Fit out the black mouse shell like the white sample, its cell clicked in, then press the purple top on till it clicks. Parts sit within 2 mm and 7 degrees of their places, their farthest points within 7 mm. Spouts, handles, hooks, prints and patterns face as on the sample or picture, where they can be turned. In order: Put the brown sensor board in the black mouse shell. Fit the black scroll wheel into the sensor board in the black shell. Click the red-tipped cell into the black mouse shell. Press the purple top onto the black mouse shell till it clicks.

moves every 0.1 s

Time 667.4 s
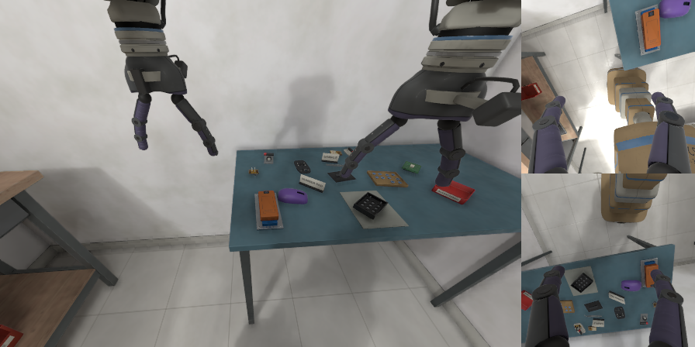C536 R552542305500600500401500516126t500426646i500574647e570479250 L457539325500600500599500484126t500575646i500426647e435479273

R500499498 L500499498
R500497498 L500497498
R500492498e499496504 L500492498e501492497
R500486498e500490506 L500486498e499484495
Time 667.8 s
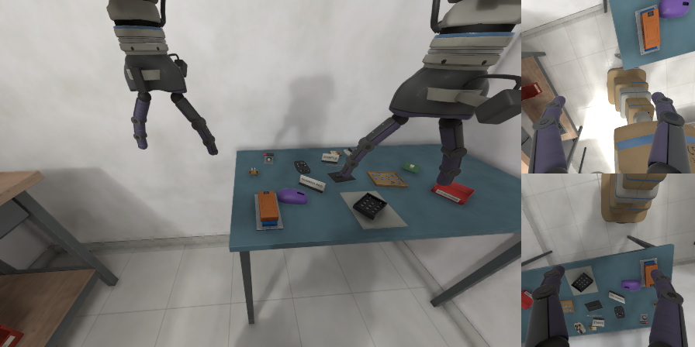C536 R552541305500600500401500517126t500426646i500574647e569480250 L457538325500600500599500484126t500575646i500426647e435480272

R500479499e499484507 L500479498e500478496
R500475499e494482505 L500475499e504479499
R500470499e489479502 L500470499e510481504
R500471498e491478501 L500471499e509481505
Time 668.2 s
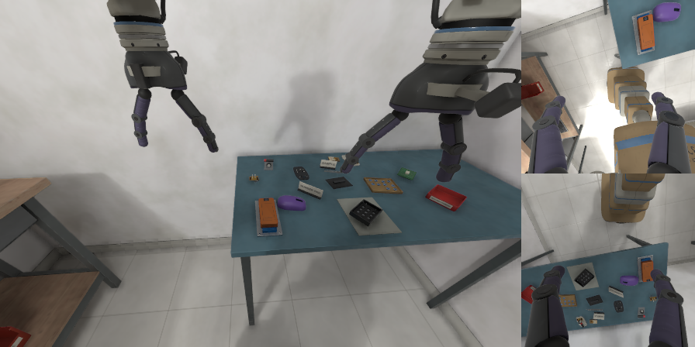C536 R553540306500600500401500516126t500426646i500574647e568480252 L457537325500600500599500484126t500575646i500426647e437478272

R500476498e497479502 L500476499e504481503
R500477499e497479502 L500476499e503480502
R500477499e498479501 L500477498e503479502
R500476498e498479501 L500476498e503479502
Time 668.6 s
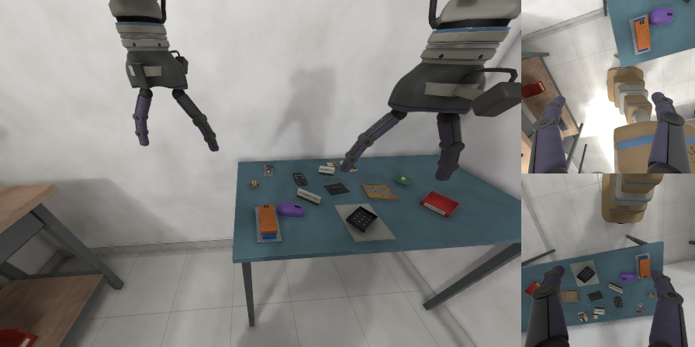C536 R553540306500600500401500516126t500426646i500574647e567481252 L457537326500600500599500484126t500575646i500426647e438481273

R500476498e498478501 L500475498e503479502
R500477499e498479502 L500476499e502479502
R500476499e498478502 L500476499e502478501
R500475498e498478502 L500476499e502479502
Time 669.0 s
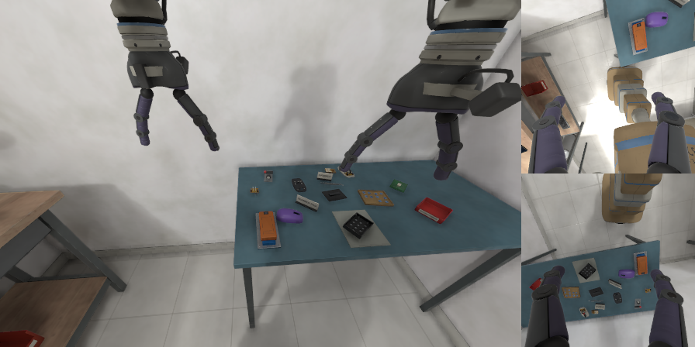C536 R553540307500600500401500516126t500426646i500574647e567480253 L457537327500600500599500484126t500575646i500426647e438480274

R500478498e500479502 L500477498e501479502
R500482498e506480504 L500482498e496478501
R500489498e505487504 L500488499e496485501
hold
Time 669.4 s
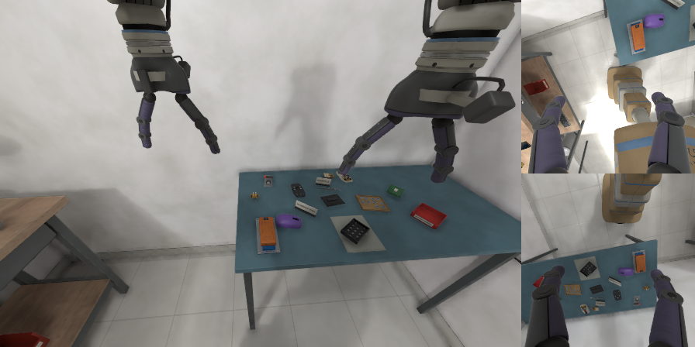C536 R553542307500600500401500516126t500426646i500574647e569481254 L457539327500600500599500484126t500575646i500426647e437480274

hold
hold
R500498498
hold
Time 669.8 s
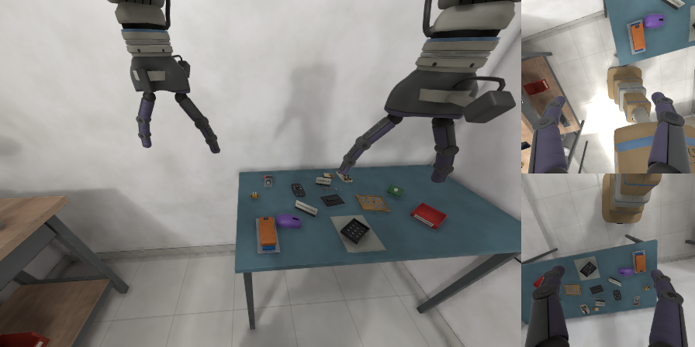C536 R553542307500600500401500516126t500426646i500574647e569481254 L457539327500600500599500484126t500575646i500426647e437479274

B501500499
B504499492
B510496479
B517493464
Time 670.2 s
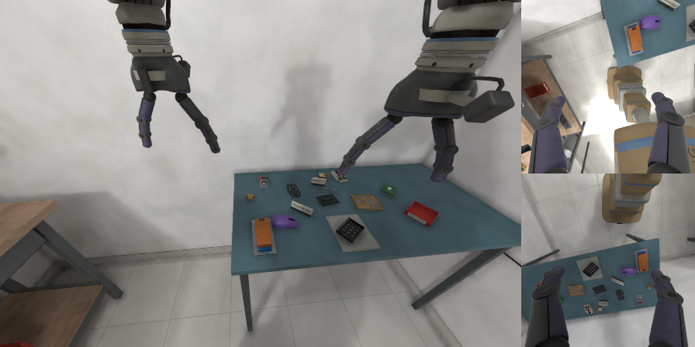C535 R553542308500600500401500517126t500426646i500574647e569481255 L457539328500600500599500484126t500575646i500426647e438480275

B524491451
B529489440
B533488432
B535486425
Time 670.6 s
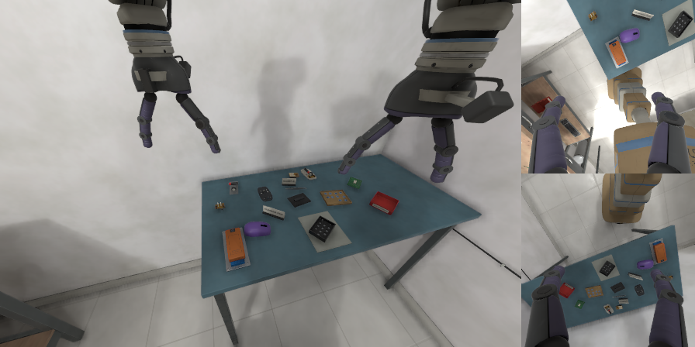C536 R553542308500600500401500517126t500426646i500574647e567481254 L457539328500600500599500484126t500575646i500426647e435480271

L500498496 B537485422
R502499497 B536485425
B535486428
B531488434
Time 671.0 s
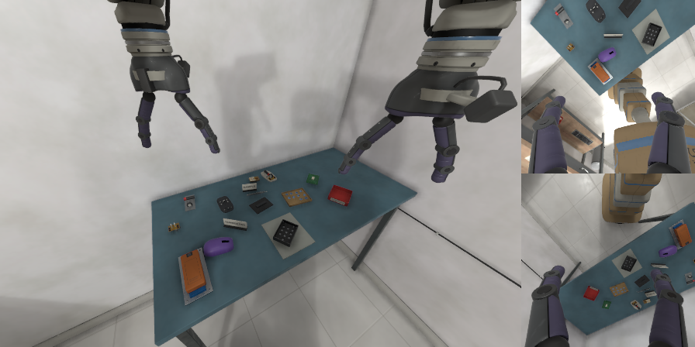C536 R553542307500600500401500516126t500426646i500574647e567480253 L457539327500600499599500484126t500575646i500426647e435479270

B526490444
B521492456
B514495471
B507497486
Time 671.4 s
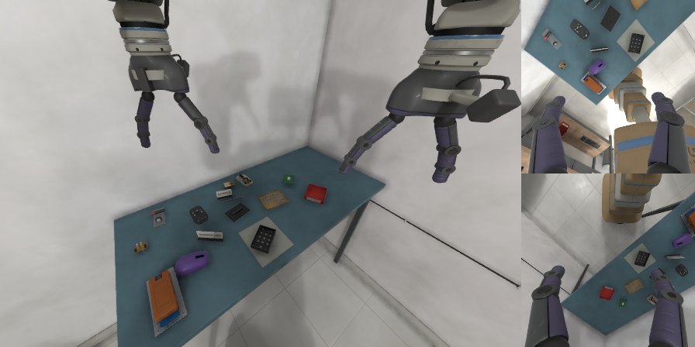C536 R553542307500600500401500516126t500426646i500574647e568480253 L457539327500600500599500484126t500575646i500426647e435479272

B505499496
B509500500
B517500500
B525499500
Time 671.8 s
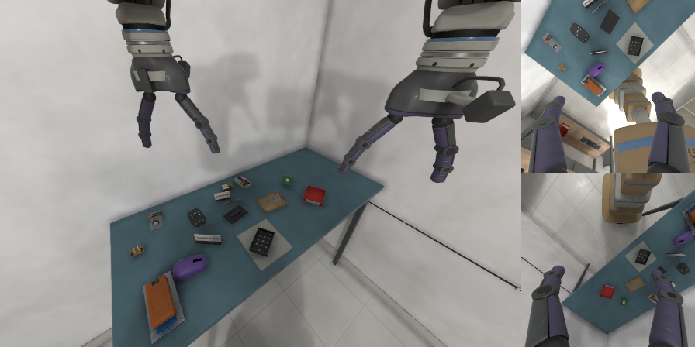C535 R553542308500600500401500516126t500426646i500574647e569481254 L457539328500600500599500484126t500575646i500426647e437480275

B532499501
B536499501
B540499500
B541498500
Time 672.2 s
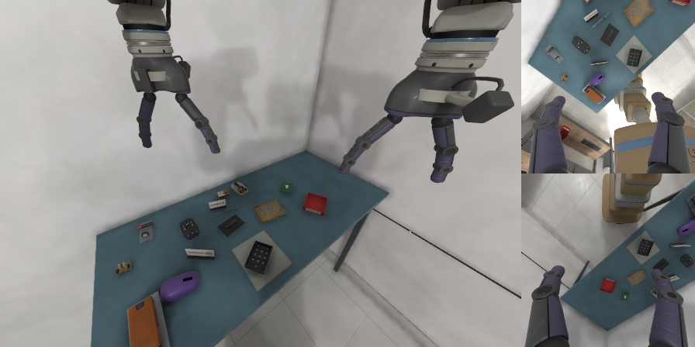C536 R553542307500600500401500516126t500426646i500574647e568481252 L457539328500600500599500484126t500575646i500426647e437480272

B541498500
B538499500
B534499500
B528499500
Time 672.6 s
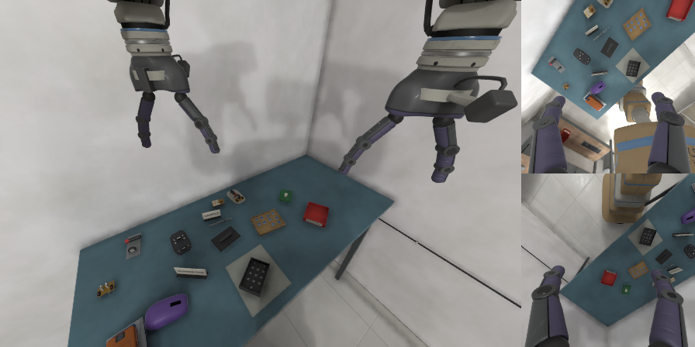C536 R553542307500600500401500516126t500426646i500574647e568480251 L457539327500600500599500484126t500575646i500426647e436479272

B520499500
B512500500
hold
hold
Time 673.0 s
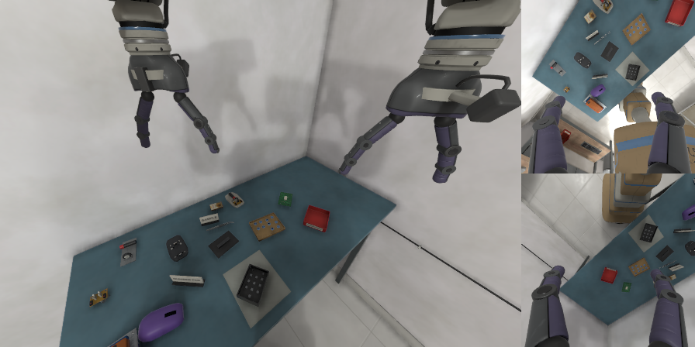C536 R553541307500600500401500516126t500426646i500574647e569480253 L457539327500600500599500484126t500575646i500426647e436479273

hold
hold
hold
hold
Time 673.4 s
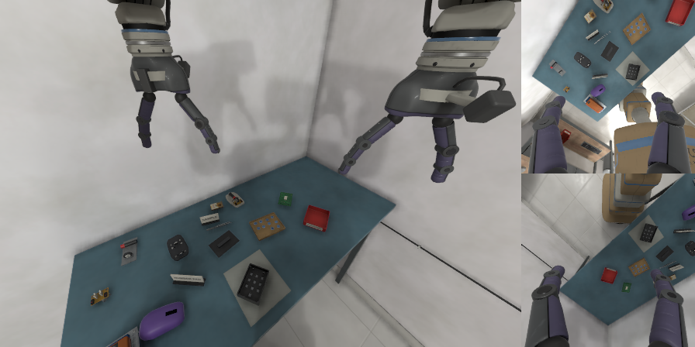C536 R553542307500600500401500517126t500426646i500574647e569481254 L457539327500600500599500484126t500575646i500426647e437480274

hold
hold
hold
hold
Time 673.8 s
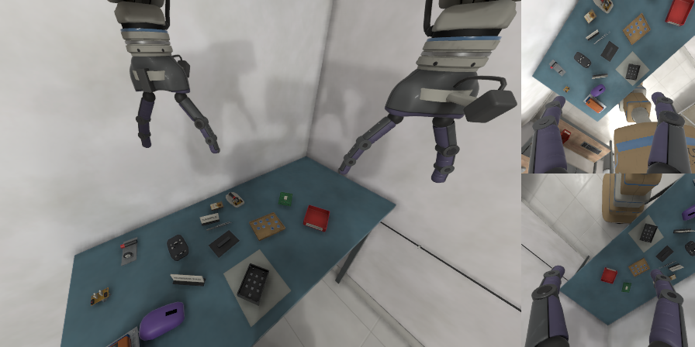C536 R553542307500600500401500516126t500426646i500574647e569481254 L457539327500600500599500484126t500575646i500426647e437479274

L496504497500499500500t500497500i500504500
L490510496500497500500t500488500i500512500e479500502
L480519493500495500500t500488500i500512500e463500502
L473527490500493500500t500490500i500511500e452504503
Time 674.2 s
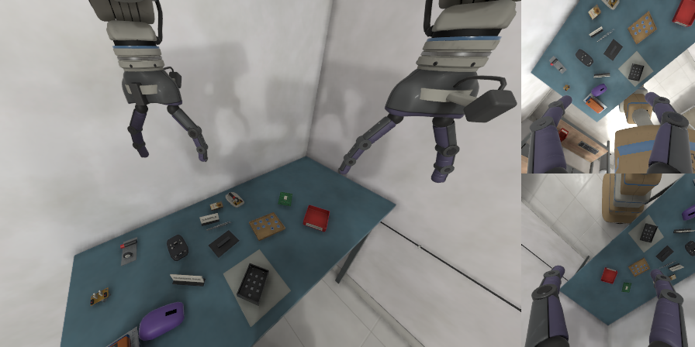C536 R553542307500600500401500516126t500426646i500574647e568481254 L451545326499600499599500489109t500563646i500438647e428479274

L468532488500492500500t500493500i500511500
L466535488500491500500t500494500i500511500
L465536488500491500500t500495500i500511500
L465537488500491500500t500494500i500511500
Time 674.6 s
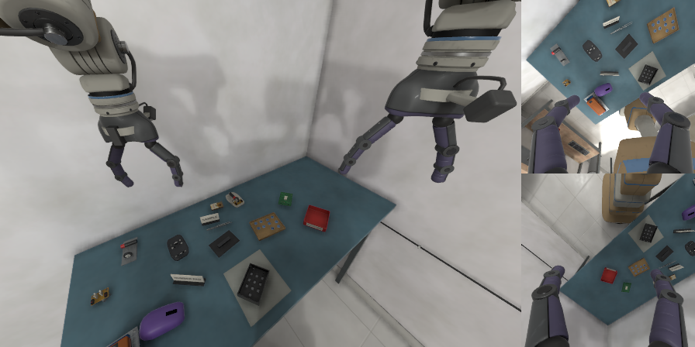C536 R553542307500600500401500516126t500426646i500574647e569481254 L437560321500600499600500502089t500556646i500450647e406485276

L466536488500492500500t500493500i500511500
L466536488500492500500t500492500i500511500
L466536488501491500500t500492500i500512500
L466535488501491500500t500492500i500512500
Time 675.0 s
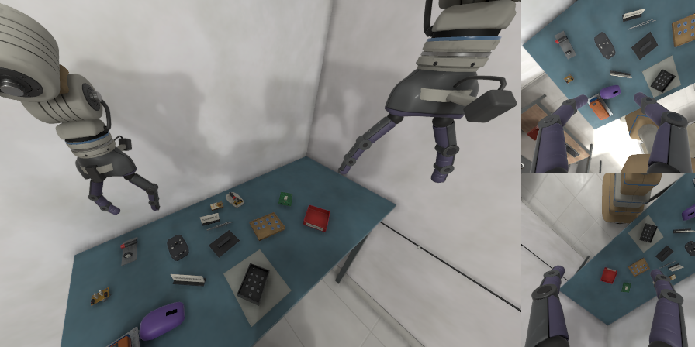C536 R553542307500600500401500516126t500426646i500574647e569481254 L423576317501600500599499514067t500546646i500463647e389494276

L467536488500491501500t500492500i500512500e468531499
L466537488500491501500t500492500i500512500e468536499
L467536488500492501500t500489500i500506500
L466537488500491501500t500488500i500506500
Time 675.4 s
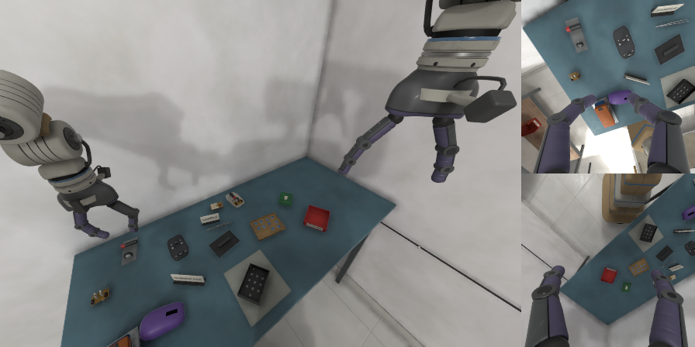C536 R553542307500600500401500516126t500426646i500574647e569481254 L408593313500600500596500527044t500535647i500474647e375508274

L467537488500491500500t500488500
L468537489500491500500t500497499i500507498
L468538489500491501500t500487496i500520493
L468538489501492501500t500495498i500506498
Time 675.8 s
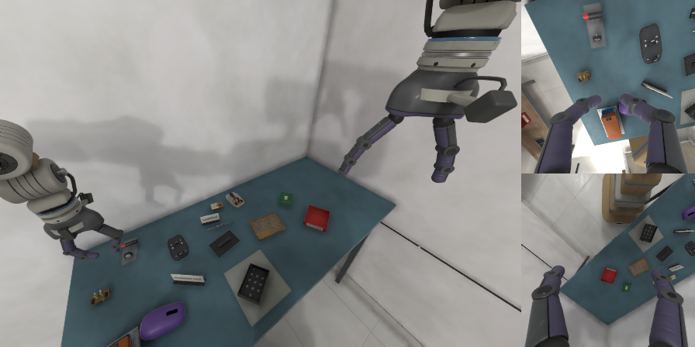C536 R553542307500600500401500516126t500426646i500574647e570481254 L394609309501600499592500539020t500523645i500487644e366524269

L469539489501492501500t500486497i500514495
L470540489501491501500t500502502i500489504e488539484
L471539490500491501500e492531486
L472541490500491501500e494524486
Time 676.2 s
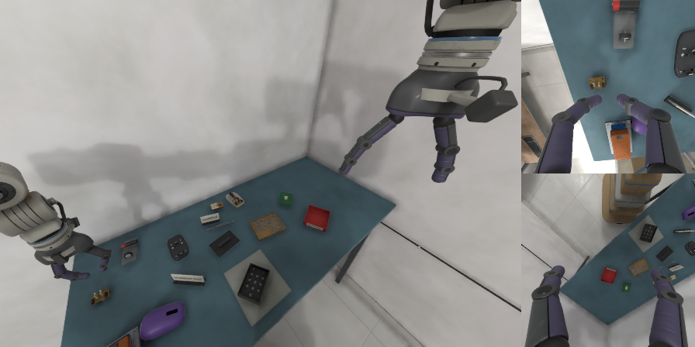C536 R553542307500600500401500516126t500426646i500574647e570481254 L383624305501600499587500549021t500521645i500483646e360540261

Re498501502 L477538492501492501500i500494501
L483533494501492501500
L491523497501494501500e500503501
Re497501501 L497515498501496501500e501505502
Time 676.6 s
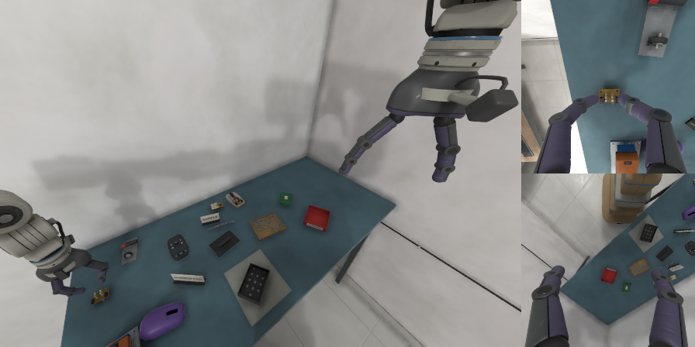C536 R553541307500600500401500516126t500426646i500574647e569480254 L375639303500600499581500559029t500523646i500477647e359543259

L500506499
hold
hold
hold
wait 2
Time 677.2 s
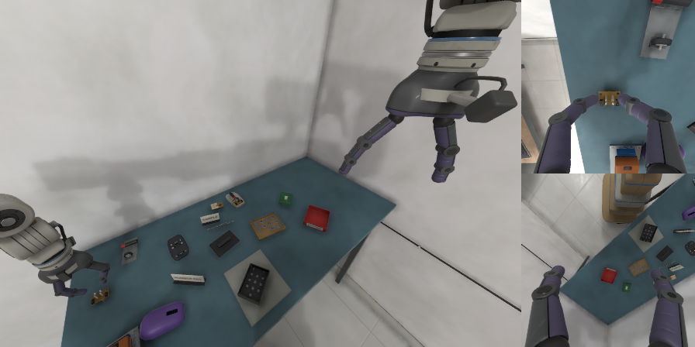C536 R553542307500600500401500516126t500426646i500574647e570481254 L375641303500600500580500560029t500523646i500477647e359544259

L502497498
L502496498
L502497498
hold
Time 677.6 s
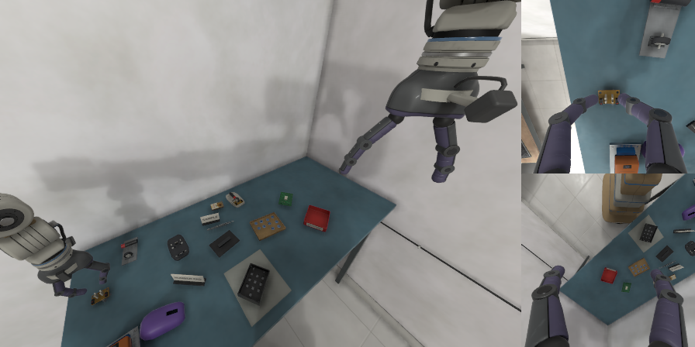C536 R553542307500600500401500516126t500426646i500574647e570481254 L375640303500600500580500559029t500523646i500477647e359545259

hold
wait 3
L504502495500499500500
L507507492500498500500
L507509492
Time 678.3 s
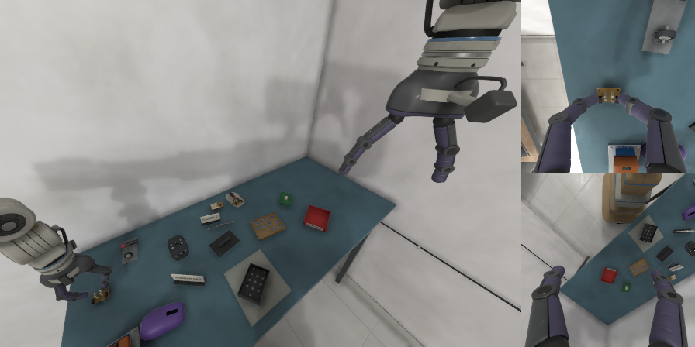C536 R553542307500600500401500516126t500426646i500574647e570481254 L377642302500600500579500561029t500523646i500477647e359545259

L505508494500499500500
L503507496
L501505498
L501502499
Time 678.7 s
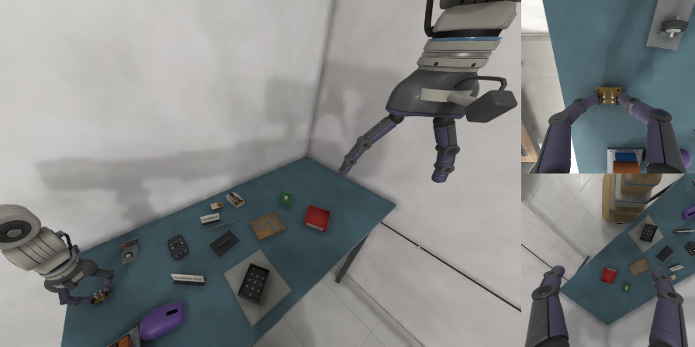C536 R553542307500600500401500516126t500426646i500574647e570481254 L378646300500600500579501561029t500523646i500477647e360545260

L501499499
L501498498501500500500
hold
hold
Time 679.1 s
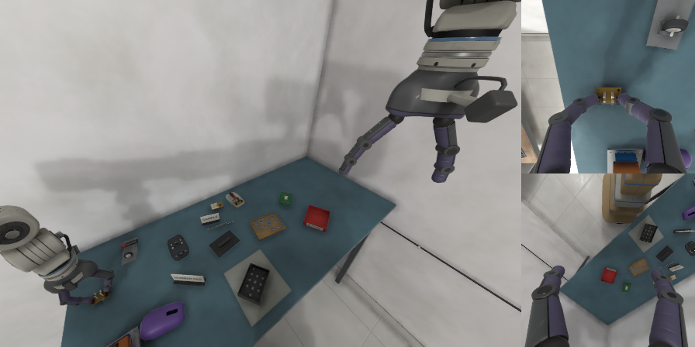C536 R553542307500600500401500516126t500426646i500574647e570481254 L378646300500600500579500561029t500523646i500477647e359545260

Lt500495500i500505500
hold
Lt500495500i500505500
Lt500495500i500505500
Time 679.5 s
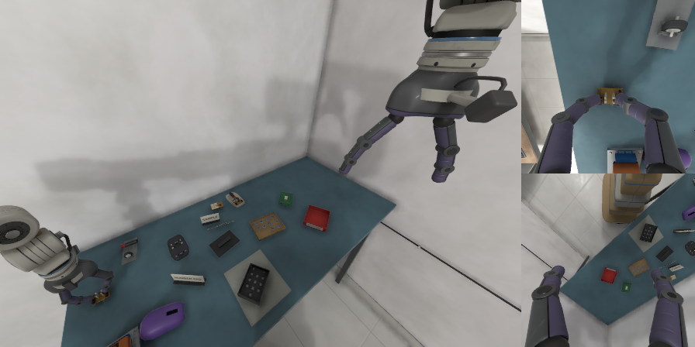C536 R553542307500600500401500516126t500426646i500574647e570481254 L378646300500600500579500561021t500519646i500481647e359545260

Lt500501500i500505500
Lt500501500i500502500
Lt500495498i500507497
L501499499t500489497i500513495
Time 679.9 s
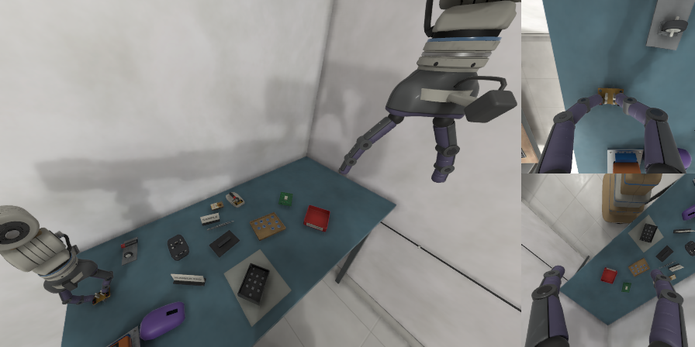C536 R553542307500600500401500516126t500426646i500574647e570481254 L378646300500600500579500561018t500518646i500483647e359545260

Lt500486495i500518492
hold
Lt500490496i500517493
Lt500494498i500511496
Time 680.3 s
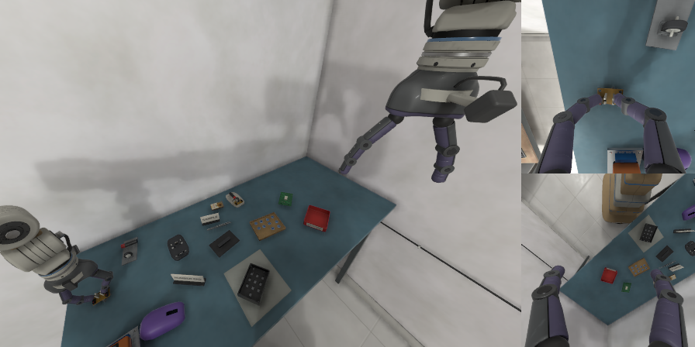C536 R553542307500600500401500516126t500426646i500574647e570481254 L378646300500600500579500561016t500516645i500483647e359545260

Lt500495499i500509497
hold
hold
L501493499t500494498i500510496
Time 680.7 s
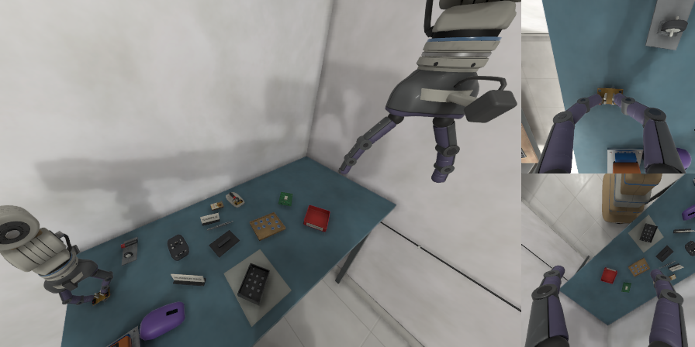C536 R553542307500600500401500516126t500426646i500574647e569481254 L378646300500600500579500561017t500516646i500482647e359545260

L501486499t500495498
L502478500500498500500
L503473501500494500500
L506474506499485500500t500494498
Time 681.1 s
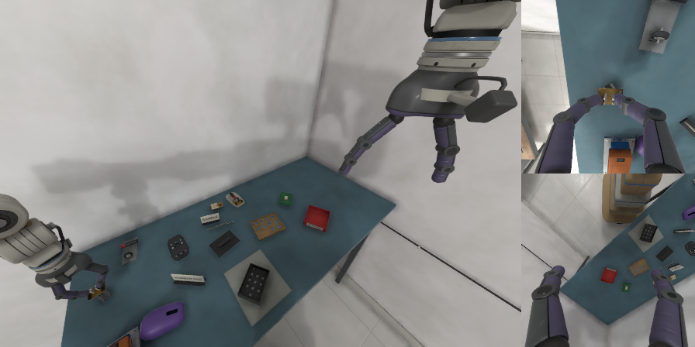C536 R553542307500600500401500516126t500426646i500574647e570481254 L378637301500600501575500566017t500516646i500483647e359545257

L510478510498477500500t500493497i500512495
L514482515498469500500t500494498i500510496
L516487517499466500500t500493497i500512495
L517491517499464500500t500492497i500514494
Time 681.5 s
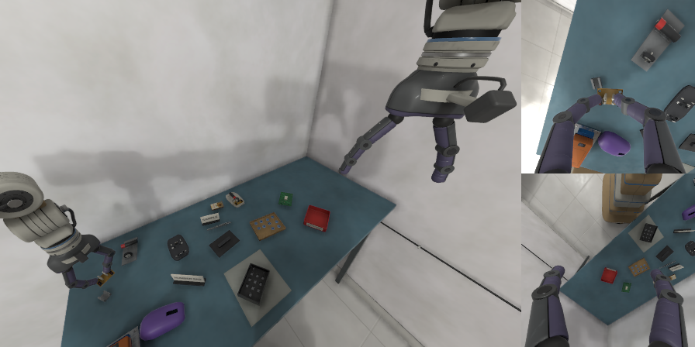C536 R553542307500600500401500516126t500426646i500574647e569481254 L384631308500600499539501592016t500516646i500482647e361542264

L517492517498463500500t500491497i500516494
L517494518498463499500t500490496i500518493
L517495519499463499500t500489496i500519492
L517497519500463499500
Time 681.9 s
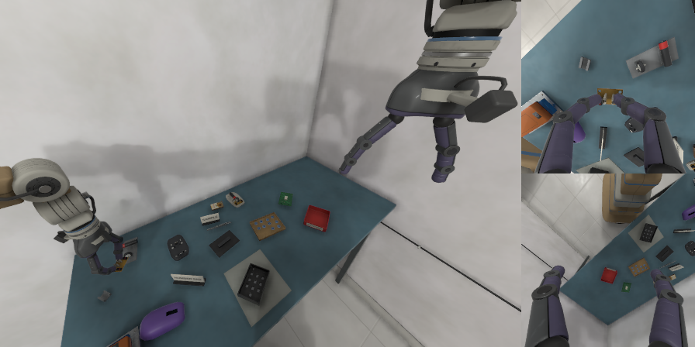C536 R553542307500600500401500516126t500426646i500574647e569481254 L391629316502600497487503599016t500515645i500482647e365539274

L518497519499463499500
L518497519499463499500
L517498518500464499500
L517498518500464499500
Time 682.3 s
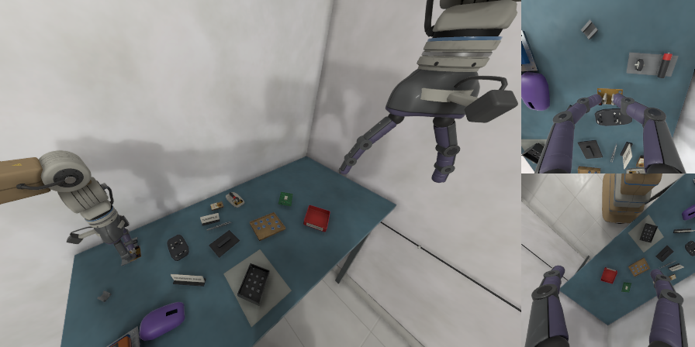C536 R553542307500600500401500516126t500426646i500574647e569480254 L398629324505600498438505578016t500515645i500482647e370539281

L517498518500463498500
L517499518500464498500
L517499518500464499500
L518500519501463499500
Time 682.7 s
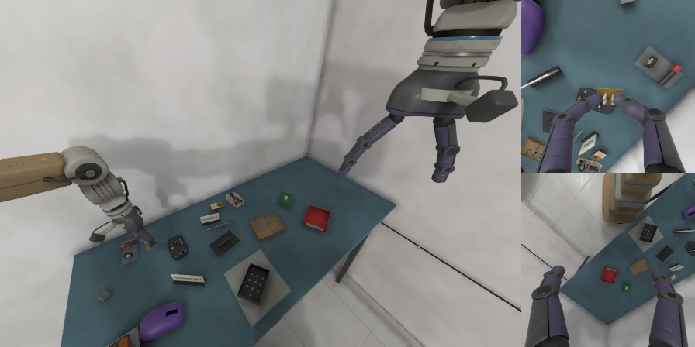C536 R553542307500600500401500516126t500426646i500574647e570480253 L405629332508600501407507537016t500515645i500482647e375540287

L518501518501463499500
L517503518501462498500
L516505517501463498500e514504513
Re497501502 L515509516501464499500
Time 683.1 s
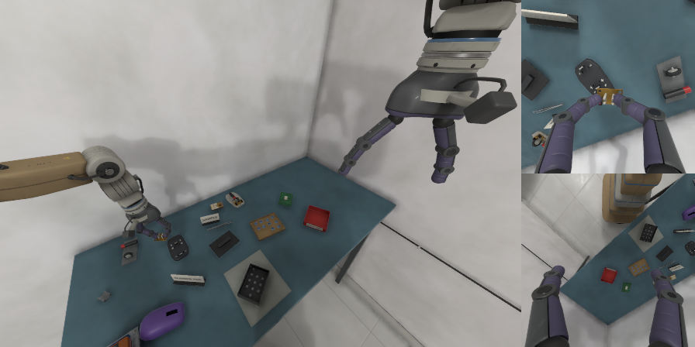C536 R553542307500600500401500516126t500426646i500574647e570481254 L412632340508600506402509485016t500515645i500482647e380543292

L515512515501463499500
L512517511501465499500
L509518508502468499500
L506516504502476500500
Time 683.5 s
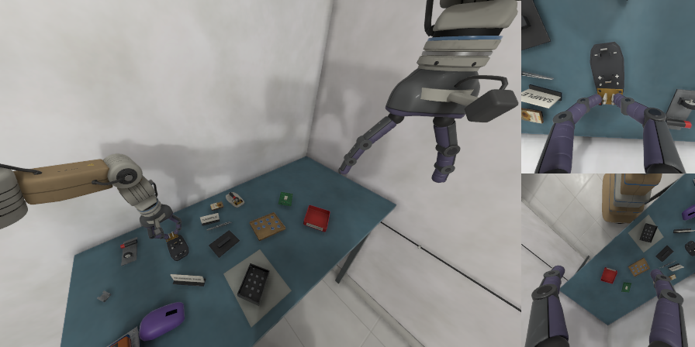C536 R553542307500600500401500516126t500426646i500574647e569480253 L416640345505599510420510441016t500515645i500482647e385548296

L503511501501485500500
L501505499501493500500t500491496i500517493
L501501498t500495498i500511496
Lt500496499i500510497
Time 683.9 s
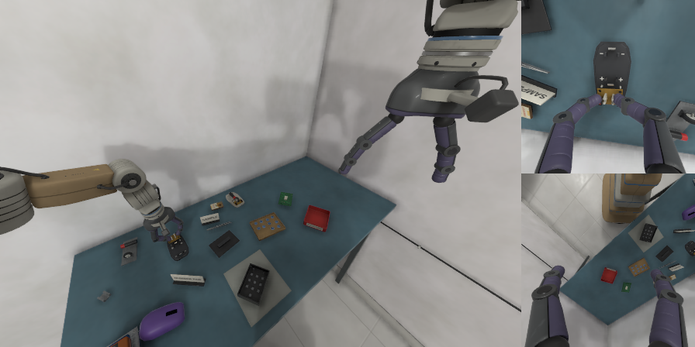C536 R553542307500600500401500516126t500426646i500574647e569480253 L416642346504599512426511433016t500515645i500482647e386550297

L501498499500500500500
hold
Li500509496
hold
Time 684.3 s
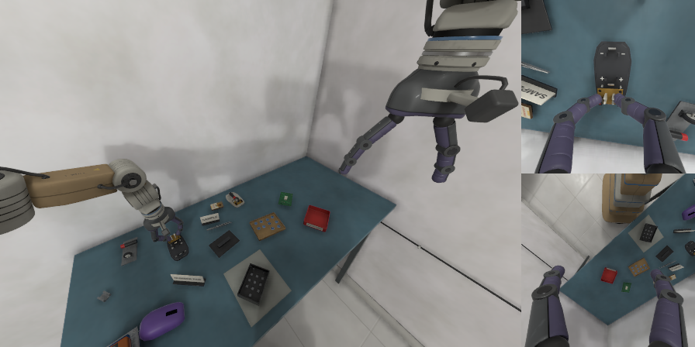C536 R553542307500600500401500516126t500426646i500574647e569480253 L416642346504599511426511433016t500516646i500483647e386550297

hold
hold
hold
L500504498500501499500
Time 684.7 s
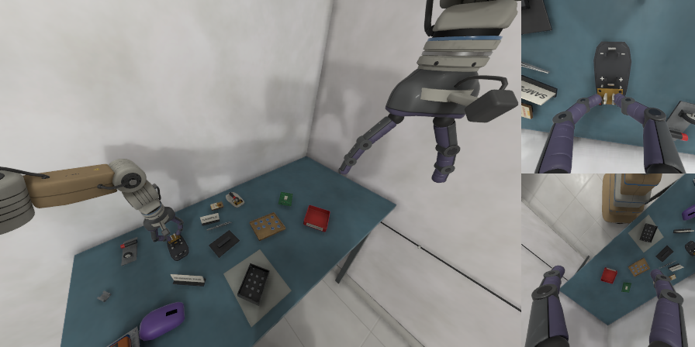C536 R553542307500600500401500516126t500426646i500574647e569480253 L416642346504599511426511434017t500516646i500482647e386550297

L500510498501503497500
L500511498
L500508498
L500504498
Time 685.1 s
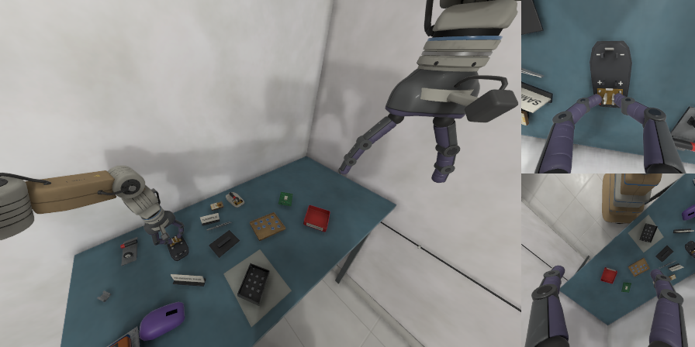C536 R553542307500600500401500516126t500426646i500574647e569480253 L416647346507599512425513436017t500515646i500482647e386552296

L501500499
Lt500495498i500510497
Lt500494498i500512496
Lt500496499i500507498
Lt500499500i500502499
Lt500501500i500499500
Lt500504500i500497500
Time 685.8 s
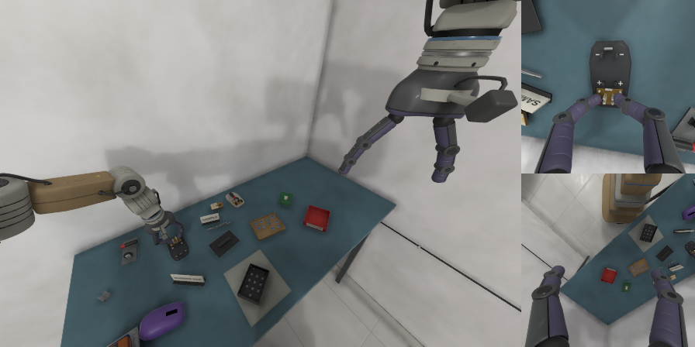C536 R553542307500600500401500516126t500426646i500574647e569480253 L416647346507599512425513435017t500515646i500481647e386553296

Lt500505500i500496500
Li500497500
hold
Lt500503501
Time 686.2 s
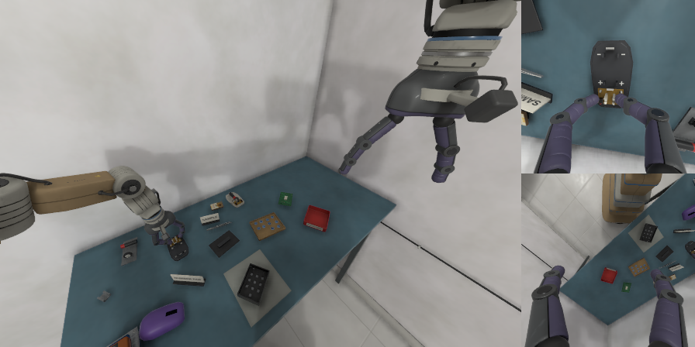C536 R553542307500600500401500516126t500426646i500574647e569480253 L416647346507599512425513435023t500518645i500478647e386553296

hold
Lt500503501
hold
Lt500503501
Lt500503501
L500498498t500509501i500496500
L500493498t500511501
L500486498t500511501
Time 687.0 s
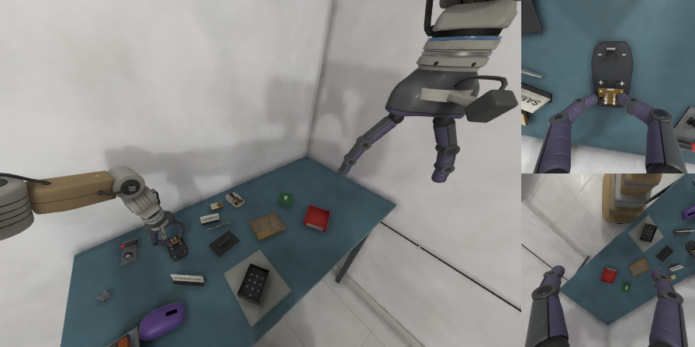C536 R553542307500600500401500516126t500426646i500574647e569480253 L416647345507599512425513435029t500523646i500477647e385552296

L499474498500501500500t500503500i500499499
L494464496499502500500t500498500
L480463490498504501500t500496500
L465469484497505502500
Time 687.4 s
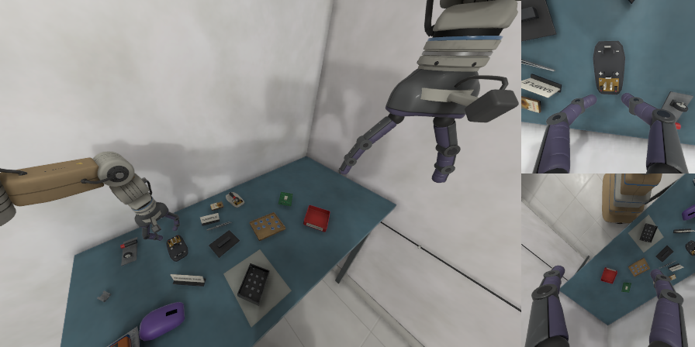C536 R553542307500600500401500516126t500426646i500574647e569480253 L412634344507599511423512438036t500527646i500475646e381546293

L455480480497507502500
L452490479496509503500
L452500478496510503500
L454508479496510503500
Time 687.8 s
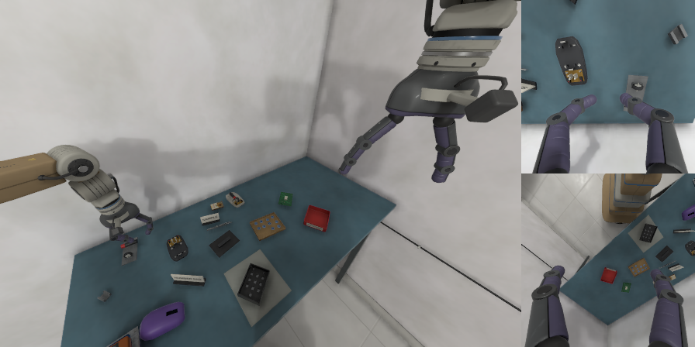C536 R553542307500600500401500516126t500426646i500574647e570480253 L392630336504600505416507447034t500526646i500475646e373544284

L464516483496509503500
L476520489497508504500
L488518494498506503500e504504507
L496512497499504502500
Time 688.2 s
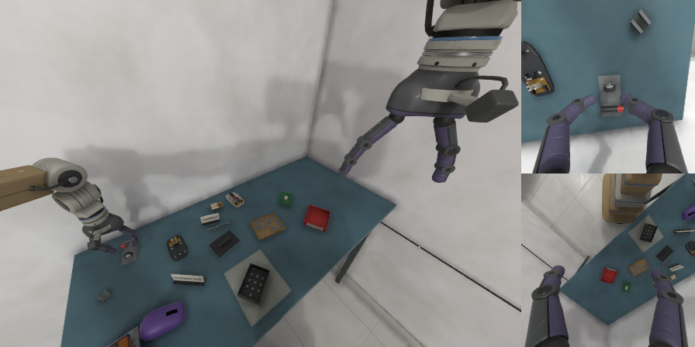C536 R553542307500600500401500516126t500426646i500574647e569481253 L381637331501600501410502456034t500526646i500475646e371546283

L500505498
hold
hold
hold
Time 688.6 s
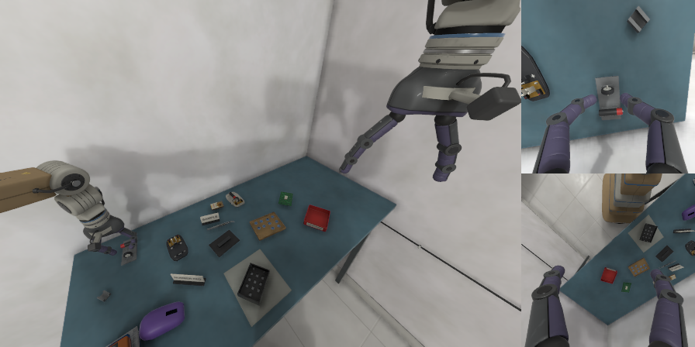C536 R553541307500600500401500516126t500426646i500574647e569480253 L380639331500600500409500458034t500526646i500475646e372545283

hold
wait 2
L501504499500498500500
L502510499500496500500
L502513499500496500500
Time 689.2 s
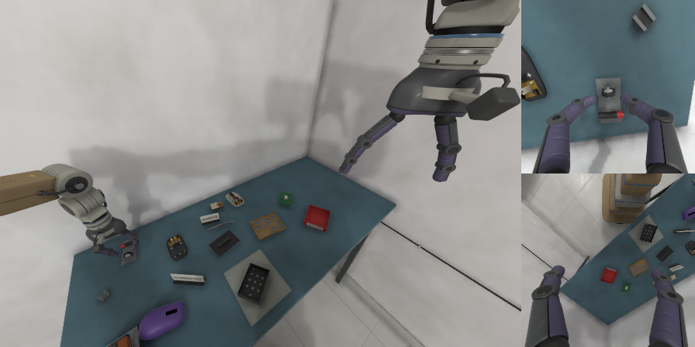C536 R553541307500600500401500516126t500426646i500574647e569480253 L380642331500600500411500455034t500526646i500475646e372547284

L501512499500497501500
L500510499
L501507499501499500500
L501503498
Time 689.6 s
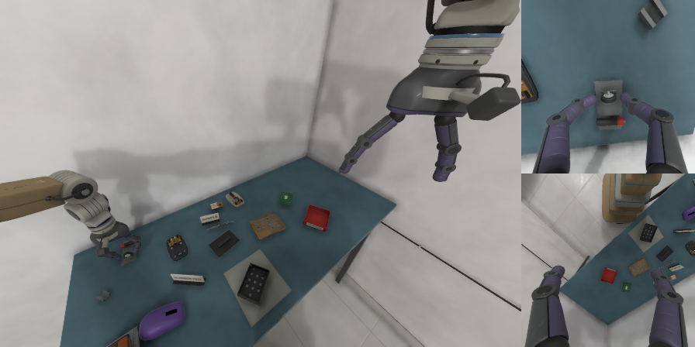C536 R553541307500600500401500516126t500426646i500574647e569480253 L380646331500600500412500453034t500526646i500475646e373549285

L501500498
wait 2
Lt500495500i500504500
hold
Lt500494500i500504500
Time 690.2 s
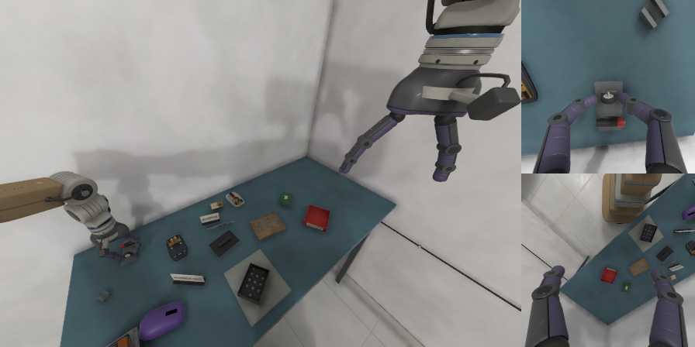C536 R553541307500600500401500516126t500426646i500574647e569480253 L380647331500600500412500453028t500522646i500477646e373549285

Lt500494500i500504500
Lt500495500i500504500
Lt500494500i500504500
Lt500497499i500503499
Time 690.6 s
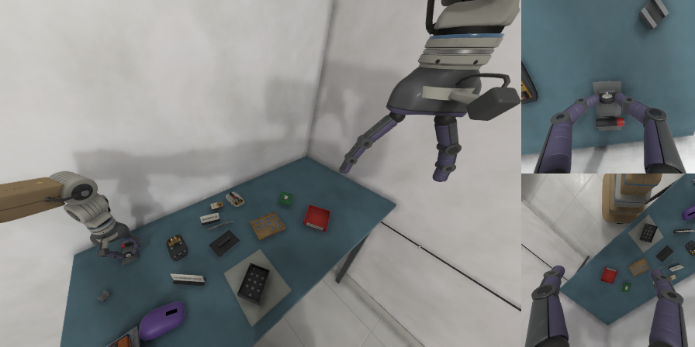C536 R553541307500600500401500516126t500426646i500574647e569480253 L380647331500600500412500453021t500518647i500480647e373549285

Lt500494497i500509497
Lt500490495i500515494
Lt500489495i500516494
Li500516494
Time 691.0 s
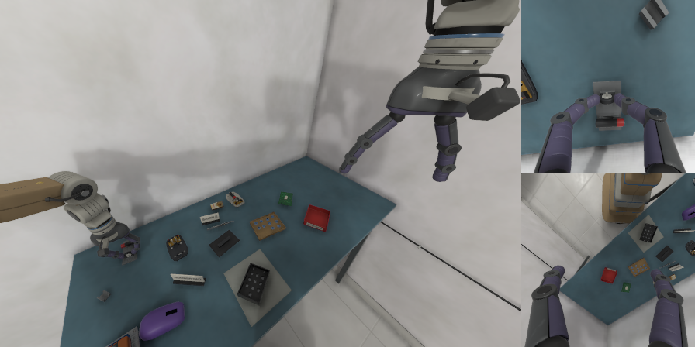C536 R553541307500600500401500516126t500426646i500574647e569480253 L380647331500600500412500453019t500516646i500481646e373549285

hold
hold
L501491499i500516494
L501484499
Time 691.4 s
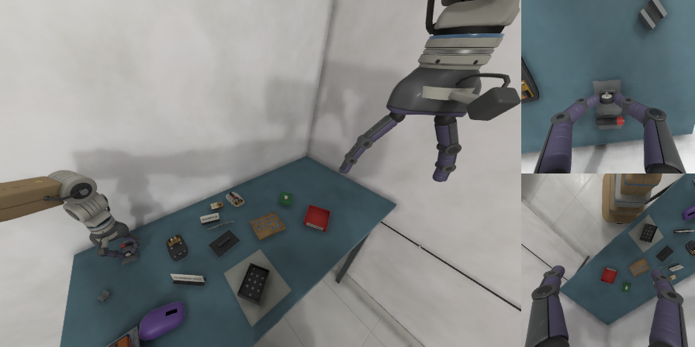C536 R553541307500600500401500516126t500426646i500574647e569480253 L380646331500600500412500453018t500516645i500481646e373549284

L503473499500503500500
L507466501500507499500
L515467505500515498500
L524472509500524498500
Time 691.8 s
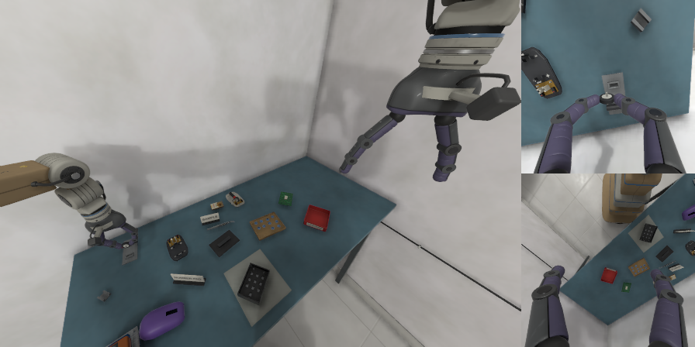C536 R553541307500600500401500516126t500426646i500574647e569480253 L385633333502600501405502467018t500516645i500481646e372544284

L533480512501532497500e514485516
L535488514500535496500e519488522
L536493515500536495500e525493523
L537498515499536495500e527497527
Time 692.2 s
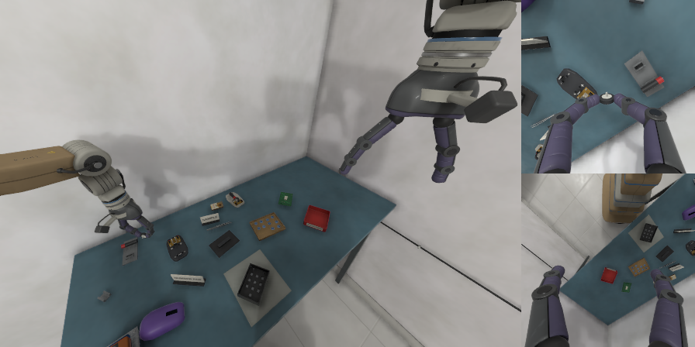C536 R553542307500600500401500516126t500426646i500574647e569481253 L399629339508600498402508517018t500516645i500481646e379540291

L537504515499537495500
L535510514498537496500
L528517511498535497500
L522522508498533497500
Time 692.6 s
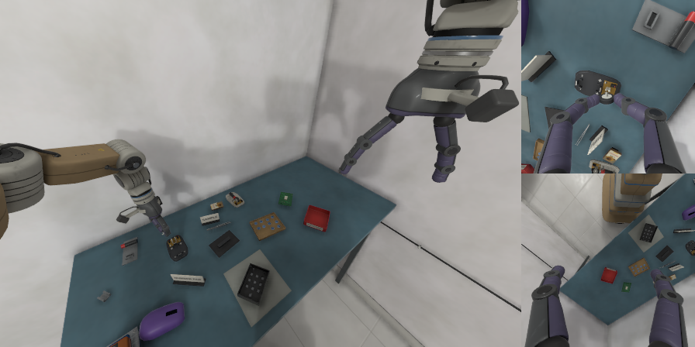C536 R553541307500600500401500516126t500426646i500574647e569480253 L412635345511599490424515563018t500516645i500481646e394541302

L512521504499525497500
L505514501500516498500
L501506498500508500500
hold
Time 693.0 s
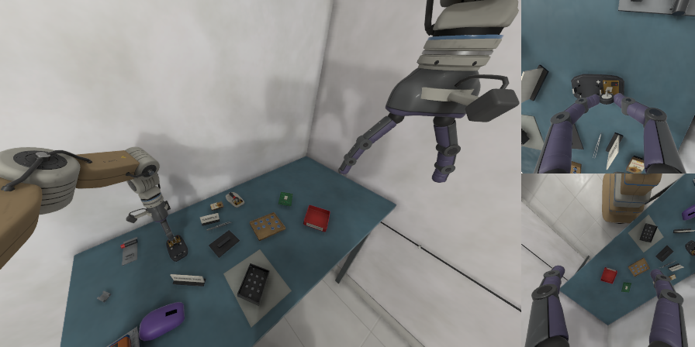C536 R553541307500600500401500516126t500426646i500574647e569480253 L414641346510598486439517577018t500516645i500481646e402546306

hold
hold
hold
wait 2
L500498497
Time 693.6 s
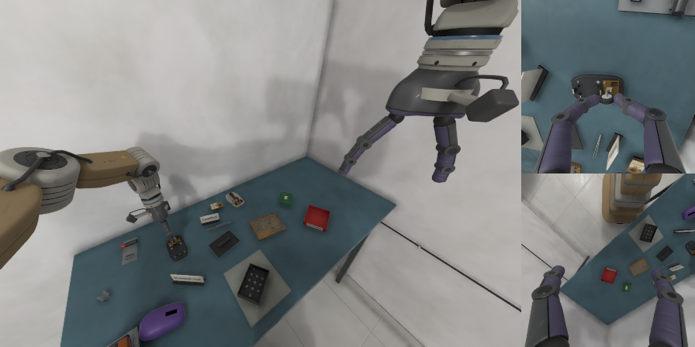C536 R553541307500600500401500516126t500426646i500574647e569480253 L414641346510599486439517577018t500516645i500481646e402546306

hold
hold
hold
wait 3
L502504498
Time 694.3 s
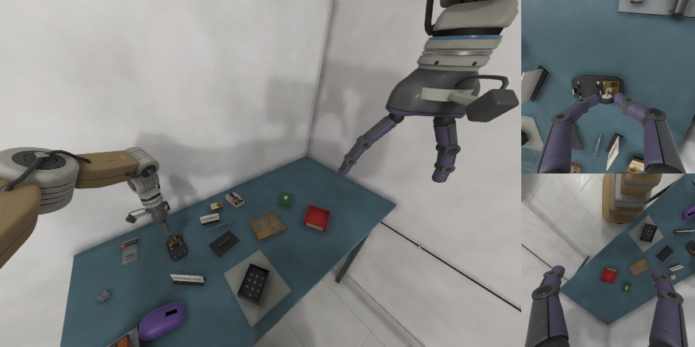C536 R553541307500600500401500516126t500426646i500574647e569480253 L414641346510599486439517577018t500516645i500481646e402546306

L503510498500501499500
L503511498
L502509499
hold
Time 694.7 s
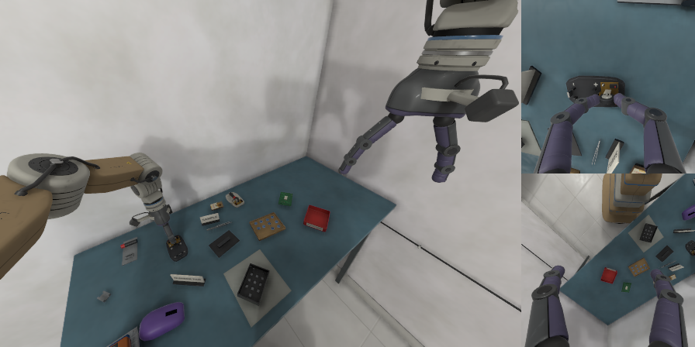C536 R553541307500600500401500516126t500426646i500574647e569480253 L414646346511598486439518578018t500516645i500481646e404549306

L501500498
L501498498501500500500
hold
hold
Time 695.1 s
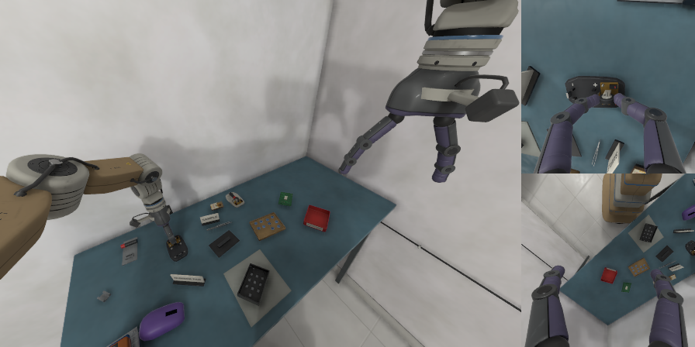C536 R553541307500600500401500516126t500426646i500574647e569480253 L414646346511598486439517578018t500516645i500481646e404549306

Lt500493498i500513496
Lt500498499i500504499
Lt500501500i500499500
Lt500503500i500497500
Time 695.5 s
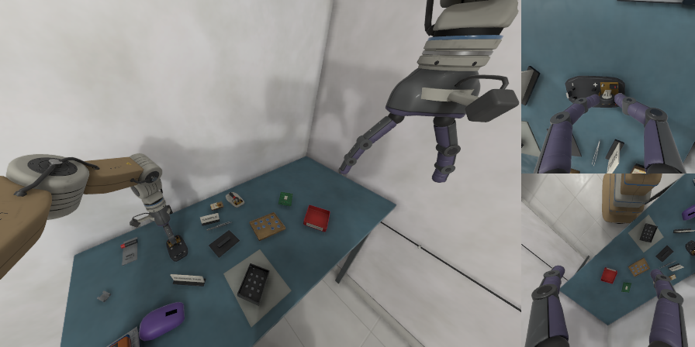C536 R553541307500600500401500516126t500426646i500574647e569480253 L414646346511598486440517578021t500518646i500480646e404549306

Lt500503500i500496500
hold
Lt500504500i500499500
hold
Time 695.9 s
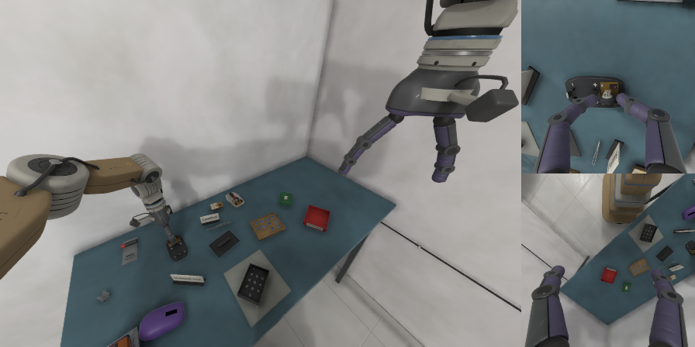C536 R553541307500600500401500516126t500426646i500574647e569480253 L414646346511598486440517578028t500522646i500477646e404549306

Lt500503500
hold
hold
hold
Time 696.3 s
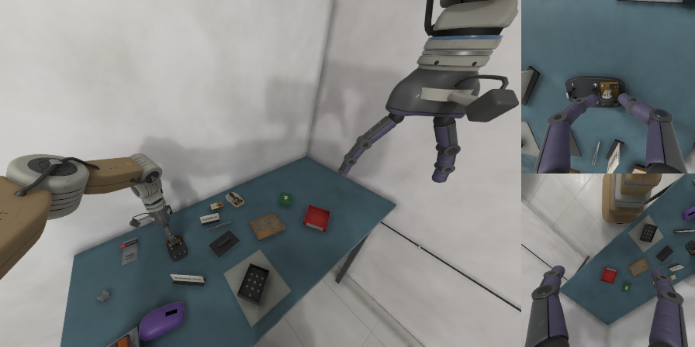C536 R553541307500600500401500516126t500426646i500574647e569480253 L414646346511598486440517578030t500524646i500477646e404549306

hold
L501492498t500499500
L500484498t500496499i500506499
L496472497t500497500i500503500
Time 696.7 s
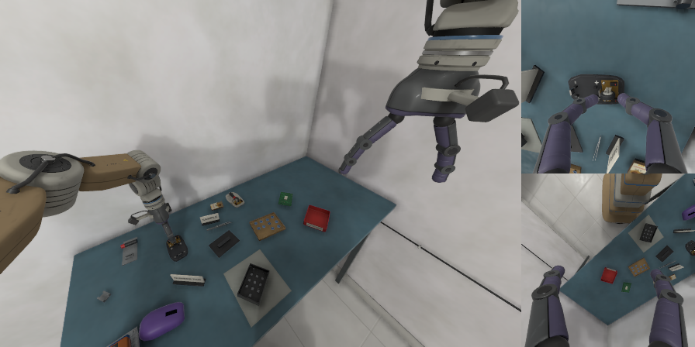C536 R553541307500600500401500516126t500426646i500574647e569480253 L414642346511598487440517578026t500522646i500479646e403547306

L489464496500501501500t500496499i500505499
L473465495502503502500t500501501i500499501
L458474493503505502500t500501501i500499501
L449485492503507503500
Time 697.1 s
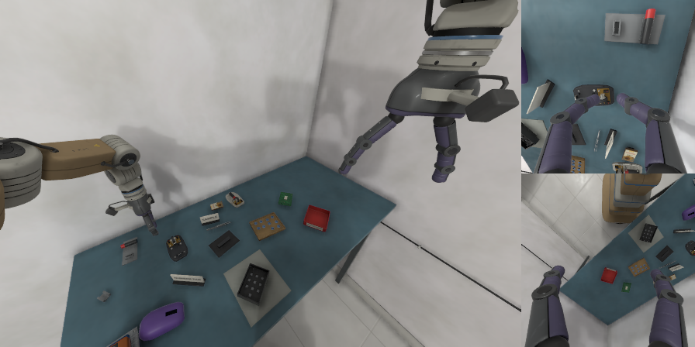C536 R553541307500600500401500516126t500426646i500574647e569480253 L401630345508599489443513581025t500521646i500480647e394539302

L446493492504508503500
L447502493505507504500
L450509493505507504500
L460518494505507504500e488518492
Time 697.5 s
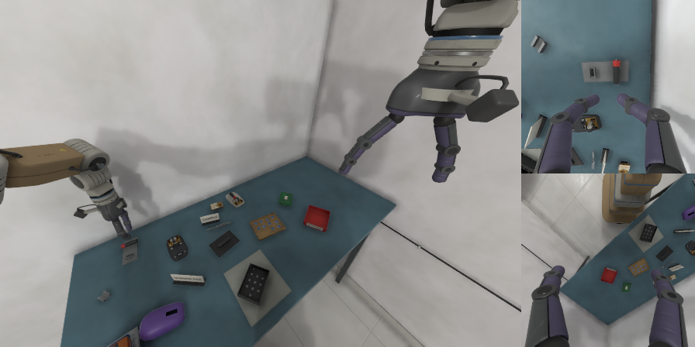C536 R553541307500600500401500516126t500426646i500574647e569480253 L379632343503600495452505588025t500521646i500479647e386539297

L474522496505507503500e491521494
L486520496504505502500
L495513498503503501500
L500505498
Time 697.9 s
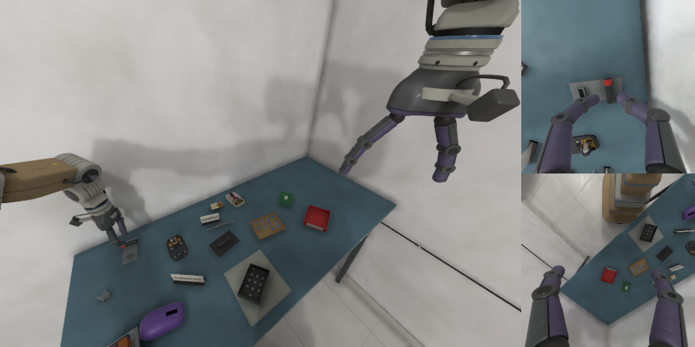C536 R553541307500600500401500516126t500426646i500574647e570480253 L373640343501600500458500591025t500521646i500479647e382545294

L502500499501501501500
hold
L502498498500500500500
hold
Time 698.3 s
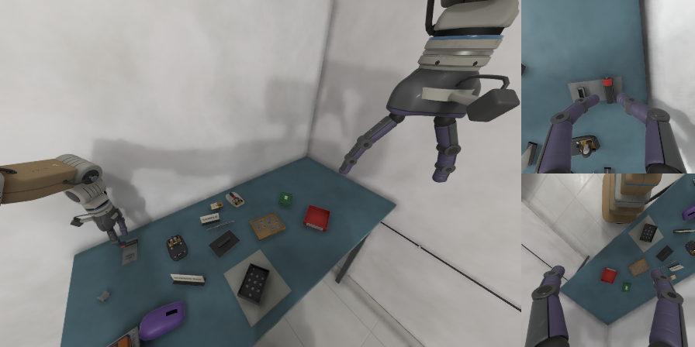C536 R553541307500600500401500516126t500426646i500574647e569480253 L373640343500600500458500591025t500521646i500479647e382545294

L501498498
hold
hold
hold
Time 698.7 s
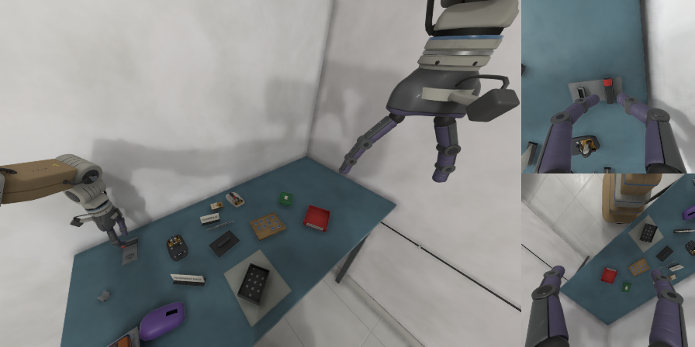C536 R553541307500600500401500516126t500426646i500574647e569480253 L373640343500600500458500591025t500521646i500479647e382545294

hold
hold
hold
hold
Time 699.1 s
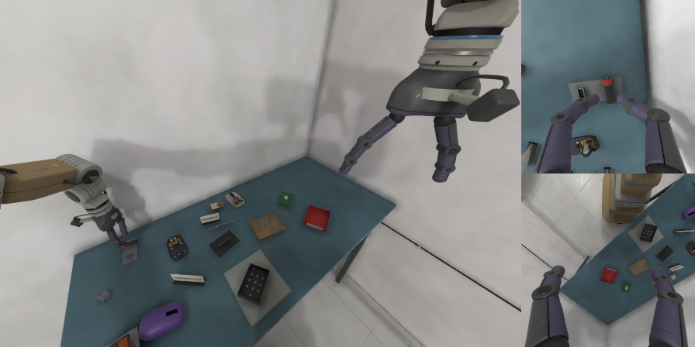C536 R553541307500600500401500516126t500426646i500574647e569480253 L373640343500600500458500591025t500521646i500479647e382545294

hold
hold
hold
hold
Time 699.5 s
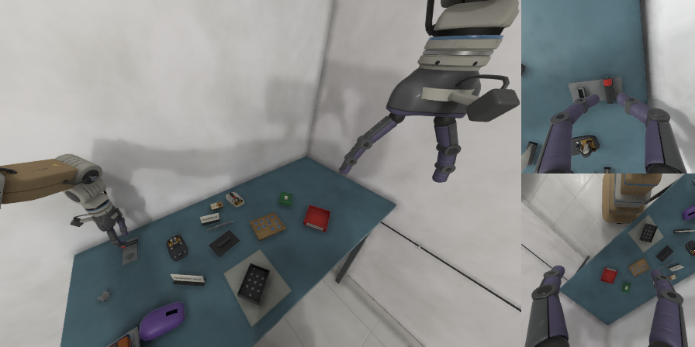C536 R553541307500600500401500516126t500426646i500574647e569480253 L373640343500600500458500591025t500521646i500479647e382545294

hold
hold
hold
L501504499500495500500
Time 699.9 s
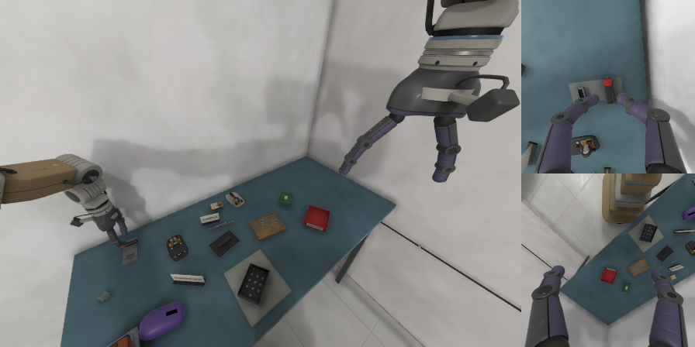C536 R553541307500600500401500516126t500426646i500574647e569480253 L373641343500600500458500591025t500521646i500479647e382545294

L501510499500491500500
L501514499500492500500
L501513499500494501500
L501510499
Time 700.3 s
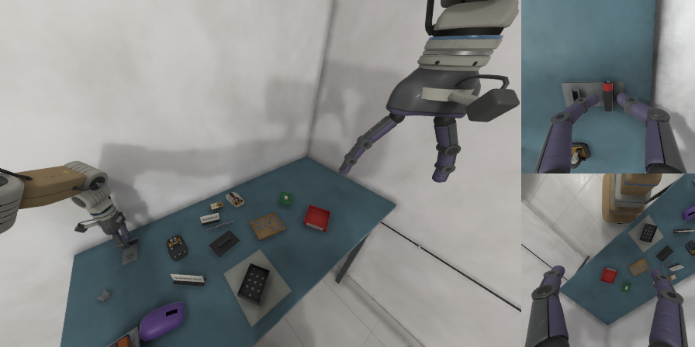C536 R553541307500600500401500516126t500426646i500574647e569480253 L373647343500600499448500585025t500521646i500479647e384549295

L501506499501499500500
L501503498
hold
hold
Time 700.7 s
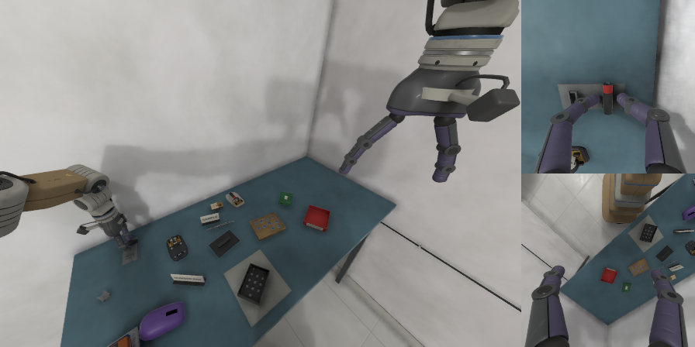C536 R553541307500600500401500516126t500426646i500574647e569480253 L373649343500600500448500585025t500521646i500479647e385551296

hold
hold
hold
hold
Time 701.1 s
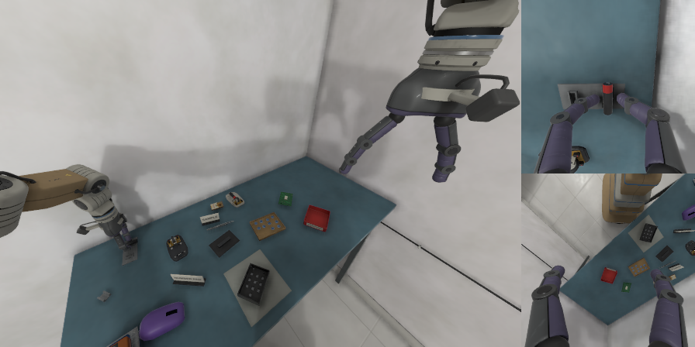C536 R553541307500600500401500516126t500426646i500574647e569480253 L373649343500600500448500585025t500521646i500479647e385551295

hold
Lt500494500i500505500
hold
Lt500494500i500506500
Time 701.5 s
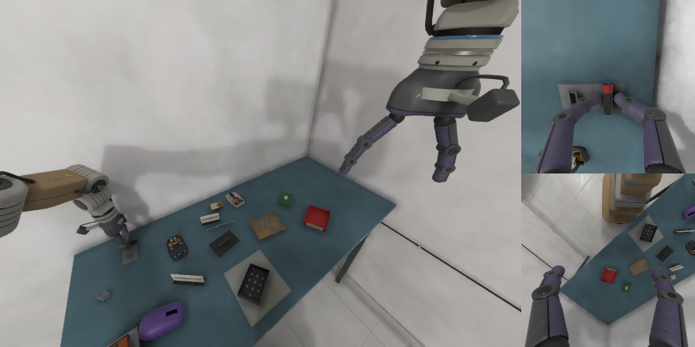C536 R553541307500600500401500516126t500426646i500574647e569480253 L373649343500600500448500585018t500517647i500482647e385551295

Lt500494500i500506500
Lt500494500i500506500
Lt500498499i500501499
Lt500494497i500509496
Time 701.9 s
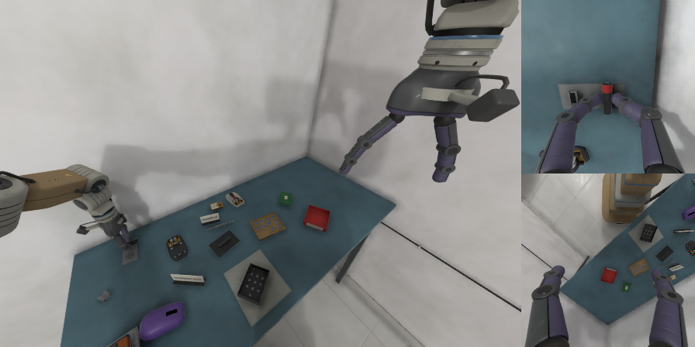C536 R553541307500600500401500516126t500426646i500574647e569480253 L373649343500600500448500585011t500513647i500485647e385551296

Lt500489494i500518491
Lt500485493i500524489
Li500523489
hold
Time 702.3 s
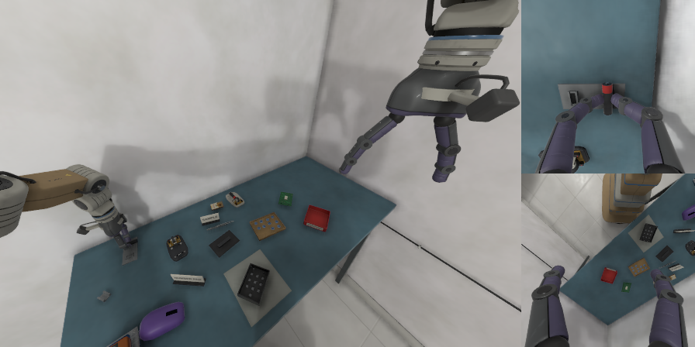C536 R553541307500600500401500516126t500426646i500574647e569480253 L373649343500600500448500585008t500512646i500487646e385551295

hold
hold
hold
hold
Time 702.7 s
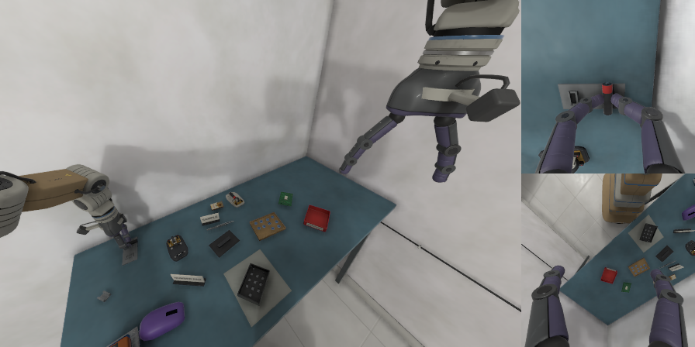C536 R553541307500600500401500516126t500426646i500574647e569480253 L373649343500600500448500585008t500512646i500487646e385551295

hold
hold
hold
hold
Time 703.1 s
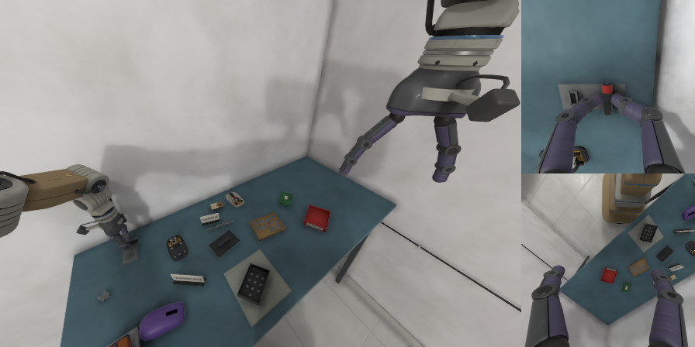C536 R553541307500600500401500516126t500426646i500574647e569480253 L373649343500600500448500585008t500512646i500487646e385551295

hold
hold
hold
hold
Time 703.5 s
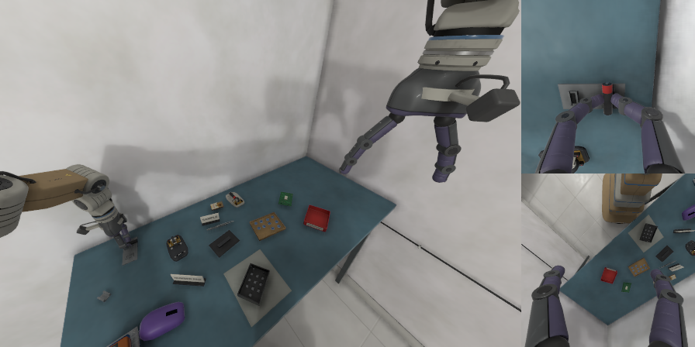C536 R553541307500600500401500516126t500426646i500574647e569480253 L373649343500600500448500585008t500512646i500487646e385551295

hold
hold
hold
hold
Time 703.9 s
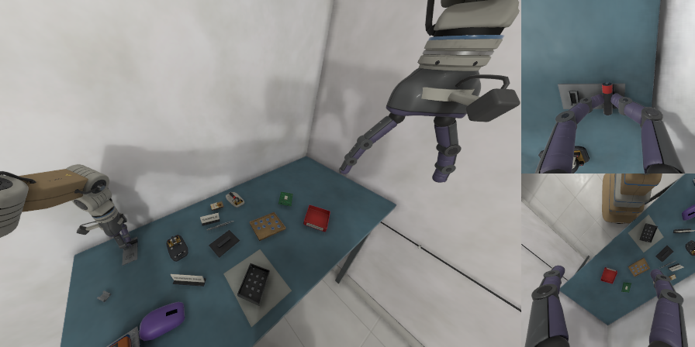C536 R553541307500600500401500516126t500426646i500574647e569480253 L373649343500600500448500585008t500512646i500487646e385551295

hold
L501491498
L502483498
L505471498500502500500
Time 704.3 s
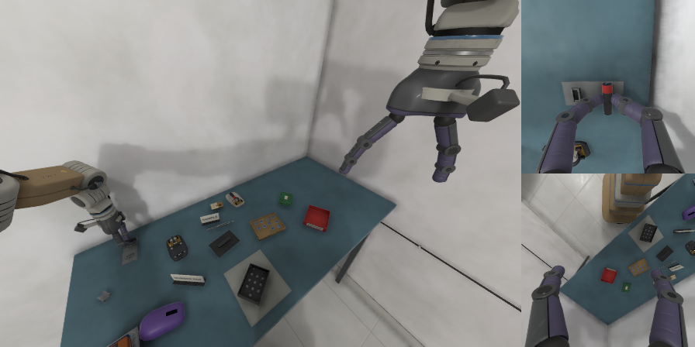C536 R553541307500600500401500516126t500426646i500574647e569480253 L373646343500600500448500585008t500512646i500487646e384549295

L511462496500506500500
L524462495500516500500
L537470494499525500500
L546479493499532500500
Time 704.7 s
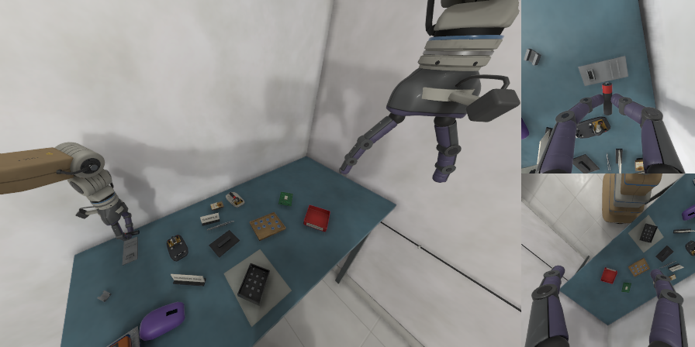C536 R553541307500600500401500516126t500426646i500574647e570480253 L383632342500600500467500595008t500512646i500487646e380540292

L550487493500535500500
L551494493500537500500
L552499492499538500500e517494514
L551504492499537500500e520496516
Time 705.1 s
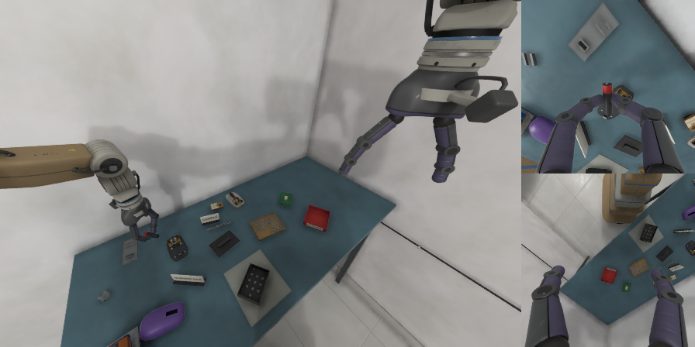C536 R553542307500600500401500516126t500426646i500574647e569481253 L406630339499600500527500596008t500512646i500487646e383536295

L550509493500537499500e524499517
L541516494500536499500
L530521495500533500500
L517519496500525500500
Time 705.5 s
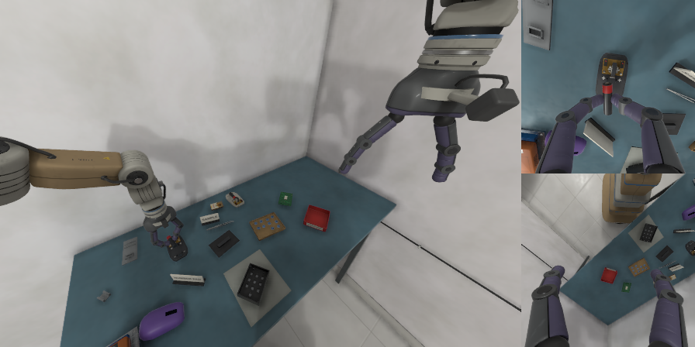C536 R553541307500600500401500516126t500426646i500574647e569480253 L420636337499600500566501575008t500512646i500487646e392537301

L508514498500516499500
L502506499500508499500
hold
hold
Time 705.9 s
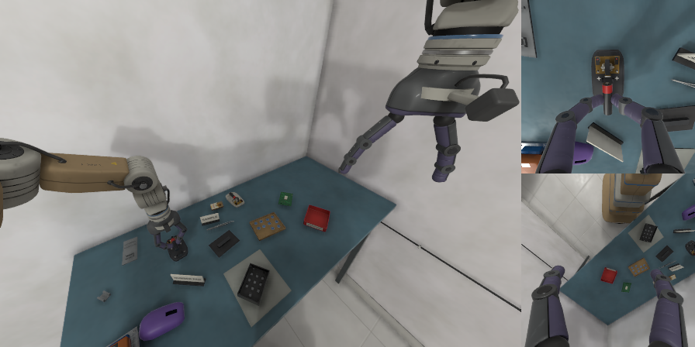C536 R553541307500600500401500516126t500426646i500574647e569480253 L422640337500600500577500564008t500512646i500487646e394539302

L501498499501499500500
hold
hold
hold
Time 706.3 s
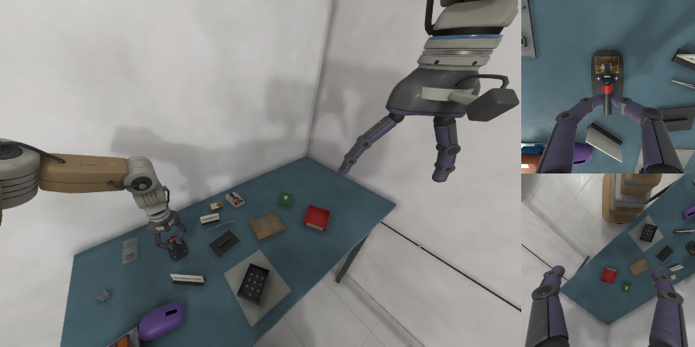C536 R553541307500600500401500516126t500426646i500574647e569480253 L422640337500600500576500565008t500512646i500487646e394539302

hold
hold
hold
hold
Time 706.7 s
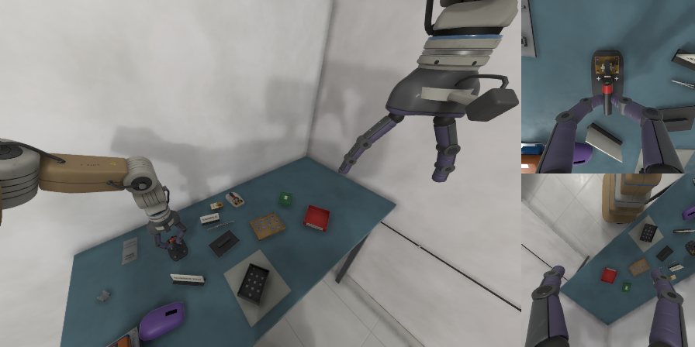C536 R553541307500600500401500516126t500426646i500574647e569480253 L422640337500600500576500565008t500512646i500487646e393539302

hold
hold
hold
hold
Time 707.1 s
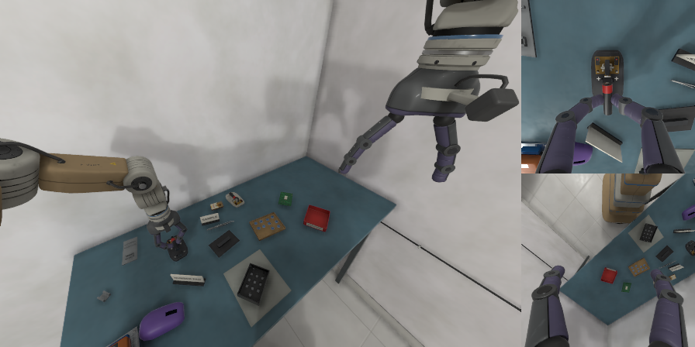C536 R553541307500600500401500516126t500426646i500574647e569480253 L422640337500600500576500565008t500512646i500487646e393539302

hold
hold
hold
hold
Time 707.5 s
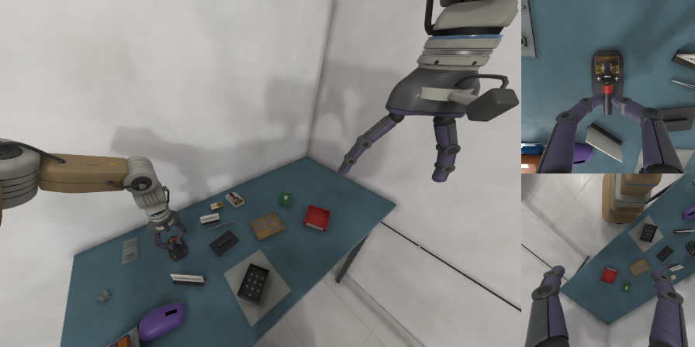C536 R553541307500600500401500516126t500426646i500574647e569480253 L422640337500600500576500565008t500512646i500487646e394539302

hold
L501499499
L501505499t500478488i500532481
L500510499499500500500t500472483i500541472
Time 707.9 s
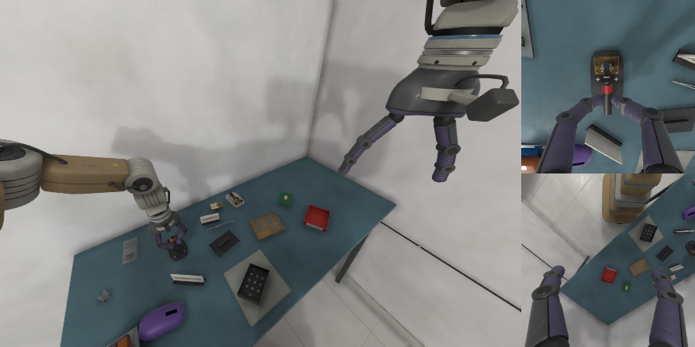C536 R553541307500600500401500516126t500426646i500574647e569480253 L422642337500600500576500565007t500511645i500487646e394539302

L500511498i500541471
L500509499t500472483
L501508499i500541471
L501506499
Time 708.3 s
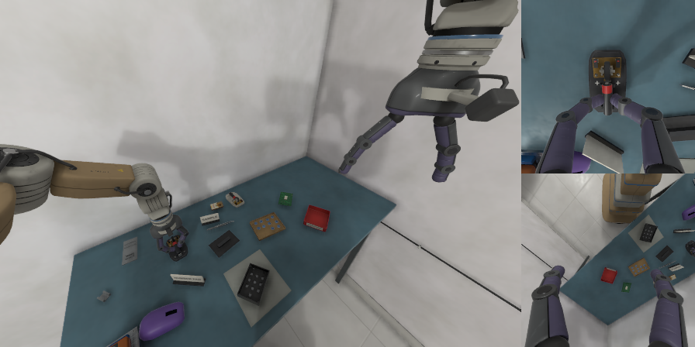C536 R553541307500600500401500516126t500426646i500574647e569480253 L422646337500600499576500565007t500511645i500487646e395543303

L501505498
L501505498
L501506498
L501505498
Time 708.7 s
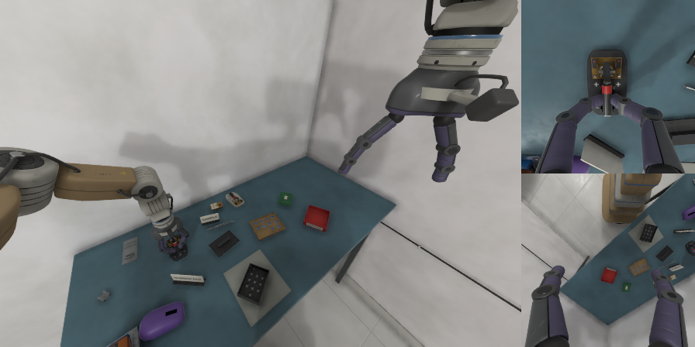C536 R553541307500600500401500516126t500426646i500574647e569480253 L422648337500600499576500565007t500511645i500487646e396544303

L500506498
L500507498
hold
L500507498
hold
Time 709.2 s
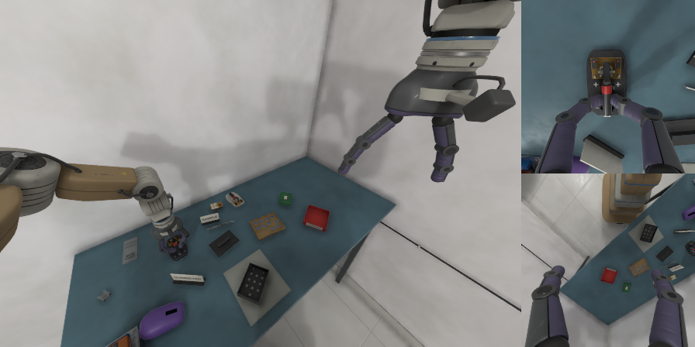C535 R553542308500600500401500516126t500426646i500574647e568481254 L422648338500600500576500565007t500510644i500487645e396544304

hold
L500504498t500476487i500537478
L500501498t500479489i500533482
L500498498t500481491i500530485
L500495498t500483492i500528486
L500493498t500484492i500526487
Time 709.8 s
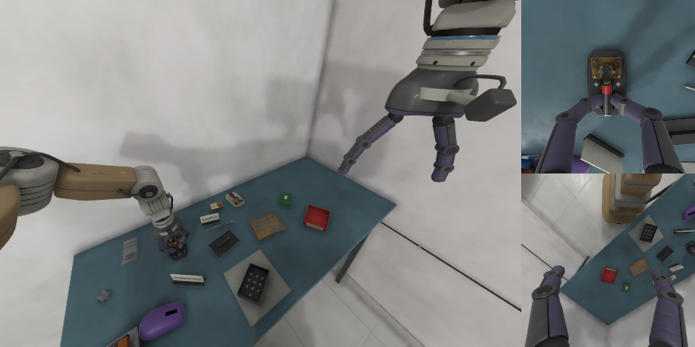C536 R553541307500600500401500516126t500426646i500574647e568480253 L422648337500600499576501565007t500511645i500487646e396544303

L501492498t500484493i500525488
L501494498t500485493i500524488
Li500524489
Li500523489
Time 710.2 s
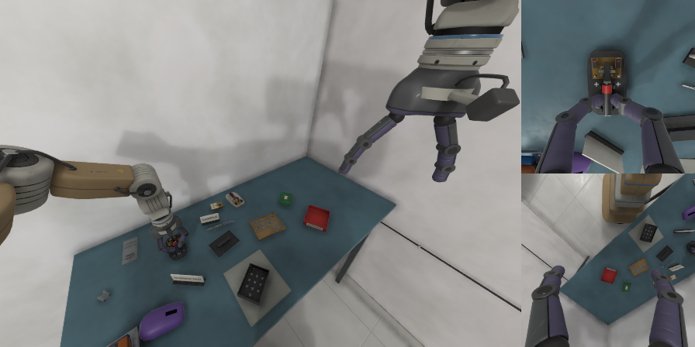C536 R553541307500600500401500516126t500426646i500574647e569480253 L422646337500600499576500565008t500511645i500487646e395543303

hold
Lt500486493
hold
Li500522489
L501500498
L501502499
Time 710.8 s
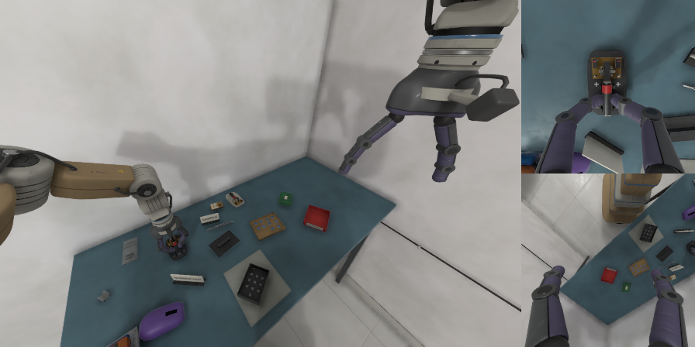C536 R553541307500600500401500516126t500426646i500574647e569480253 L422647337500600499576500565008t500511645i500487646e395543303

L501503499
L501502498
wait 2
Lt500490496i500517493
Lt500496499i500506498
Lt500501500i500499500
L500499499t500503500i500497500
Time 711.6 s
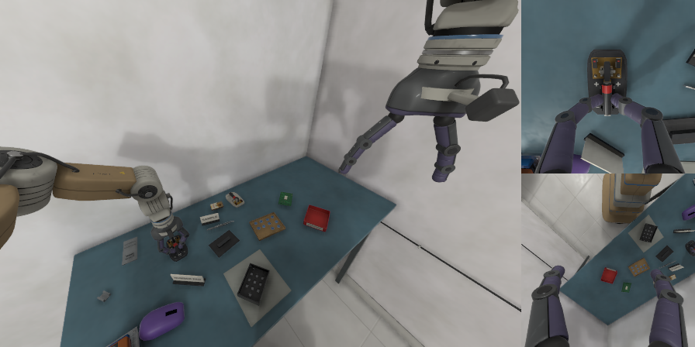C536 R553541307500600500401500516126t500426646i500574647e569480253 L422648337500600499576500565010t500512646i500486647e395544303

Lt500505500i500495500
Lt500507500i500495500
Li500495500
Lt500505500i500495500
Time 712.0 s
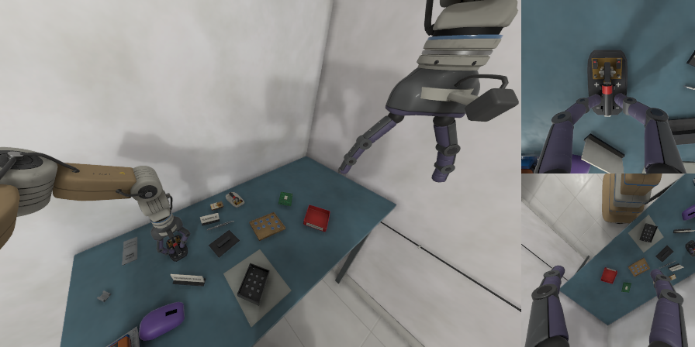C536 R553541307500600500401500516126t500426646i500574647e569480253 L422648337500600499576500565021t500519646i500481646e395544303

Lt500502500
hold
Lt500498499i500504499
Lt500492497i500513496
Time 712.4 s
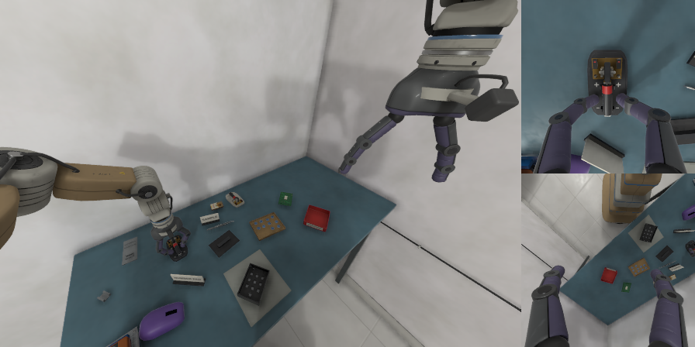C536 R553541307500600500401500516126t500426646i500574647e569480253 L422648337500600499576500565023t500520645i500480646e395544303

Lt500487495i500521492
L501497499t500488496i500519493
L501492499t500501500i500503499
L501484498t500518503i500482503
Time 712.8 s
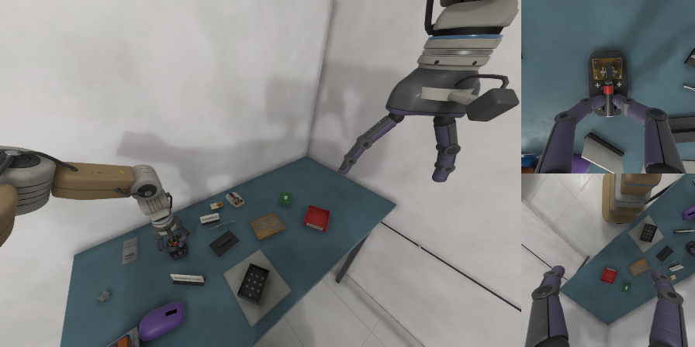C536 R553541307500600500401500516126t500426646i500574647e569480253 L422647337500600499576500565009t500514644i500489643e395543303

L500473495500497500500t500529503i500468504
L498465491500494500500t500527502i500468503
L494465481500485500500
L490471470500476500500
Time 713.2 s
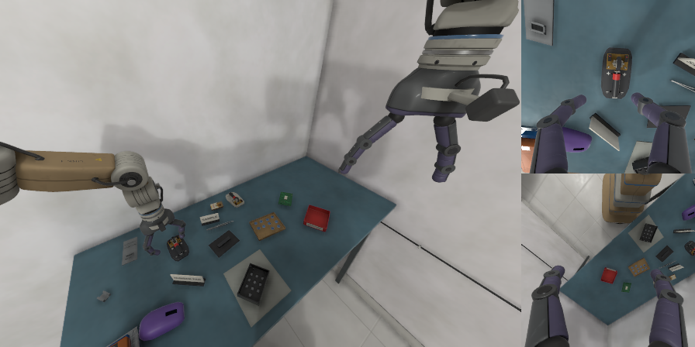C536 R553541307500600500401500516126t500426646i500574647e569480253 L420633332500600500565499576070t500544646i500457647e389537299

L487480462500469500500e473492478
L485487458499465500500
L485492456499463500500
L485496457499463500500
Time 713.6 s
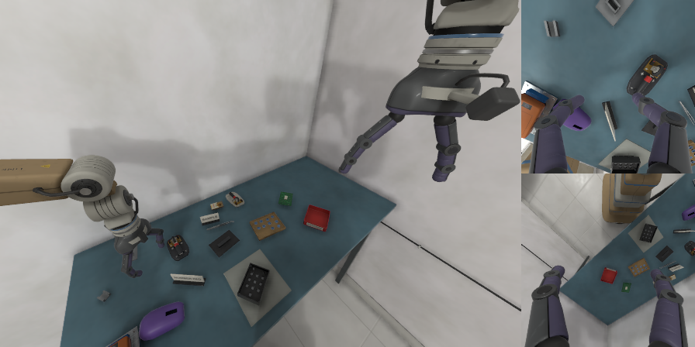C536 R553541307500600500401500516126t500426646i500574647e569480253 L414629315501600501521499598072t500545646i500456647e376535288

L486498460499464500500
L488499464499467500500
L492499473499475501500
L495499483499485501500
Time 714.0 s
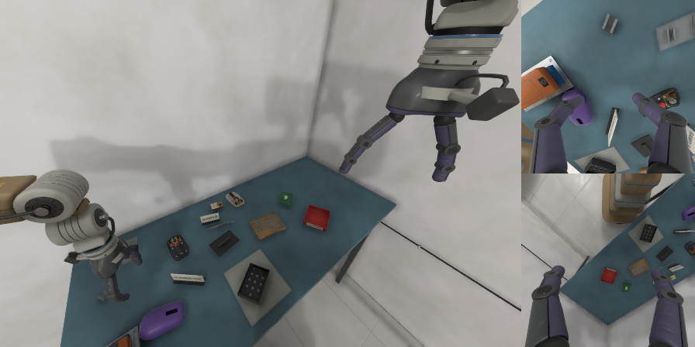C536 R553541307500600500401500516126t500426646i500574647e569480254 L409629303500600501480499598072t500545646i500456647e368538278

L498498492499492500500
L500498497
hold
hold
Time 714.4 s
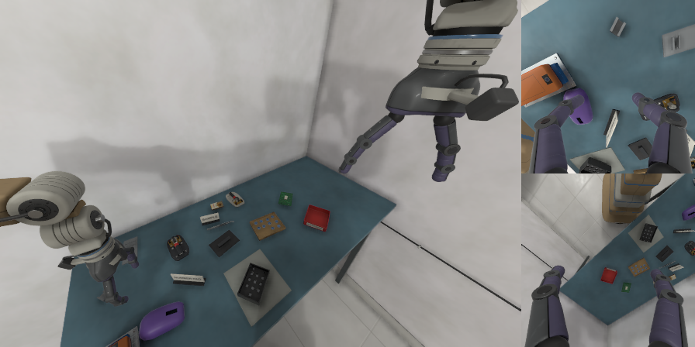C536 R553541307500600500401500516126t500426646i500574647e569480254 L408629302500600500475500597072t500545646i500456647e367538276

hold
B500494503
B500481511
B501465520
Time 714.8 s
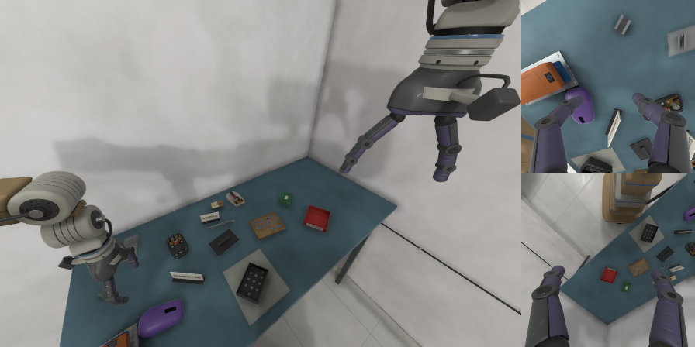C536 R554541307501600500401501516126t500426646i500574647e571480253 L409629301501600500476500597072t500545646i500456647e369538276

B501453527
B501446530
B501447530
B501456525
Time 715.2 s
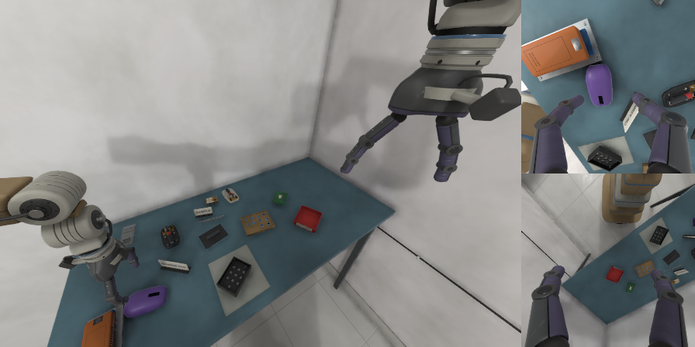C535 R554541307500600500401500516126t500426646i500574647e568480254 L408628302500600500476500597072t500545646i500456647e366538277

B501468519
B500484509
hold
hold
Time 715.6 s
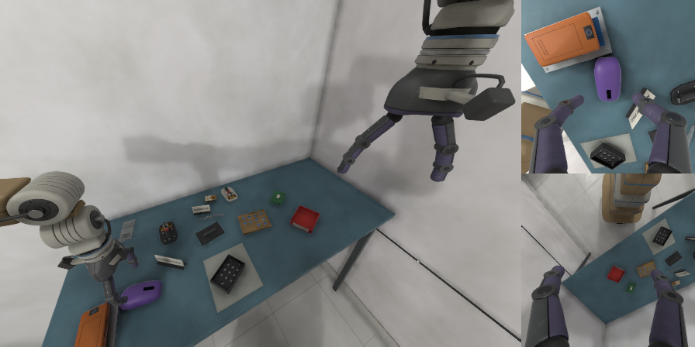C536 R552541307500600500401500516126t500426646i500574647e567480254 L408629302500600500476500597072t500545646i500456647e366538276

hold
hold
hold
hold
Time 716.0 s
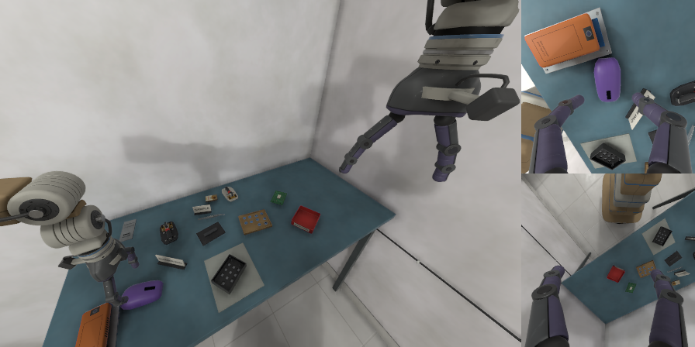C536 R553541307500600500401500516126t500426646i500574647e569480254 L408629302500600500476500597072t500545646i500456647e367538277

hold
hold
hold
hold
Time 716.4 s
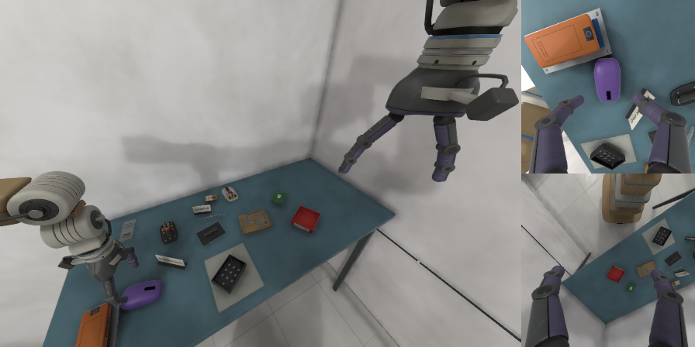C536 R553541307500600500401500516126t500426646i500574647e569480254 L408629302500600500476500597072t500545646i500456647e367538276

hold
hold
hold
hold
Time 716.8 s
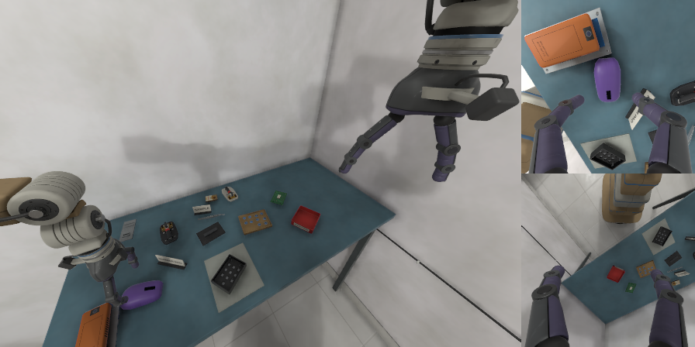C536 R553541307500600500401500516126t500426646i500574647e569480254 L408629302500600500476500597072t500545646i500456647e367538277

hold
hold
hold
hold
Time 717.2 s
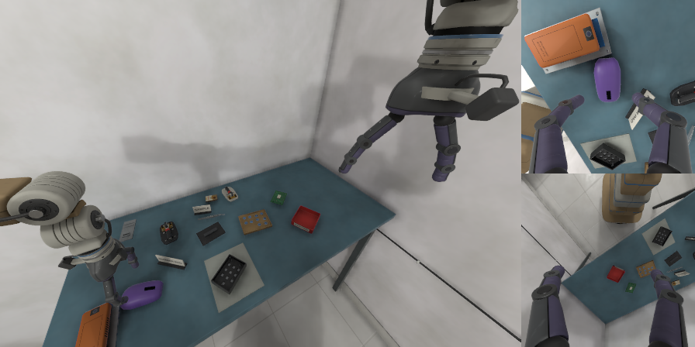C536 R553541307500600500401500516126t500426646i500574647e569480254 L408629302500600500476500597072t500545646i500456647e367538276

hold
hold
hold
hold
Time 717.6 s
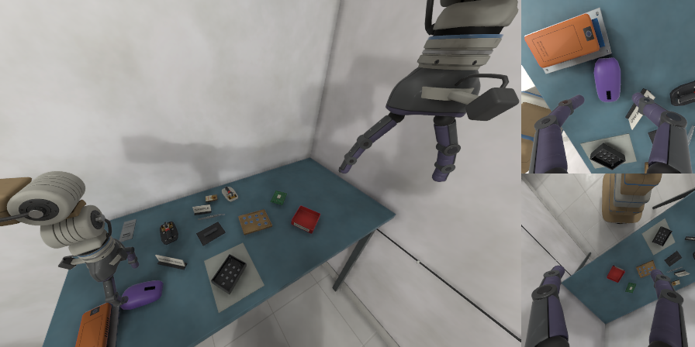C536 R553541307500600500401500516126t500426646i500574647e569480254 L408629302500600500476500597072t500545646i500456647e367538276

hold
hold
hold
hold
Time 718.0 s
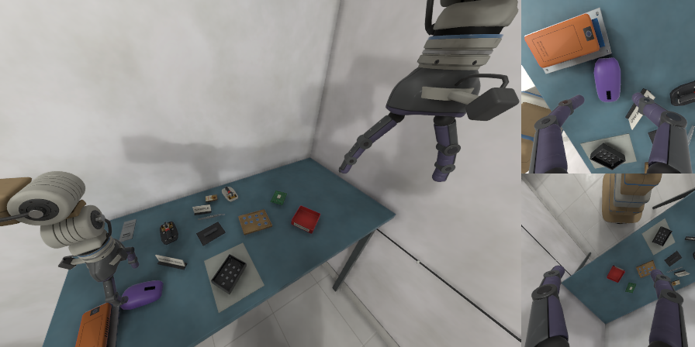C536 R553541307500600500401500516126t500426646i500574647e569480254 L408629302500600500476500597072t500545646i500456647e367538276

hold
L500503498
L500508498
L499514498
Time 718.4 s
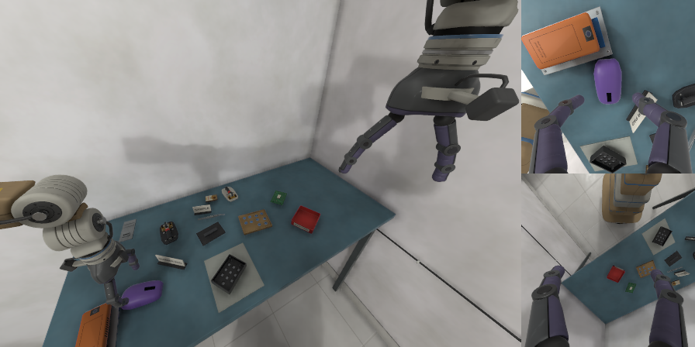C536 R553541307500600500401500516126t500426646i500574647e569480254 L408631302500600500476500597072t500545646i500456647e367539277

L500517499
L500515499
L501510499
hold
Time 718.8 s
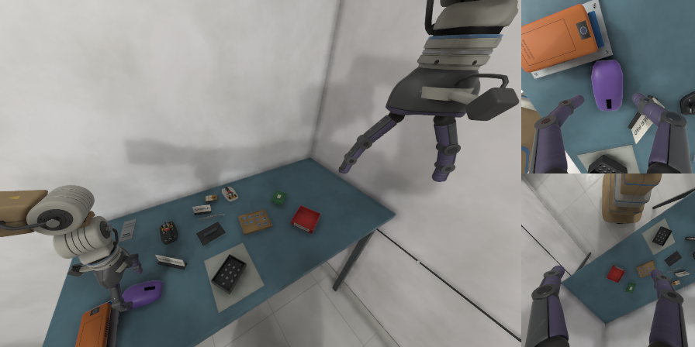C536 R553541307500600500401500516126t500426646i500574647e569480253 L408638301500600500476500597072t500545646i500456647e368542278

hold
hold
hold
hold
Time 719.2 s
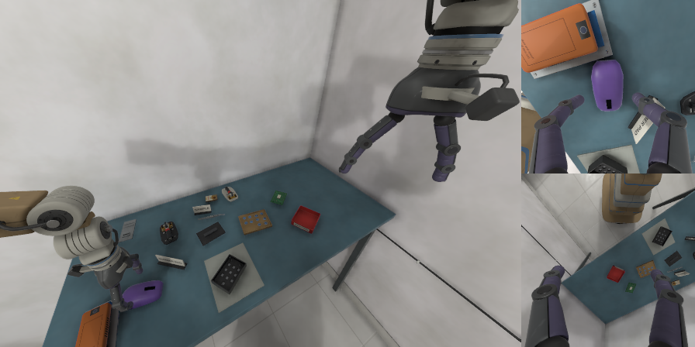C536 R553541307500600500401500516126t500426646i500574647e569480254 L408638302500600500476500597072t500545646i500456647e368542278

hold
hold
hold
hold
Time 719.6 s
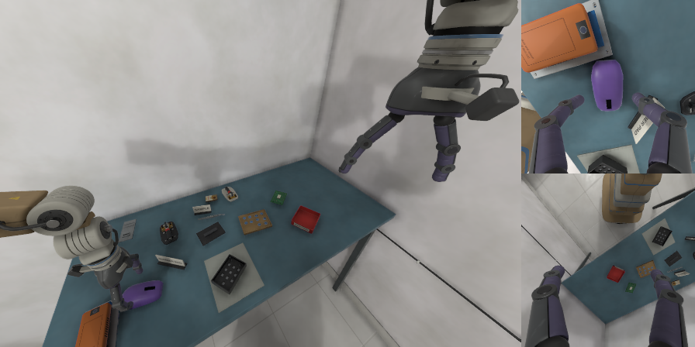C536 R553541307500600500401500516126t500426646i500574647e569480254 L408638302500600500476500597072t500545646i500456647e368542278

hold
hold
hold
hold
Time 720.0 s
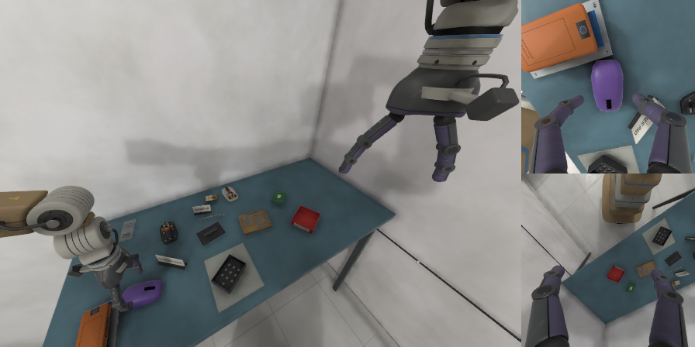C536 R553541307500600500401500516126t500426646i500574647e569480254 L408638302500600500476500597072t500545646i500456647e368542278

hold
hold
hold
L501505498
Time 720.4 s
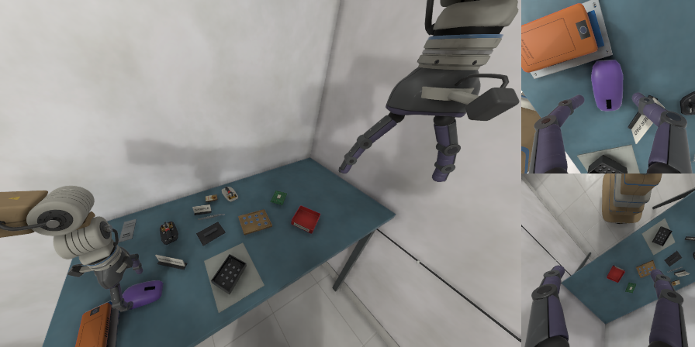C536 R553541307500600500401500516126t500426646i500574647e569480254 L408638302500600500476500597072t500545646i500456647e368542278

L501510498500499501500
L501513499500498501500
L501513499
L500513499501499500500
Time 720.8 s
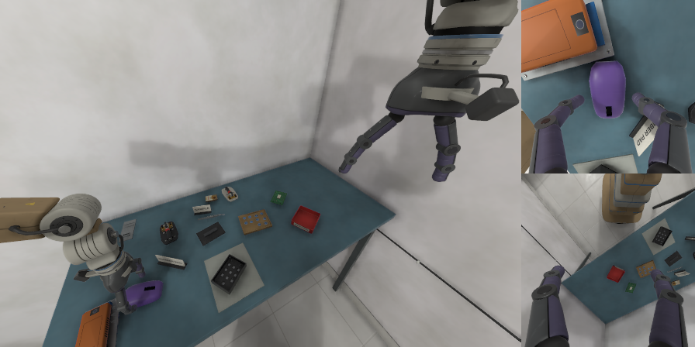C536 R553541307500600500401500516126t500426646i500574647e569480253 L408644301499600500474500597072t500545646i500456647e369544280

L500512499
L501509498
L501506498
L501503499
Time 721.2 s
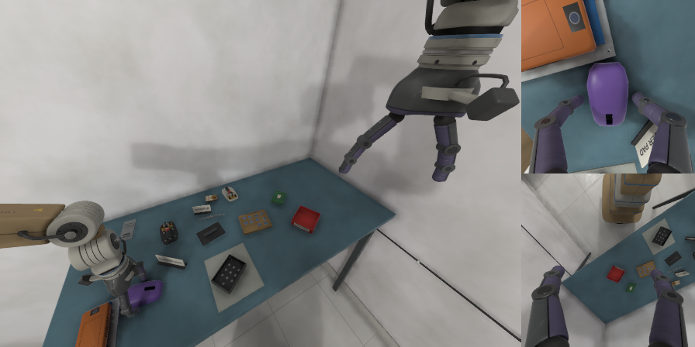C536 R553541307500600500401500516126t500426646i500574647e569480253 L408648301500600500473500596072t500545646i500456647e370546281

hold
hold
hold
hold
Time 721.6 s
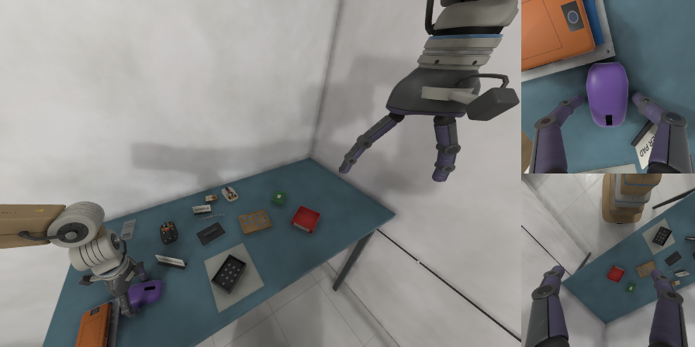C536 R553541307500600500401500516126t500426646i500574647e569480253 L408648301500600500473500596072t500545646i500456647e370546281

hold
hold
hold
hold
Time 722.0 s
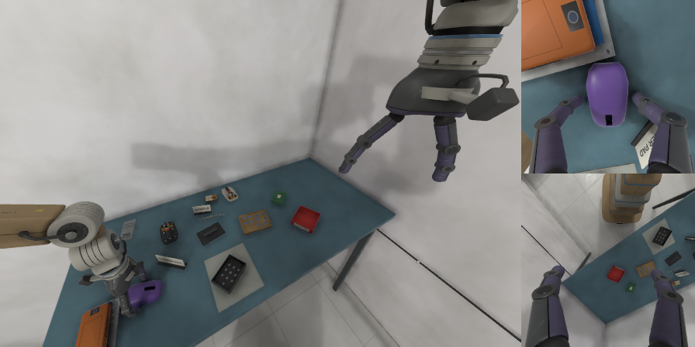C536 R553541307500600500401500516126t500426646i500574647e569480254 L408648301500600500473500596072t500545646i500456647e370546281

hold
Lt500492500i500508500
Lt500498500i500504500
Li500501500
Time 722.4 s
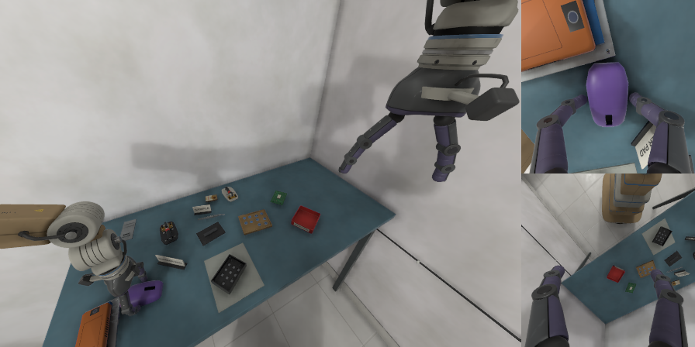C536 R553541307500600500401500516126t500426646i500574647e569480253 L408648301500600500473500596064t500541646i500460647e370546281

Lt500495500i500505500
Lt500495500
hold
Li500502500
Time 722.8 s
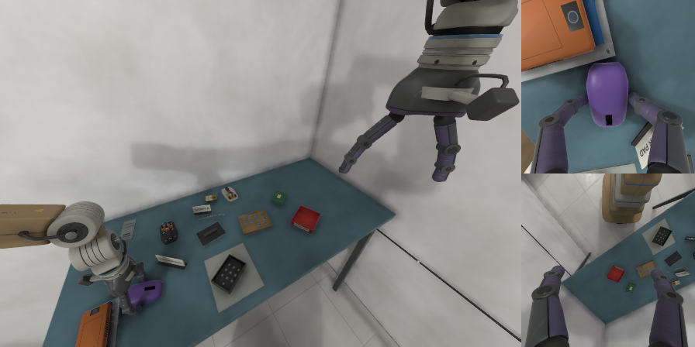C536 R553541307500600500401500516126t500426646i500574647e569480253 L408648301500600500473500596058t500538646i500463647e370546281

Lt500495499i500507499
Lt500491498i500513498
Lt500489498i500515497
hold
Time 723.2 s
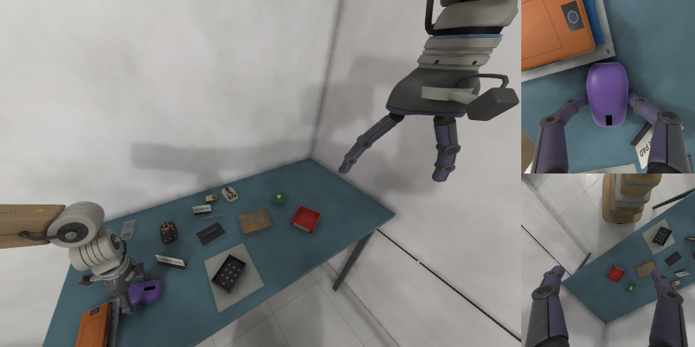C536 R553541307500600500401500516126t500426646i500574647e569480253 L408648301500600500473500596054t500536646i500465646e370546281

Lt500489498i500516497
hold
hold
hold
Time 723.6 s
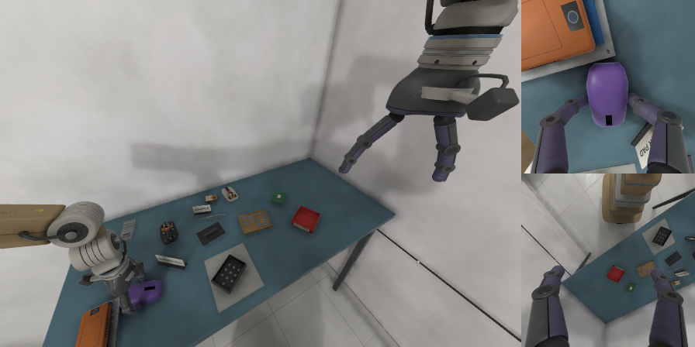C536 R553541307500600500401500516126t500426646i500574647e569480254 L408648301500600500473500596054t500535646i500465646e370546281

hold
hold
hold
hold
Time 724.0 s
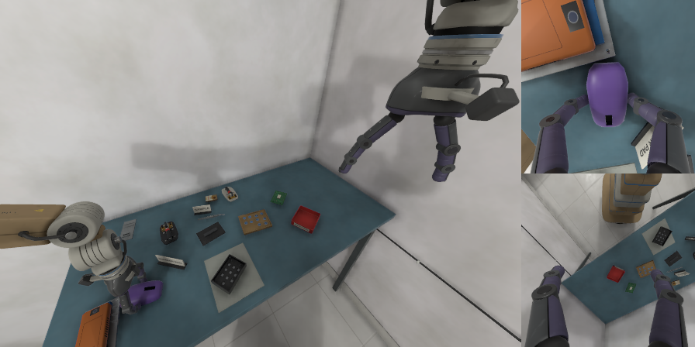C536 R553541307500600500401500516126t500426646i500574647e569480254 L408648301500600500473500596054t500535646i500465646e370546281

hold
hold
L501492499
L501484499
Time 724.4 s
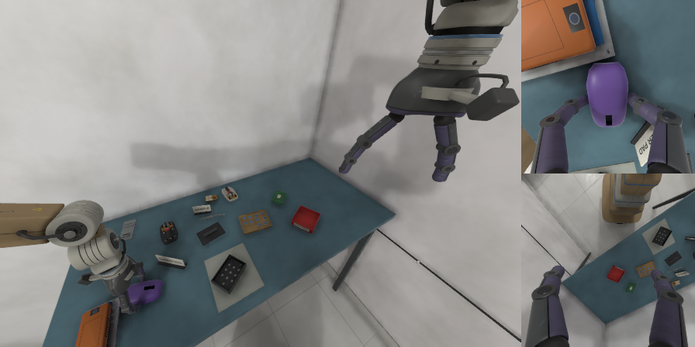C536 R553541307500600500401500516126t500426646i500574647e569480253 L408647301500600500473500596054t500535646i500465646e370546281

L500475500500498500500
L499468504500494500500
L496467512500486500500
L493471521500478500500
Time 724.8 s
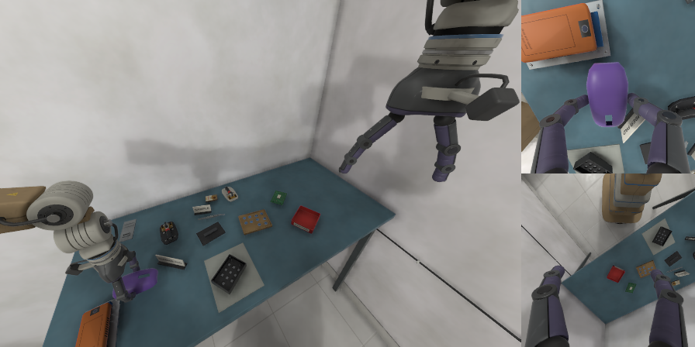C536 R553541307500600500401500516126t500426646i500574647e569480254 L406635305500600501460499592054t500535646i500465646e368542278

L491479528499471500500
L489484533499466500500
L488490534500465500500
L488493535501465501500
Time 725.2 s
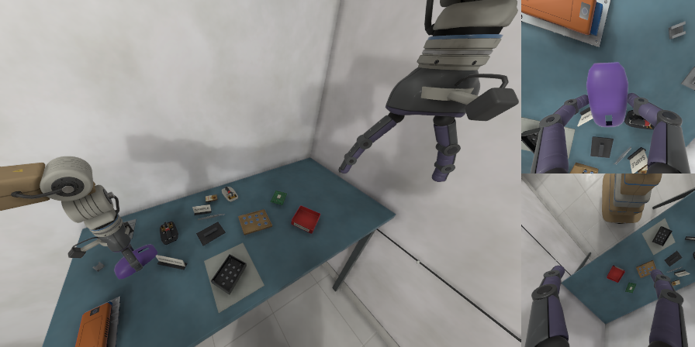C536 R553541307500600500401500516126t500426646i500574647e569480253 L402629319501600500422501563054t500535646i500465646e370539281

L488496535500465501500
L488498535500464501500
L488498535501465500500
L487498535501465500500
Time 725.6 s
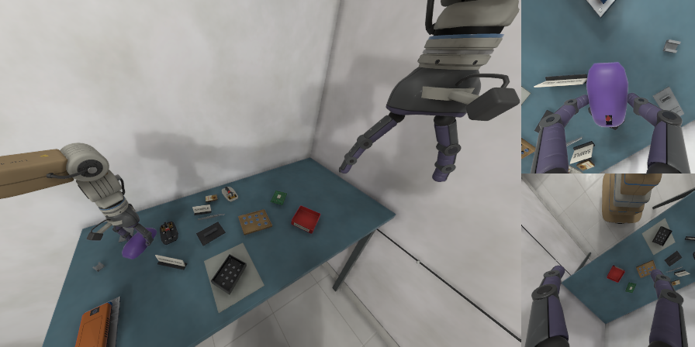C536 R553541307500600500401500516126t500426646i500574647e569480253 L397629332500600499403501522054t500535646i500465646e376539288

L487498535501464501500
L487499535501465501500
L489502532501466501500
L490504528501469501500
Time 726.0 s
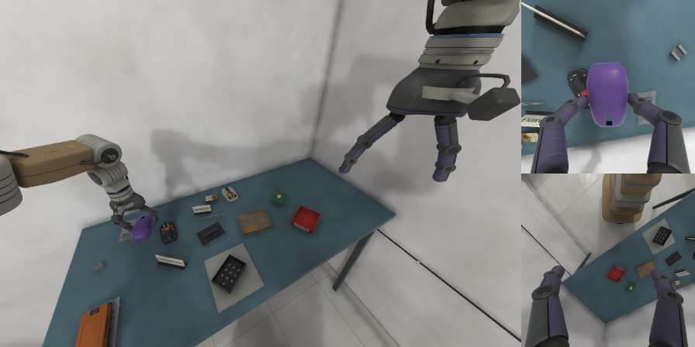C536 R553541307500600500401500516126t500426646i500574647e569480253 L391630349501600499406500466054t500535646i500465646e387542297

L493506518501477501500
L496507509501485501500
L499505502
L500500499501498500500
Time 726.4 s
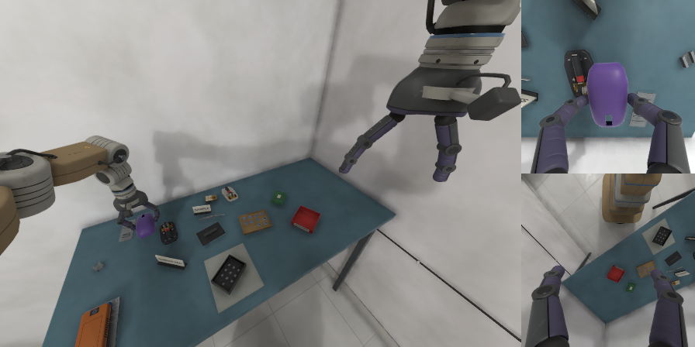C536 R553541307500600500401500516126t500426646i500574647e569480253 L390633353500600500414500449054t500535646i500465646e395545302

hold
hold
hold
hold
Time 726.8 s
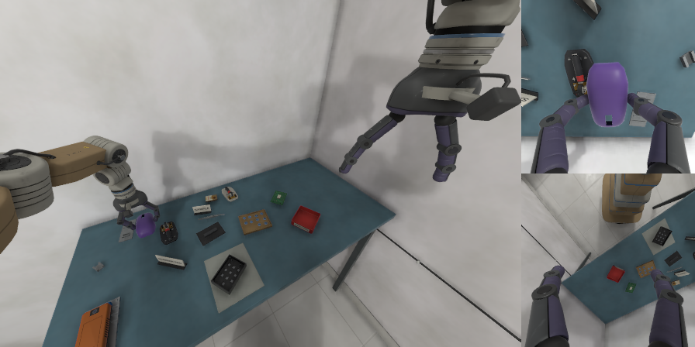C536 R553541307500600500401500516126t500426646i500574647e569480253 L389633353501600500414501449054t500535646i500465646e394545302

L502498497
L502498496
hold
hold
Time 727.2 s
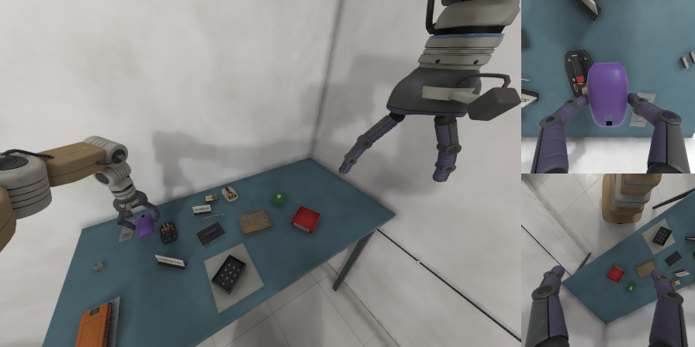C536 R553541307500600500401500516126t500426646i500574647e569480253 L390633353501600500414500449054t500535646i500465646e394545302

hold
hold
hold
hold
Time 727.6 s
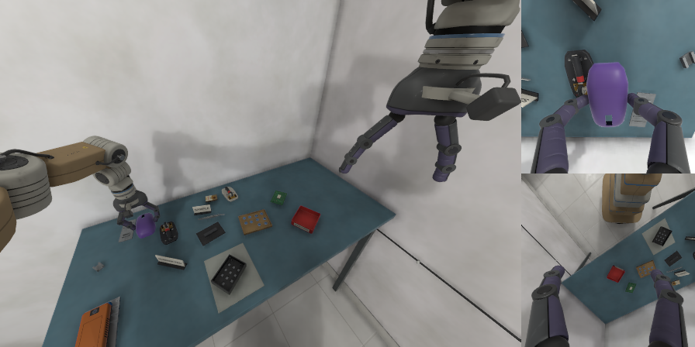C536 R553541307500600500401500516126t500426646i500574647e569480253 L390633353501600500414501449054t500535646i500465646e394545302

hold
hold
hold
hold
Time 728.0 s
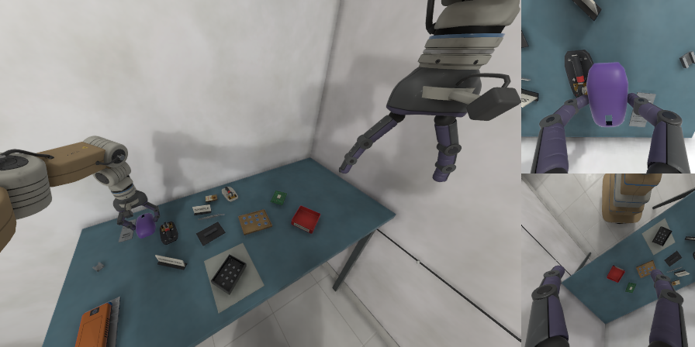C536 R553541307500600500401500516126t500426646i500574647e569480253 L390633353501600500414501449054t500535646i500465646e394545302

L503498498
L510498500499499500500
L519498501
L527500503500498500500
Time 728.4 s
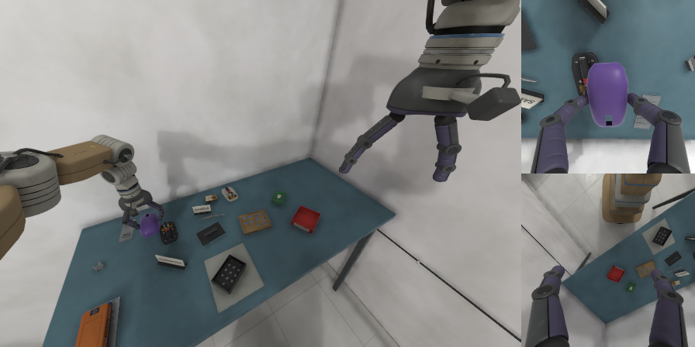C536 R553541307500600500401500516126t500426646i500574647e569480253 L394633354501600499415500448054t500535646i500465646e396546303

L529502504500498500500
L526506503499498500500
L521511502500498500500
L513516500
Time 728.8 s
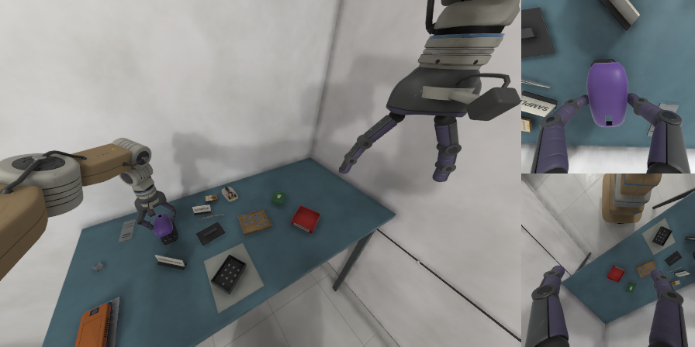C536 R553541307500600500401500516126t500426646i500574647e569480253 L404637356500600499416500445054t500535646i500465646e403548306

L506518498
L502518497
L501516498e513512504
L501512498e512510503
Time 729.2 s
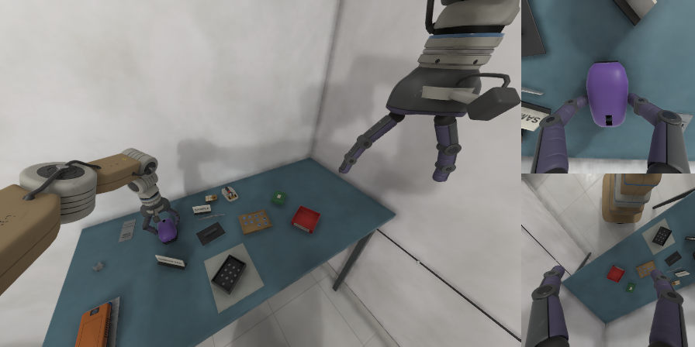C536 R553541307500600500401500516126t500426646i500574647e569480253 L405645356501600499416500445054t500536646i500465646e407553307

L501508497e509509502
L501503497e506505502
Le504502501
hold
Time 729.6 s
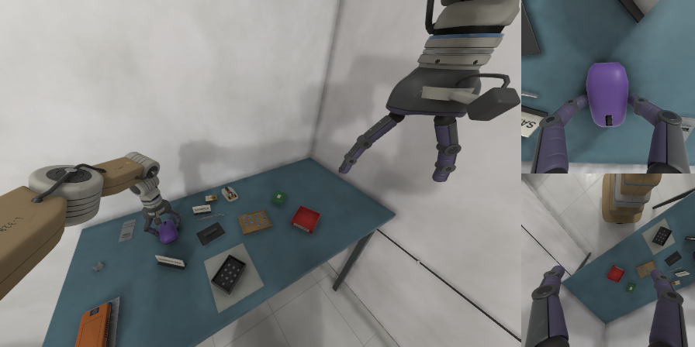C536 R553541307500600500401500516126t500426646i500574647e569480253 L405647356501600499416500445054t500536646i500465646e408555307

hold
hold
hold
hold
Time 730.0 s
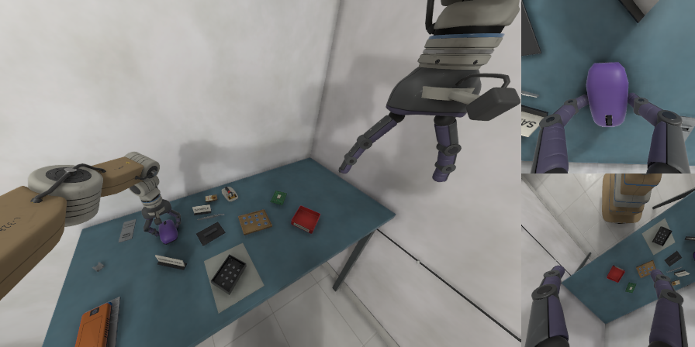C536 R553541307500600500401500516126t500426646i500574647e569480253 L405647356501600499416500445054t500536646i500465646e408555307

hold
hold
L501501497t500482496i500526493
L501504497t500473493i500538487
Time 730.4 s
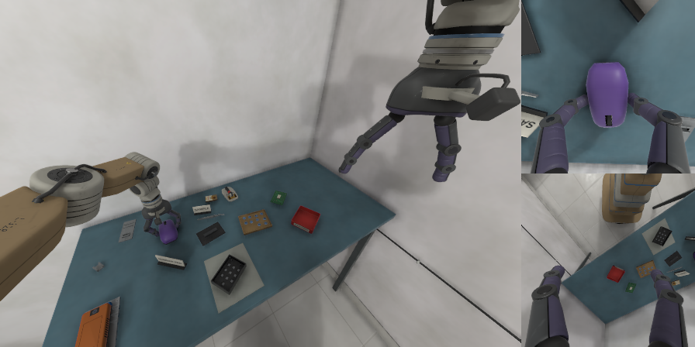C536 R553541307500600500401500516126t500426646i500574647e569480253 L404647357501600499416500445054t500535646i500465646e408555307

L501506496t500473492i500539486
L501508496t500472492i500539486
L501510496
L501512496
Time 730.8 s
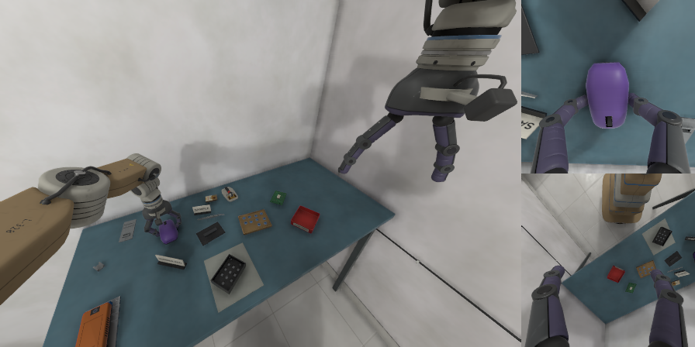C535 R553541307500600500401500516126t500426646i500574647e568481254 L404648357500600499416500445053t500535645i500465645e410557308

L501514496
L501514497
hold
hold
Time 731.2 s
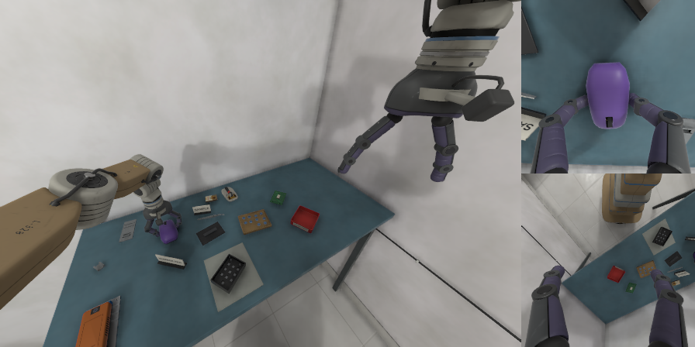C535 R553542308500600500401500516126t500426646i500574647e567481255 L404649358500600499417499445053t500536645i500466645e412558309

L500514496
hold
L500512496t500474494i500535490
L500508496t500478495i500530492
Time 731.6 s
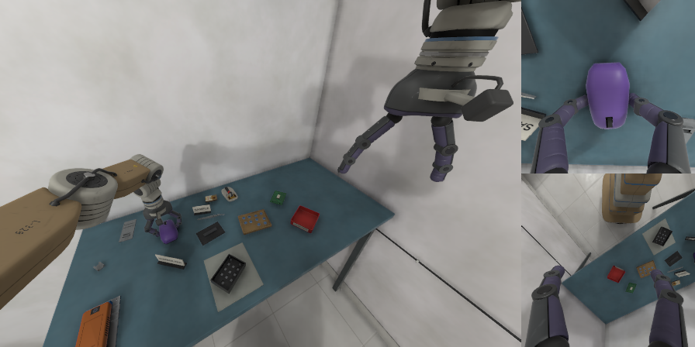C535 R553542308500600500401500516126t500426646i500574647e567481255 L404648358500600499416499445053t500536645i500466645e412558309

L500502496t500480496i500527494
L500497496t500482497i500524496
L500493496t500484497i500522496
L501491496t500485498i500521496
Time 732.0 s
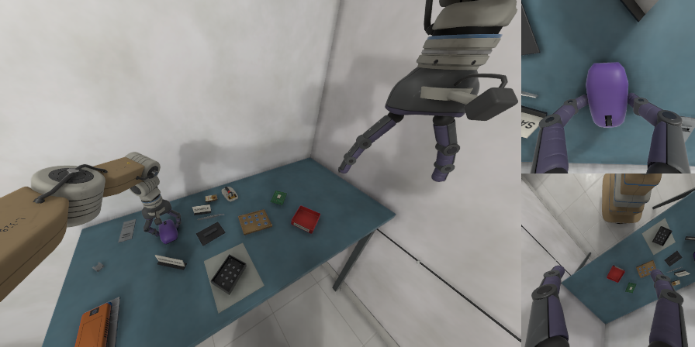C536 R553541307500600500401500516126t500426646i500574647e568480253 L404647356500600499416500445054t500535645i500464646e409555307

L501491496t500487498i500521496
L502493496i500520496
hold
L501497497t500487498
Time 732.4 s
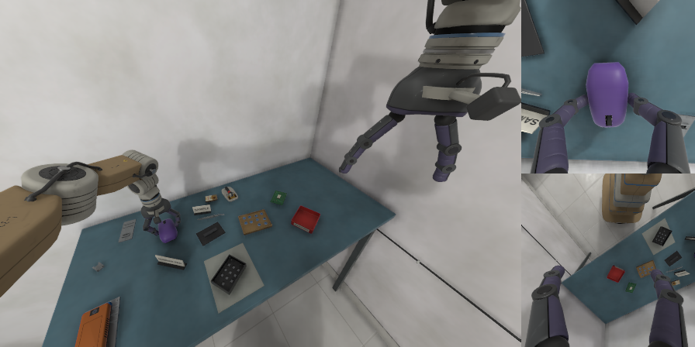C536 R553541307500600500401500516126t500426646i500574647e569480253 L405645356501600499416500445054t500535646i500465646e407554307

Li500519497
hold
hold
Lt500488498i500519496
hold
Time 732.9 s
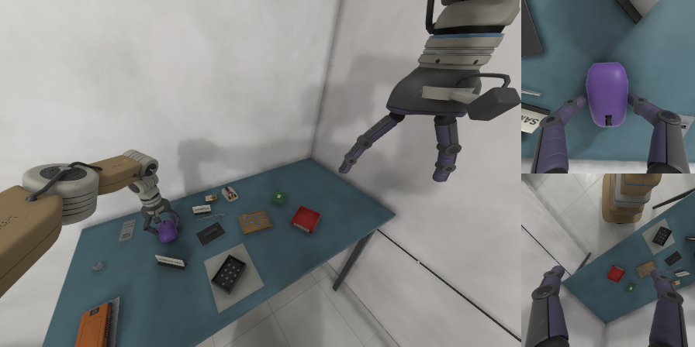C536 R553541307500600500401500516126t500426646i500574647e569480253 L405645356501600499416500445054t500535646i500464647e407554307

L501498496
hold
hold
hold
L501500497
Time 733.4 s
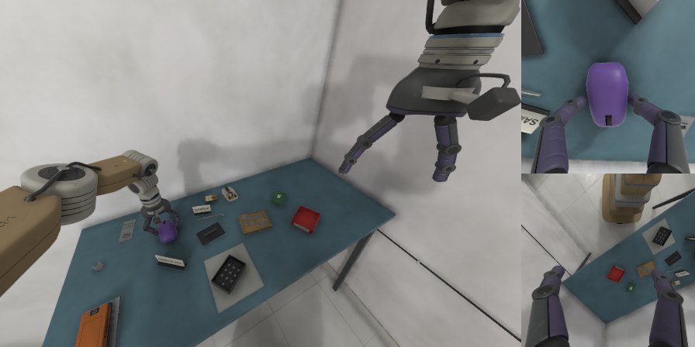C536 R553541307500600500401500516126t500426646i500574647e569480253 L405645356501600499416500445054t500535646i500464647e407554307

L501502497
L501503497
L501501497
L501500497500500500500
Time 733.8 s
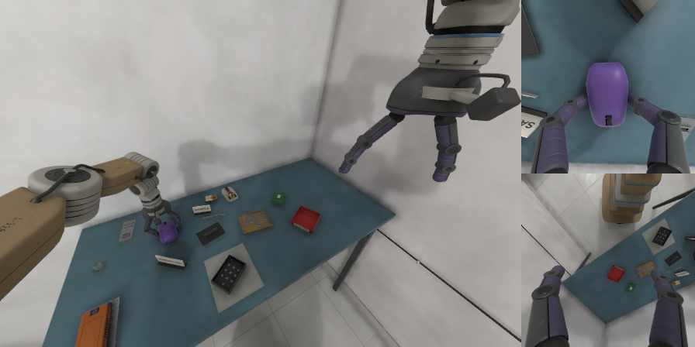C536 R553541307500600500401500516126t500426646i500574647e569480253 L404647356501600499416500445054t500535646i500464647e408555307

hold
L502498496
hold
hold
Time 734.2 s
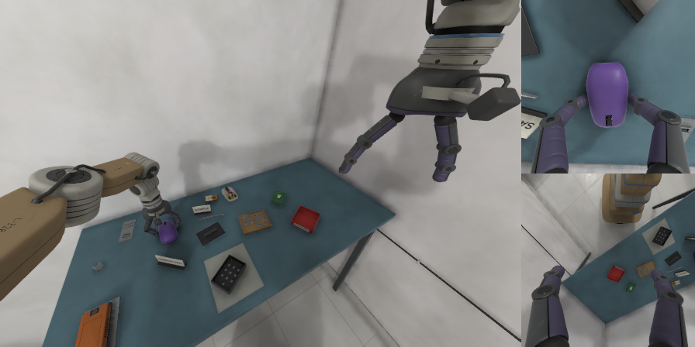C536 R553541307500600500401500516126t500426646i500574647e569480253 L404647356501600499416500445054t500536646i500464646e408555307

Lt500491498i500514497
Lt500497500i500505500
Lt500501500i500499500
Lt500503500i500497500
Lt500505500i500495500
L501498497t500507500i500493500
Lt500505500i500495500
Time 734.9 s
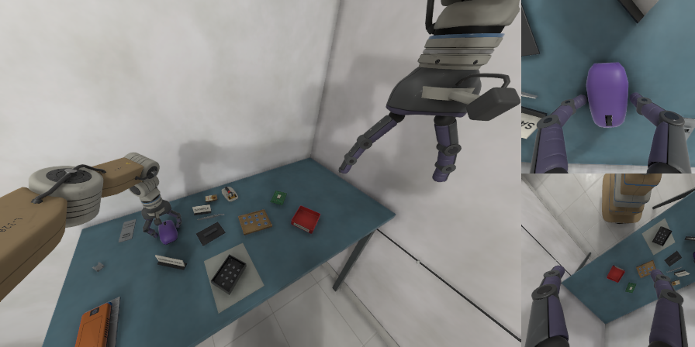C536 R553541307500600500401500516126t500426646i500574647e569480253 L404647356501600499416500445067t500542646i500458647e408555307

hold
hold
hold
L501491497t500512500i500488500
L501482497t500515500i500485500
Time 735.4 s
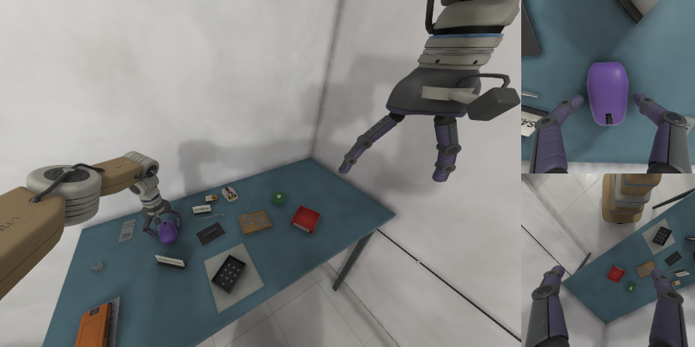C536 R553541307500600500401500516126t500426646i500574647e569480253 L405646356501600499416500445081t500550646i500452647e408555307

L502468496
L503457494
L509450487e477463492
L517452479e479460489
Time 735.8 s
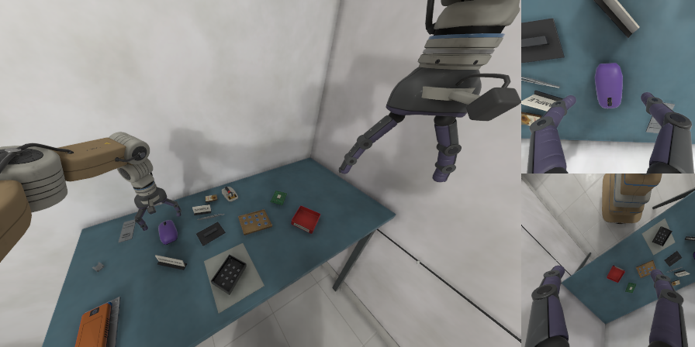C536 R553541307500600500401500516126t500426646i500574647e569480253 L406631355500600499416500445099t500558646i500442647e399544304

L524464472e482466489
L525480470e487481491
L520492475e494489495
L513497485e500494499
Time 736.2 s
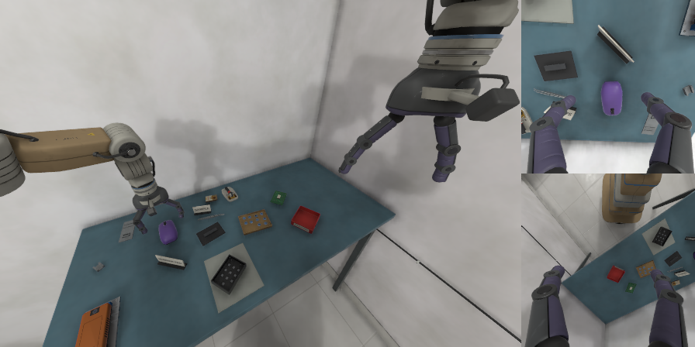C536 R553541307500600500401500516126t500426646i500574647e569480254 L415621344500600499416500445099t500559646i500442647e391533300

L507499492
L503499496
hold
hold
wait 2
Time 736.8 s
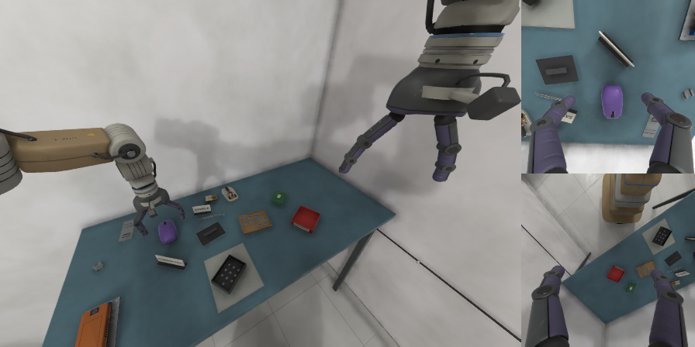C536 R553541307500600500401500516126t500426646i500574647e569480253 L416621343501600499416500445099t500559646i500442647e391532300

L501499500
hold
hold
hold
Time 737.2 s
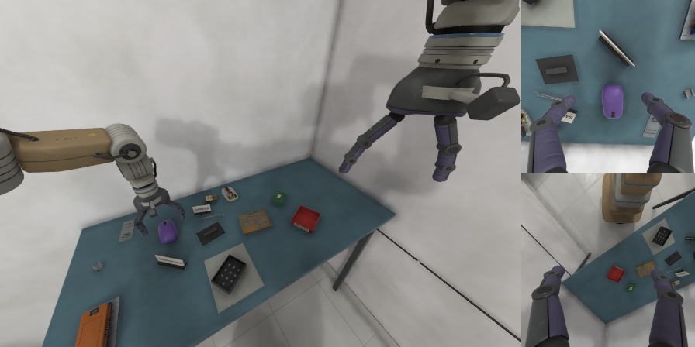C536 R553541307500600500401500516126t500426646i500574647e569480253 L416621343501600499416500445099t500559646i500442647e391533300

hold
hold
hold
hold
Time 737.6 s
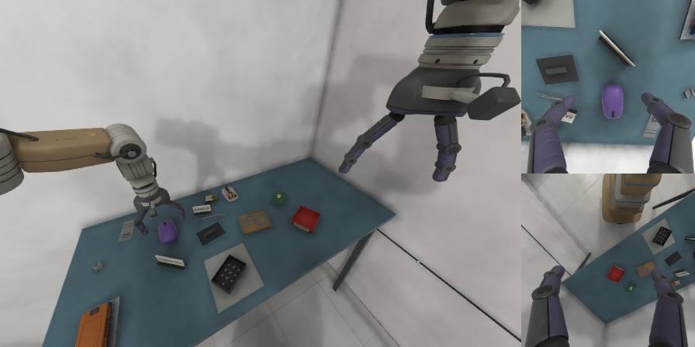C536 R553541307500600500401500516126t500426646i500574647e569480253 L416621343501600499416500445099t500559646i500442647e391533300

hold
hold
hold
hold
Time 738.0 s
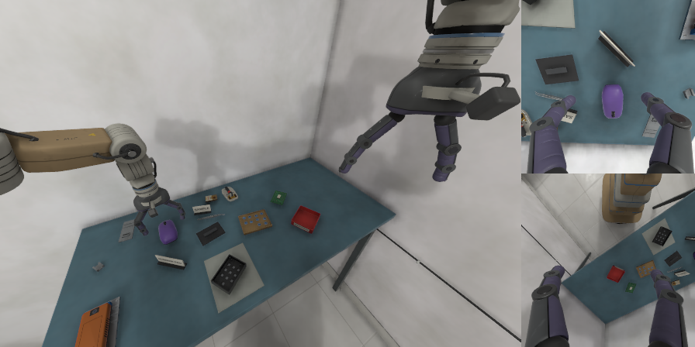C536 R553541307500600500401500516126t500426646i500574647e569480253 L416621343501600499416500445099t500559646i500442647e391533300

done
